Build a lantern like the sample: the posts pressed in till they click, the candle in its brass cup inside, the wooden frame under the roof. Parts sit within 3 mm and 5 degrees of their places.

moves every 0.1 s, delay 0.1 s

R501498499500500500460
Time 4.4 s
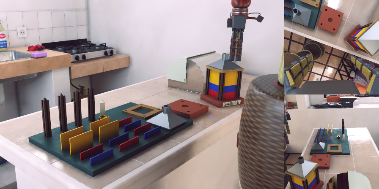C517 R598554584500600501531499595132e605411510

R495499497500501500460
R485499495500501500460
R470500492500502500500
R457501491500503500500
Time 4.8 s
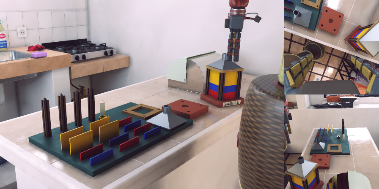C517 R594555584500600500532500595132e604411510

R449502489500504500460
R446503488500504501460
R445502487500504501460
R445503487500504501460
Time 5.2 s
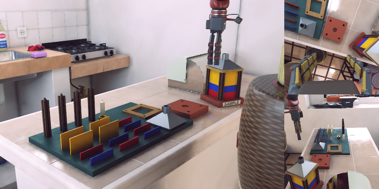C517 R573556580501600500538499593104e595412509

R445502487500504501460
R445503487500504501460
R444502487500504501460
R444503487500504501464
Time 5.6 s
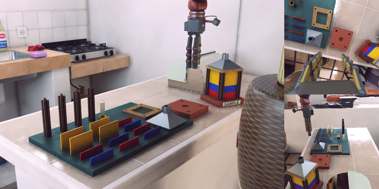C517 R550558576501600500543499590067e585414509

R444502488500504501500
R444502488500504501500
R444502488500504501500
R444502487500504501500
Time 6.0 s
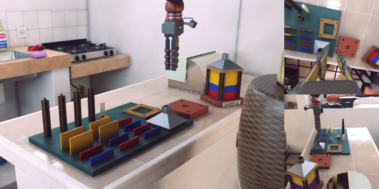C517 R530559573501600501548499588036e573418509

R444503488500504501500
R444502488500505501500
R444502488500505501500
R444502488500504502500
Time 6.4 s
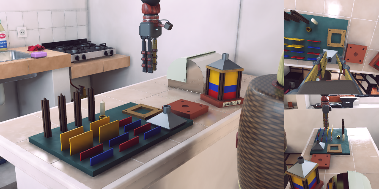C517 R504561568501600500554499584036e561424509

R445503487500504501500
R444502488500504501500
R444503488500504501500
R444503488500504501500
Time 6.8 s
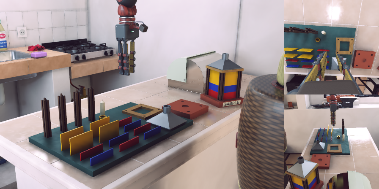C517 R481563564501600500558499581036e549432509

R445504487500504501500
R445505488501504501500
R449507488501504501500
R455508490500504501500
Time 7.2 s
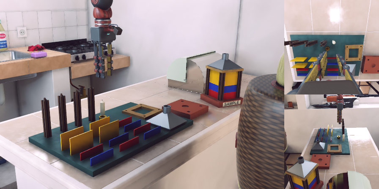C517 R458565560501600500563499578036e536443508

R469510493
R485512496
R497509498
hold
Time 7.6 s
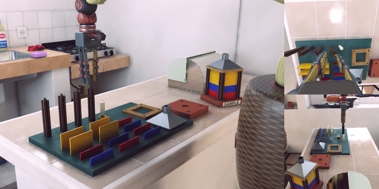C517 R446571558501600500565499576036e527453508

hold
R501498500
hold
R500500500
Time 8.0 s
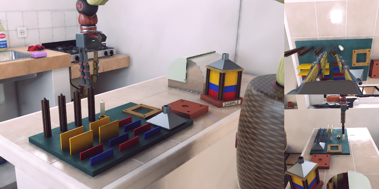C517 R447571558500600500565500576036e527454508

R500502500500501501500
R500505501
R500508502
R500510502
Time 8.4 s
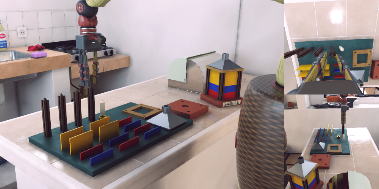C517 R446573558500600500566500575036e527455508

R500517501
R501523499
R501525499
R501522499
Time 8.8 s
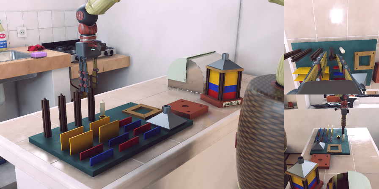C517 R446581559500600500566500575036e525460510

R501516499
R502510499
R502504499
hold
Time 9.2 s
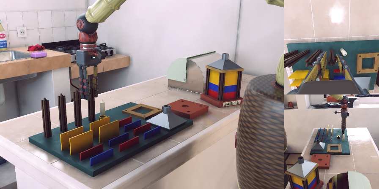C517 R446588559500600500566500575036e524464511

hold
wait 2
R502497498
R502496497
hold
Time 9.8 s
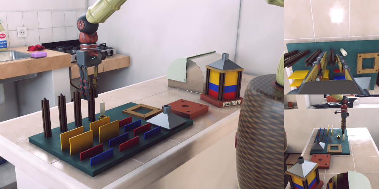C517 R446588559500600500566500575036e524464511

hold
hold
hold
R501498499501500500464
hold
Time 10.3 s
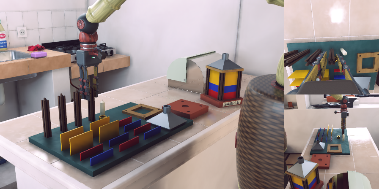C517 R446587559500600500566500575036e524464510

hold
hold
hold
hold
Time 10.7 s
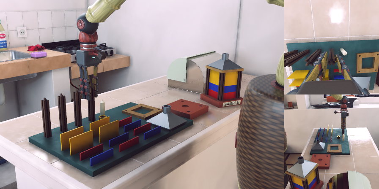C517 R446587559500600501566500575027e524463510

hold
hold
hold
hold
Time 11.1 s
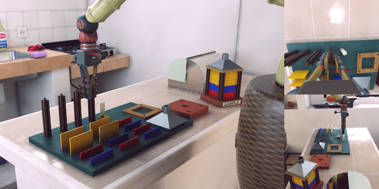C517 R446587559500600501566500575019e524463510

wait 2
R501488499
R502476500
R503459500
R507449501
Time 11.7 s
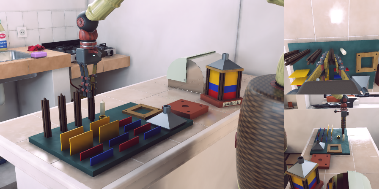C517 R446584559500600501566500575019e525461510

R512443503
R520444506499500500500
R531451510
R541460515
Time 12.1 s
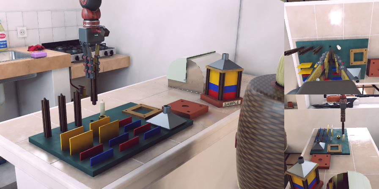C517 R450563560499600501566500575019e531447508

R549474518
R554485519
R556497520
R556503520
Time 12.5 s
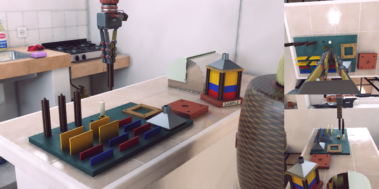C517 R468552567498600500566501575019e544434508

R555508519
R555510518
R555511518
R555511518
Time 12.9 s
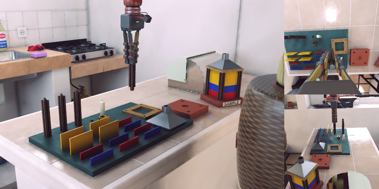C517 R490555575499600500566501575019e555429512

R555510519
R555511518
R554511519
R554511518
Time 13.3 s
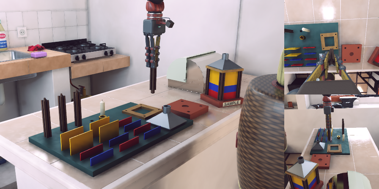C517 R513560582499600500566501575019e565426516

R554511518501501499500
R554511519
R554511519
R555512518
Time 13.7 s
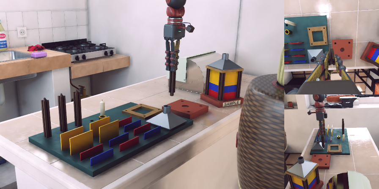C517 R534565590499600500566500575019e574426521

R554513518
R552514518
R547515516
R539515513
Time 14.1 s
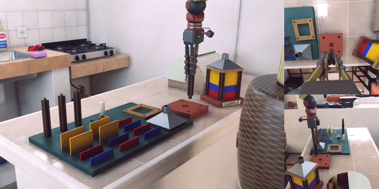C517 R556571598499600500566500575019e584428527

R525514508
R512513503
R502507499
R500502498
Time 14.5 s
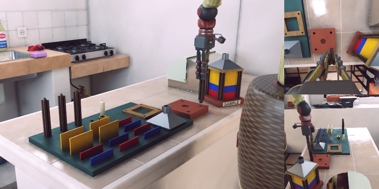C517 R568578602500600500566500575019e588432532

hold
hold
hold
R501501499
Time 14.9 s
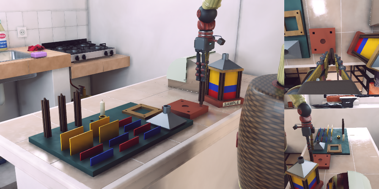C517 R567579601500600501566499575019e588432532

R501504499
R501507498
R501508498
R501510498
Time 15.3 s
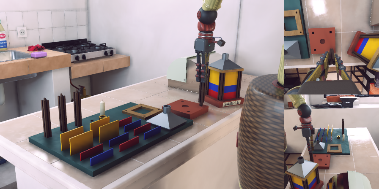C517 R568581602500600501566500575019e588434533

R501511498
R501509498
R501507498
R501510498
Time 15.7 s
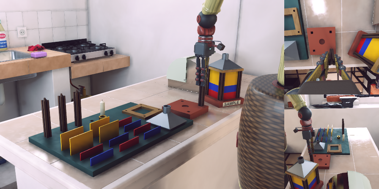C517 R568585602500600501566500575019e587436534

R501513498500501500500
R501513497
hold
R501505498500500500500
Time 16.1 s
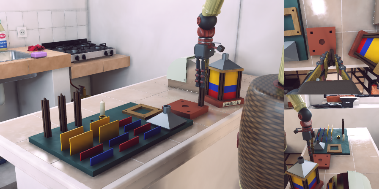C517 R567587601500600501567499574020e587438536

hold
hold
R502500498
R502496498
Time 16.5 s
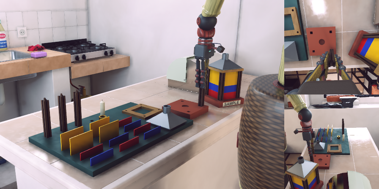C517 R567587601499600501567500574019e587438536

hold
R501495498
hold
hold
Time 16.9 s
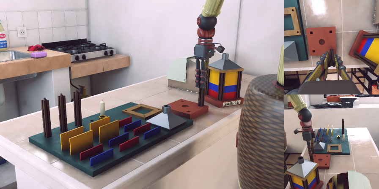C517 R567587601499600501567500574019e587437535

R501495498500500500517
hold
hold
R501495499
hold
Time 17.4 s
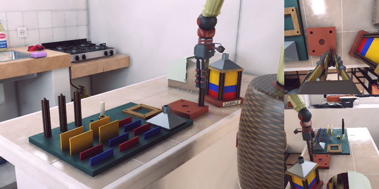C517 R567587601499600501567500574020e587437535

hold
hold
hold
R501494499
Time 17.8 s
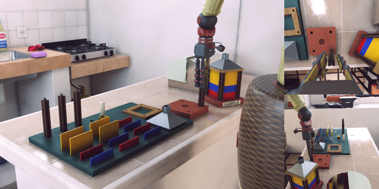C517 R568586601500600501567500574036e587437535

R501484498
R501469498
R500455498
R493449496
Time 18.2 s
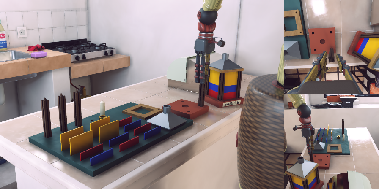C517 R568581601500600501567500574036e588433532

R481450491
R467460484
R456471479
R450483477
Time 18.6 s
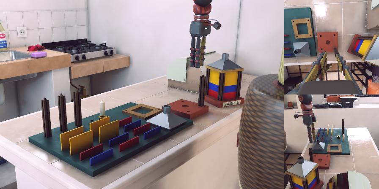C517 R559561597500600501567499574036e587423523

R448490476
R449496475
R449498475
R449500475
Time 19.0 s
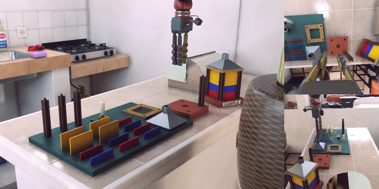C517 R537558589500600501567499574036e578421517

R448502475
R448502475
R448502476500499501500
R449502476
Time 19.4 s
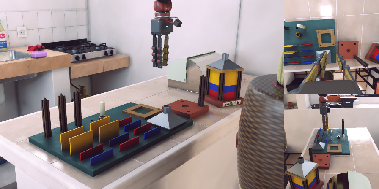C517 R516559580500600501567499574036e568424514

R448502476
R448502475
R448502475
R449502475499500500500
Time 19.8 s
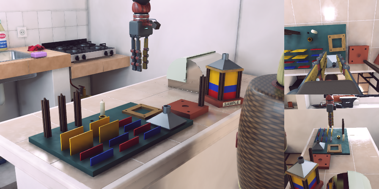C517 R494560571500600501566499575036e557428511

R448502476
R448502476
R448502475500499501500
R448502475
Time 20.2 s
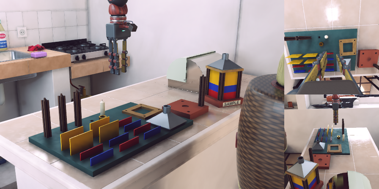C517 R472562562501600500566499575036e545435508

R449502475
R449504475
R449505476
R452507477
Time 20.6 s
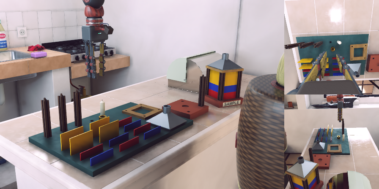C517 R451564552501600500566499575036e533444504

R458508480
R470509485
R485511492
R496509498
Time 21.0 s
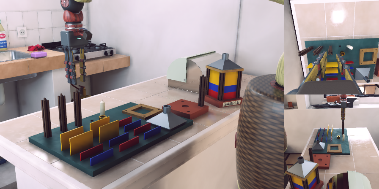C517 R435568546501600500566499575036e522455501

hold
hold
R502499500
hold
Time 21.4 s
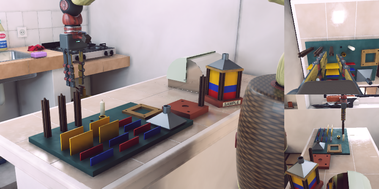C517 R434570546500600500566500575036e521457501

R501499499
hold
R501501500
R502508500
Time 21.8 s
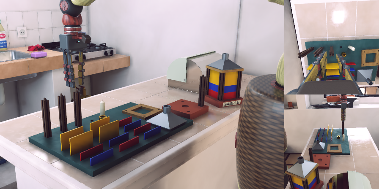C517 R434570545500600500566500575036e521457501

R502517500
R501525499
R501527499
R501526499
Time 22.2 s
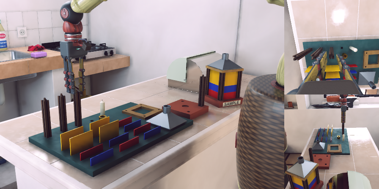C517 R434578546500600500566500575036e520461502

R502521500
R502514500
R502507500
R502502499
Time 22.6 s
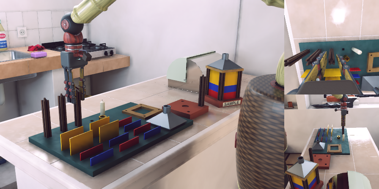C517 R434587546500600500566500575036e518467503

hold
R501498499
hold
R501498500500500500464
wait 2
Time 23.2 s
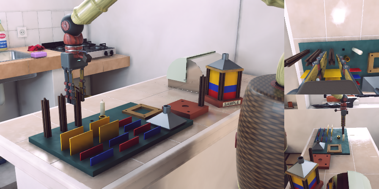C517 R434587546500600500566500575036e518468503

hold
hold
hold
hold
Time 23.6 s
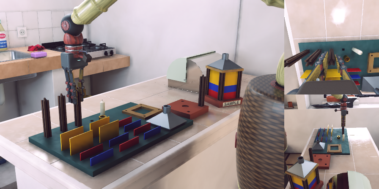C517 R434587546500600500566500575020e518467503

hold
hold
hold
hold
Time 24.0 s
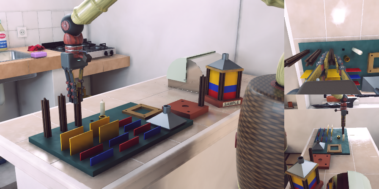C517 R434587546500600500566500575019e518468503

hold
R501488499
R502476499
R503458501
R507450502
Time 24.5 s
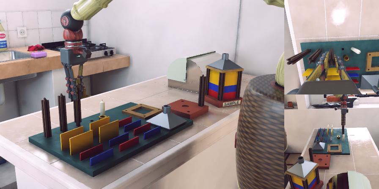C517 R434582546500600500566500575019e519465503

R515445509
R526451516
R537463524
R544475529
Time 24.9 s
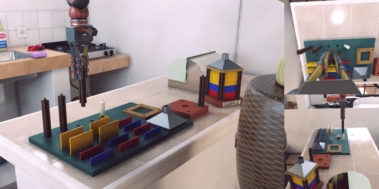C517 R441562550499600501566500575019e526451502

R549488532
R549495533
R550501533
R550504532
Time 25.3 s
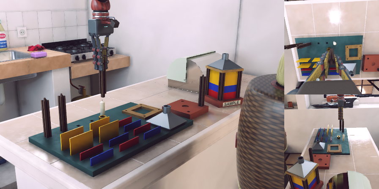C517 R458558561499600500566500575019e537441507

R550505532
R550507531
R549506531
R549507531
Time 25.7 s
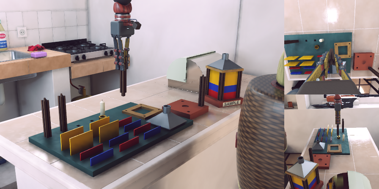C517 R480561575499600500566500575019e546437513

R549507531
R550507531
R549506531
R549507531
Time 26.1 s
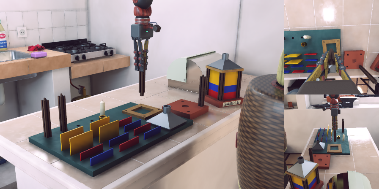C517 R500565588500600500566500575019e556436520

R549508531
R549507531501501500500
R549507531
R549507531
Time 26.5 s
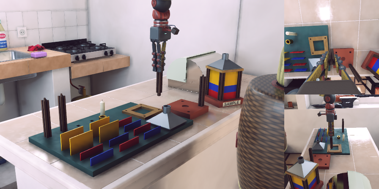C517 R520569601499600500566500575019e565437527

R549509531
R548510530
R543512527
R536512522
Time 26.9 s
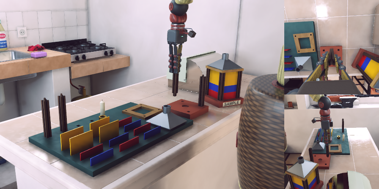C517 R540573614499600500566500575019e574440535

R522512513
R511512504
R503507500
hold
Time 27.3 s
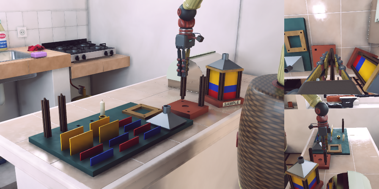C517 R548578619500600500566500575019e578444540

hold
hold
R501501498
R500504498500501500500
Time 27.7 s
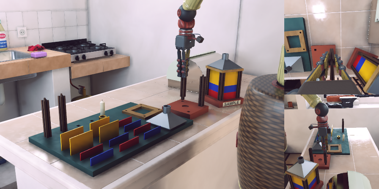C517 R548579619500600501566499575019e578444540

R500508497
R500509498
R501510498
R501509499
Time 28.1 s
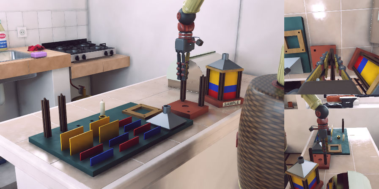C517 R548583619500600501567500574019e578446541

R501508499
R501507498
R501510497
R501513497
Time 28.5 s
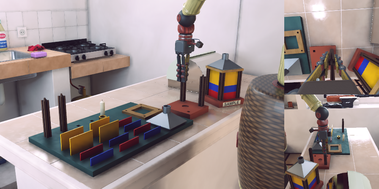C517 R548585619500600501567499574019e577448542

hold
hold
hold
hold
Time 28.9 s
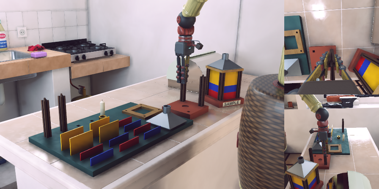C517 R548587619500600501567499574020e577450543

hold
R501501497
R501497497
R501496497
hold
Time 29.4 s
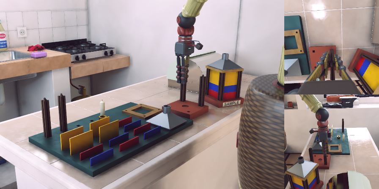C517 R548587619500600501567499574019e577449543

hold
hold
R501496498500500500517
hold
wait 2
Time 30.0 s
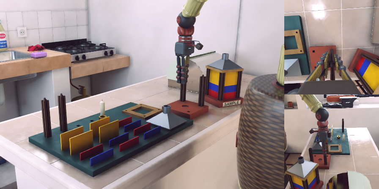C517 R548587619500600501567499574019e577449542

hold
hold
hold
hold
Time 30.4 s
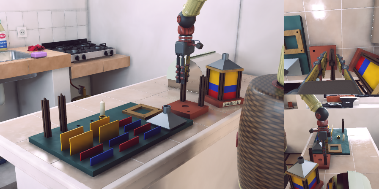C517 R548586618500600501567499574036e577448542

R501496499
R501488498
R501476498
R501462499
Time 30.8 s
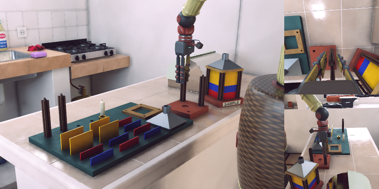C517 R548585619500600501567499574036e577448542

R499451498
R492447492
R483450486
R471461478
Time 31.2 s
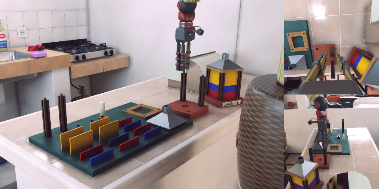C517 R548571618500600501567499574036e579438536

R462473471
R456485466
R454491466
R455497465499499500500
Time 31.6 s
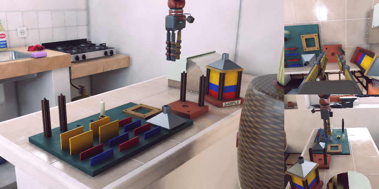C517 R532556608500600501567499574036e574431527

R456499465
R455501465
R455502465
R455503465
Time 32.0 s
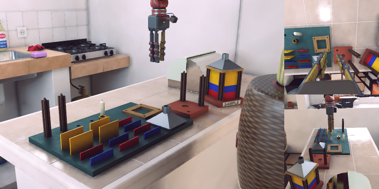C517 R513556595501600501566499575036e565430521

R455502465
R454502465
R454502465
R455503465
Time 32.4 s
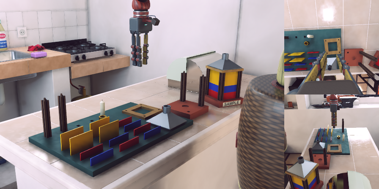C517 R494558582501600501566499575036e555432516

R455503465
R455502466
R454502466
R454502466
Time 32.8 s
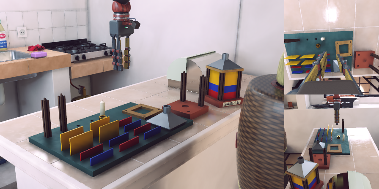C517 R475560568501600501566499575036e545436510

R455503465
R455503465500499501500
R454502465
R455503465
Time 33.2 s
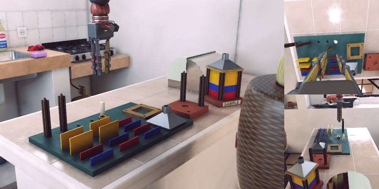C517 R456562556500600501566499575036e535442505

R455504465
R455505466
R456506467
R461508471
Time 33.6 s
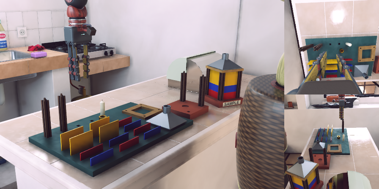C517 R437564542500600501566499575036e524451499

R469510476
R482511485
R492511493
R500507499
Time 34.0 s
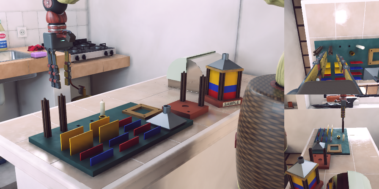C517 R423568532500600501566499575036e516462495

hold
hold
hold
hold
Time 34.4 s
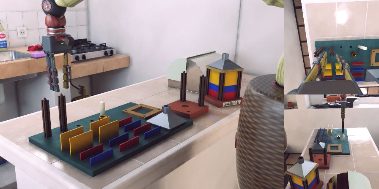C517 R423570532500600501566500575036e515463494

hold
hold
R502498501
R503498501
hold
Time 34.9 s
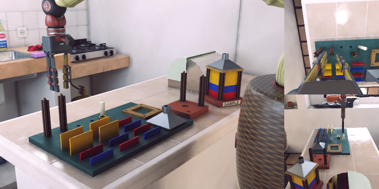C517 R422571532500600501566500575036e515463495

hold
hold
R501505500
R501513501
R502522501
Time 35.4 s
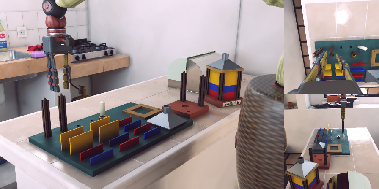C517 R423572532500600501566500575036e515463495

R501526501
R502527500
R502524499
R502517500
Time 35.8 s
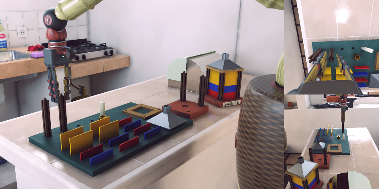C517 R423582533500600500566500575036e513470496

R502511500
R502504500
hold
hold
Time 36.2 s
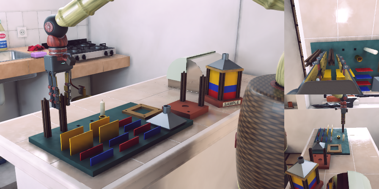C517 R423588533500600500566500575036e512473496

hold
hold
R501498500500500500464
hold
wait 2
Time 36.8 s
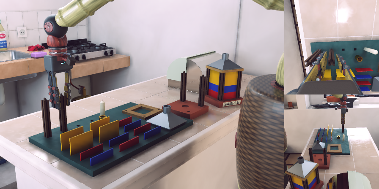C517 R422588533500600501566500575036e512473496

hold
hold
hold
hold
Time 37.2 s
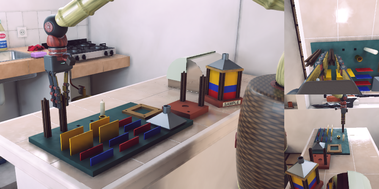C517 R422588533500600501566500575020e512473496

hold
hold
hold
hold
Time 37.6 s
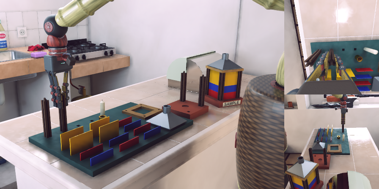C517 R422588533500600501566500575019e512473496

R502489500
R502477500
R502461501
R505452501
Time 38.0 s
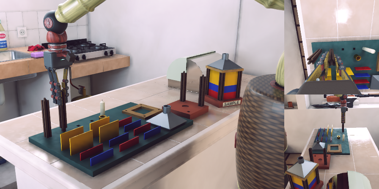C517 R422582533500600501566500575019e513471496

R513448505
R524450509
R537461515
R546472518
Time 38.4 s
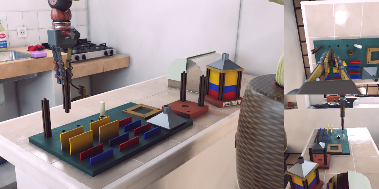C517 R428563535499600501566500575019e519456495

R552485521
R552492522
R553499522
R553501521
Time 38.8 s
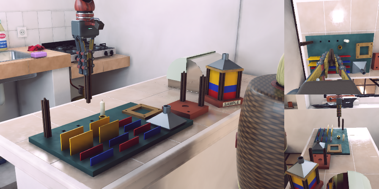C517 R446558542499600501566500575019e531441498

R554504520
R553504520500501499500
R553505521
R553505521
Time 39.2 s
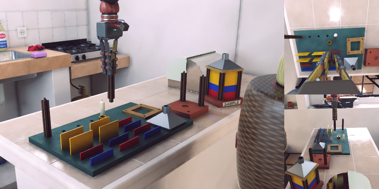C517 R470560551499600500566500575019e542433501

R553506521
R553505520
R552505520
R552505520
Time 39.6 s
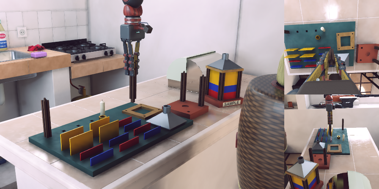C517 R491563559499600500566500575019e553428505

R552505520
R553506519
R552506520
R553506519
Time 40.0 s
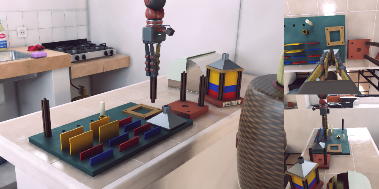C517 R512566568499600500566500575019e563425509

R552506520
R552507519
R551509519
R550512519
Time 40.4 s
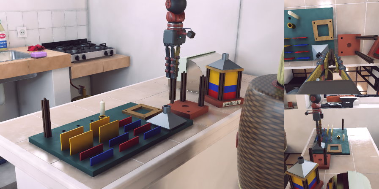C517 R533569576499600500566500575019e572424514

R543515516
R534517513
R520516506
R509513502
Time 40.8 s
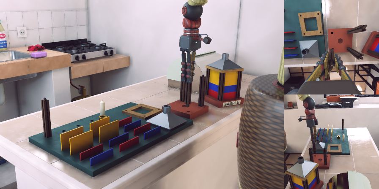C517 R548575581500600500566500575019e579426520

R502507498
R500502498
hold
hold
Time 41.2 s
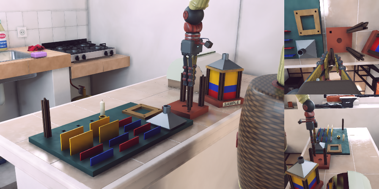C517 R550579582500600501566499575019e579429522

hold
hold
R500498498
hold
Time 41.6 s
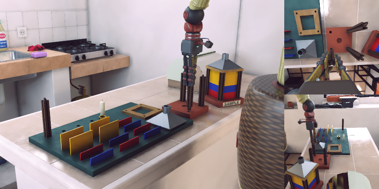C517 R550579582500600500566499575019e579429522

hold
R500498498
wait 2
R500500500
R499503500500501500500
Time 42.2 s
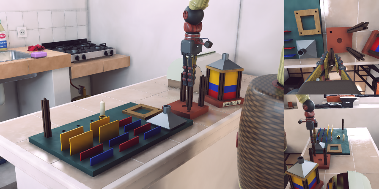C517 R550579582500600500566499575019e579429522

R499507500
R500509499
R501510499
R501509498
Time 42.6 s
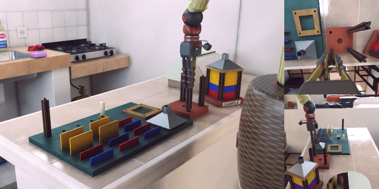C517 R549582582500600500567500574019e578431523

R501508498
R500507499
R501510498
R501512498
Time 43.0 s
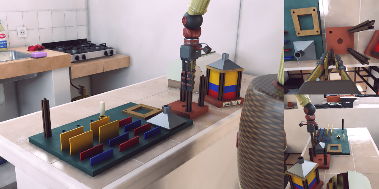C517 R549585583500600500567499574019e577432525

R502512497
Re496504510
hold
hold
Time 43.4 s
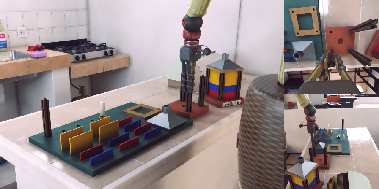C517 R549587583500600500567500574019e577434526

hold
R502501498
R502497498
R501496498
hold
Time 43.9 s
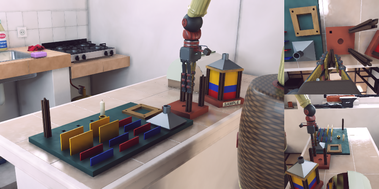C517 R549587582500600500567500574019e577433526

hold
R501496498500500500517
hold
hold
hold
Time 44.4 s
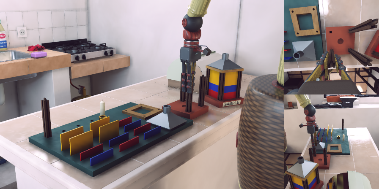C517 R549587582500600500567500574019e577433526

hold
hold
hold
R501499499
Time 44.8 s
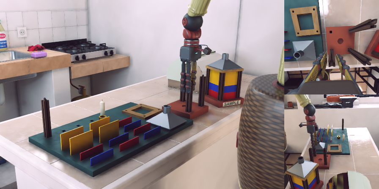C517 R549586582500600500567500574036e577433526

R501493499
R501484499
R501470499
R501457498
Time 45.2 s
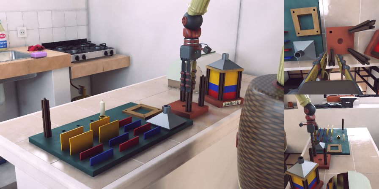C517 R549584582500600500567500574036e577431524

R494449496
R484449491
R471458485
R459469481
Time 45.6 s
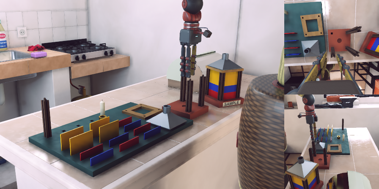C517 R547566581500600501567499574036e580421516

R452482476
R449489475
R450494474
R451497474
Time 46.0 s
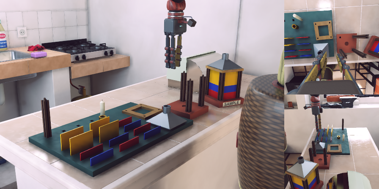C517 R529558573501600501567499574036e574418508

R451500474
R450501474
R449502474500499501500
R449502474
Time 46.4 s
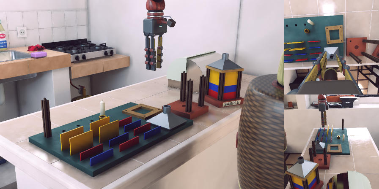C517 R508558563501600500567499574036e564421505

R450503474
R450502474
R450502474
R450502474
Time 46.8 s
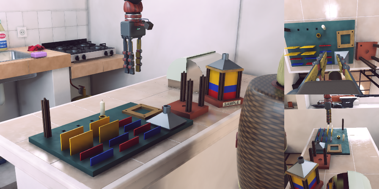C517 R487559554501600501567499575036e552426502

R450502474
R450502474
R449502475
R450503475
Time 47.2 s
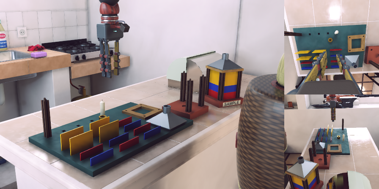C517 R466561544501600501567499575036e541432498

R450502475
R451502475
R451502475500499501500
R451503475
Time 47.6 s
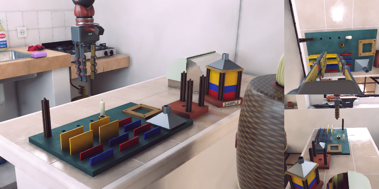C517 R445562535501600500567499575036e529442495

R450504475
R450505476
R454507477
R460508480
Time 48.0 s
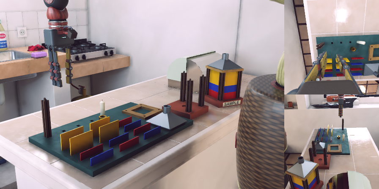C517 R427564526501600500566499575036e517457491

R473510486
R486511493
R497509499
R502503501
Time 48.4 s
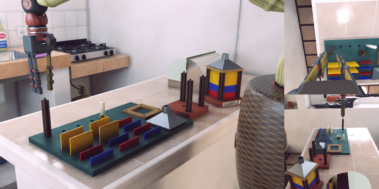C517 R411569519501600501566499575036e509471488

hold
hold
R502499500
hold
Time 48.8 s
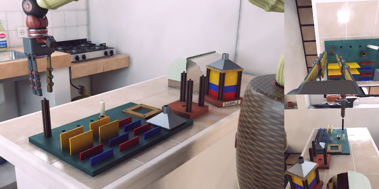C517 R411570519500600500566500575036e509472488

hold
R503498501
R504498502
hold
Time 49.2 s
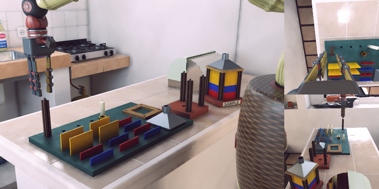C517 R411571519500600500566500575036e509472488

hold
hold
R503505500500501501500
R503512500500502501500
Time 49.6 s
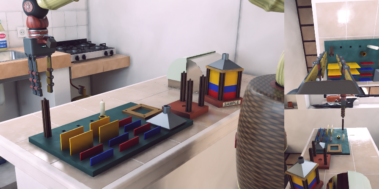C517 R411571519500600500566500575036e509472488

R503521501
R502526501
R502528501
R502525500
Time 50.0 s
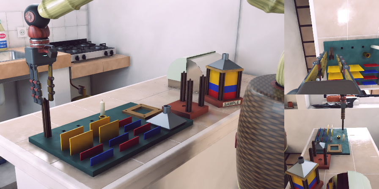C517 R411578519500600500567500574036e508476489

R502517500
R503511500
R503504500
hold
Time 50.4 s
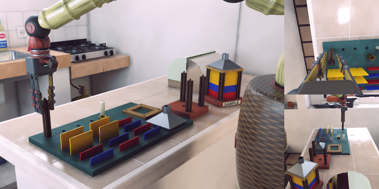C517 R411588519500600500567500574036e507481489

hold
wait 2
R502498501500500501464
hold
hold
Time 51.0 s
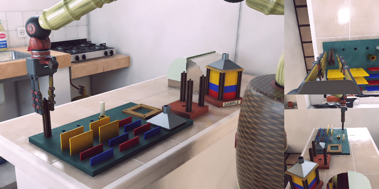C517 R411588519499600501567500574036e507481489

hold
hold
hold
hold
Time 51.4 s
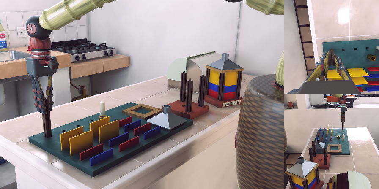C517 R411588520499600501567500574020e507481489

hold
hold
hold
R502488500
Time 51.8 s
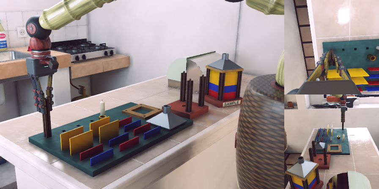C517 R411588520499600501567500574019e507481489

R503476500
R503460501500500500500
R507452503
R517451511
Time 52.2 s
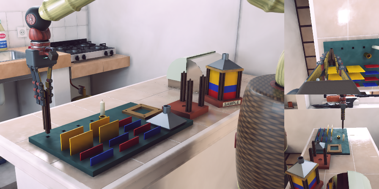C517 R411580519499600501567500574019e508475489

R529458520
R540470528
R546481531
R548491533
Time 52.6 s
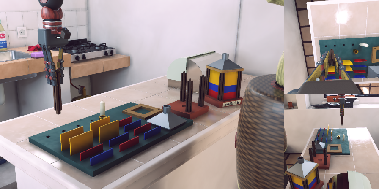C517 R423563527498600501567501574019e516458491

R548497533
R548500533
R549502532
R548503532
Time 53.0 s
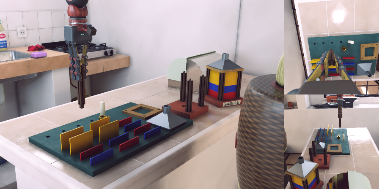C517 R442563540498600500567501574019e527446497

R548504532
R548504533
R548504533
R548504532
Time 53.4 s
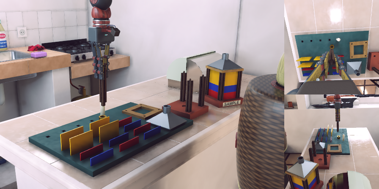C517 R461565553499600500567501574019e537439503

R547504531
R547503531
R547504531
R547504532
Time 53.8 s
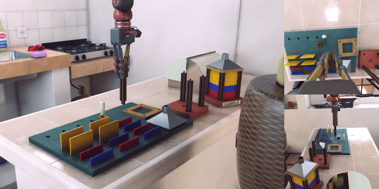C517 R481567566499600500567501574019e546436510

R548504531
R547503531
R547503531
R547505531
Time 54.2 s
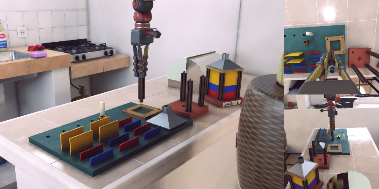C517 R500569579499600500567501574019e555434516

R547506531500499500500
R547506531
R546507530
R541508526
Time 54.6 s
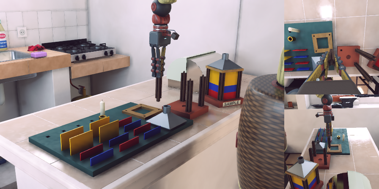C517 R519573592498600500566501575019e564435524

R533510521
R521511513
R509511505
R502507500
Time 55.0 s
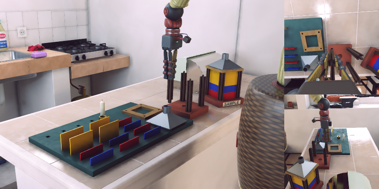C517 R531578600499600500566501575019e570438530

hold
hold
hold
hold
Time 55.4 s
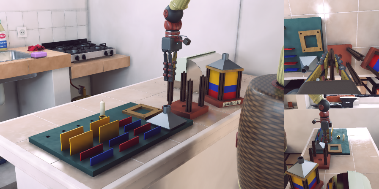C517 R531579600499600500566501575019e569439531

hold
hold
R500498497
R499498497
hold
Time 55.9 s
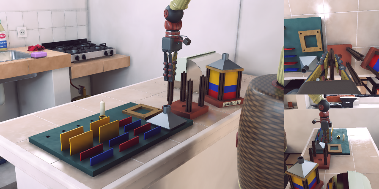C517 R531579600499600500566501575019e569439531

hold
hold
R501501498501500500500
R501504498
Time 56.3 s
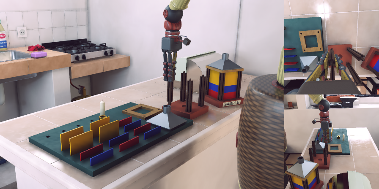C517 R530579600499600500566501575019e569439531

R501507498501500499500
R501508499
R501510498501500500500
R501510498
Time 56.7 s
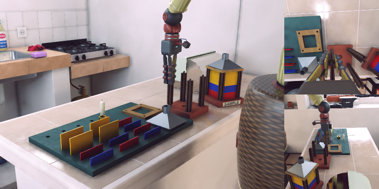C517 R530583599500600501566499575019e568441531

R501509498
R500507499
R501509498
R501512498
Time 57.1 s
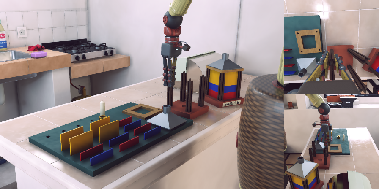C517 R530585600499600502566499575019e568443532

hold
R502512497
hold
hold
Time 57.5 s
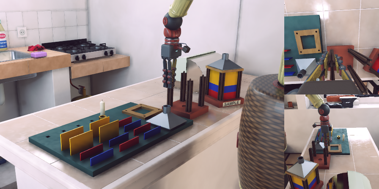C517 R530587600499600502566499575020e567444533

hold
R502500498
R502496498
hold
hold
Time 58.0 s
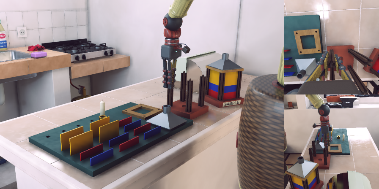C517 R530587600499600502566499575019e567444533

R501495498500500500529
hold
hold
hold
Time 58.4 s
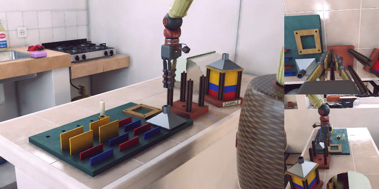C517 R530587600499600502566499575019e568443533

R501498498
hold
hold
hold
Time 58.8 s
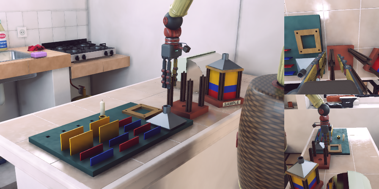C517 R530587599499600502566499575046e568443533

R501496498
R501488498
R501478499
R501464499
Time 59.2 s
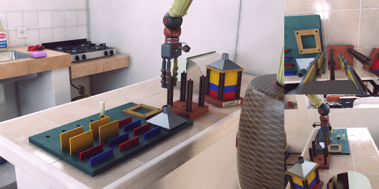C517 R530585599499600502566499575048e568442532

R499454497
R490452492
R478459484
R465477476
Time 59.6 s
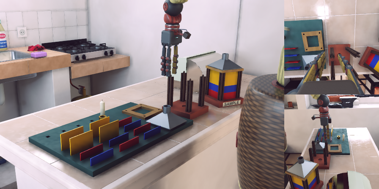C517 R529570599499600502566499575048e570433526

R458495471
R456510469
R456515470499500500500
R458518470
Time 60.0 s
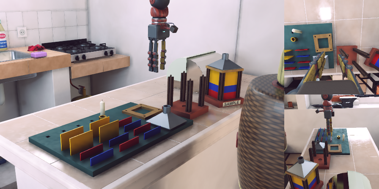C517 R513566589500600502566499575048e563432520

R459520470
R460521470
R459522471
R459522471
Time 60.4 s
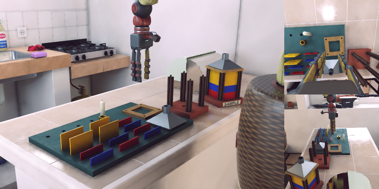C517 R495574578500600501566499575048e552438518

R459523471
R459523471
R459523472
R460524472
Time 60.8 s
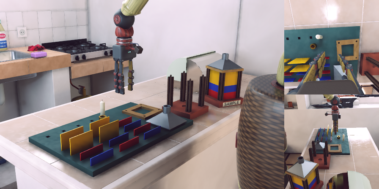C517 R478584567500600501567499575048e541447514

R461524473
R466523476499499501500
R473521481
R485518488
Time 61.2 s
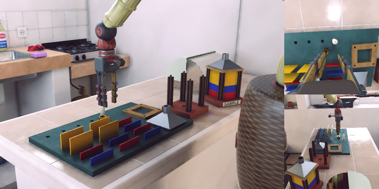C517 R462595557500600500566499575048e530458511

R494514494
R500507499
hold
hold
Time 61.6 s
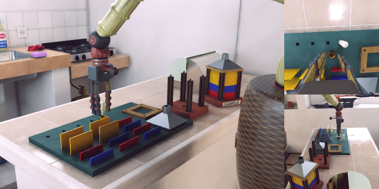C517 R457602553500600500566500575048e526464510

hold
hold
R501503498501500500500
R502509498
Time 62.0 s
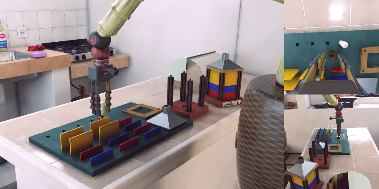C517 R457601554499600500566500575048e526464510

R503513497
R502513499
R501511499
R501508499
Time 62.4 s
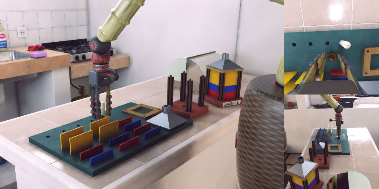C517 R458607553500600501566500575048e525467510

R501503499
hold
hold
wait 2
R501499499500500500460
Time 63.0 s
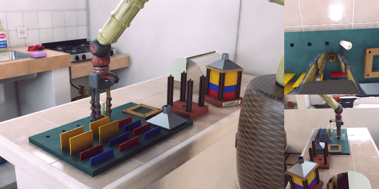C517 R458609553500600501566500575048e525469511

R501498499500500500460
R501498499500500500460
hold
R501498499500500500460
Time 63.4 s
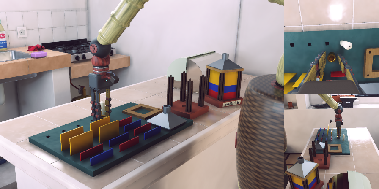C517 R458609553500600501566500575040e525469511

R501498499500500500464
hold
hold
hold
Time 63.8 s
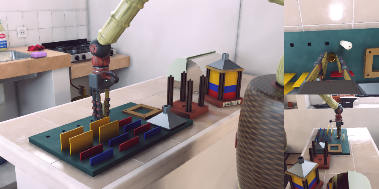C517 R458609553500600500566500575030e525469511

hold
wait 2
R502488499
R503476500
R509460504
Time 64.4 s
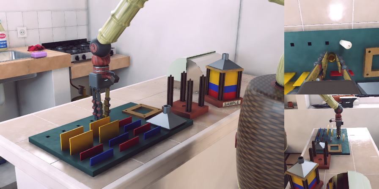C517 R458607553500600501566500575030e525468510

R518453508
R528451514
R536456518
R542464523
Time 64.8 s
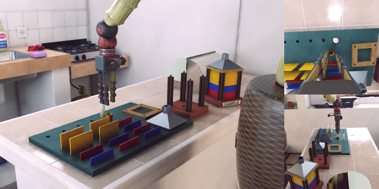C517 R464592556499600501566500575031e532454510

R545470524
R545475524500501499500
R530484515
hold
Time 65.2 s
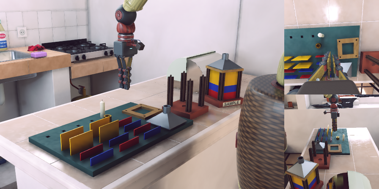C517 R483578567499600501566500575001e544442513

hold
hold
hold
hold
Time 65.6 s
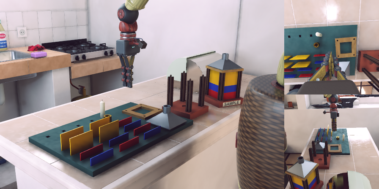C517 R484578567500600501566500575000e545441513

R496503495500499500540
R488509491500497500540
R477518485500495500540
R470523481500494501540
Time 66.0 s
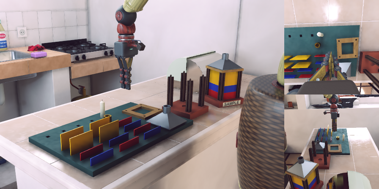C517 R481581565500600500565500576000e544443513

R467529479500494501540
R468529479500493501539
R473528482500494501500
R480525486500496501500
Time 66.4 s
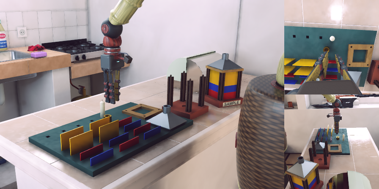C517 R467593558500600500557500582031e534453512

R490520492500498501500
R497514497
R501506500
hold
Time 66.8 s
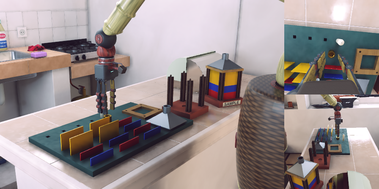C517 R463601555499600500555500583048e529460511

R501498499
hold
hold
R500504499
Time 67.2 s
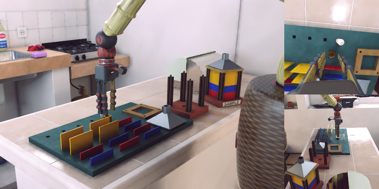C517 R463601555499600500555501583048e529461511

R500509499
R501514499
R500513499
R501511499
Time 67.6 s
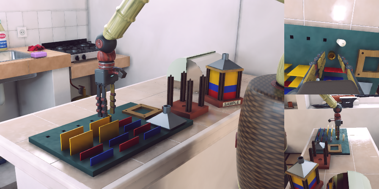C517 R463606555499600500555501583048e528464512

R501507499
hold
hold
R501498499
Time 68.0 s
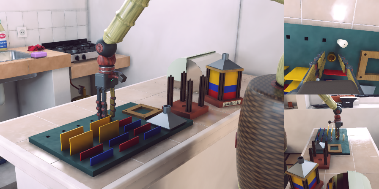C517 R463609555499600500555501583048e527467512

hold
R501499499
hold
R501498499500499500460
R501498499500499500460
R501498499500500500460
hold
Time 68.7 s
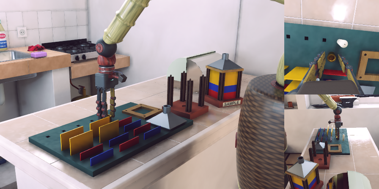C517 R463609555499600500554501584048e527467512

R501498499501500500460
R501498499501500500463
hold
hold
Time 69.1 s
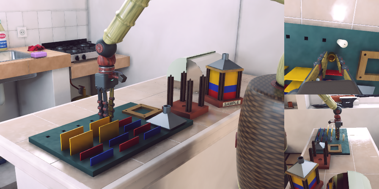C517 R463609555499600501555500584030e527466512

hold
hold
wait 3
R501488499
R503477500
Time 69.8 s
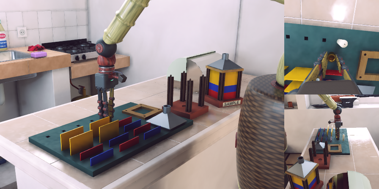C517 R463609555499600501555500584030e527466512

R507462504
R516455507500501500500
R525453512
R533457516499502499500
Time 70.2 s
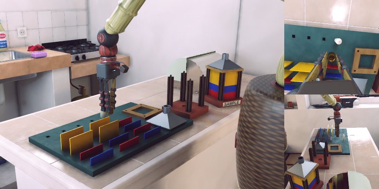C517 R465597557499600501555500583030e532457511

R540464521499502499500
R543469524500502499500
R545474524500502499500
R546475524500502499500
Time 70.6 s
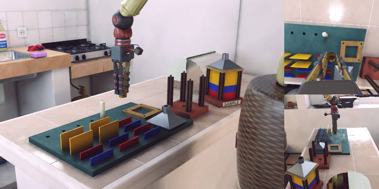C517 R480582565499600500557500582030e543444513

R547477524500503499500
R547477524
R547477524500502499500
R547477525500502500500
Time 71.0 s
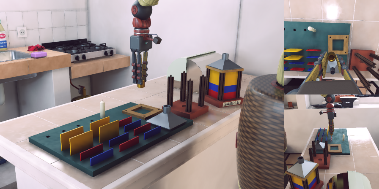C517 R499574574499600500560500580030e555435516

R547477524500503500500
R547477524500503499500
R547477524501503499500
R547480524501502499500
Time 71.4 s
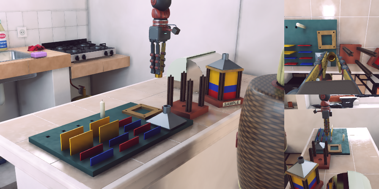C517 R518565584499600500563501578030e567429518

R547488524500502499500
R546501524500502499500
R540520522500502499500
R532536517501502499500
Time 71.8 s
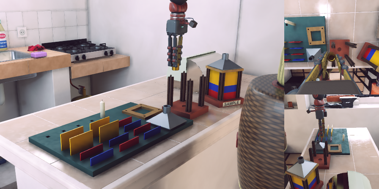C517 R537561594499600500565501576030e576426521

R523548510
R515552506501501500500
R509554503
R506553501
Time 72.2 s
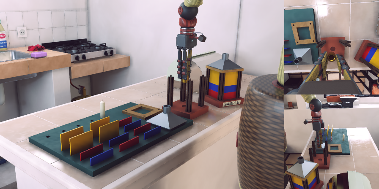C517 R547579600500600500566500575030e578436531

R504549500
R502541499
R501530498
R500518498
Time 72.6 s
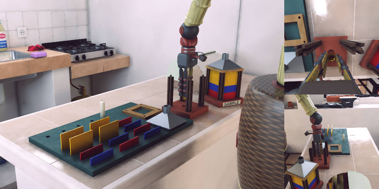C517 R549599601500600500567500575030e576448539

R500507499
hold
hold
R500499498501500501500
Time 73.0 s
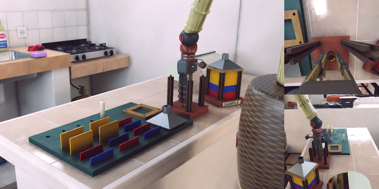C517 R549604601500600500567500575030e575452540

hold
R500499498501500501500
R501498498501500502500
R501501498
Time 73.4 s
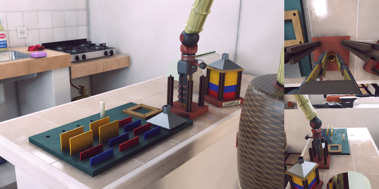C517 R549605600499600501567500575030e575452540

R501503498501500501500
R500505499
R500505499
R500503499
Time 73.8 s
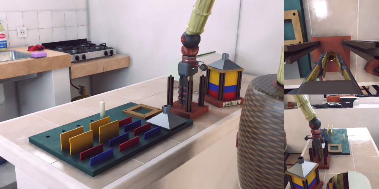C517 R549606600497600502567500575030e575453540

hold
hold
R501499498500500500511
hold
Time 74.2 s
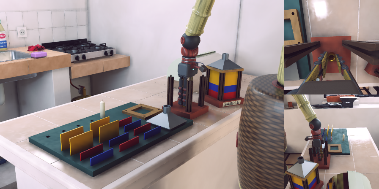C517 R549607600497600502567500575030e575453541

hold
hold
hold
hold
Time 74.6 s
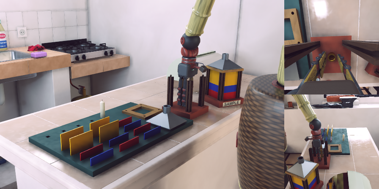C517 R549608600497600502567500575041e575454541

R501493499
R501483499
R500469499
R500455499
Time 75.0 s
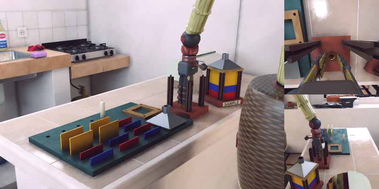C517 R549604600497600502567500575041e575452540

R499446498
R498442498
R495441497
R492441497
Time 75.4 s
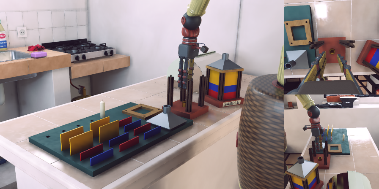C517 R549586600497600503567500575041e578439532

R485448494
R474458490
R462475486
R453494483
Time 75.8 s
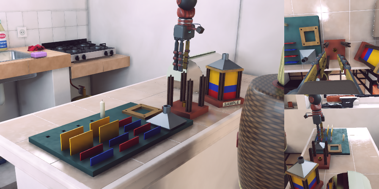C517 R540564597497600503567500575041e579428524

R448508481499500499500
R448512480
R448511480
R449511480500499501500
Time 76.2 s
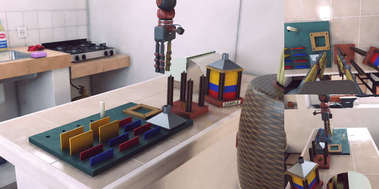C517 R519567591499600502567499575041e568431522

R449511479
R448510480
R448510480500500500500
R448511481
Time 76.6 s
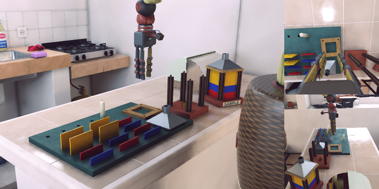C517 R498572584499600502566499575041e556437520

R448512481
R448511481499500501500
R448511480
R448511480
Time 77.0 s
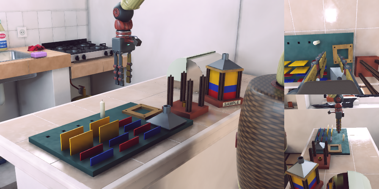C517 R476578577500600501566500575041e543447518

R452513482500499500500
R459515484
R473517489
R487516494
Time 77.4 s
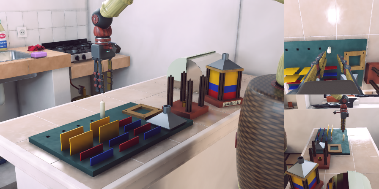C517 R457584571501600500565499576041e531459516

R498511498
hold
hold
hold
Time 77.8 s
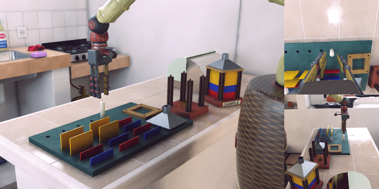C517 R455588570500600500565500576041e529464516

hold
R502505499
R503511499
R503519498
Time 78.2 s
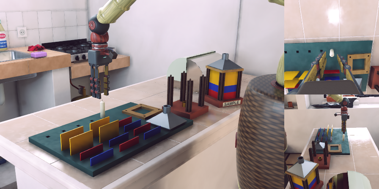C517 R455590570500600500565500576041e529464516

R501522499500500501500
R501523498
R501521499
R501514499
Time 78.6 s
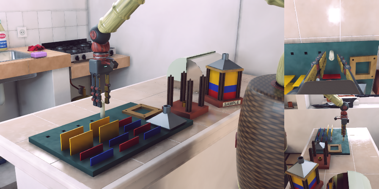C517 R456599570499600500565500576041e527470518

R501510498
hold
hold
R501498499
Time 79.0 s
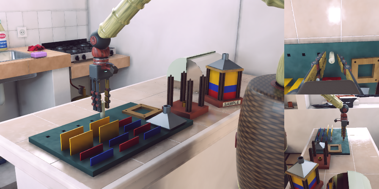C517 R456603570499600500565500576041e526473518

hold
hold
R501498499500500500460
hold
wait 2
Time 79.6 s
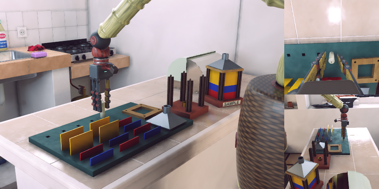C517 R456604570499600500565500576041e526474518

hold
hold
hold
hold
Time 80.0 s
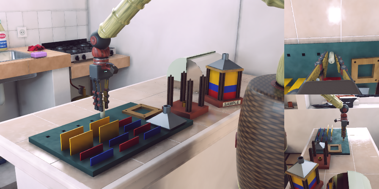C517 R456604570499600500565500576022e526474518

hold
hold
hold
hold
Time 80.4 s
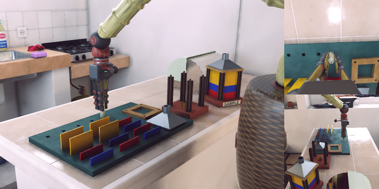C517 R456604570499600500565500576018e526474518

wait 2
R501488498
R502476499
R504460500
R509452501
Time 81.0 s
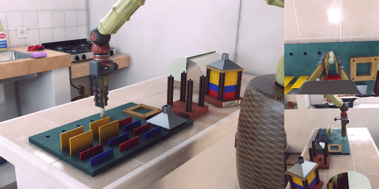C517 R456598570499600500565500576018e527471518

R516447504
R525449507
R533454510
R539459512500501499500
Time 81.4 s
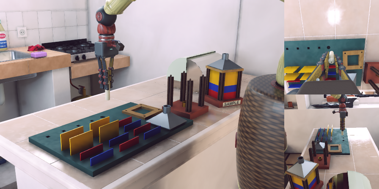C517 R463579572499600500565501576018e534455516

R544464514
R547468515
R549473516
R551476516
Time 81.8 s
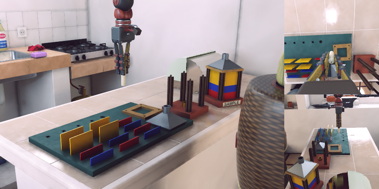C517 R480565578499600501566500575018e546441516

R552478516
R552479516
R552480517
R552481517
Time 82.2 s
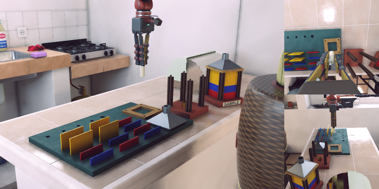C517 R501557585499600501566500575018e558431516

R553482517
R553484516
R554491517
R553499517500501500500
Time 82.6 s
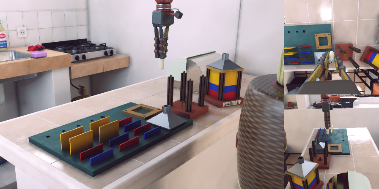C517 R522551592499600501566500575018e570424517

R550513516
R545525514
R537539511
R528546508
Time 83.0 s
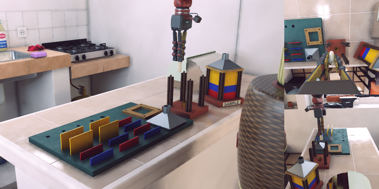C517 R542558598498600500567501575018e579424521

R519551504
R512552502
R507548500
R504541499
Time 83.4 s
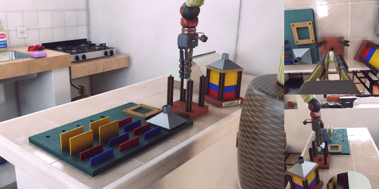C517 R549578600499600500566501575018e579434530

R502529499501500500500
R501519498
R500508499
hold
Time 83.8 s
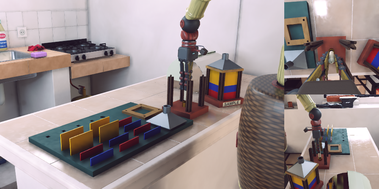C517 R549590600499600500566500575018e577442535

hold
hold
hold
R500501498
R500504498499500500500
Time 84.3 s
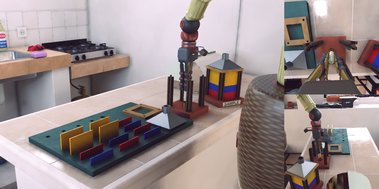C517 R549591600499600500566500575018e577443535

R501507498
R501508499
R501511498
R501512498
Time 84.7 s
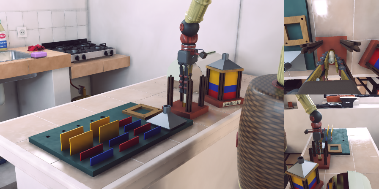C517 R549594600499600499566501575018e577445537

R501512498
R501511498
R501509498
R501507498
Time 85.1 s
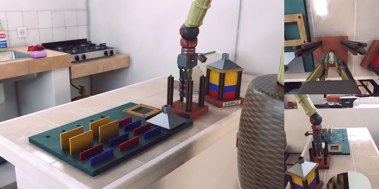C517 R549598601499600499566501575018e576448538

R501505498
hold
R501502498
R501499498
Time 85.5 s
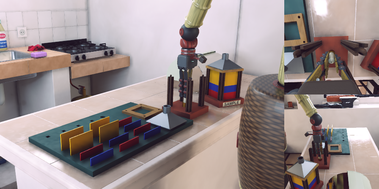C517 R549598601499600499567501575018e576449539

hold
hold
R501499498500500500511
hold
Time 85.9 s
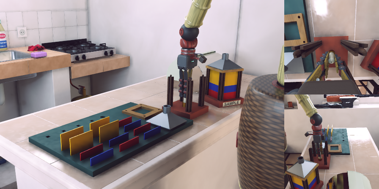C517 R549598601499600499566501575018e576448538

hold
hold
hold
hold
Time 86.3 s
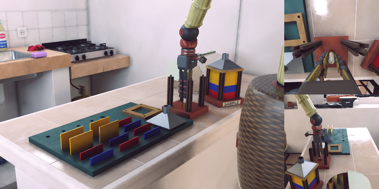C517 R549599600500600499566501575024e576449539

R501495498
R501487498
R501477499
R500462499
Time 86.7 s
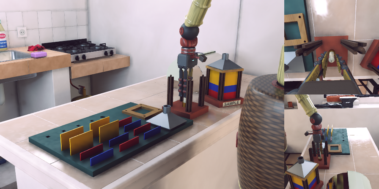C517 R549596600500600499566501575029e576447538

R499451497500501500500
R496444492500504500500
R492446486500508500500
R486457478500513499500
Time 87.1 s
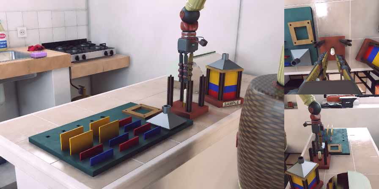C517 R548577599499600500569501572029e578436531

R481469472500517499500
R478484468499519499500
R479494468499520500500
R480502468499520500500
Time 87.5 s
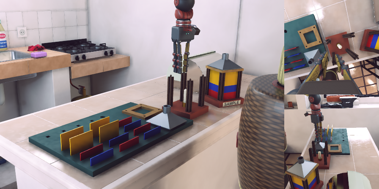C517 R540567588500600500584500554029e577427521

R480506468500520500500
R479509468500520500500
R480512467500520500500
R479514468500520501500
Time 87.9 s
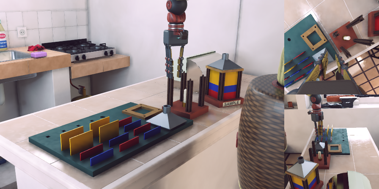C517 R531570576500600500596500529029e572425515

R480516468500519501500
R480516468500519501500
R480516468500520500500
R479516468500520500500
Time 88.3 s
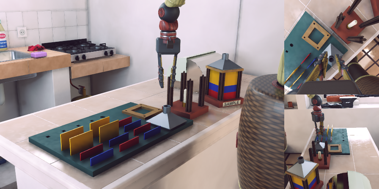C517 R522577564500600500600500502029e566427512

R479517468500520500500
R480516468500519501500
R480517468500519501500
R480517468500520501500
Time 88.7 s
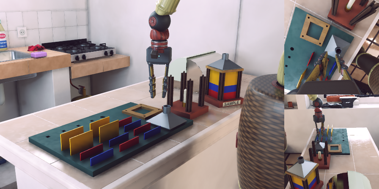C517 R513585552500600501597500475029e559430508

R480518468500520500500
R479518469500520500500
R480519469500519501500
R482520472500517501500
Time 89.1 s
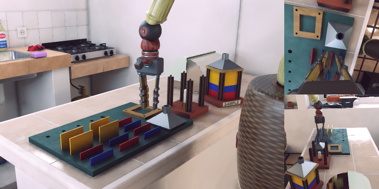C517 R504593539501600501586500449029e551435504

R485519476500515501500
R491517485500510501500
R496514493
R501508498
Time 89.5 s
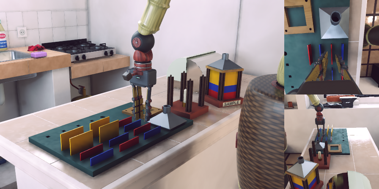C517 R498601531500600501576500435029e544441501

hold
hold
R501498500500500500500
hold
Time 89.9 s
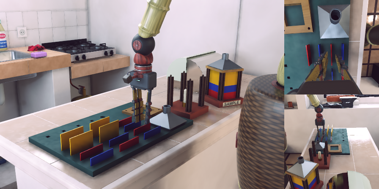C517 R498602531500600501576501435029e543442501

hold
R500504499
R500509499
R501514499
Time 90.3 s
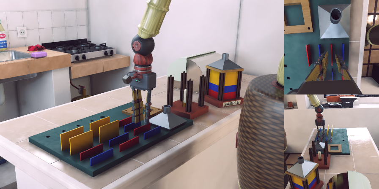C517 R498604531500600501576500435029e542443501

R501514500
R502512499
R501508499
R501504499
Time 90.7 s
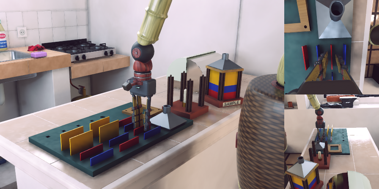C517 R498609531500600500576500435029e540447503

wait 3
R501498500
hold
R501498501
hold
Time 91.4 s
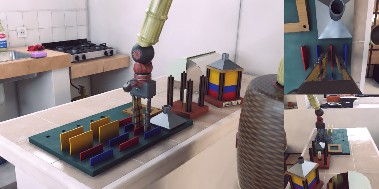C517 R498610531500600501576500435029e540448503

hold
hold
R501498499500500500471
hold
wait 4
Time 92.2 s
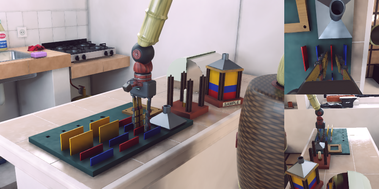C517 R498610531500600500576500435026e540448503

hold
hold
hold
hold
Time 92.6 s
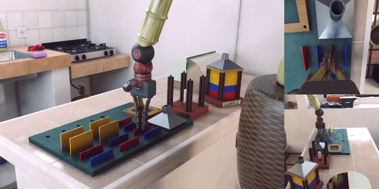C517 R498610531500600500576500435003e540448503

hold
hold
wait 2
R501489500
R501477500
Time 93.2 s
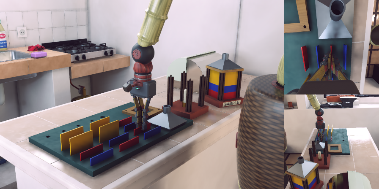C517 R498610531500600500576500435003e540448503

R502462502500499500500
R506453505500497500500
R510448512500493500500
R514448518499490500500
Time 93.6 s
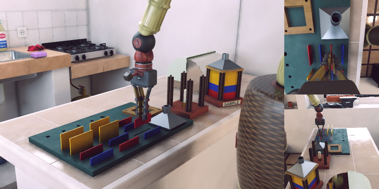C517 R499598532499600501577501436003e545439501

R519454525499486499500
R522459531500483499500
R525467534500481499500
R526472535500480500500
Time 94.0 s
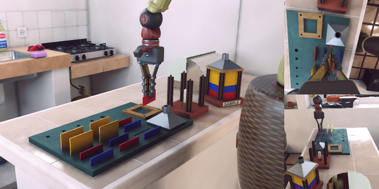C517 R506579542499600500587501451003e557427500

R526478534500480500500
R526482534501480499500
R525485533501481499500
R525486534501481500500
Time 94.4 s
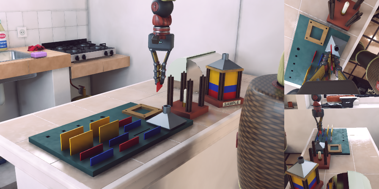C517 R516570555499600500597501476003e565423504

R526488533500481500500
R526489533500480500500
R526489533501480499500
R525489533501481500500
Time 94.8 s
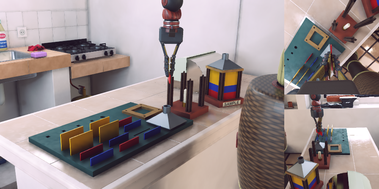C517 R527566569499600500600501503003e572422510

R525489532501481500500
R525490533501481500500
R525490533501480499500
R526491533501480499500
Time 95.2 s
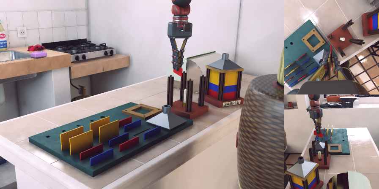C517 R537562583499600500596501530003e577422515

R526491533501480500500
R526493533501481500500
R525495533501481500500
R524498532500481500500
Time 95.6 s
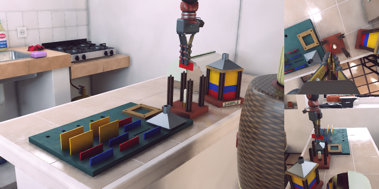C517 R548559597499600500584501555003e582424521

R522504528501483500500
R519510523501486500500
R511513513501492499500
R505512505
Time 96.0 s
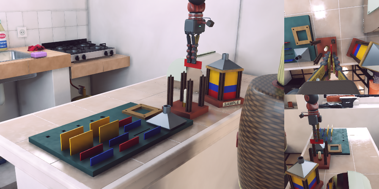C517 R557562609499600500569501573003e585429529

R501507498501499500500
R500501497
hold
hold
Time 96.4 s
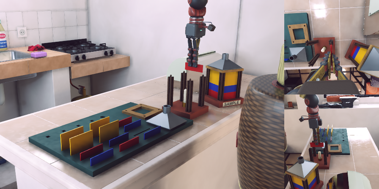C517 R558565610499600501566500575003e585431530

R501499499
hold
hold
R500498497
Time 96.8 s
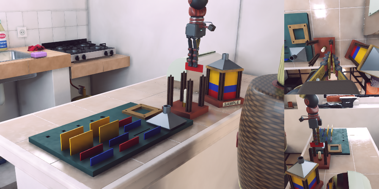C517 R558565610499600501566500575003e585431531

hold
hold
hold
R501501499500501499500
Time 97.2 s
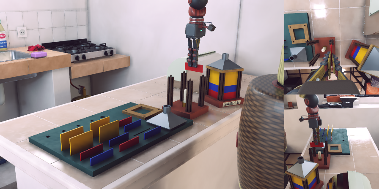C517 R558565610499600501566500575003e585431530

R500504499
R500507498
R500508498
R501507498
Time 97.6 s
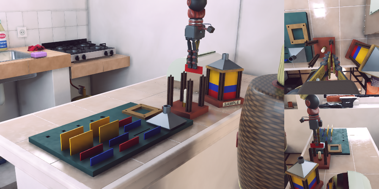C517 R558567610500600501567500574003e585432531

R501506499
R501502499
hold
hold
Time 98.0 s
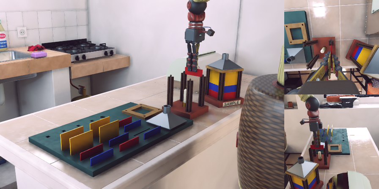C517 R558570610500600501567500574003e584434533

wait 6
R501506498
R501516498
R501527498
R501532499
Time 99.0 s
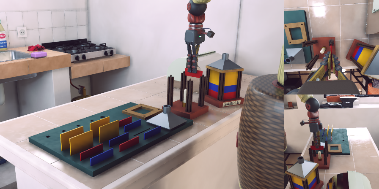C517 R558573610500600501567500574003e584436534

R501535499
R501536498
R501535498
R501534499
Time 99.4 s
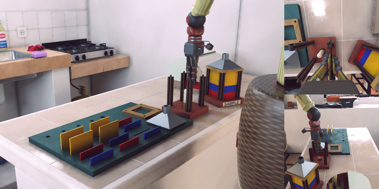C517 R558588610500600500567500574003e582444539

R501531499
R501526499
R501518499
R501511498
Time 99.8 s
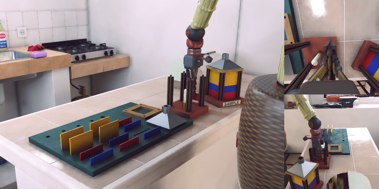C517 R558601610500600500567500574003e580453544

R501504498
hold
hold
R500498499
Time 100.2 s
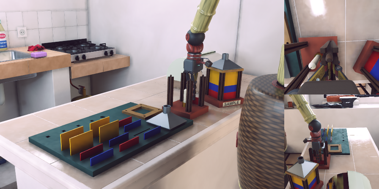C517 R558605610500600501567499574003e580455544

hold
R500498499500500500512
hold
hold
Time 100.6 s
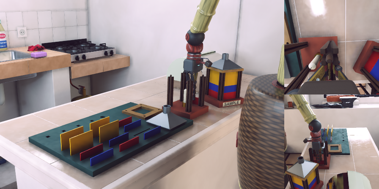C517 R558605610500600501567500574003e580455545

hold
hold
hold
hold
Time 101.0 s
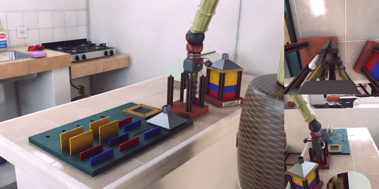C517 R558605610500600501567500574018e580455545

hold
R501492499
R501483499
R500468498
R499454496500501500500
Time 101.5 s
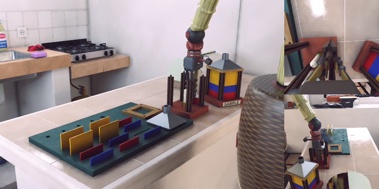C517 R558601610500600501567500574018e580453544

R496444495500503500500
R492441492500505500500
R486444487499508500500
R478449481499513500500
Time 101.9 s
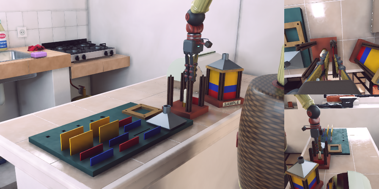C517 R555580608500600501570499571018e582440536

R472460475499517500500
R468473471499519500500
R466486470499520500500
R466496470500520500500
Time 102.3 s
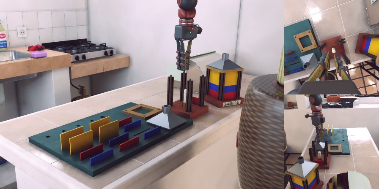C517 R544566599500600501585500553018e579430526

R466503470500520500500
R467509469499520500500
R467512469499521500500
R467514470500521501500
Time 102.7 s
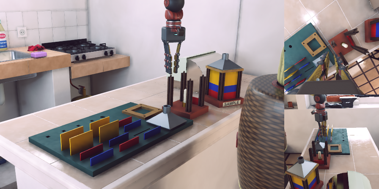C517 R529568587501600500596499527018e572429520

R466514470500520501500
R466515470500520501500
R466515470500520501500
R466515470500520501500
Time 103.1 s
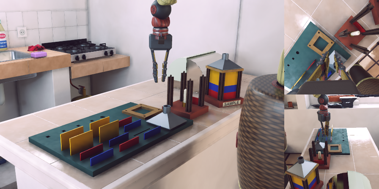C517 R515575576500600501600500499018e563432517

R467515470500520500500
R467516469500521500500
R466516469500521501500
R466517470500520501500
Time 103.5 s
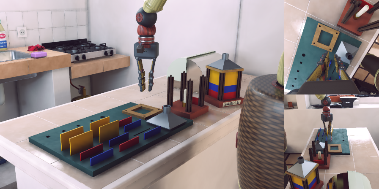C517 R500582564501600501596499471018e554436513

R466519470500520501500
R467523470500520501500
R469525472500519501500
R474527476500516501500
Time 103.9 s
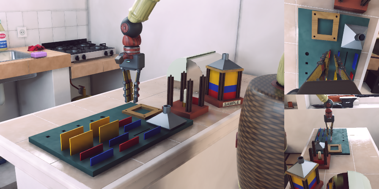C517 R486591553500600500584500445018e544443510

R482526483500511501500
R492522491500506501500
R498513498
hold
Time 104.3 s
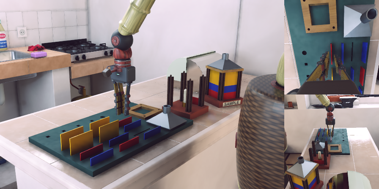C517 R479602547500600500575500434018e536451508

hold
hold
hold
R501504499
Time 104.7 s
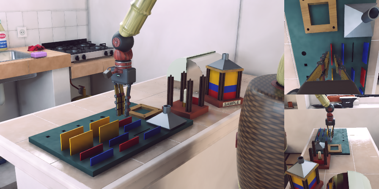C517 R479602548500600500576500434018e536452508

R501510499
R502515499
R501515500
R501512499
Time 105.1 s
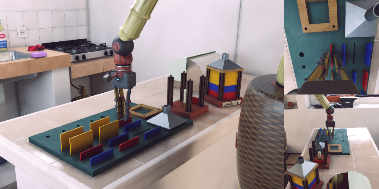C517 R479607548500600500576500435018e535455509

R501508499
R501503499
hold
hold
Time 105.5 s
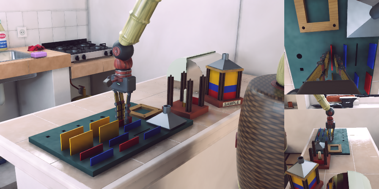C517 R479610548500600500576500435018e533458510

hold
R501498499500500500482
hold
hold
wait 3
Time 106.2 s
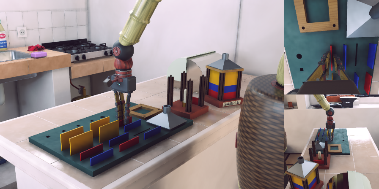C517 R480610548500600500576500435010e534458510

hold
hold
hold
hold
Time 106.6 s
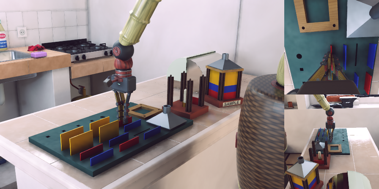C517 R480610548500600500576500434003e534458510

R501489499
R501477499
R504462501
R510454503
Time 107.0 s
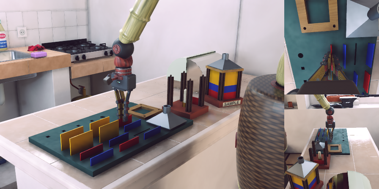C517 R479607548499600500576501435003e535455509

R517450509
R524452513
R532457518
R537463521
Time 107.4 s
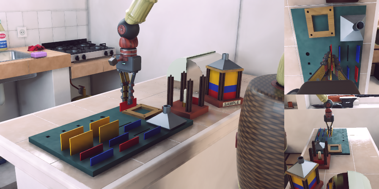C517 R486589551499600501576501434003e543441507

R541469523
R543473525
R545477525
R547480526
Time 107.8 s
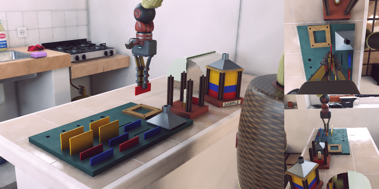C517 R501576560499600500576501435003e556431509

R548482526
R548483526501501499500
R547484526
R547484526
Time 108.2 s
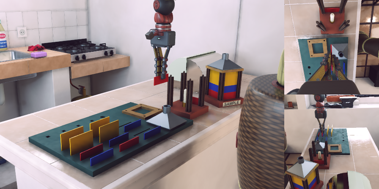C517 R520569570499600500575501434003e567425511

R547485526
R548486526500500499500
R548488526
R547491526
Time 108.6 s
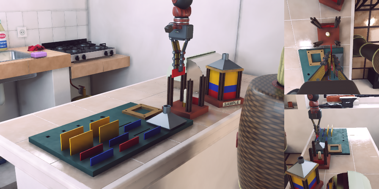C517 R537564579499600501575501434003e578422514

R542496523
R535502519
R521508510
R509511503
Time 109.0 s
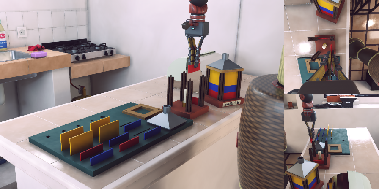C517 R557562590500600500575500434003e586422518

R501507499
hold
hold
R502498498
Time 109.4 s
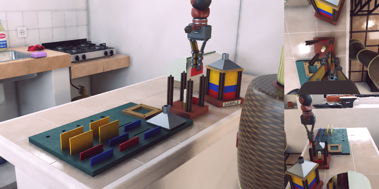C517 R559566592501600500575500434003e586423520

hold
hold
R500501499500501500500
R501504500501501500500
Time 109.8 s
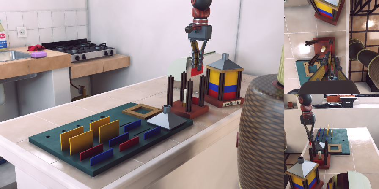C517 R559565591500600501575500434003e586423520

R501507499
R501509499
R501509498
R501509499
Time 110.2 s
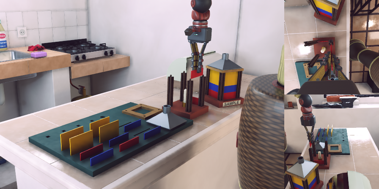C517 R559569592500600501574500433003e586425521

hold
hold
hold
R501498498
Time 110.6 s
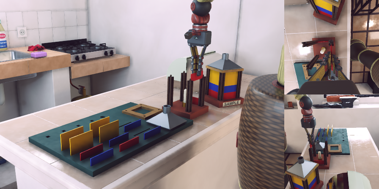C517 R559571592500600501574501433003e585426522

hold
R501503499
R501511499
R501522498
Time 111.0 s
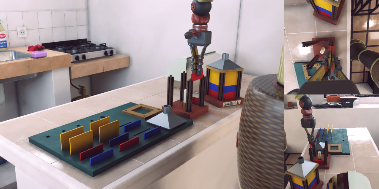C517 R559572592500600501574501433003e585427523

R500530499
R500534498
R501535499
R501535498
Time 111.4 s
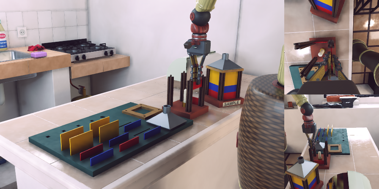C517 R559583592501600501574500433003e583433528

R501535498
R501533498
R501529499
R501522499
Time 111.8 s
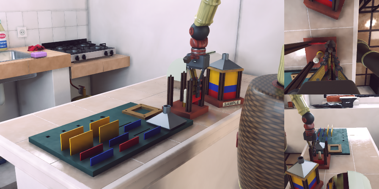C517 R559596592501600501574500433003e580443534

R501515499
R500507499
hold
hold
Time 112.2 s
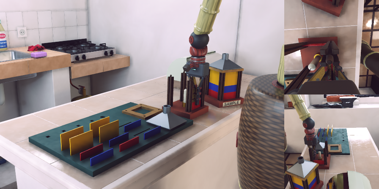C517 R559605592500600501574500433003e579448537

R501500498500500500512
hold
hold
hold
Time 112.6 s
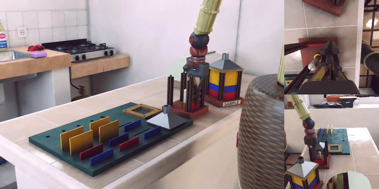C517 R559606592500600501574501433004e579448537

hold
hold
R501492498
R500483499
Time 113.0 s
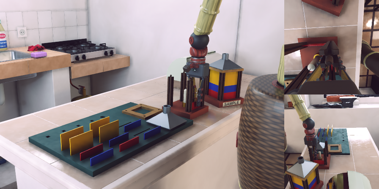C517 R559606592500600501574500433018e579448537

R500469499
R500457499
R500448497
R499443496
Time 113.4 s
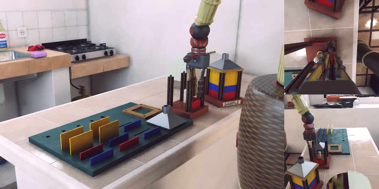C517 R559593592500600502574501433018e581441533

R497442494
R494442493
R490450485
R483460475
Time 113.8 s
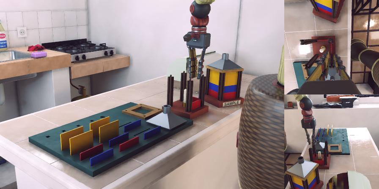C517 R557571590500600502574501433018e584427522

R476479464
R471498458
R469512456
R469517456
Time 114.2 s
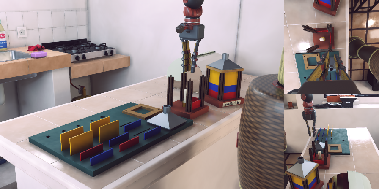C517 R547565576501600502574501433018e582419511

R469517456
R470517455
R470516455499499501500
R469516456
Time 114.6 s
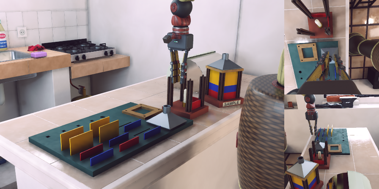C517 R533572559501600502574500433018e574421506

R469516455
R468516455
R468516456
R469517456
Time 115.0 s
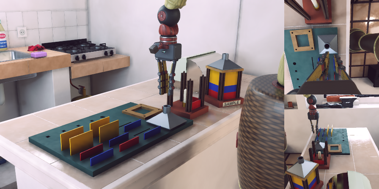C517 R520579542501600501575500434018e565423501

R469517455
R469517456
R468516456
R469517456
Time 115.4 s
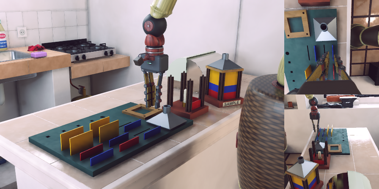C517 R507587524501600501575500434018e555427494

R468516456
R469518456499499501500
R471518461
R477520467
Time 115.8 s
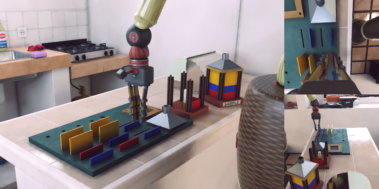C517 R495593509500600501575500434018e544433486

R484520478
R493518489
R499512498
hold
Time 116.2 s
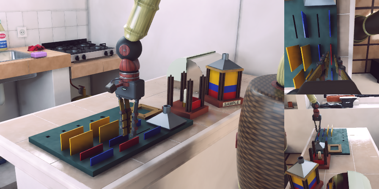C517 R487602499500600501576500435018e536440482

hold
hold
R500498500500500500500
hold
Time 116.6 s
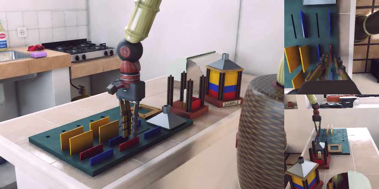C517 R487603499500600500576500435018e536441482

hold
hold
hold
R502499502
hold
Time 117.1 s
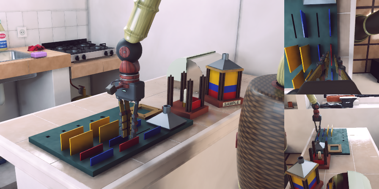C517 R487603499500600500576500435018e535441482

R502499502
hold
hold
hold
R500504500
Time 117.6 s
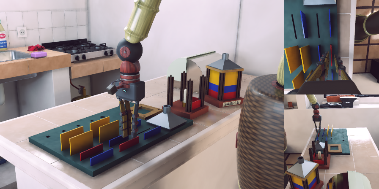C517 R487603500500600500576500435018e535441483

R500509500
R500514500
R500514500
R501512500
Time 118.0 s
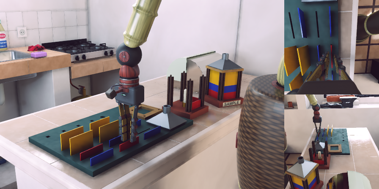C517 R487607500500600500576500435018e534444483

R502508500
hold
hold
hold
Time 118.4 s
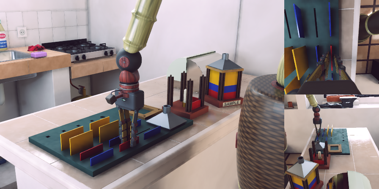C517 R487610499500600500576500435018e532447484

R501499501500500500482
hold
hold
hold
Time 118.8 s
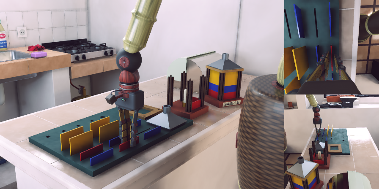C517 R487611500500600500576500435018e532447484

hold
hold
hold
hold
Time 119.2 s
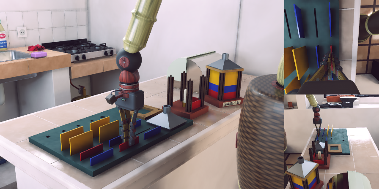C517 R487611500500600500576500435003e532447484

hold
hold
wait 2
R501488500
R502477501
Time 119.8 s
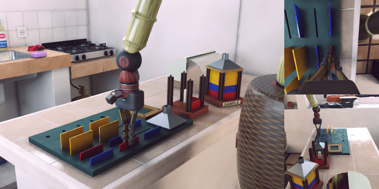C517 R487611500500600500576500435003e532447484

R503461506
R508454512500500500500
R511451523
R516455532
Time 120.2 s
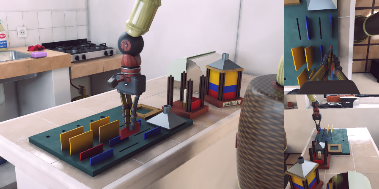C517 R488595502499600501576501435003e538438483

R518462541
R520468545
R522474548
R524478550
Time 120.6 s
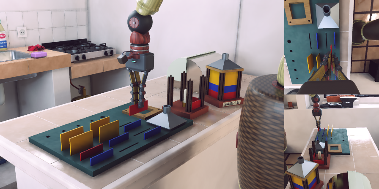C517 R496581518499600500576501435003e550427488

R524482552
R525484552
R525486552
R525487552
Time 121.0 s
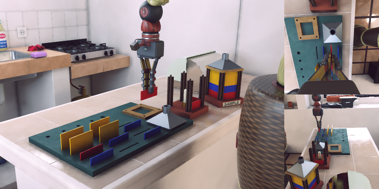C517 R506574539499600500576501435003e558424496

R524487552
R524486552501501500500
R524486551
R524486551
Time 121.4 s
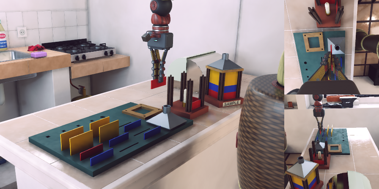C517 R516569560499600500575501434003e565424505

R524486550
R524486551
R524487551
R524488551
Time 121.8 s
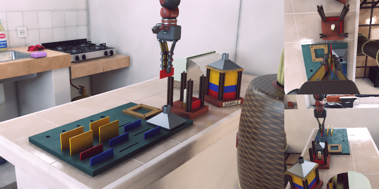C517 R524565578499600500575501434003e570425514

R524490550
R524491550
R522497545
R518502537
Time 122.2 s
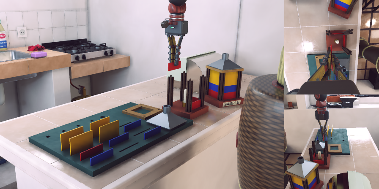C517 R536561601499600500575501434003e575429524

R511509521
R505510508
R501508500
hold
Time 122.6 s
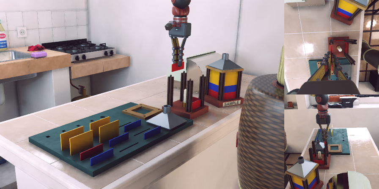C517 R540565609500600500575500434003e576434530

R501498498500501500500
hold
R501498499
hold
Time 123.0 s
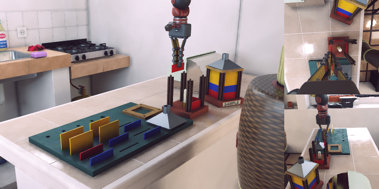C517 R540566609500600501574500433003e576435531

hold
hold
R500498496
R500498496
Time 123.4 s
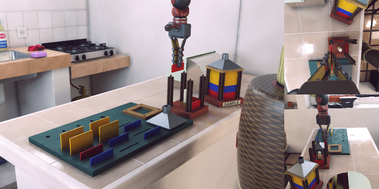C517 R540566609500600501574500433003e576435531

hold
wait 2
R501500499
R501503500501500500500
R501506500
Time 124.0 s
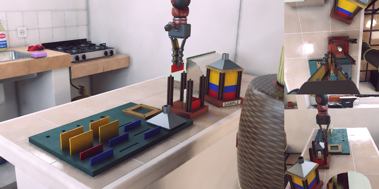C517 R539566609500600501574500433003e576435530

R501508499
R501509498
R501508498
R501504498
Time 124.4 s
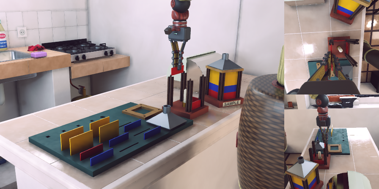C517 R540570609500600501574501433003e575436532

R501502498
hold
hold
R501499498
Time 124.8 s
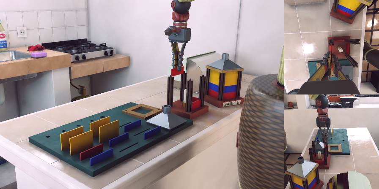C517 R540570609499600501574501433003e575437532

R501497498
R500494498
R501493498
hold
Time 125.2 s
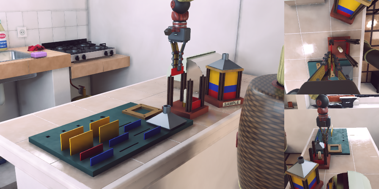C517 R539569609500600501574501433003e575437532

hold
hold
hold
hold
hold
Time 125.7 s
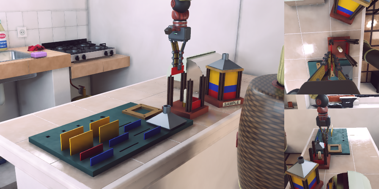C517 R540569609500600501574501433003e575436531

hold
R501500499500500501500
R501503499
R501505499
R501503499
hold
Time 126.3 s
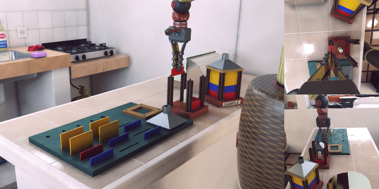C517 R540570609499600501574501433003e576437532

hold
hold
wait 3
R501498499
R501498499
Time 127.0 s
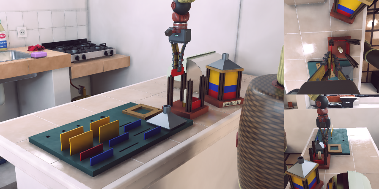C517 R540571609499600501574501433003e576437532

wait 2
R501507499
R501516499
R501527498
R500532499
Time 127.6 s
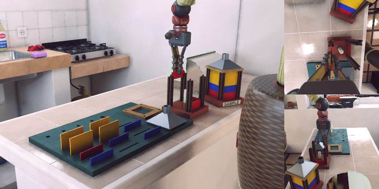C517 R540574609499600501574501433003e575439534

R500536498
R500535499
R501534499
R501534499
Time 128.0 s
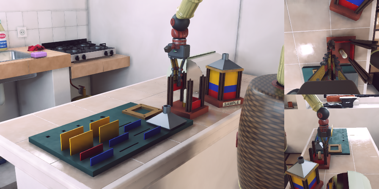C517 R540590610499600501574501433003e573448538

R501531498
R500526498
R500518498
R501511499
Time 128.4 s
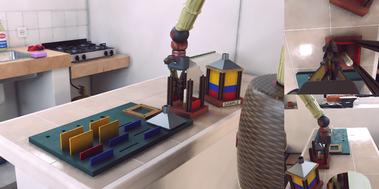C517 R540603609499600501574501433003e571456542

R501504500
R501500499
hold
hold
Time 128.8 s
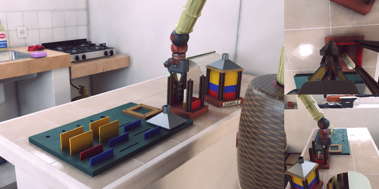C517 R540605610499600501574501433003e570459543

R500498499499500500512
hold
hold
hold
hold
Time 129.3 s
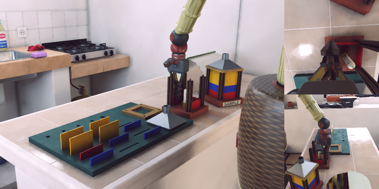C517 R540605610500600500574501433006e570459543

hold
R502493498
R501483498
R501467498
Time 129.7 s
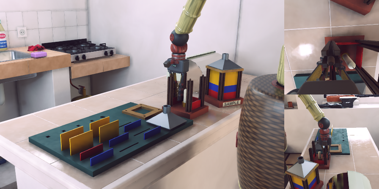C517 R540605610499600500574501433018e570459543

R500452498
R499443497
R498440495
R496440492
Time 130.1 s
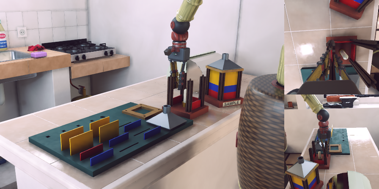C517 R539589609499600501574501433018e573448538

R494440489
R489446481
R483457470
R476476459
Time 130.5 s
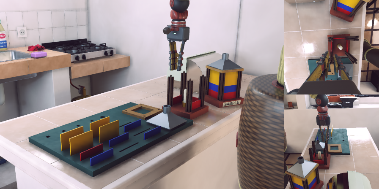C517 R537566605499600501574502433018e575433528

R472496453
R471511450
R471515450
R471514451500499500500
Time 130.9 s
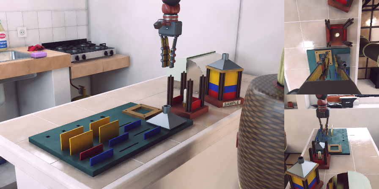C517 R525563588500600501574501433018e570427518

R471514450
R471514449
R471513449
R471514450
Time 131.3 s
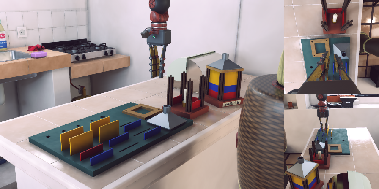C517 R513569569500600501575501434018e563427510

R470514451
R471515451
R471514450
R471514450
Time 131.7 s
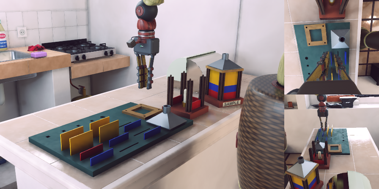C517 R500575549500600501575501434018e555429503

R470514450
R470514451
R470514451
R471514451
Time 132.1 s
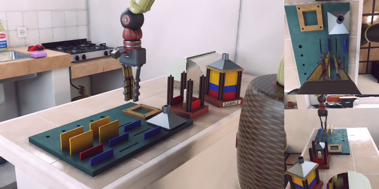C517 R489581532500600501575501434018e546432494

R471514451
R470514451
R470514451499499500500
R470514452
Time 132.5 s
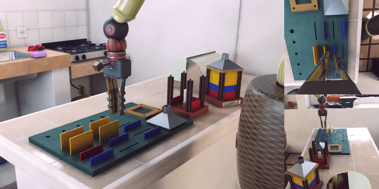C517 R474588510500600501575501434018e537437485

R470515453
R473517456
R477518462
R484518473
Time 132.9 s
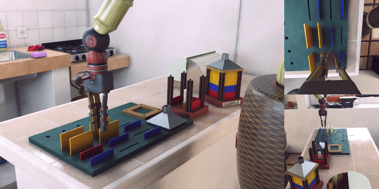C517 R462595491501600501576500435018e527444475

R492516487
R499511497
R502505501
hold
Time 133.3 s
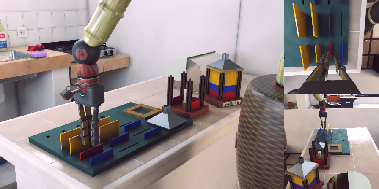C517 R457602483501600501576500435018e522451472

hold
hold
hold
hold
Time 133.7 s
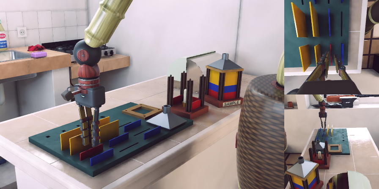C517 R457603483500600500576500435018e522451472

R501498502
R501498503
hold
hold
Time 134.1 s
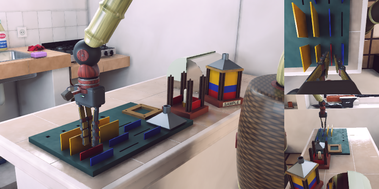C517 R457603484500600500576500435018e522451472

hold
R501504501
R501509501
R501514501
R501514501
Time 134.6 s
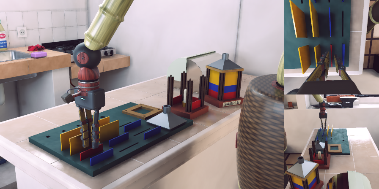C517 R457605484500600500576500435018e521453472

R502512501
R502508501
hold
R501500500
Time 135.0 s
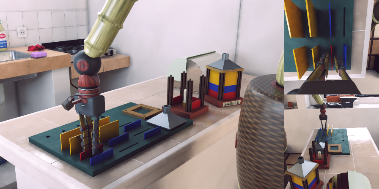C517 R457610484500600500576500435018e520457473

hold
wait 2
R502498501500500501482
hold
hold
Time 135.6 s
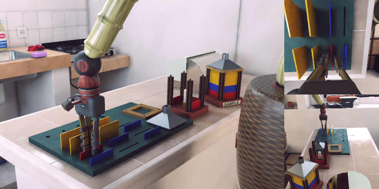C517 R457611484500600500576500435018e520457473

hold
hold
hold
hold
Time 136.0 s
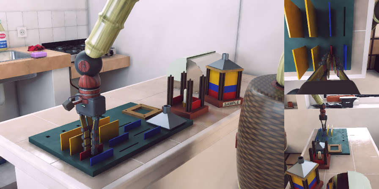C517 R457611484499600500576501435005e520457473

hold
hold
hold
hold
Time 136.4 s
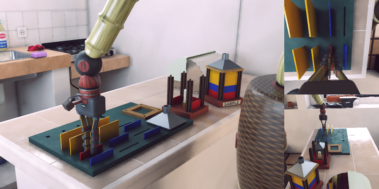C517 R457611484499600500576501435003e520457473

hold
R501488500
R502476501
R504460505500498500500
R510453510500496499500
R515451520500492500500
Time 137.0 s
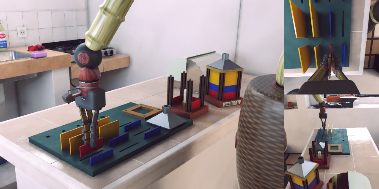C517 R457603485499600500576501435003e523451472

R523457530500488499500
R528465538500485499500
R531471542500483499500
R534477544500482499500
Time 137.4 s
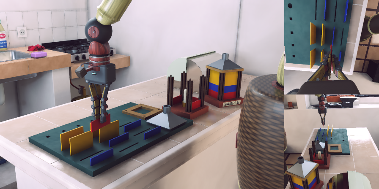C517 R465586495499600500585501447003e533437477

R535481545500482499500
R536484545500481500500
R535486546501481500500
R536488547501481500500
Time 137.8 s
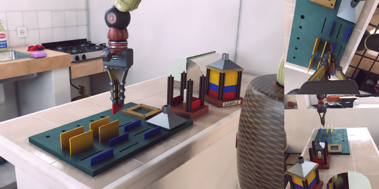C517 R479578512499600500595501470003e544429485

R536489547501481499500
R536489546500481499500
R536488546501481499500
R536488546501481500500
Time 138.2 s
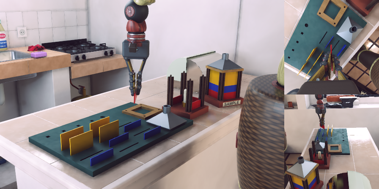C517 R493574530499600500600501496003e553425493

R536488546501481500500
R535488546500481499500
R535488546501481499500
R535489545501481499500
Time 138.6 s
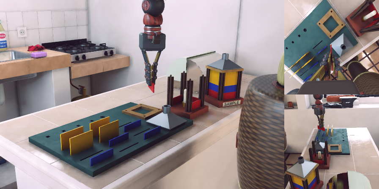C517 R508569549499600500597501523003e562423501

R534488545501481500500
R535488545501481500500
R535488545501481500500
R535490545501481499500
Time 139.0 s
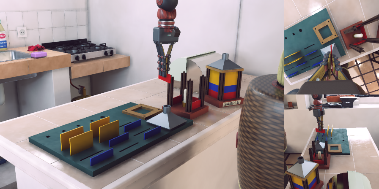C517 R522565567499600500588501547003e570422508

R534491544501481499500
R531495540501482499500
R527498534501485500500
R518505521501491500500
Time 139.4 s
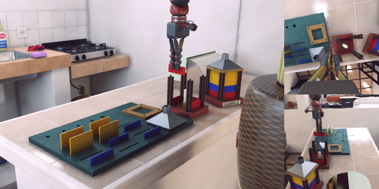C517 R536562585499600500573501569003e576424516

R509508509501496500500
R502507501
hold
hold
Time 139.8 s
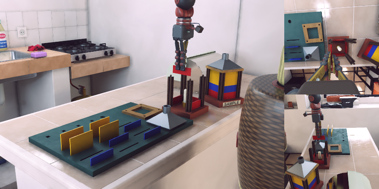C517 R541566591499600500567500575003e578426520

R501497498500500500500
hold
R500499499
R498502498
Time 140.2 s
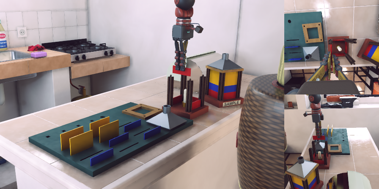C517 R541565591499600500567500575003e578426520

R498505498501500501500
R499507498
R501508498
R501509498
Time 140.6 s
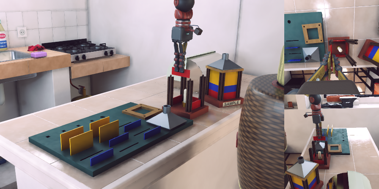C517 R540568591499600501567500575003e577427521

R501507499
hold
hold
hold
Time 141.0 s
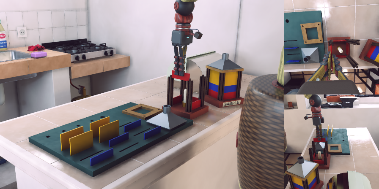C517 R540571591498600501567500575003e576429522

hold
hold
R501498497
hold
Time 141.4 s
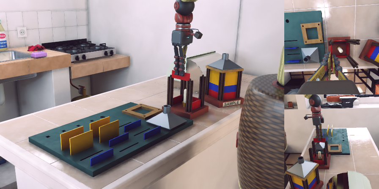C517 R540571591498600501567500575003e577429522

R500498497
hold
hold
R501506498
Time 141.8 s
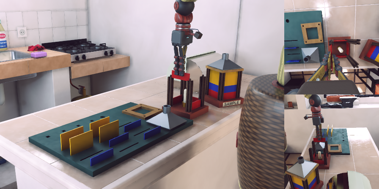C517 R540571590499600501567500575003e576429522

R501516498
R501528498
R501533498
R501536498
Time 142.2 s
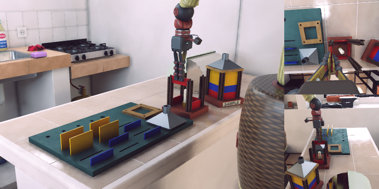C517 R540579591499600501567500574003e575432524

R501536498
R501535498
R501535498
R501532498
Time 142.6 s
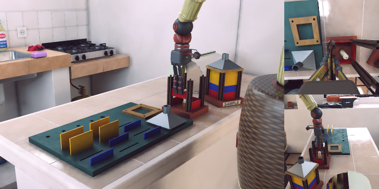C517 R540594591499600501567500575003e572441530

R501527498
R501519498
R501512498
R501505498
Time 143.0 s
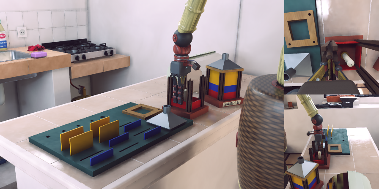C517 R540604591499600501567500575003e570449534

hold
hold
R501499498500500500512
hold
hold
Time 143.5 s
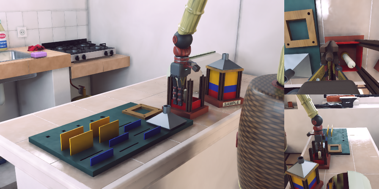C517 R540605591498600501567500575003e570450535

hold
hold
hold
R501496499
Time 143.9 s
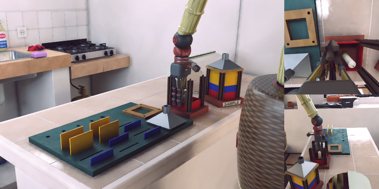C517 R540605590499600501567500575018e570451535

R501488499
R500477498500501500500
R495465494500504500500
R489460489500509500500
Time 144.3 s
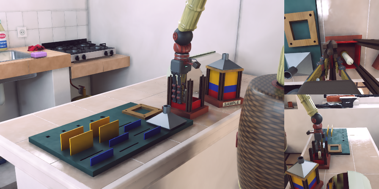C517 R540600590499600501567500574018e570448534

R484466482500514500500
R480478478500518500500
R479489476499520500500
R479493477499520500500
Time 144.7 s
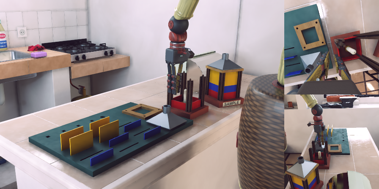C517 R533589583499600502581500559018e569438526

R479496477499519500500
R480498476499519500500
R480500475500519500500
R479501475500520500500
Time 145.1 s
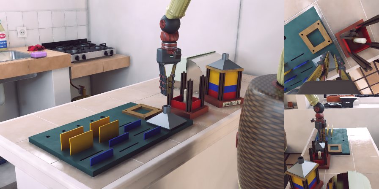C517 R524588574499600501594500535018e564437521

R479502476500520500500
R479503477499520500500
R479504477499519501500
R479504476500519501500
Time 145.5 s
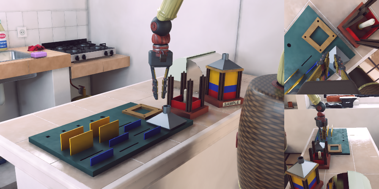C517 R515590565500600501600500508018e559437516

R479504476500519500500
R479505475500519500500
R479505476500520500500
R479505477500520501500
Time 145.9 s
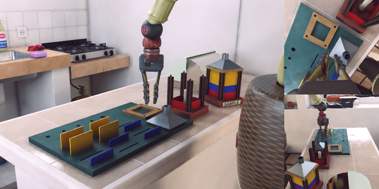C517 R506592556500600501598500481018e553439512

R479505477500520501500
R480507476500519500500
R480507476500519500500
R480508477500519500500
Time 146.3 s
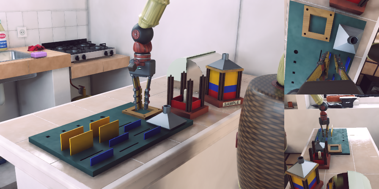C517 R498595549500600501591500458018e547441508

R481508479500517501500
R485510482500514501500
R491511488499509501500
R496511494499505500500
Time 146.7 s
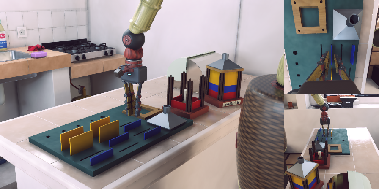C517 R489600540500600501577501436018e541445504

R500507498
hold
hold
hold
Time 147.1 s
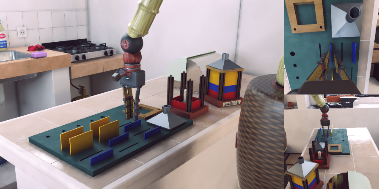C517 R489603539501600500575500434018e539447505

hold
hold
R500499501
hold
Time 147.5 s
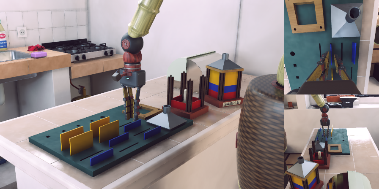C517 R489603539500600500576500434018e539447505

hold
R501498499
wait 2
R502503499
R502509500500500501500
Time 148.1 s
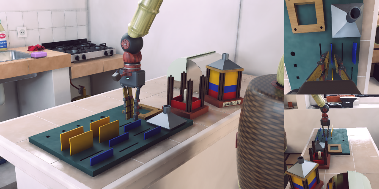C517 R488603539500600500576500434018e539447505

R502514500
R502514500
R501511499
R501507499
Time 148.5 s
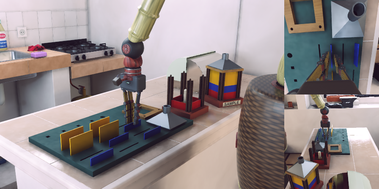C517 R489608539500600500576500434018e538451506

R501503499
hold
hold
R501498499501500500482
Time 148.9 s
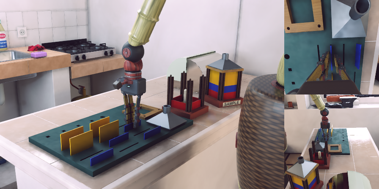C517 R489610539500600500576500434018e537453507

hold
hold
hold
hold
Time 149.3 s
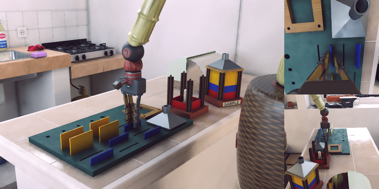C517 R489610539500600501576501434018e537453506

hold
hold
hold
hold
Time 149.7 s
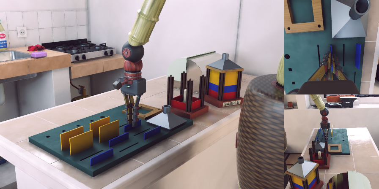C517 R489610539500600501576501434003e537453506

hold
hold
hold
R501488499
R501477500
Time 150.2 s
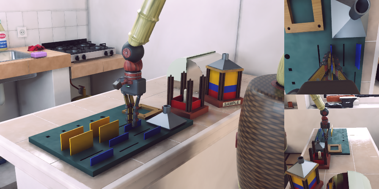C517 R489610539500600501575501434003e537453506

R503462502500498500500
R506453504499496500500
R510447510499493500500
R516448516499490500500
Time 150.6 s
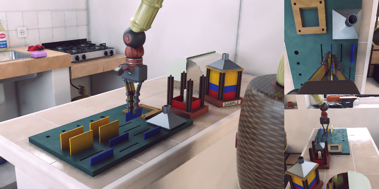C517 R490595541499600501578501437003e542443504

R522453523500486499500
R526459528500483499500
R529467530500481499500
R530473531500481500500
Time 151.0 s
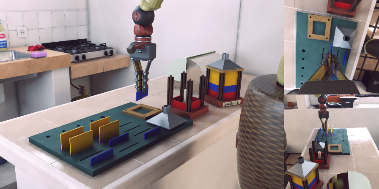C517 R499577550499600500589501454003e553431504

R530478530500481500500
R530481530501480500500
R529484530501480499500
R529487530501480499500
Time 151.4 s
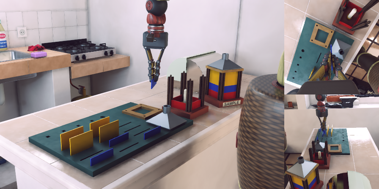C517 R511569562498600500598502480003e562426507

R529489529500481499500
R530489529500481500500
R530489530500481500500
R530489530501481500500
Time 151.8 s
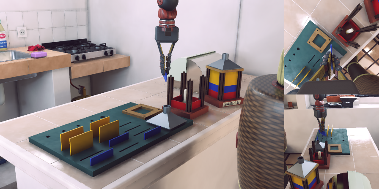C517 R522566573499600500600501503003e569425512

R530489529501480500500
R529489529501480500500
R529489529501481500500
R529491529501481499500
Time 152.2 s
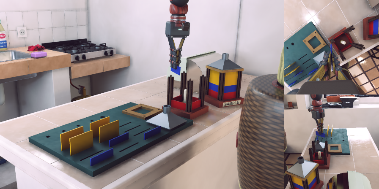C517 R535562587498600500594502533003e576424516

R529491530501481500500
R529493530500480500500
R530495529500481500500
R529498529501481500500
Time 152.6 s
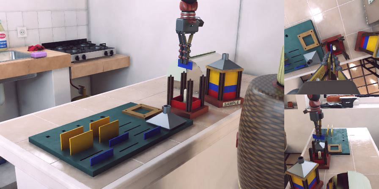C517 R547559599498600499582502557003e581425522

R526504525501483500500
R521509520501486500500
R513514511501492499500
R505513504
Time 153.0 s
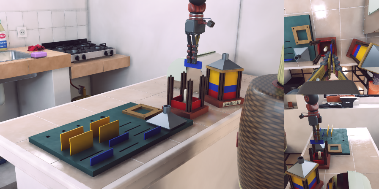C517 R557562609498600499568502574003e585429529

R501508499
hold
hold
hold
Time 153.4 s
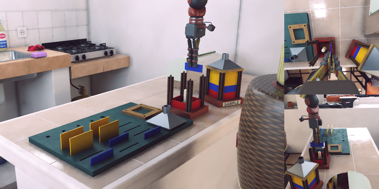C517 R558565610499600500567500574003e585431530

hold
R501501499501499500500
R501504499
R501507498501500501500
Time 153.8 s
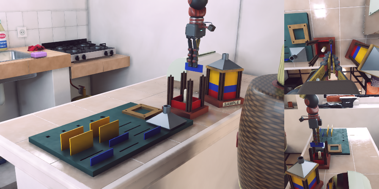C517 R558566610499600501566500575003e585432531

R501507498
R501508498
R501508499
hold
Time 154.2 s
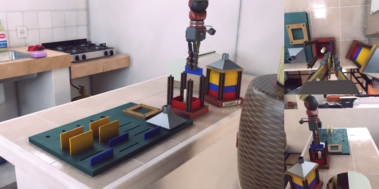C517 R558570610498600501567500575003e585433531

hold
hold
hold
hold
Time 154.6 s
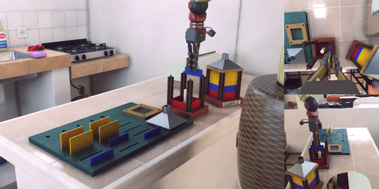C517 R558571610498600501567500575003e585434532

hold
R501507498
R501516498
R501526498
R500530499
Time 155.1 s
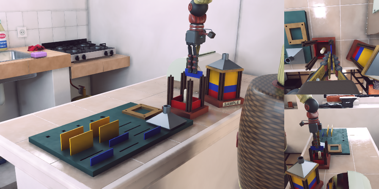C517 R558573610498600501567500575003e585436533

R501534499
R501533499
R501529498
R501524498
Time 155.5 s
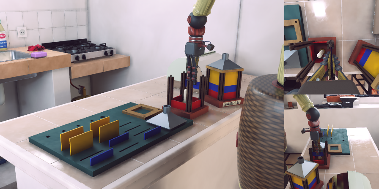C517 R558588610499600501567501575003e583444539

R501517498
R501511499
hold
hold
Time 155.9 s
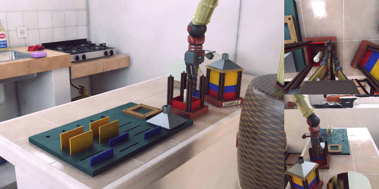C517 R558596610498600501567500575003e582449541

hold
R501499499500500500512
hold
hold
hold
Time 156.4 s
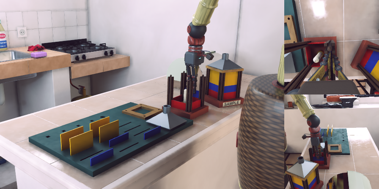C517 R558596610499600501567500575003e582449542

hold
hold
R500497498
hold
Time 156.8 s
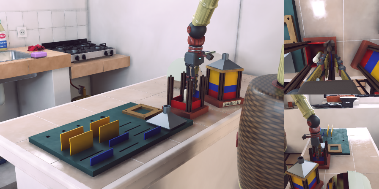C517 R558597610499600501567500575018e582450542

R500492498
R501483499
R500469498
R500455496500501500500
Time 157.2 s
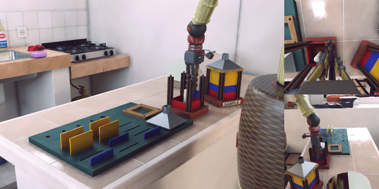C517 R558595610498600501567500575018e582448541

R497447491500504500500
R493444485500507500500
R488451475499511500500
R483461468499516499500
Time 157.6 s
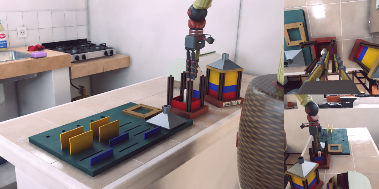C517 R556575607498600502570500571018e584435532

R480475462499519499500
R479486460499520500500
R479496459499520500500
R480503459499520500500
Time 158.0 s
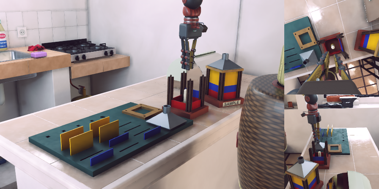C517 R548564594499600502585500553018e582425520

R480508460499520500500
R480510460500520501500
R480513459499520501500
R479513459499520500500
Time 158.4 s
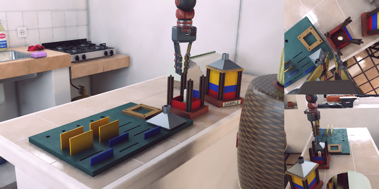C517 R539567578499600502596500527018e577423513

R479514460499520500500
R479514460500520500500
R480514460500520501500
R480514460500520501500
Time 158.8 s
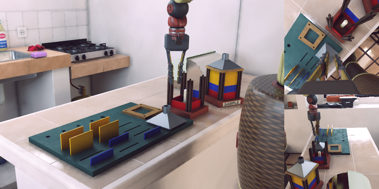C517 R531573564500600501600500503018e571423508

R480515459499520501500
R479515460499520500500
R480517460500520500500
R480519460500520500500
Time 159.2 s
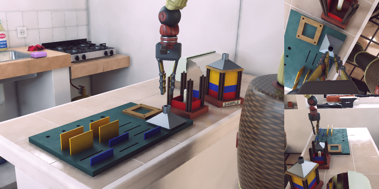C517 R521580547500600501596500472018e564425503

R480521460500520501500
R480524460499520501500
R482528464499518501500
R485531471500514501500
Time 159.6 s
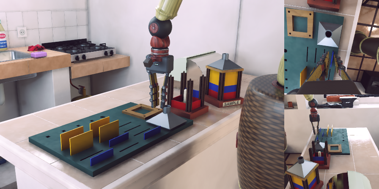C517 R512589531501600501584500446018e555430498

R491529481500509501500
R497523491
R500513499500502501500
hold
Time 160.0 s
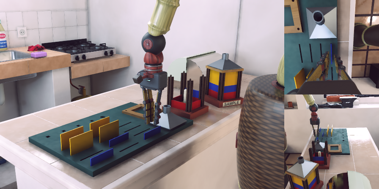C517 R507601523500600501576500435018e547438497

hold
hold
hold
R501504499
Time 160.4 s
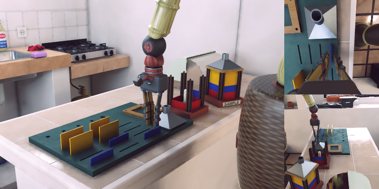C517 R508602523500600501575501434018e546439497

R501510500499499500500
R501514500
R500514500
R501511499
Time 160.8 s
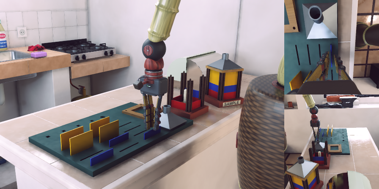C517 R508605523500600500576500435018e545442499

R502508499
R501503500
hold
hold
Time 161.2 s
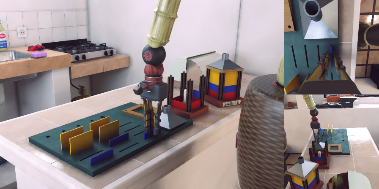C517 R508610523500600500576500435018e543445500

hold
R501498499500500500482
hold
hold
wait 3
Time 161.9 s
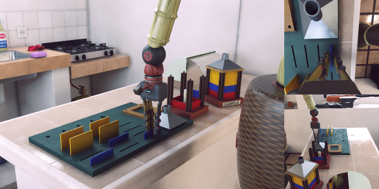C517 R508610523500600500576500435017e543445500

hold
R501499500
hold
hold
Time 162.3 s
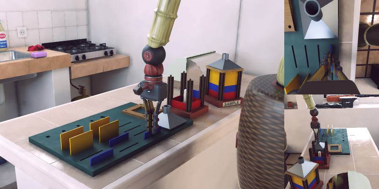C517 R507610523500600500576500435003e543445500

hold
hold
R501489499
R501478500
R502463503
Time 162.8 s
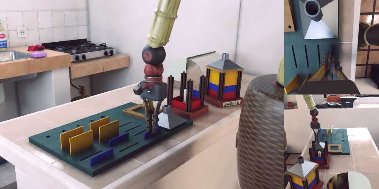C517 R507610523500600500576500435003e543444500

R505454508
R507450518
R510452526
R512458535
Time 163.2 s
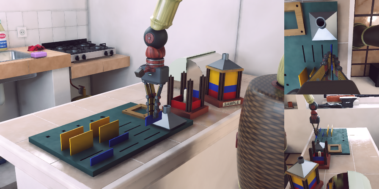C517 R509593526499600501576501435003e552432497

R514463541
R516469546
R517473548500501500500
R518477549
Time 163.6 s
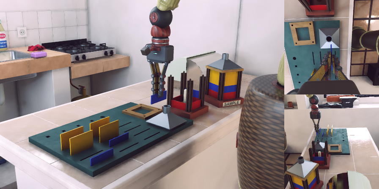C517 R514578542500600500576500435003e562425500

R518479550
R518482550
R518484551
R518485551
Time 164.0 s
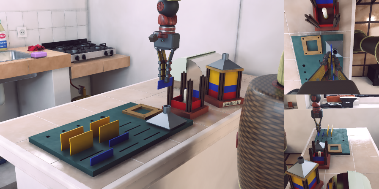C517 R521571559499600499575500434003e568423507

R518484550
R518484550
R519485550
R519488550
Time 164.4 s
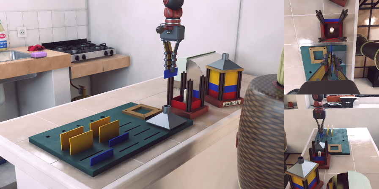C517 R530564583500600499575500434003e573425516

R518490550
R516496545
R513501537
R509508520
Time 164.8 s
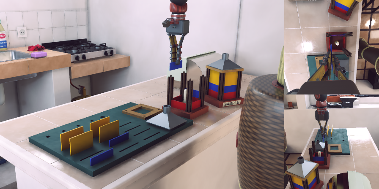C517 R537561603500600499575500434003e576431526

R504509507
R502507499
hold
hold
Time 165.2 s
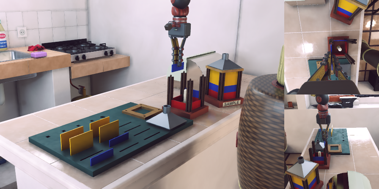C517 R539565609500600500575500434003e576434530

hold
hold
R500501499501501499500
R500504499502501499500
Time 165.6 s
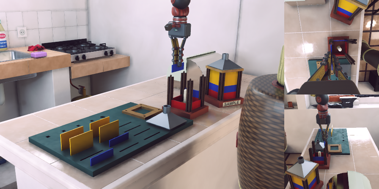C517 R540565609500600500575500434003e576435530

R501507498
R501508498
R501509499
R501509499
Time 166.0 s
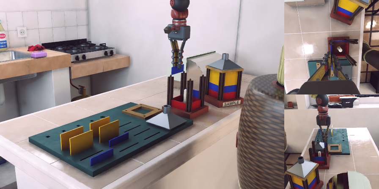C517 R539568609501600502575500434003e575436531

hold
R501501498
R501498498
hold
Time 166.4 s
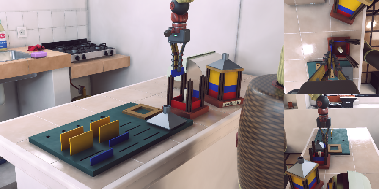C517 R539571609501600502575500434003e575437532

hold
hold
R501506499
R501515499
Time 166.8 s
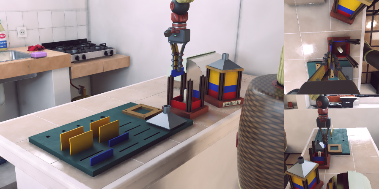C517 R539571609501600502575500434003e575437532

R501526498
R500531499
R501534498
R501533499
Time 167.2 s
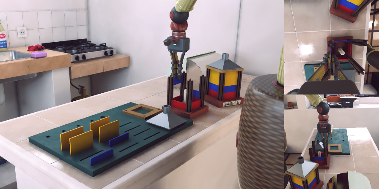C517 R539583609501600501575500434003e573443535

R501529499
R501525498
R500516499
R501510498
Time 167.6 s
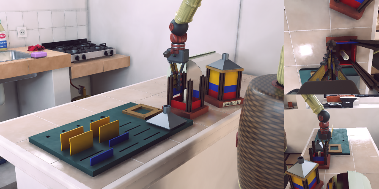C517 R539595609501600501575500434003e571451539

R500503499
hold
hold
R501500499500500500512
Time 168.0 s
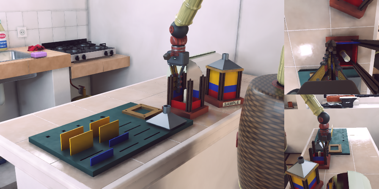C517 R539596609501600501575500434003e571453540

hold
hold
R501500498501500499500
hold
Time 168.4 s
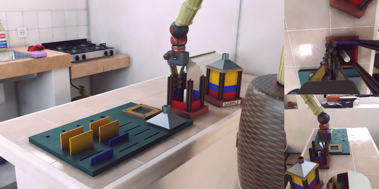C517 R539597609500600501575500434006e571453540

hold
hold
hold
R501492499
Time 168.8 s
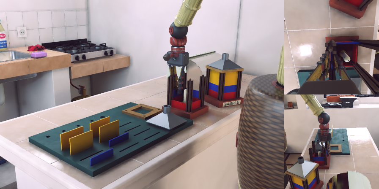C517 R539597609501600502575500434018e571453540

R500482499
R500467499
R499453497
R498443494
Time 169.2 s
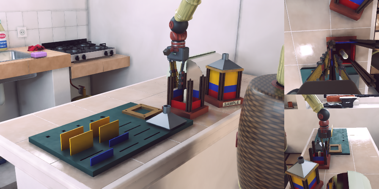C517 R539589609501600502575500434018e572449538

R496440490
R492442483
R487447475
R481457466499500500500
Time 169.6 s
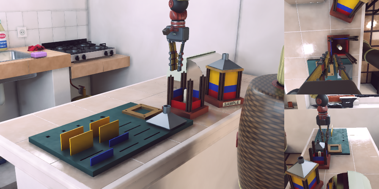C517 R537566604501600502575501434018e574435529

R476471457
R472488450
R471502448
R472512449
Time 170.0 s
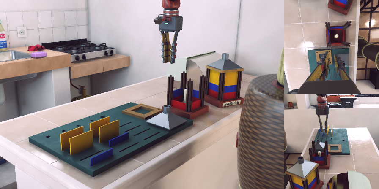C517 R526557588501600502575501434018e573425517

R473517450
R474521450
R474521451499499501500
R474522450
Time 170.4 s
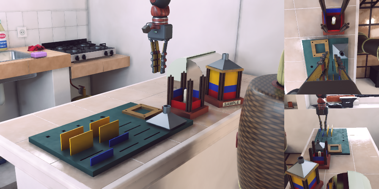C517 R514564568501600502575500434018e566424509

R473521451
R474522451
R474522451
R473522451
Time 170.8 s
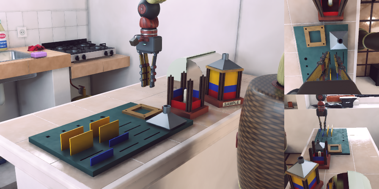C517 R503574549501600501575500434018e558427503

R473522451
R473522452
R474522452
R474524453
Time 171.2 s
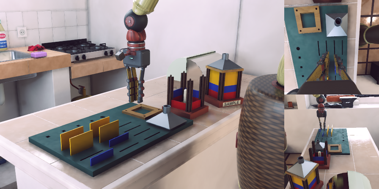C517 R491583530501600501575500434018e548431496

R475526454
R477528458
R480528464
R486524475
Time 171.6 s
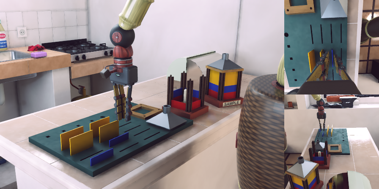C517 R481595512501600501575500434018e538439488

R493520487
R499513497
hold
hold
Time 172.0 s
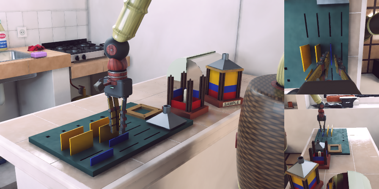C517 R477603507501600501575500434018e532445486

hold
hold
hold
hold
R501499501
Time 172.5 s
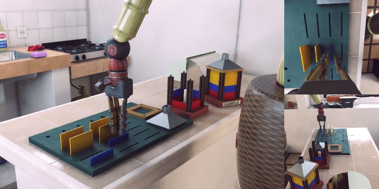C517 R478603507500600501575500434018e532445486

R501499502
hold
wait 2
R501503500
R501509501500499501500
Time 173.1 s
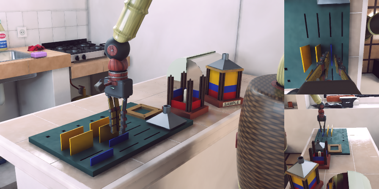C517 R477603508500600501575500434018e532446486

R501514501
R501514501
R501512500
R502508500
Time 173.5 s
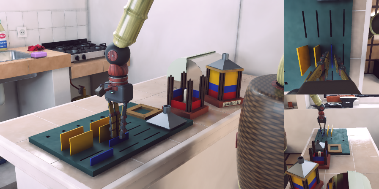C517 R477608508500600501576501435018e530449487

R501503500
hold
hold
hold
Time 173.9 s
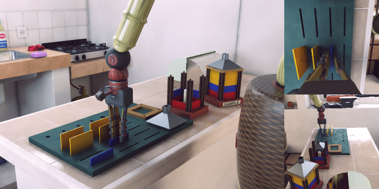C517 R477611508500600501576501435018e529451487

R501498500499500500482
hold
hold
hold
hold
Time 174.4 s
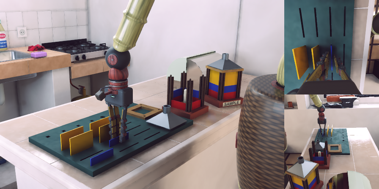C517 R477610508500600500576500435018e529451488

hold
hold
hold
hold
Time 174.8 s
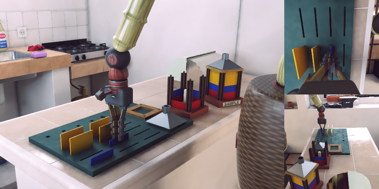C517 R477610508500600500576500435003e529451488

hold
hold
hold
R501489501
R502477501
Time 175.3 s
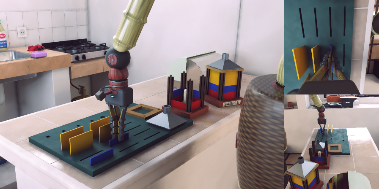C517 R477610508500600500576500435003e529451488

R504462504
R509453508
R515450516
R522453522
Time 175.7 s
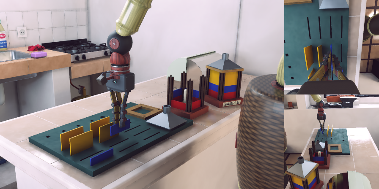C517 R479598509499600500576501435003e535442487

R528460529
R531465534
R535472537
R536476539
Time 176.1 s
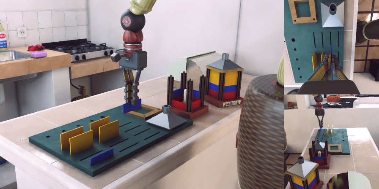C517 R490580521499600500576501435003e547429489

R539481540
R539484540
R539486540501501500500
R539487541
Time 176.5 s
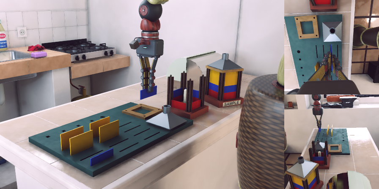C517 R506573537499600500576501435003e559423495

R539487541
R539488541
R539488540
R539488540
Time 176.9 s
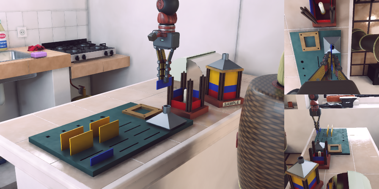C517 R522568553499600500575501434003e568420501

R538487541
R538487541
R539488540
R539490540
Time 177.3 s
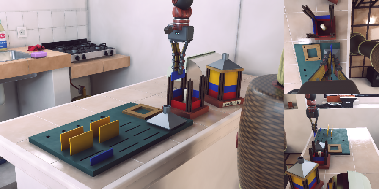C517 R537564569499600500575501434003e577419507

R539491540
R538493540
R535499535
R529504529
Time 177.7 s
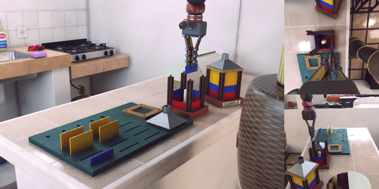C517 R553561585499600500575501434003e584420514

R517509517
R507511506
R501508499
hold
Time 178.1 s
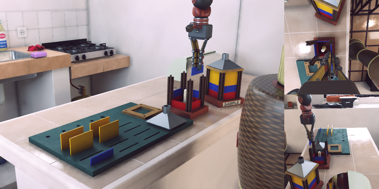C517 R559565592499600500575500434003e587423520

hold
hold
hold
hold
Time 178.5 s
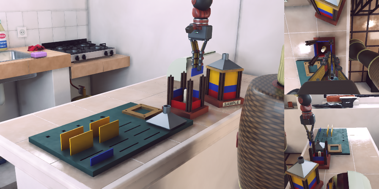C517 R559566592500600501575501434003e587424520

hold
R500498497
hold
hold
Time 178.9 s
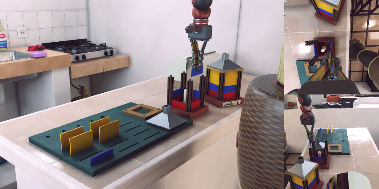C517 R559566592499600501575501434003e587424520

hold
R500501499500501500500
R500504499
R500507499
R501507499
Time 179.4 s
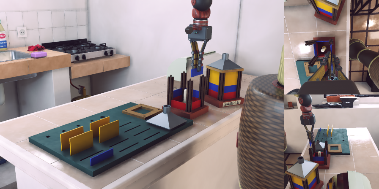C517 R559567591500600501575501434003e586424520

R501507498
R501507498
hold
hold
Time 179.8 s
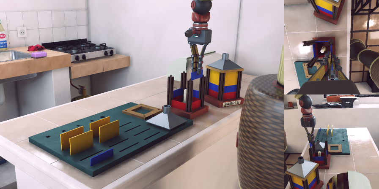C517 R559570591500600500575501434003e586426522

hold
hold
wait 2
R501507499
R501516499
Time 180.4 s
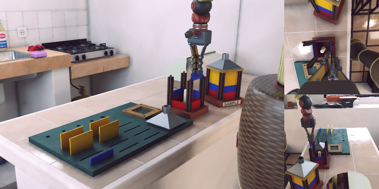C517 R559571591500600501575501434003e585426522

R501526498
R500530499
R500534499
R501534499
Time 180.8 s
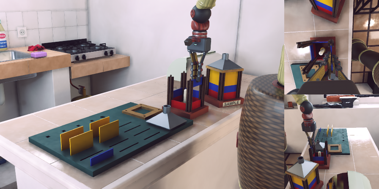C517 R559580592500600500575500434003e584432527

R501529499501500500500
R501524498
R500517498
R501511498
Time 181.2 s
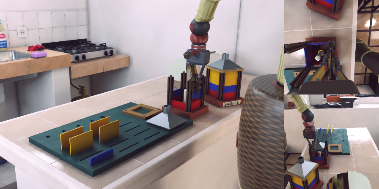C517 R559593592500600500575500434003e581440532

R501504499
hold
hold
hold
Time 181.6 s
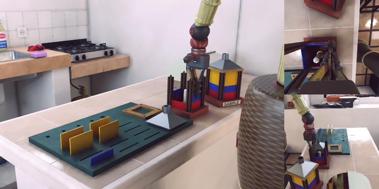C517 R559597592500600501575501434003e581442533

R500498499500500500512
hold
hold
hold
hold
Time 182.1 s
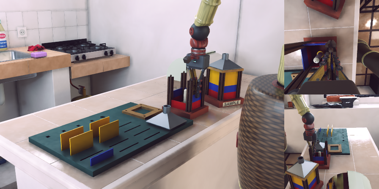C517 R559597592500600501575500434009e581442534

hold
R501493498
R501483498
R501469498
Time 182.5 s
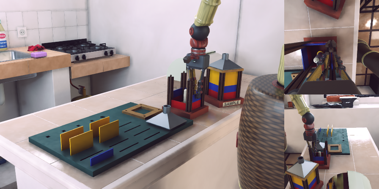C517 R559596592500600501575500434018e581442533

R500456497
R498447495
R495443492
R491444488
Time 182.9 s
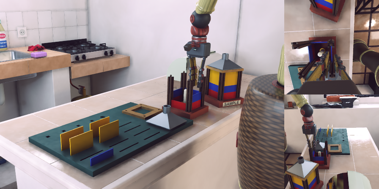C517 R558581591500600501575501434018e583432526

R487447481
R481454473
R474464465
R470478458
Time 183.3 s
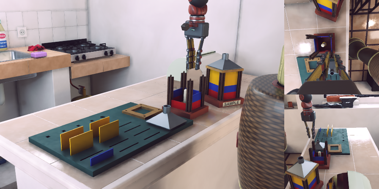C517 R553560584500600502575501434018e585419513

R467491455
R467503454
R467512454
R468516455
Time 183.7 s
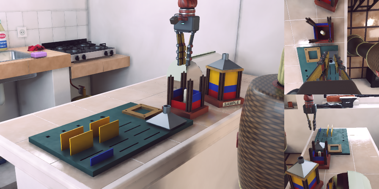C517 R540556568500600501575501434018e581414502

R468518455
R468518455
R469519454
R468518455
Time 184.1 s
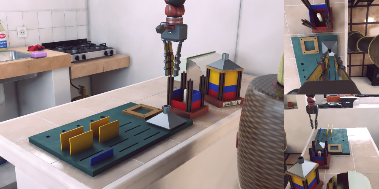C517 R526563551500600501575500434018e573416497

R468519455
R468519455
R468519455
R467518456499499501500
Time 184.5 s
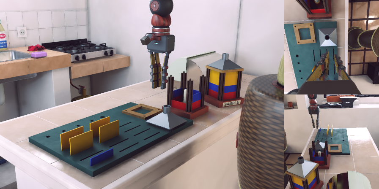C517 R512571533500600501575500434018e564419492

R468518456
R468519456
R468519456
R468519456
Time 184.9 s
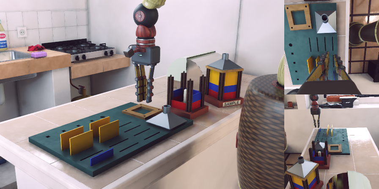C517 R499578516500600501575500434018e554424486

R468519456
R468520457
R468520457
R468520457
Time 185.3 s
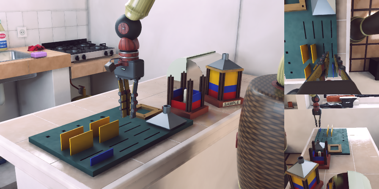C517 R485586499500600501575500434018e542431479

R468521458
R471521461
R475522466
R482520476
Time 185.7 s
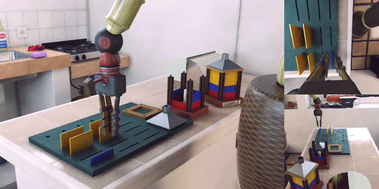C517 R472595482500600501575500434018e532440471

R491517488
R497511497500500501500
R501505500
hold
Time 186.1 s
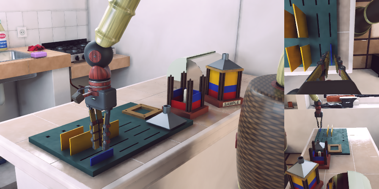C517 R466602475500600501575500434018e526446467

hold
hold
hold
hold
R502498502
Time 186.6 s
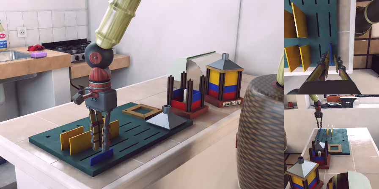C517 R466603475500600501575501434018e526447467

R502498503
hold
hold
hold
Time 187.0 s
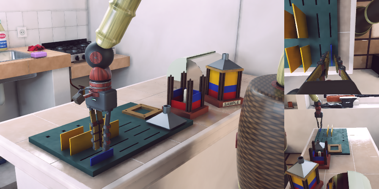C517 R466603476500600501575501434018e526447467

R501504500
R500509500
R500513501499499500500
R500513501
R501511501
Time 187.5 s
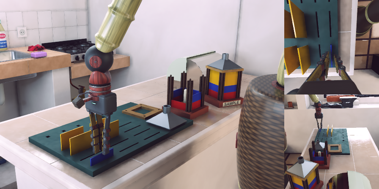C517 R466606476500600500576500435018e525449468

R502508500
R501502500
hold
hold
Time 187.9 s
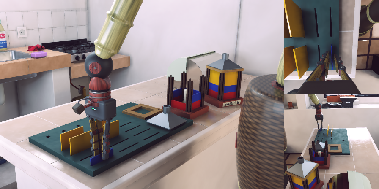C517 R466610476500600500576500435018e523452468

R502498501500500500482
hold
hold
hold
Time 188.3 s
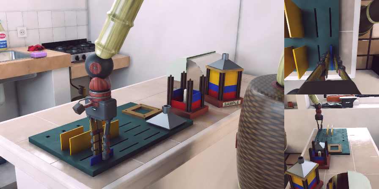C517 R466610476500600500576500435015e523452468

hold
hold
hold
hold
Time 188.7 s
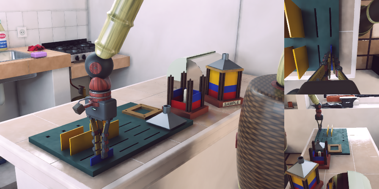C517 R466610476500600500576500435003e523452468

hold
hold
R501488500
R501476501
R503461505500498500500
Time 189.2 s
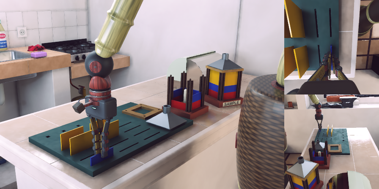C517 R466609476500600500576500435003e524452468

R509453511500496500500
R514451522500492500500
R521456532500488500500
R525464541500485499500
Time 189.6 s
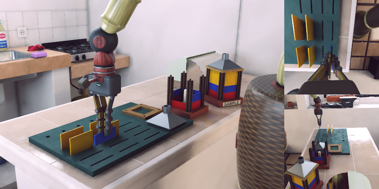C517 R469593480499600500579501439003e532439469

R528471545500484499500
R529478547500482499500
R530482548501481499500
R531484549501481499500
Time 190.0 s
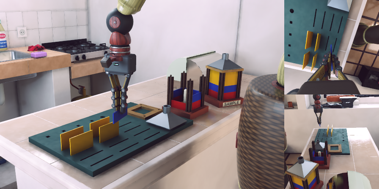C517 R481580499499600499592501461003e543429477

R532486550501481500500
R533488550501481500500
R532489551501481500500
R532489550501481499500
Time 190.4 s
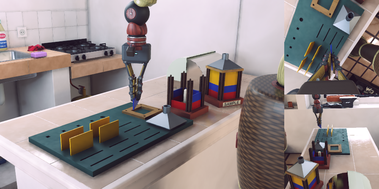C517 R494575518499600500599501487003e552424486

R531488550501481499500
R531488550501480499500
R532489550501480499500
R532489550501481499500
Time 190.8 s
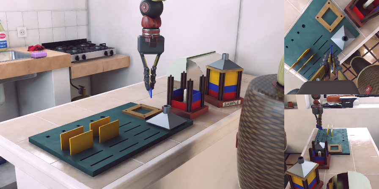C517 R506571538499600500599501513003e560422494

R532489549501481500500
R531488549501481500500
R531489549501481499500
R531489549501481499500
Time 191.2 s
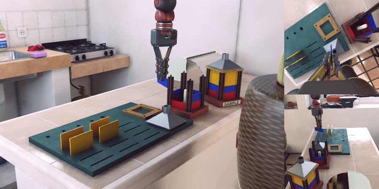C517 R519566558499600500592501539003e568421502

R531490549501481499500
R531490549501481500500
R531491548501481499500
R528494544501482499500
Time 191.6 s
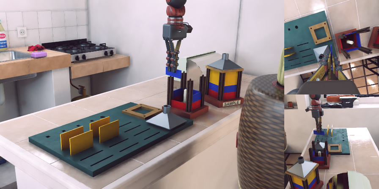C517 R532563577499600500579501561003e574422511

R524498537501485499500
R515505523501491500500
R508509510501496500500
R502507501
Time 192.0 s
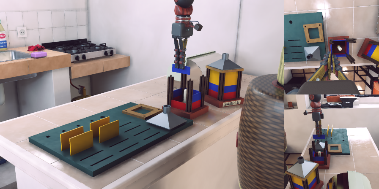C517 R540564591499600500567500574003e578425519

hold
hold
hold
hold
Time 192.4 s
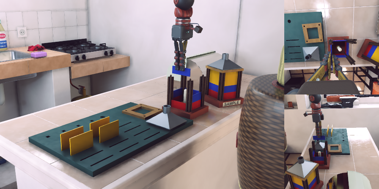C517 R541565591500600501566499575003e577426520

hold
hold
R500498497
hold
hold
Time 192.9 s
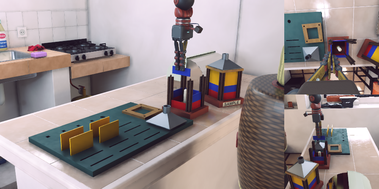C517 R541565591500600501567499575003e577426520

R501498498
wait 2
R500500499
R499503499500499501500
R499506498
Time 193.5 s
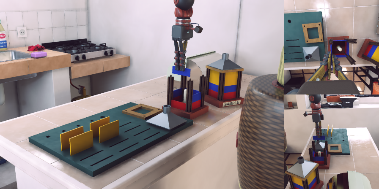C517 R540566591500600501567499575003e577426520

R500508498
R501508498501500500500
R501507499
R501504499
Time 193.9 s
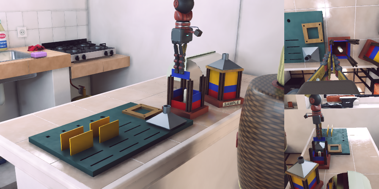C517 R540569590499600501566500575003e577428521

hold
hold
hold
hold
R500506498
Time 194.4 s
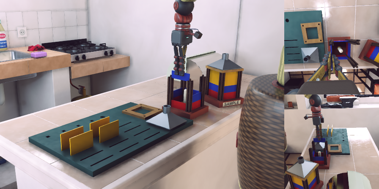C517 R540571591499600502566499575003e576429522

R500515498
R501526498
R500531499
R501534498
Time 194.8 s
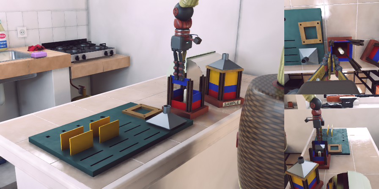C517 R540578591499600501566500575003e575432524

R501533499
R501529498
R501525498
R501517499
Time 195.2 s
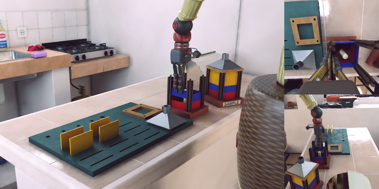C517 R540592591499600501566500575003e572441530

R501511498
R500503499
hold
hold
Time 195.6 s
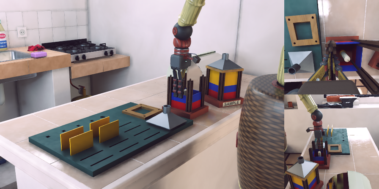C517 R540596591499600501566499575003e571444532

R501499499500500500512
hold
hold
hold
hold
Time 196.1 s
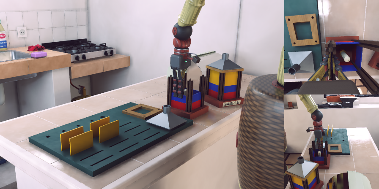C517 R540596591499600501566500575003e571445532

hold
hold
hold
R500492498
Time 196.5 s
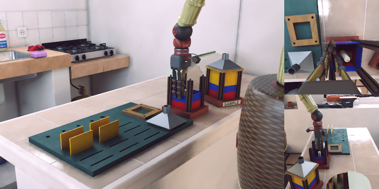C517 R540597591499600501566500575018e571445532

R500483498
R497470495500498500500
R492460489500494500500
R483460480500489500500
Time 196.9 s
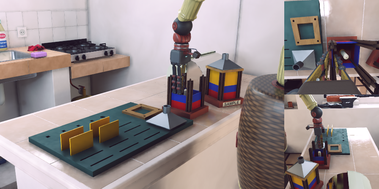C517 R539589590499600501565500576018e572441529

R476470471500484500500
R471482466500481499500
R469490466499480499500
R469495466499480500500
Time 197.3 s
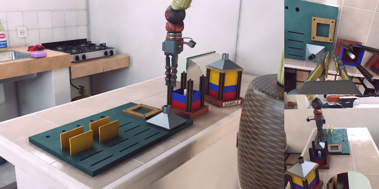C517 R529578579500600502546498589018e569432520

R471499466499480500500
R472501465500480500500
R471502466500480500500
R470503465499480501500
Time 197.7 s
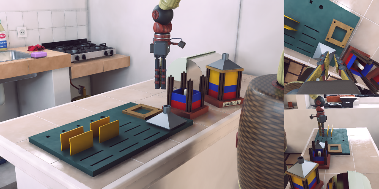C517 R516579566500600501520499598018e563431513

R470504466499480501500
R470505466499480500500
R471505466500481500500
R470504465500481500500
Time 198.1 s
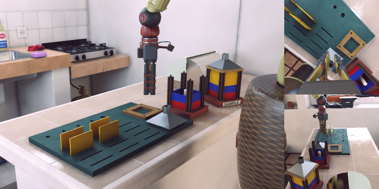C517 R503581553500600501492499600018e556432507

R471504465500480501500
R470504466499480501500
R471505466499480501500
R470505466499480500500
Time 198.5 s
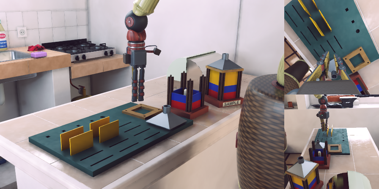C517 R490584539500600501465499594018e548434501

R471506466500480500500
R470506466500480501500
R471507466499481501500
R472508468499482501500
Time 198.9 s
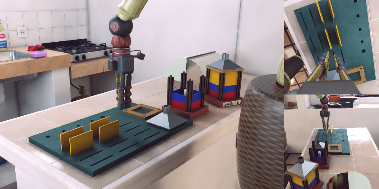C517 R478587526500600501440500580018e540437494

R475509472500483500500
R482511480500487500500
R490512489499493501500
R498510497499498501500
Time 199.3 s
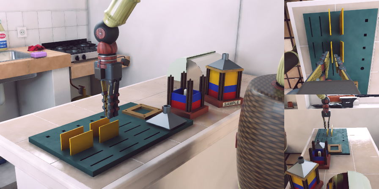C517 R468591516501600501425500566018e533442489

R502505500
hold
hold
hold
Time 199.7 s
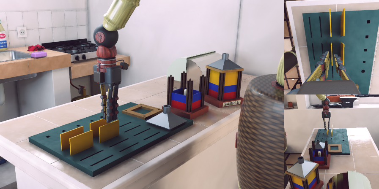C517 R468594515500600500425500566018e531444489

hold
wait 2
R502498501
hold
hold
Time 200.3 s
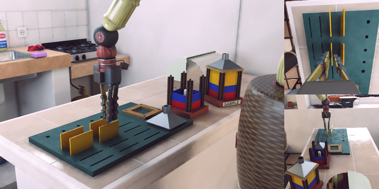C517 R468594515500600500425500566018e532444489

hold
R501504501
R501510501
R501514500
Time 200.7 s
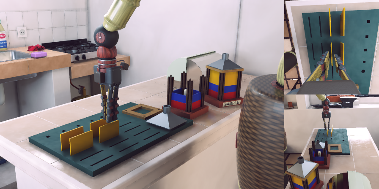C517 R468595516500600500425500566018e531445489

R501514500
R501512500
R501508500
R501503500
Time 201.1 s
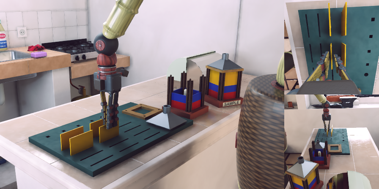C517 R468600516500600500425500566018e529449490

R502500500
hold
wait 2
R501499500500499500482
hold
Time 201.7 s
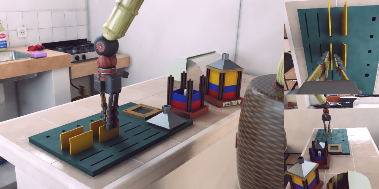C517 R468602516500600500425500566018e529450490

hold
hold
hold
hold
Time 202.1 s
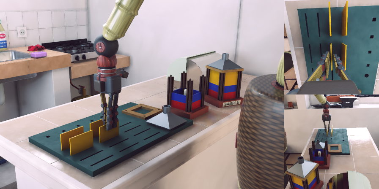C517 R468602516500600500424500565011e529450490

hold
hold
hold
hold
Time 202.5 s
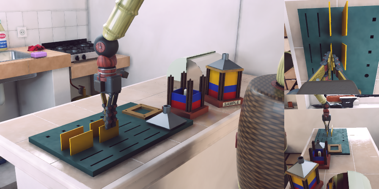C517 R468602516500600500424500565003e529450490

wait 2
R502488500
R502477501500501500500
R505461505500502500500
R510453510500505500500
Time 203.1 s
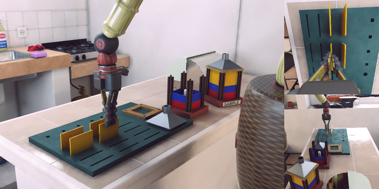C517 R468598516500600500424500565003e530447490

R517450518500508500500
R524455526500512500500
R529462532499515500500
R533468536499517499500
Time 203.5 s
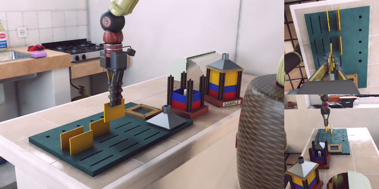C517 R474580522499600501431499573003e540434490

R536474539500518499500
R537478541501519499500
R538481541500519499500
R538483541500519499500
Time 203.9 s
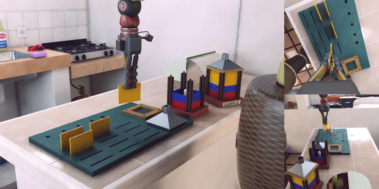C517 R486570535499600500448500586003e552426495

R539485541500520500500
R539487541501520500500
R539486541501520499500
R538486540501519499500
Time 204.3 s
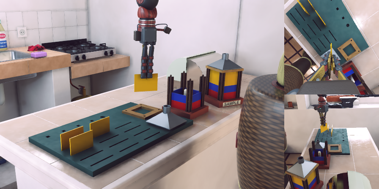C517 R503564553499600499477500597003e562423501

R538486540500519499500
R538486540500520500500
R538485541501520499500
R538485540501520499500
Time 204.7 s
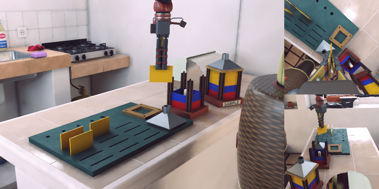C517 R519559570499600499504501600003e570421508

R538486540501519499500
R538487540500519500500
R538488540500519500500
R538489540500520499500
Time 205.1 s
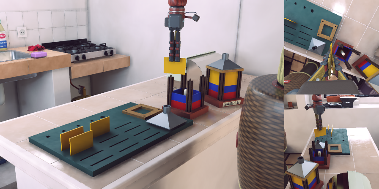C517 R535553586499600499531501595003e578421514

R538491540501520499500
R537494539501519499500
R533502534501517500500
R526509527501514500500
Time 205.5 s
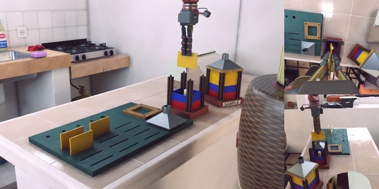C517 R550551603499600499556501583003e584423521

R516514515501508500500
R506513505
R500508499
hold
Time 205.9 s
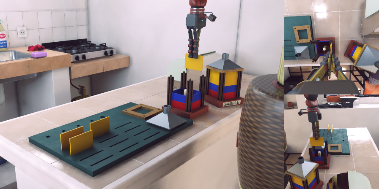C517 R558556611499600500566501575003e587427527

R501497498500500500500
hold
hold
R501501498501500499500
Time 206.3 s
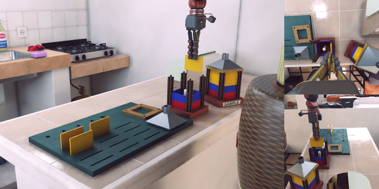C517 R558556610499600500566501575003e586428528

R501503497
R501506496
R501507497
R502509498
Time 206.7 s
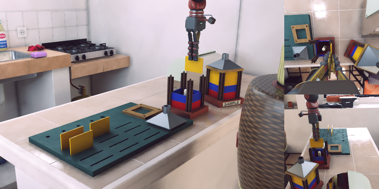C517 R558558610500600501566500575003e586428528

R501508499
R501505499
hold
hold
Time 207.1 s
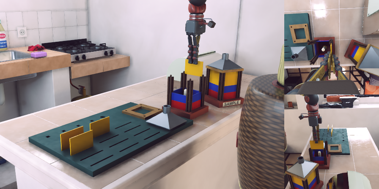C517 R558562610500600500566500575003e586430529

hold
hold
hold
R500498498
R500498497
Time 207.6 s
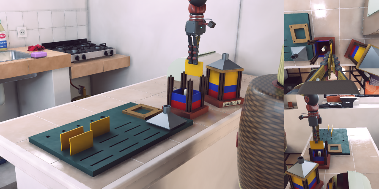C517 R558562610500600500566500575003e586430529

hold
hold
hold
R501505498
R501514498
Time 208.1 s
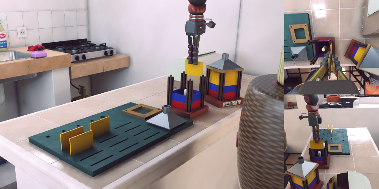C517 R558562610500600501566499575003e585430529

R501524498
R501528498
R501527498
R501522498
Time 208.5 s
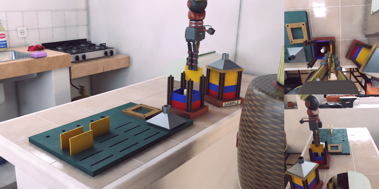C517 R558571610500600500566500575003e584434532

R501515498500500500500
R501510498
hold
hold
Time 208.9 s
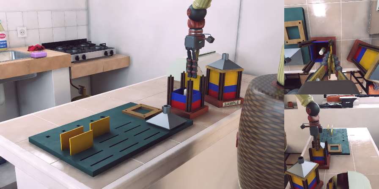C517 R558578610500600500566500575003e583438535

R501498498
hold
hold
R501498498500500500512
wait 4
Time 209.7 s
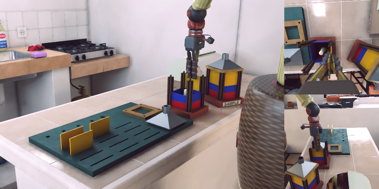C517 R558579610500600500566500575004e583439535

hold
R500492499
R500482499
R496470495500502500500
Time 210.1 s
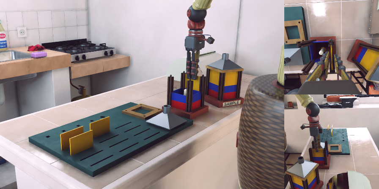C517 R558579609500600500566500575018e583438535

R489460488500506500500
R478462477500511500500
R467473468500515500500
R459489460499518500500
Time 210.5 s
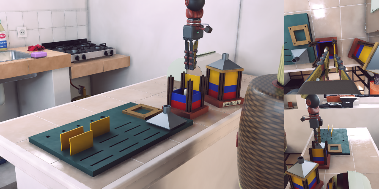C517 R553565606500600501572499570018e583430528

R456499460500520500500
R457505460500521500500
R459509460499520500500
R459510460499520501500
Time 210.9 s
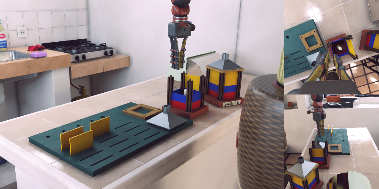C517 R536564590501600501588499548018e575427519

R459511460500520501500
R458512460500520501500
R458512460500520501500
R458512460500520501500
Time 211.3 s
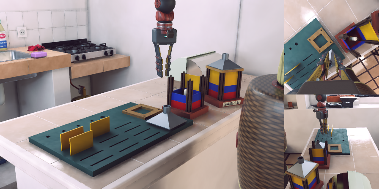C517 R518569575500600501598499522018e566428514

R458512460500520501500
R458512461500520501500
R458512461500520501500
R459512460500520501500
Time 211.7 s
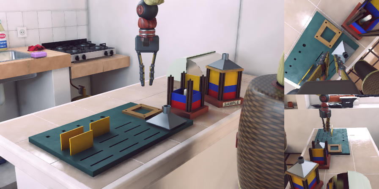C517 R500575560500600501600500494018e555431508

R458512460499519501500
R458512461499519501500
R458513461500520501500
R458513461500520501500
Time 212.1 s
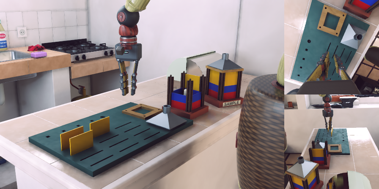C517 R485580547500600501596500471018e544436502

R459514461500520501500
R462516464500518501500
R467517468500516501500
R476516477500512501500
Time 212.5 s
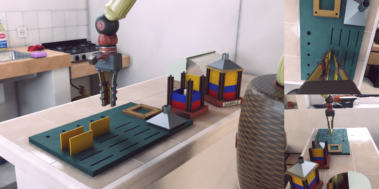C517 R465587530500600501583500444018e533444495

R487514488500507501500
R496510496
R501504500
hold
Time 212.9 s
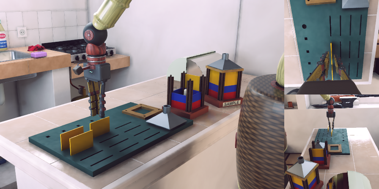C517 R458593523501600501575500434018e527450492

hold
hold
hold
hold
R501499501
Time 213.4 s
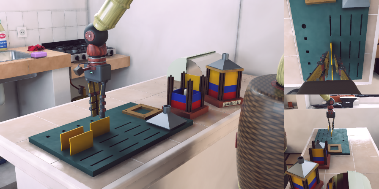C517 R458594523500600501576501435018e527450492

R502499502
hold
hold
R501498500
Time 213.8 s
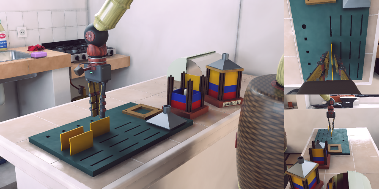C517 R458594524500600501576501435018e528450493

hold
R501499500
R502504500
R502509501
R502513501
R501513501
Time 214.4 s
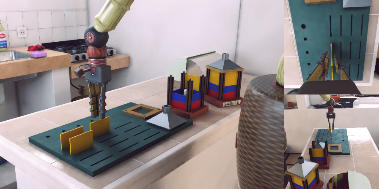C517 R458596524500600501576501435018e527451493

R501510500500500501500
R502507500
hold
hold
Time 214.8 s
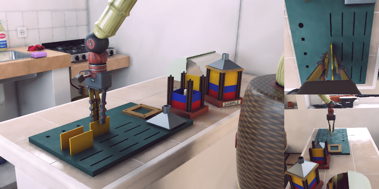C517 R458601524499600501576501435018e526454494

hold
R501499500
hold
hold
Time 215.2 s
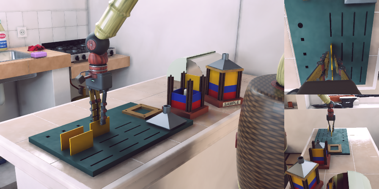C517 R459601524499600501576501435018e526455494

R501498500500500500482
hold
hold
hold
hold
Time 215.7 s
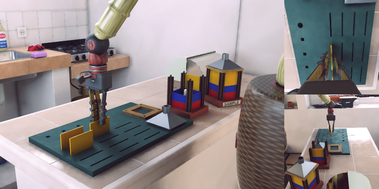C517 R459601524499600501576501435016e526455494

hold
hold
hold
hold
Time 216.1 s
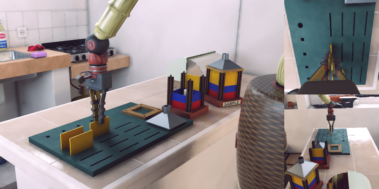C517 R459601524499600501576501435003e526455494

hold
R501488500
R502477500
R505461503
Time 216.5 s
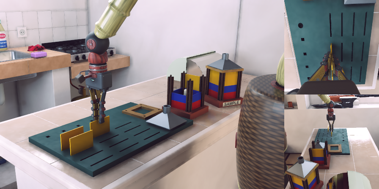C517 R458599524499600501576501435003e526454494

R511453506
R520450513
R529455520
R537462526
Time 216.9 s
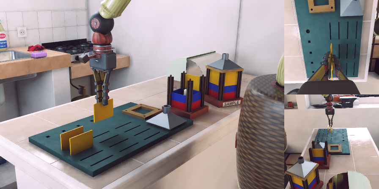C517 R464582527499600501576502435003e533442493

R541469529
R544475531
R546479532
R547482532
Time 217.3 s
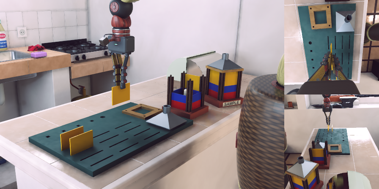C517 R480570539498600501576502435003e546431496

R547484532
R547485532500500499500
R547486532
R547486532500501499500
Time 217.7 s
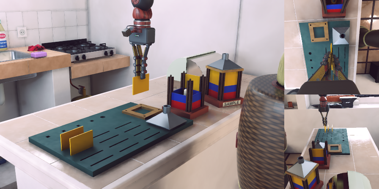C517 R499564551499600500576501434003e558424500

R548486532
R548485532
R547486532
R546486531
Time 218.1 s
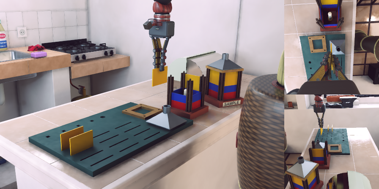C517 R518559564499600500575501434003e569420504

R547486531
R547486532
R547487532
R547489532
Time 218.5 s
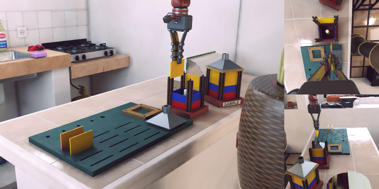C517 R537554577499600500575501434003e579417507

R547492531
R542498528
R535503523
R521508513
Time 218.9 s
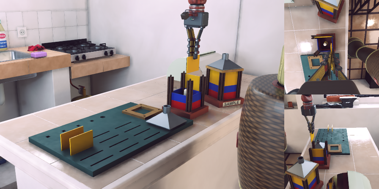C517 R555552589499600500575501434003e587417512

R509511505
R502508499
hold
hold
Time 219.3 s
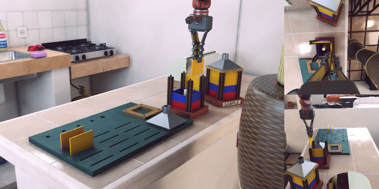C517 R559556592500600500575500434003e588419516

hold
hold
hold
hold
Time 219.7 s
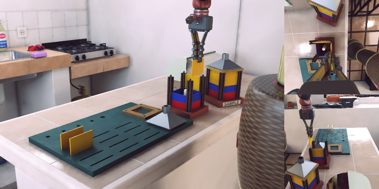C517 R559556592500600501575500434003e588419516

R500498497
R500498497
hold
hold
hold
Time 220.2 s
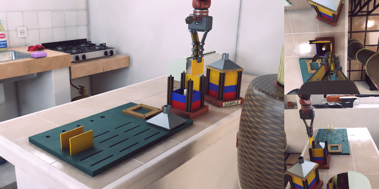C517 R559556591500600501575500434003e588419516

R500501499
R500504499501501499500
R500507499
R501508499
R501509498
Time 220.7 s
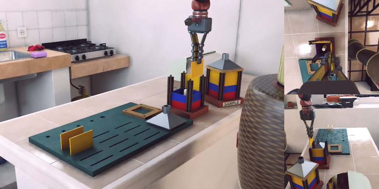C517 R559558591501600501574500433003e587420516

R501508499
R501504499
hold
hold
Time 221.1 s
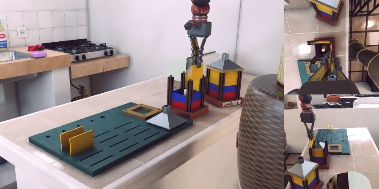C517 R559562592501600501574500433003e586422518

hold
hold
R501505498
R501514499
R501524499
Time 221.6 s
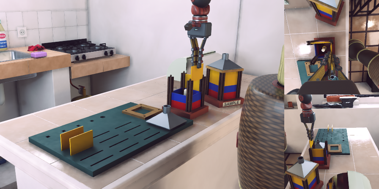C517 R559564591501600501574500433003e586422518

R501528499
R501527498
R501522498
R500514498
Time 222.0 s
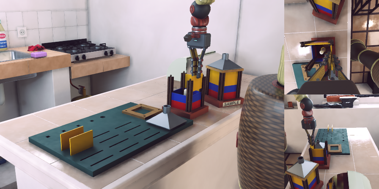C517 R559575592501600501574500433003e584428523

R501509498
R501504498
R501500499
hold
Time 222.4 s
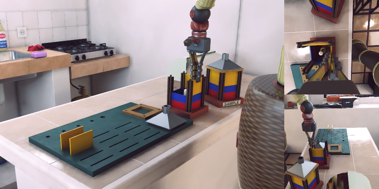C517 R559579591501600501574500433003e584431526

hold
R501500499501500500512
hold
hold
hold
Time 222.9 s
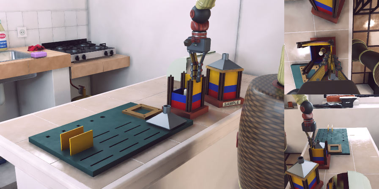C517 R559579592500600501574501433003e584431526

hold
R500497498
R501492498
R501483498
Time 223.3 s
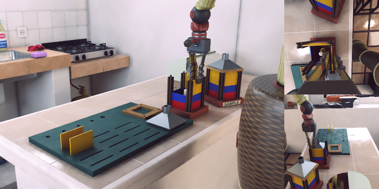C517 R559579592501600502574501433018e584431526

R497471495
R490461489
R480461480
R469471470
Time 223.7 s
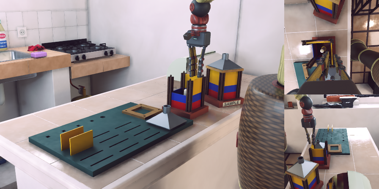C517 R557570590500600502574501433018e585425520

R462486462
R459496460499499500500
R459502461
R460505461
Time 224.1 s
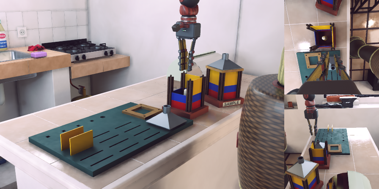C517 R543562577501600502575501434018e579420510

R460508460
R460509460
R460510460
R460511460
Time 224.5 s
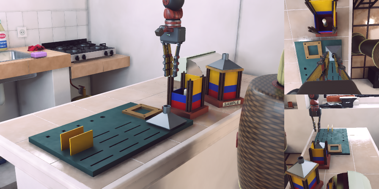C517 R526566562501600502575500434018e571420505

R459511460
R459511461
R460510461
R460511460
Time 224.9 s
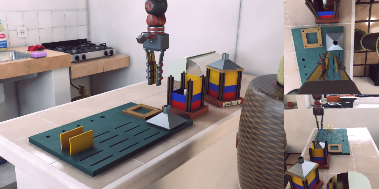C517 R508571547501600502575501434018e561423499

R460510460
R459510461
R460510461
R459510462499499501500
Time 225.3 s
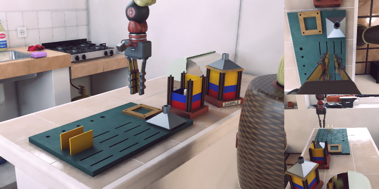C517 R492575532501600502575500434018e551427493

R460511461
R460511461
R460511462
R459511463
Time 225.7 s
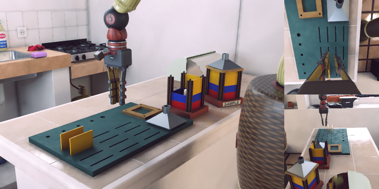C517 R475580516501600501576500434018e540433487

R460512463
R461513462
R464514465
R468514470
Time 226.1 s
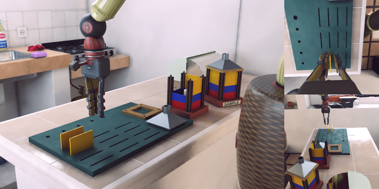C517 R458586501501600501576500434018e529442480

R478515479
R489514490
R498510498
hold
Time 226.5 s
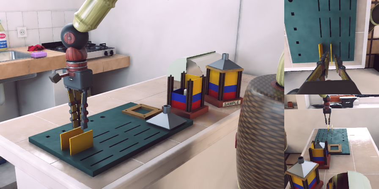C517 R447592492501600501576500435018e522450475

R501499501
hold
hold
hold
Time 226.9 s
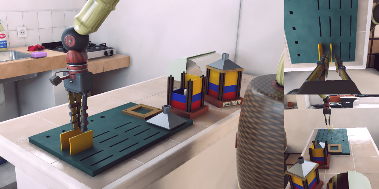C517 R447594492500600501576500434018e522450475

hold
R502498503
hold
hold
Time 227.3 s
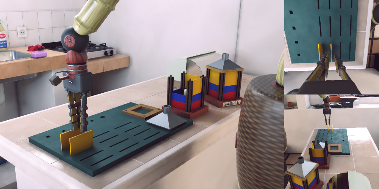C517 R447594492500600501576500435018e522451475

hold
R502504501
R502509501500500501500
R503514501
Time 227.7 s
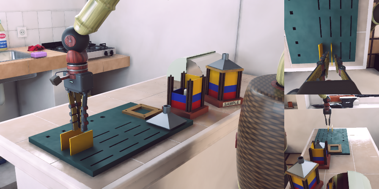C517 R447594492500600501576500434018e522451476

R501514501
R501512501
R502508500
R503503500
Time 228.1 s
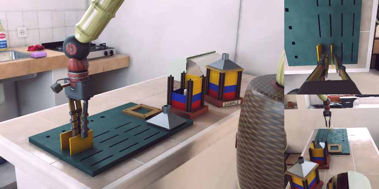C517 R447600493499600501576501434018e520455476

hold
R501498501
hold
hold
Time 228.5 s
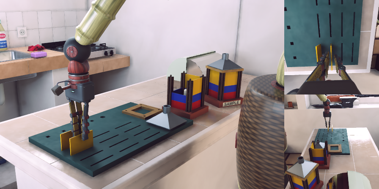C517 R448601492499600501576501434018e520455476

R501498501499500500482
hold
hold
R502498500
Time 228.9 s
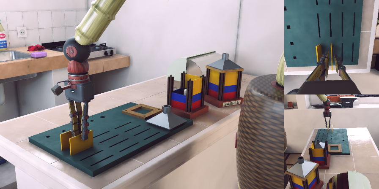C517 R447601493500600500576501435018e519456476

hold
hold
hold
hold
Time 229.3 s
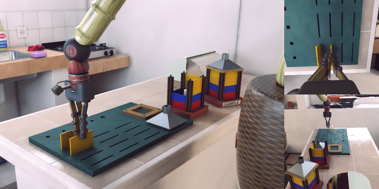C517 R447601492499600500576500434003e519456476

hold
hold
R501488501
R502476501
R505460505
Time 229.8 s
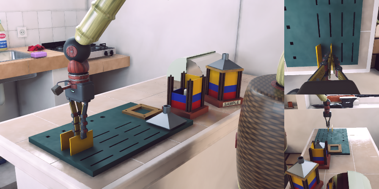C517 R447601492500600500576500434003e520455476

R510452511
R516450521
R523456530
R529465538
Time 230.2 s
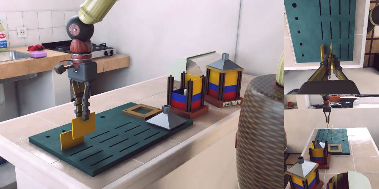C517 R451584496499600500575501434003e527443477

R532471542
R534477544
R534481545
R535484546
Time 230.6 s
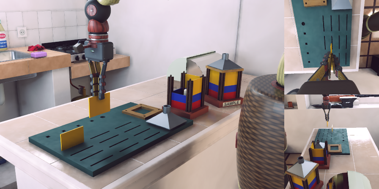C517 R463572512499600500575501434003e538432484

R536486547
R537487547
R537488547
R536488546
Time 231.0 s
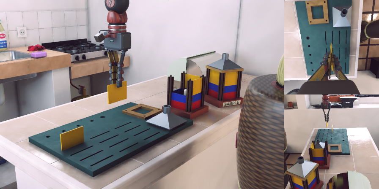C517 R477566530499600500576501434003e547427492

R536488546
R536489546
R535488546
R535488546
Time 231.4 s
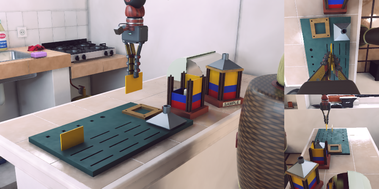C517 R492562549499600500576501434003e556424499

R535487546
R535487545
R535487545501501500500
R535488545
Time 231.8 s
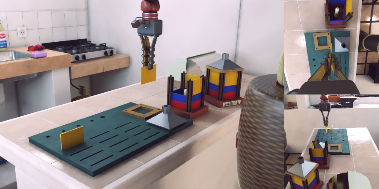C517 R506558567499600500576500434003e564423507

R536488544
R535488544501500499500
R535489545
R535491545
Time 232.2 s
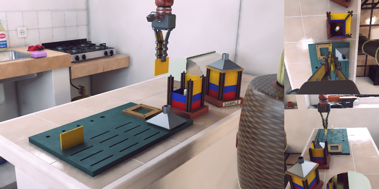C517 R521554586499600500575501434003e571424514

R535494544
R532499540
R527503534
R517509519
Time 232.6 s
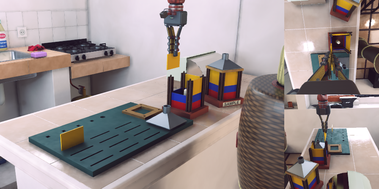C517 R535552604499600500575500434003e576427524

R507511507
R501508499
hold
hold
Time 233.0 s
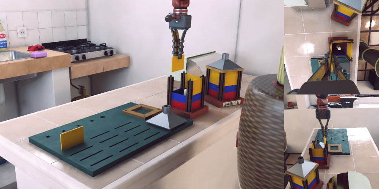C517 R540556609500600500575500434003e577431528

hold
hold
hold
hold
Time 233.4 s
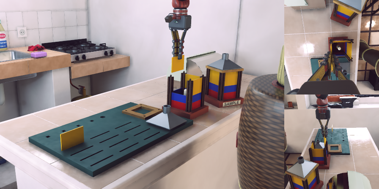C517 R540556609500600501575501434003e577431528

R500498497
R500498496
hold
hold
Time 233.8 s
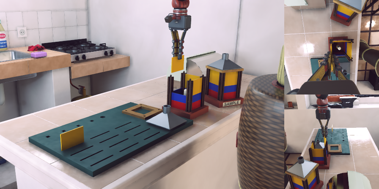C517 R539557609500600501575500434003e577430527

hold
R502500499
R502503500
R502506499
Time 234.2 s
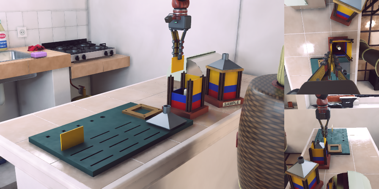C517 R540557609500600501575500434003e577431528

R501508499
R501508498
R501507498
R501504498
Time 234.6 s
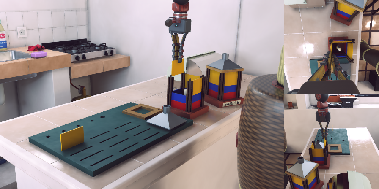C517 R540561609500600501575500434003e577432529

hold
hold
hold
R501505499
R501513499
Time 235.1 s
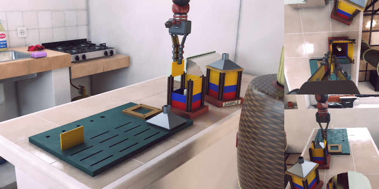C517 R540562609500600501575501434003e577433529

R501524499
R500528499
R500527498
R501522498
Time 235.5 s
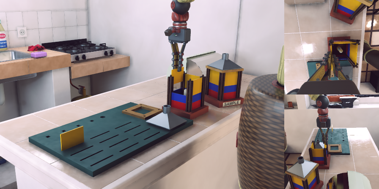C517 R540572609500600500575500434003e575438532

R501514498
R501509498
R501503499
hold
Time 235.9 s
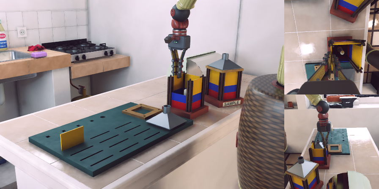C517 R540579609500600501575500434003e574442535

hold
hold
R500498499500501500512
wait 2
R501498498
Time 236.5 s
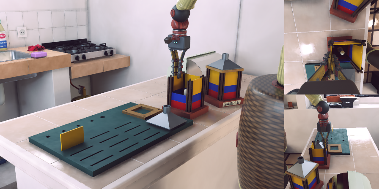C517 R540579609500600500574500433003e574442535

hold
hold
hold
hold
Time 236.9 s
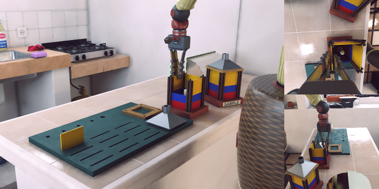C517 R540579609500600500574500433018e574442535

R501493499
R501483499
R497471495
R492461488
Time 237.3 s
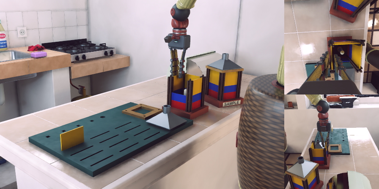C517 R540577609500600501574500433018e574441534

R482462477
R472471467
R465486458
R463496456
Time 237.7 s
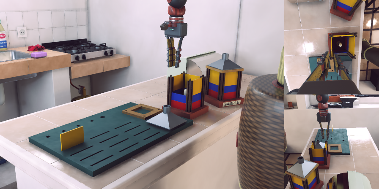C517 R533563602500600501574501433018e573432526

R463502457
R464505457
R464507457
R464509457500499501500
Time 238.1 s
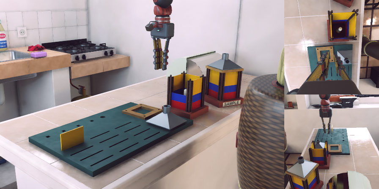C517 R517564585500600501574500433018e566429517

R464510457
R464510456
R464510457
R464510457
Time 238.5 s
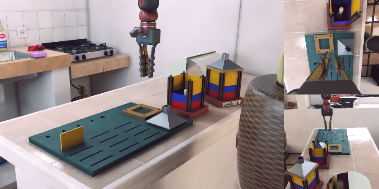C517 R502568569500600501575501434018e558430510

R464510458
R463510458
R464510457
R464510456499500500500
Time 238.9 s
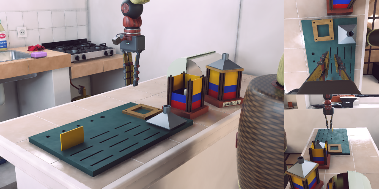C517 R486573552500600501575501434018e549433504

R464510457
R464510458
R464511458
R463510458
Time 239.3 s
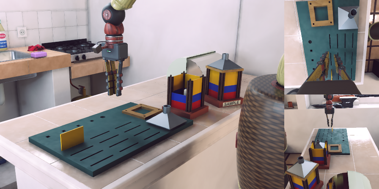C517 R471578535501600500575500434018e539438497

R464510458
R464510458
R464512459
R464513459500499501500
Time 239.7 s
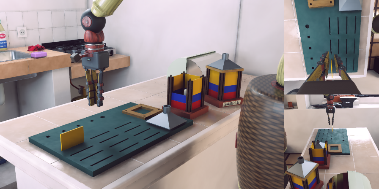C517 R455583519501600501575500434018e529444489

R467514462
R472514467
R481515477
R490513489
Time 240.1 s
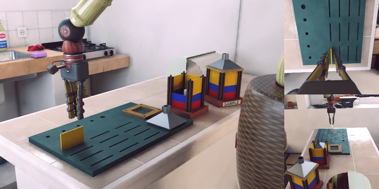C517 R441589503501600501576500434018e520453481

R498510497
hold
hold
hold
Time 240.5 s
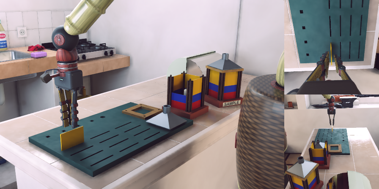C517 R438594500500600501575500434018e518457480

hold
hold
hold
R501498502
R502498503
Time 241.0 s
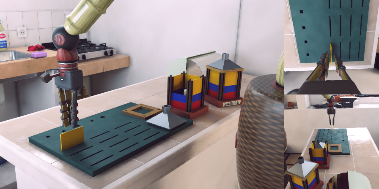C517 R438594500500600501576501434018e518457480

hold
hold
hold
R502503501
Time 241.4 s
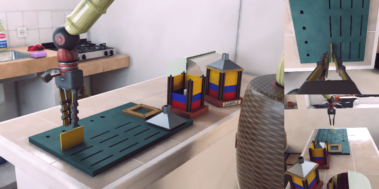C517 R438594501500600501575501434018e518457480

R502509502
R502514502
R501514501
R502512500
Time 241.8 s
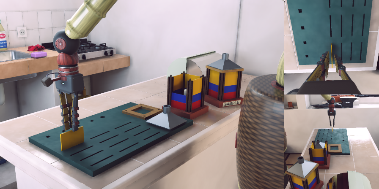C517 R438597501500600501576501434018e517459480

R502508500
hold
R502500501
hold
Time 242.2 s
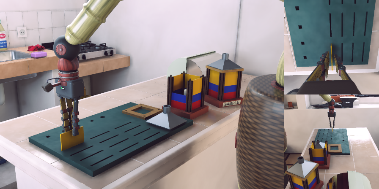C517 R438601501500600501575500434018e516462481

hold
hold
R501498500500500500482
hold
hold
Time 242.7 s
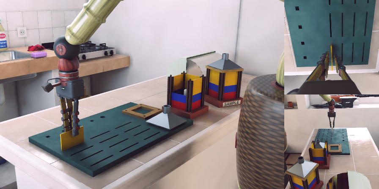C517 R438602501500600501575500434018e516462481

hold
hold
hold
hold
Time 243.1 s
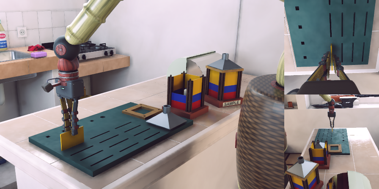C517 R438601501500600501576500434005e516462481

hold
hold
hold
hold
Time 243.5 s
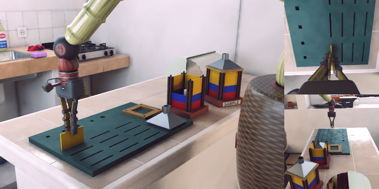C517 R438602501500600501576500434003e516462481

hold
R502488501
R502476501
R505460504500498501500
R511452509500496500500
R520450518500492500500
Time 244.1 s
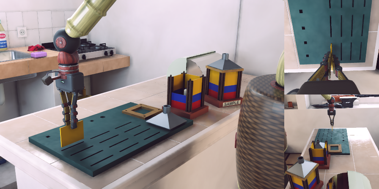C517 R439594501499600501576501435003e518456480

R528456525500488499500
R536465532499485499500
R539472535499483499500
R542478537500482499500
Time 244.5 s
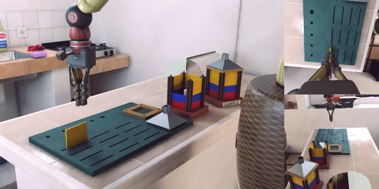C517 R449576510499600501585502447000e529441483

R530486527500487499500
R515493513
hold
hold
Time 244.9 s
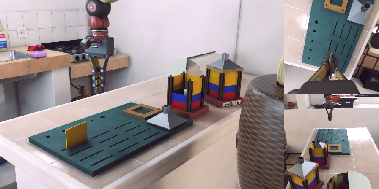C517 R461570520499600500593501463000e537435488

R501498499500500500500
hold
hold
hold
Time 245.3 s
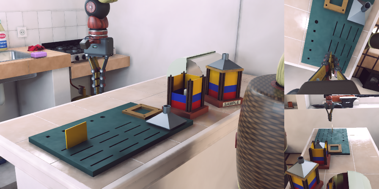C517 R460571520499600500593501463000e537434488

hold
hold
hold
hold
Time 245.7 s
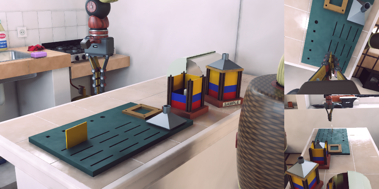C517 R460571520499600500593501463000e537435488

R496503495500502500518
R489508490500505500500
R480515482500508500500
R473520476500510500500
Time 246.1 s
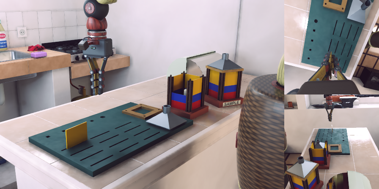C517 R458572519499600500592500460000e535436487

R469524472500511500500
R469525472501512500500
R475525477501510501500
R482524483500508501500
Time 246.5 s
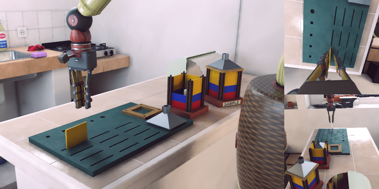C517 R446582509501600500585500447018e525446483

R491519491
R497513497
R501506500
R502501501
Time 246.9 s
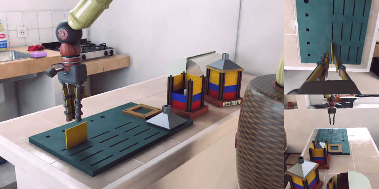C517 R440591504501600500581500441018e520454481

hold
hold
hold
R502504501500501501500
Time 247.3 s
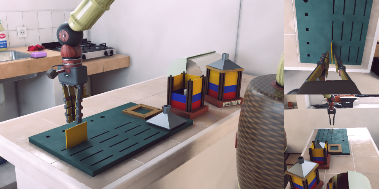C517 R441591504500600500581500441018e520455482

R502509501
R503513501
R502513501
R502511500
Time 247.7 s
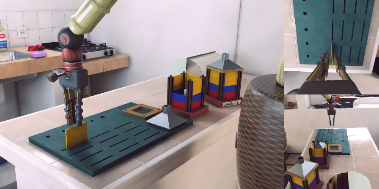C517 R441595504499600500580501440018e519456482

R502508500
R501502500
hold
hold
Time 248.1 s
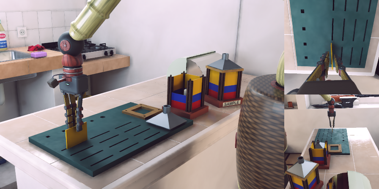C517 R441599504499600500580501440018e518459482

hold
hold
R501499501500500500482
hold
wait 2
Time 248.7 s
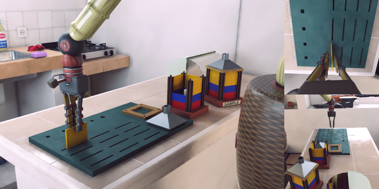C517 R441599504499600500580501440018e518459482

hold
hold
hold
hold
hold
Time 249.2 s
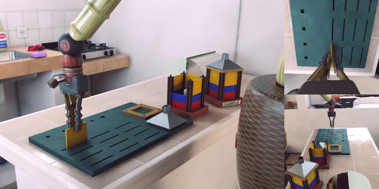C517 R441599504499600500580501440004e518459482

hold
hold
hold
hold
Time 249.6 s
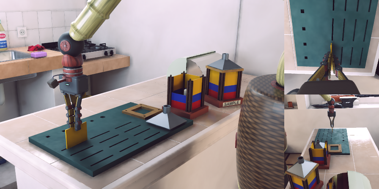C517 R441599504499600500580501440003e518459482

hold
hold
hold
R502498500
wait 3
R502487501
R504476502500499500500
R510461508500496501500
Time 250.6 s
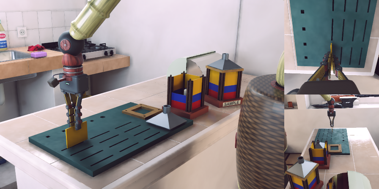C517 R441597504499600500580501440003e518458482

R519455515500492500500
R528454525500489500500
R535461531500486499500
R540470536500484499500
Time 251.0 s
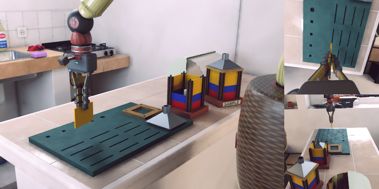C517 R449580510498600501587502450003e526445483

R541475537500482499500
R543480538500481499500
R544483539500481499500
R545485540500481499500
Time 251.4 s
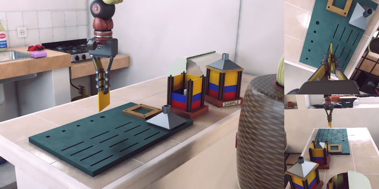C517 R466571525498600500596502473003e538434489

R545486540501481499500
R545487539501481499500
R545487539501481499500
R545487539500481499500
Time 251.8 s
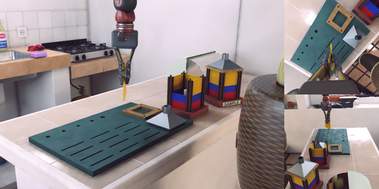C517 R484566540498600500600502499003e549427495

R544487539500481499500
R544487539501481499500
R544487539501481500500
R544487538501481500500
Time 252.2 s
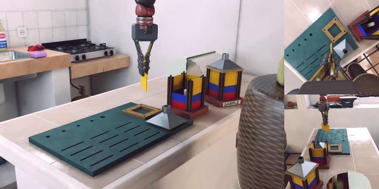C517 R499562554499600500598501522003e560423501

R544486538501481499500
R545487538501481499500
R544488538501481499500
R544489538501481499500
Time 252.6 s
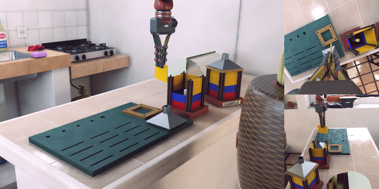C517 R520557571498600500587501550003e570420507

R543490538501481499500
R540493535501483499500
R535497529501485500500
R523503519501490500500
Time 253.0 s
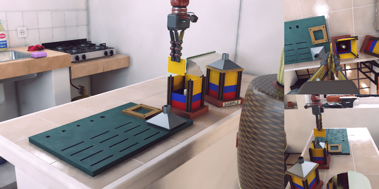C517 R537554586499600501572500570003e578420513

R511508508
R502507501500499499500
hold
hold
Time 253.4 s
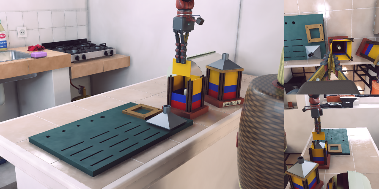C517 R541557590499600500567500574003e580422516

R502498498
hold
hold
hold
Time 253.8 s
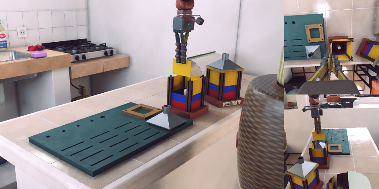C517 R541557590499600500567500574003e580422516

R499498497
hold
hold
hold
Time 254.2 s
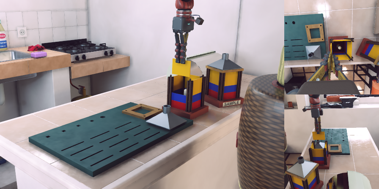C517 R541557590499600500567500574003e580422516

hold
R500500500
R500503501
R500506500
R500508499
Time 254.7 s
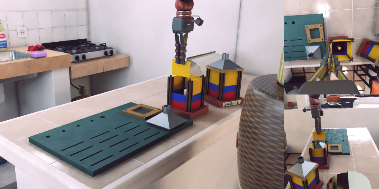C517 R541558590499600500567500574003e579423517

R501508498
R501506498501500500500
R501503499
hold
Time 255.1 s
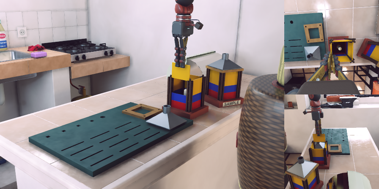C517 R541562590499600501567500574003e578424518

hold
hold
R501505498
R501514498
R501524498
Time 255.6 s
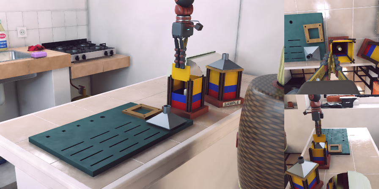C517 R541564590499600501567500574003e578425518

R500528499
R501527499
R501522499
R501515498
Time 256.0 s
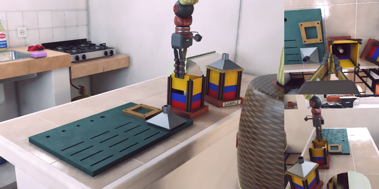C517 R540575590500600501567500574003e576431523

R501509498
R501503498
hold
hold
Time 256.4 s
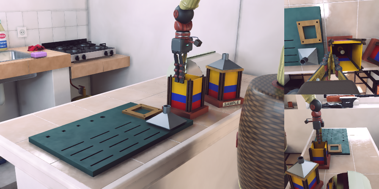C517 R541579590499600501567500574003e575433525

R501498499500500500540
hold
hold
hold
hold
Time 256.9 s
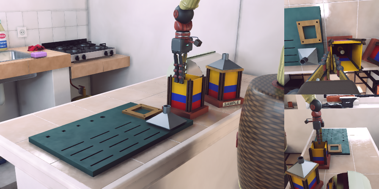C517 R541579590499600501567500574013e575433525

hold
hold
hold
hold
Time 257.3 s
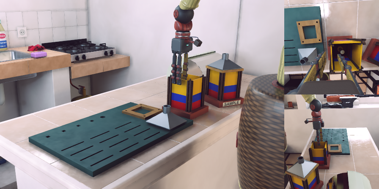C517 R541579590499600501567500574046e575433525

R500492499
R500483499
R498469499
R495459498500499500500
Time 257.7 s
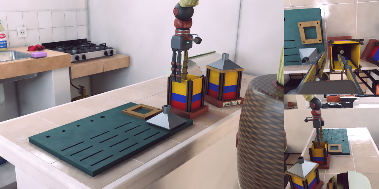C517 R540575591499600501567500574046e575432524

R482459501
R467469503500498500500
R455488505
R450505507499498500500
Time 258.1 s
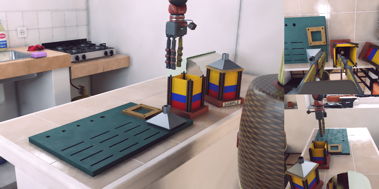C517 R534562591499600501566500575046e575427519

R454522505499498500500
R461532504500498500500
R471540501
R479545501501499501500
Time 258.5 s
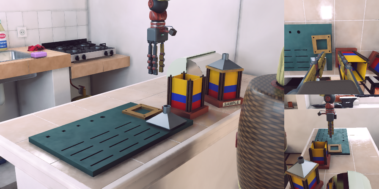C517 R513571595501600500564500577046e563436524

R485549500
R491552500
R495549499
R498542499
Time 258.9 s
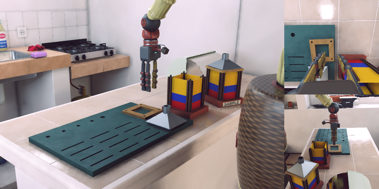C517 R507591595500600500563500578046e555451530

R500530499
R502520498
R502510498
hold
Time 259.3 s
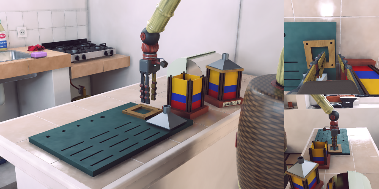C517 R507603595500600500563500578046e553460534

R501499499500499500500
hold
hold
R501504499
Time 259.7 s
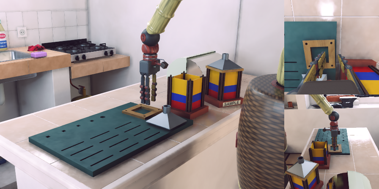C517 R507604595500600500562500578046e552461534

R502509498
R503514498
R502513499
R501511499
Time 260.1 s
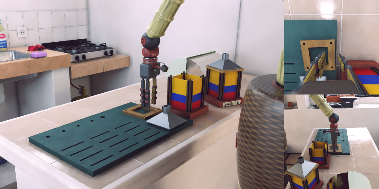C517 R507608595500600500562500578046e552463535

R501508498
hold
hold
R500498499
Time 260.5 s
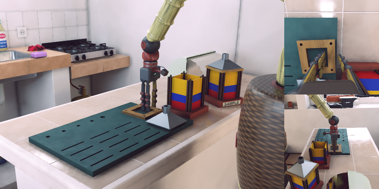C517 R507612595500600500562500578046e551466536

hold
hold
R501498499500500500460
R501498499500500500460
R501497499500500500460
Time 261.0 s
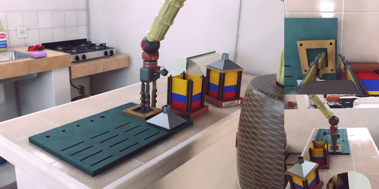C517 R507612595500600500562500578046e551467536

hold
R501498498500500500460
R501498498500500500461
hold
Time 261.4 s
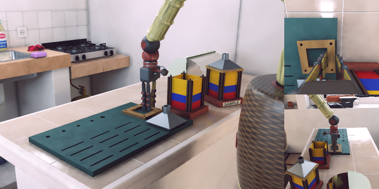C517 R507612595500600500562500578028e551467536

hold
hold
hold
hold
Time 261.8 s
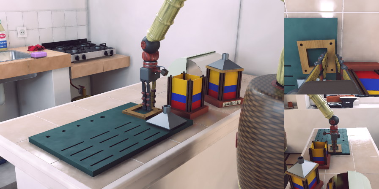C517 R507612595500600500562500578027e551467536

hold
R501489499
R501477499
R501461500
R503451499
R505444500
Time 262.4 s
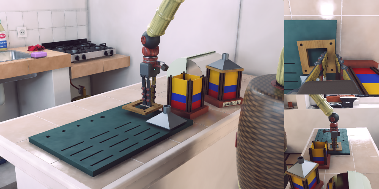C517 R507604595500600500562500578027e553461534

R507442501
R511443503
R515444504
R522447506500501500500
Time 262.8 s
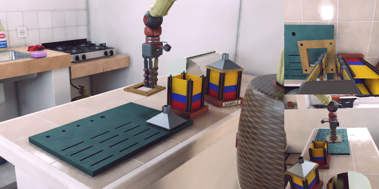C517 R510582596500600501562500578028e558446529

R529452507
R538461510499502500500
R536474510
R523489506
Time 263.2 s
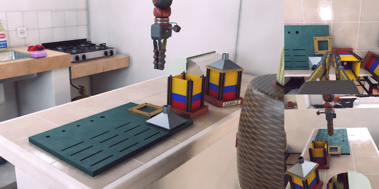C517 R521564599499600501563500577007e568434525

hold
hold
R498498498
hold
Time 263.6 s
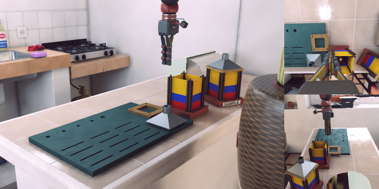C517 R526562601499600500564501577000e570432525

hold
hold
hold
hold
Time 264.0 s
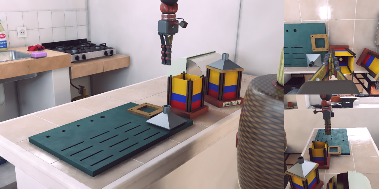C517 R526561601499600500564500577000e570432525

R494500493500500500540
R486504487500500500540
R476512479500500500540
R469520474501500500540
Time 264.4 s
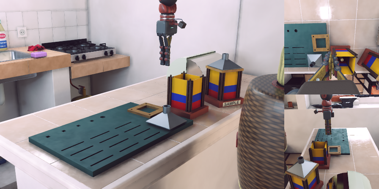C517 R525562600499600500564501577000e569433525

R465527471501500500540
R465530471500500500538
R468534472
R470537475
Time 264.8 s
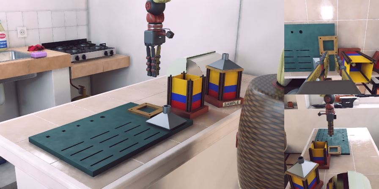C517 R510573589500600500564500577025e560438523

R476542478
R481545483
R488544488
R494539493
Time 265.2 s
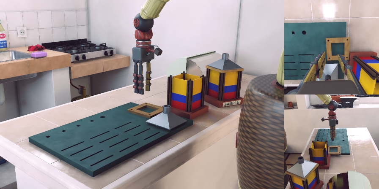C517 R500587581500600500564500577046e550448523

R498528497501500501500
R501518498
R501507499
R501502498
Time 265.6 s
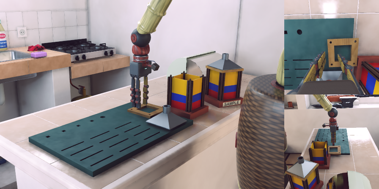C517 R497603579500600500564500577046e546457525

hold
hold
R500503499
R499509499
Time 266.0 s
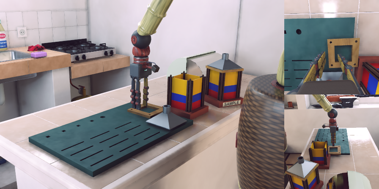C517 R497604579500600500564500577046e546458526

R500514499
R500514499
R501511498
R501507498
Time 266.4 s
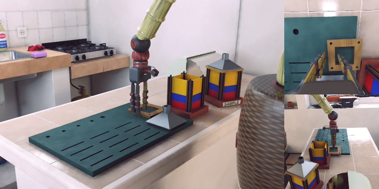C517 R496609579500600500564500577046e545462527

R501502499
hold
hold
hold
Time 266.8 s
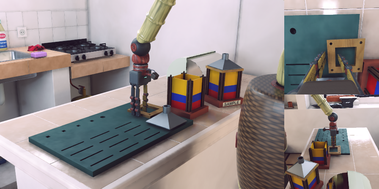C517 R496612579500600500564500577046e544463527

R500499499500499500460
R500499498500499500460
R501498498500500500460
hold
hold
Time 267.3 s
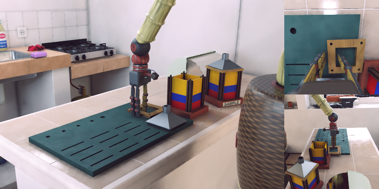C517 R496612579500600500563500577046e544463527

R501498499500500500460
R500498499500500500461
hold
hold
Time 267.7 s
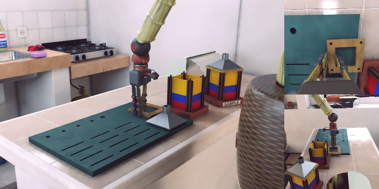C517 R496612579500600500564500577028e544463527

hold
hold
hold
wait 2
R501488499
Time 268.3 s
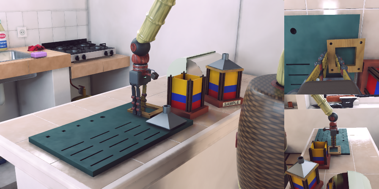C517 R496612579500600500564500577027e544463527

R501477499
R501460500
R502450499500500500500
R502442499
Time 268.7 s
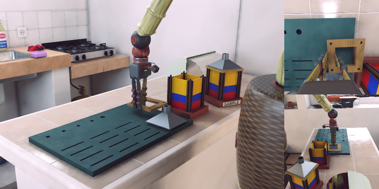C517 R496602579499600500564500577027e546458526

R504441499
R505440501
R506441502
R509441502
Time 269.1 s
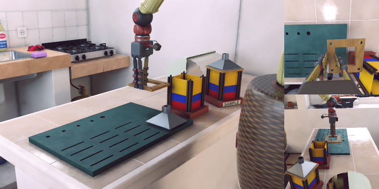C517 R498579580499600501564500577027e552443520

R515445503
R527456506500501500500
R541472509
R550490512
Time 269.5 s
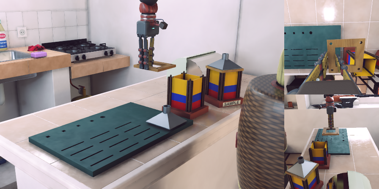C517 R506560581499600501564500577027e560430515

R554501515500501499500
R555509515
R553509514500502499500
R547512511
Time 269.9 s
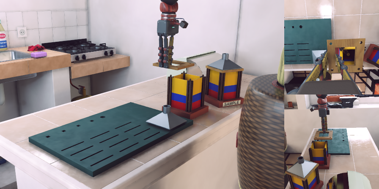C517 R524560587499600500565501576027e571426517

R538514508
R523515504501500499500
R510514501
R502508498
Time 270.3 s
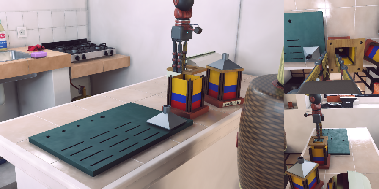C517 R540567591499600500566501575027e577427521

hold
R500498498
hold
hold
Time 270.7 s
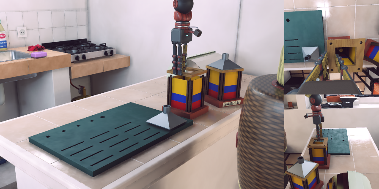C517 R540569590500600500566500575027e576428521

R501500499
R501503499
R501506498
R501507498501501500500
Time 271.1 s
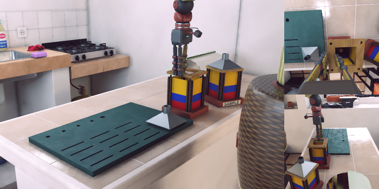C517 R540570591500600500566500575027e576429522

R501506499
R501506499
R501507498
R501508498
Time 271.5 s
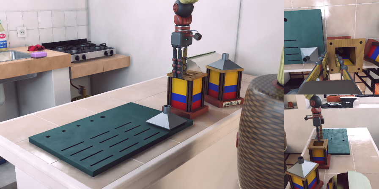C517 R540573591500600501567499574027e576430523

hold
hold
R501501498
R501498498
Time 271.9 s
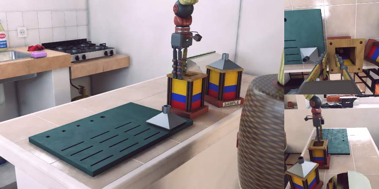C517 R540574591500600501567499574027e575431523

R501497498
hold
hold
hold
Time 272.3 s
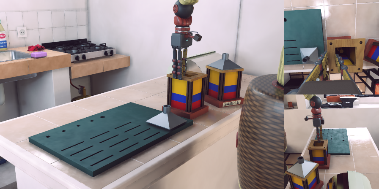C517 R540574591500600501567499574027e576431523

hold
R501496498
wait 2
R501497499500500500521
R501498499500500499500
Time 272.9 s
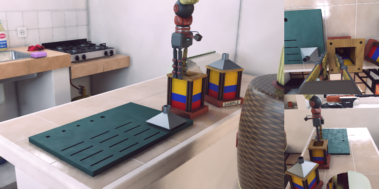C517 R540573590499600501567500575027e576430523

hold
hold
hold
hold
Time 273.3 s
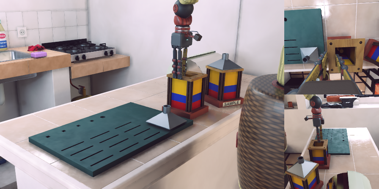C517 R540573591500600500566500575032e576431523

R501498498
hold
hold
hold
R501492499
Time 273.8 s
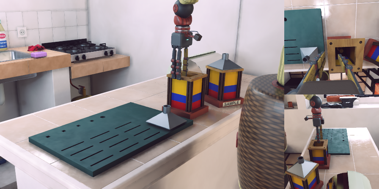C517 R540573590500600500567500575048e576431523

R501482499
R498471494
R495464484
R489473471
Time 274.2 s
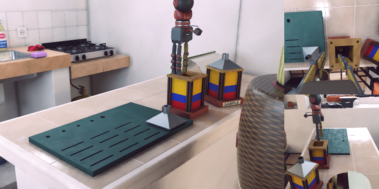C517 R540566589500600501567500575048e577427520

R483495460
R481520453499499500500
R481532453
R482535456
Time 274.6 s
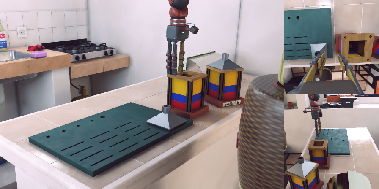C517 R534565576500600501566499575048e575422512

R483535457
R485535460
R487533466
R491528475
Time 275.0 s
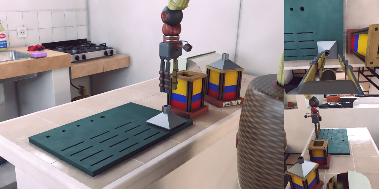C517 R525581558500600500566500575048e567427509

R496521486
R500512495
R501505499
hold
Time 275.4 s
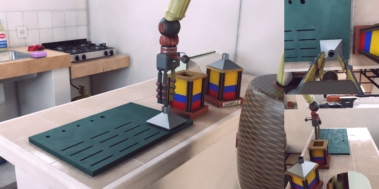C517 R523590553500600500566500575048e562432510

hold
hold
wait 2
R501499499
hold
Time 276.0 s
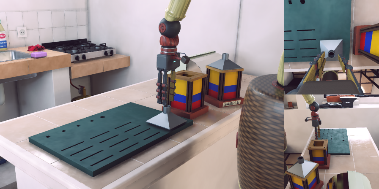C517 R523590553500600500566500575048e562432510

R500499499
hold
hold
hold
R501504499
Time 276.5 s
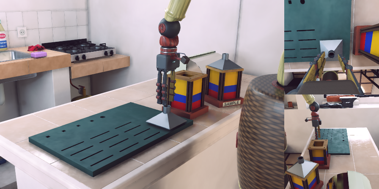C517 R523590553500600500566500575048e562433511

R501511499501499500500
R501517498
R500517498
R500514498
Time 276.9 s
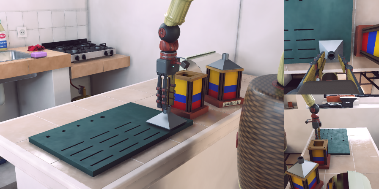C517 R523595553500600501565500576048e560435512

R501509499
R501504499
hold
hold
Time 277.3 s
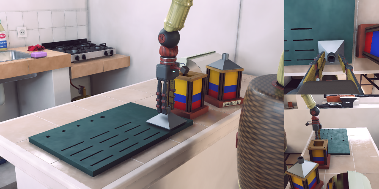C517 R523599553500600501565500576048e558439514

hold
R501498499500500500460
R501498499500500500460
R501498499500500500460
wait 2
R500498499500500500460
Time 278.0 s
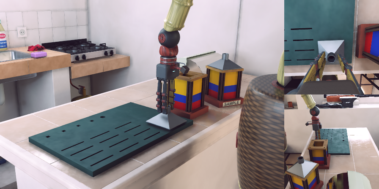C517 R523599553500600501565500576043e558439514

R500498499500500500464
hold
hold
hold
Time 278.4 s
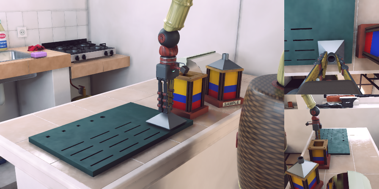C517 R523599553500600500565500576030e558439514

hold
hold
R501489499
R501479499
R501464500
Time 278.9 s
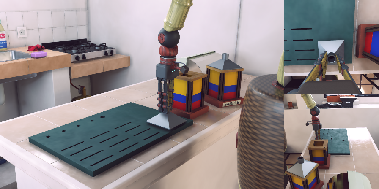C517 R523598553500600500565500576030e559438514

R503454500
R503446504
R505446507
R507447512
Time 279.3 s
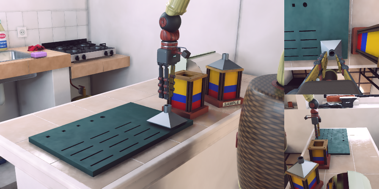C517 R523582554499600501565500576031e565427507

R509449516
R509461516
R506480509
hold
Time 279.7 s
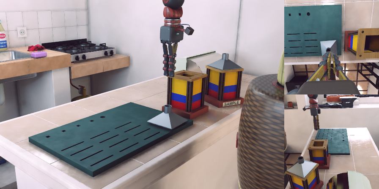C517 R526562560499600501565500576001e573418502

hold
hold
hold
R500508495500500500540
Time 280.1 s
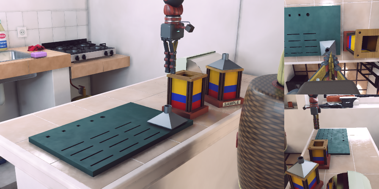C517 R527562561500600500565500576000e573418503

R499520492500499500540
R497536487500498500540
R495544485500498500540
R496547485500498500540
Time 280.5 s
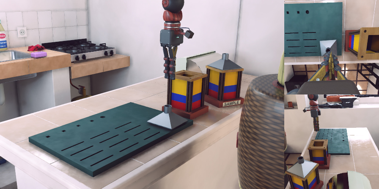C517 R526569559500600500564500577000e570421505

R497542488500498501540
R499531492501499501534
R501520496
R501508499
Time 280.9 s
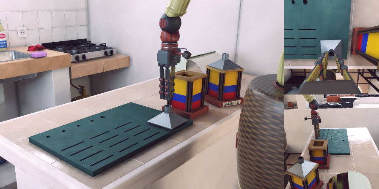C517 R524587554500600500562500578032e563431510

hold
hold
R501498498
hold
R501502498
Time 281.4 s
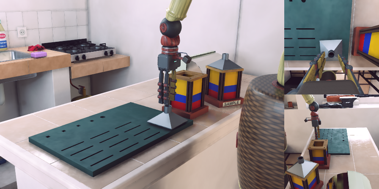C517 R524590554500600501562500578048e562432511

R501508498
R501514498
R500517499
R500516499
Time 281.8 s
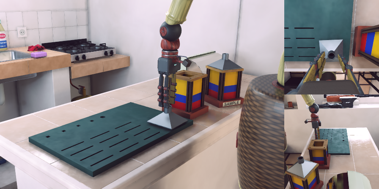C517 R524594554500600501562500578048e561434512

R501513499
R501507499500500501500
hold
hold
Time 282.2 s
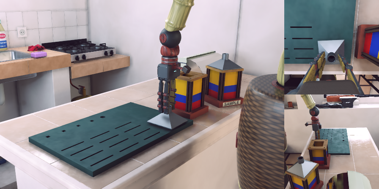C517 R524599554500600500562500578048e559439514

hold
hold
R500498499500500500460
R500498499500500500460
R501498498500500500460
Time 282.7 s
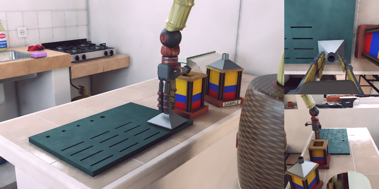C517 R524599554499600500563500578048e559439514

hold
R501498499500500500460
R500498499500500500460
hold
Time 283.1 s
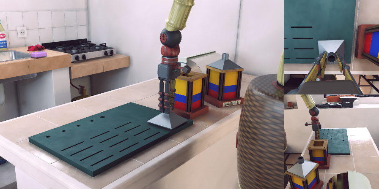C517 R524599554499600500563500578032e559439514

hold
R501499499
hold
hold
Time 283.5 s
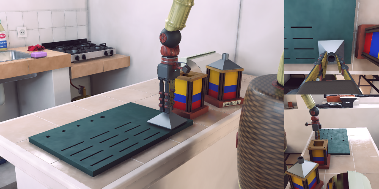C517 R524599554499600500563500578030e559439514

hold
R501488499
R501476499
R501458501
R503447502
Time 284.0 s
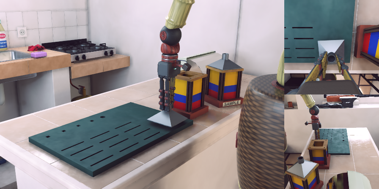C517 R524595554499600500563500578030e561436513

R504440506
R506440510
R508442516
R511445522500501500500
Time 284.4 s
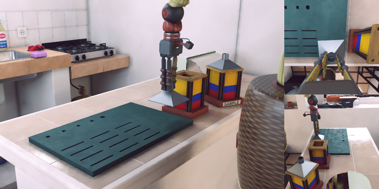C517 R526574556499600500563500578030e569423505

R516452531
R520460538500502499500
R524473546
R526485550500502499500
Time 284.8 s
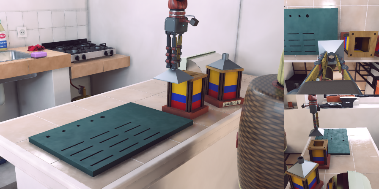C517 R532555568499600500564501577030e578416504

R528494552
R527497552501502500500
R526500546
R522504538
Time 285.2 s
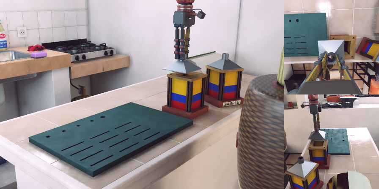C517 R543551589500600499565501576030e582419514

R514508523501501500500
R506511510
R501508501
hold
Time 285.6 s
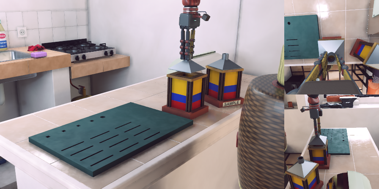C517 R549555600499600499566501575030e583424521

R501497498501500500500
hold
hold
R501500499
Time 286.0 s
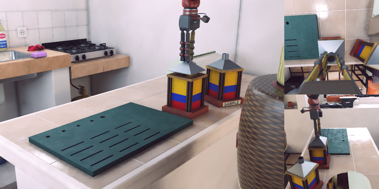C517 R549556600500600500566500575030e583424521

R500503499
R500505499
R500505498
R501505498
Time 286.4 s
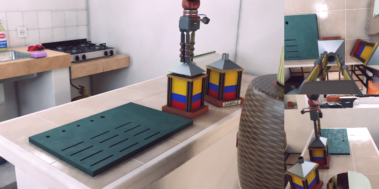C517 R549558600500600500567500575030e583425522

R501505498
R501503499
hold
hold
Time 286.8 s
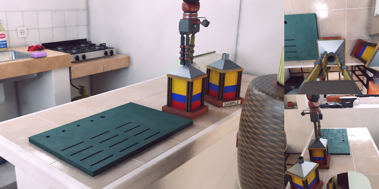C517 R549560600500600500566500575030e582426523

R501499499500500500520
hold
hold
hold
hold
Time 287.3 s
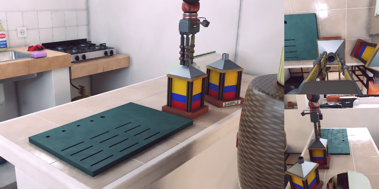C517 R549560600500600500566500575037e582426523

hold
hold
hold
R501493498
R501483498
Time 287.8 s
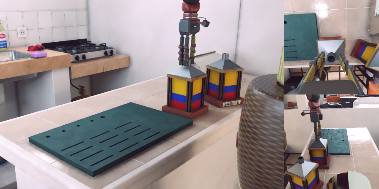C517 R549560600500600500566500575050e582426523

R501468497
R503454493
R509453482
R517465466
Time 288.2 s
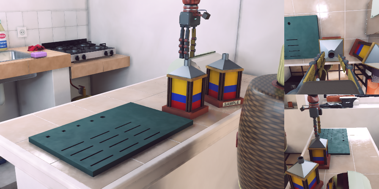C517 R549550599500600500566500575050e584421519

R522482456
R522496456
R518504464
R513506475
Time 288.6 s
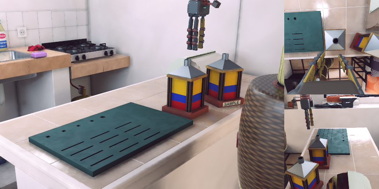C517 R557541584499600501566500575050e590411505

R508503485
hold
R501498497500500500500
hold
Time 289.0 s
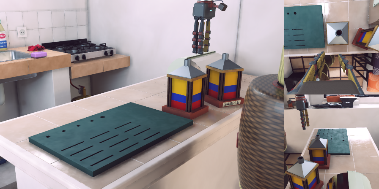C517 R560543578500600500566500575050e592409501

R501498498
hold
hold
hold
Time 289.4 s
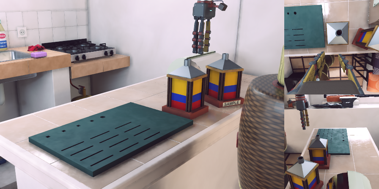C517 R560543578500600500566500575050e592409500

hold
hold
hold
hold
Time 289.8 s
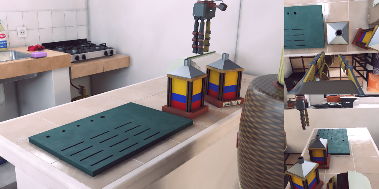C517 R560543578500600500566500575050e592409501

hold
hold
hold
hold
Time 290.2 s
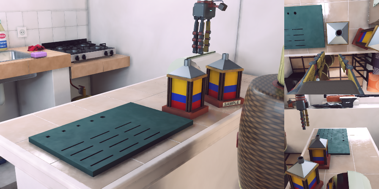C517 R560543578500600500566500575050e592409501

done
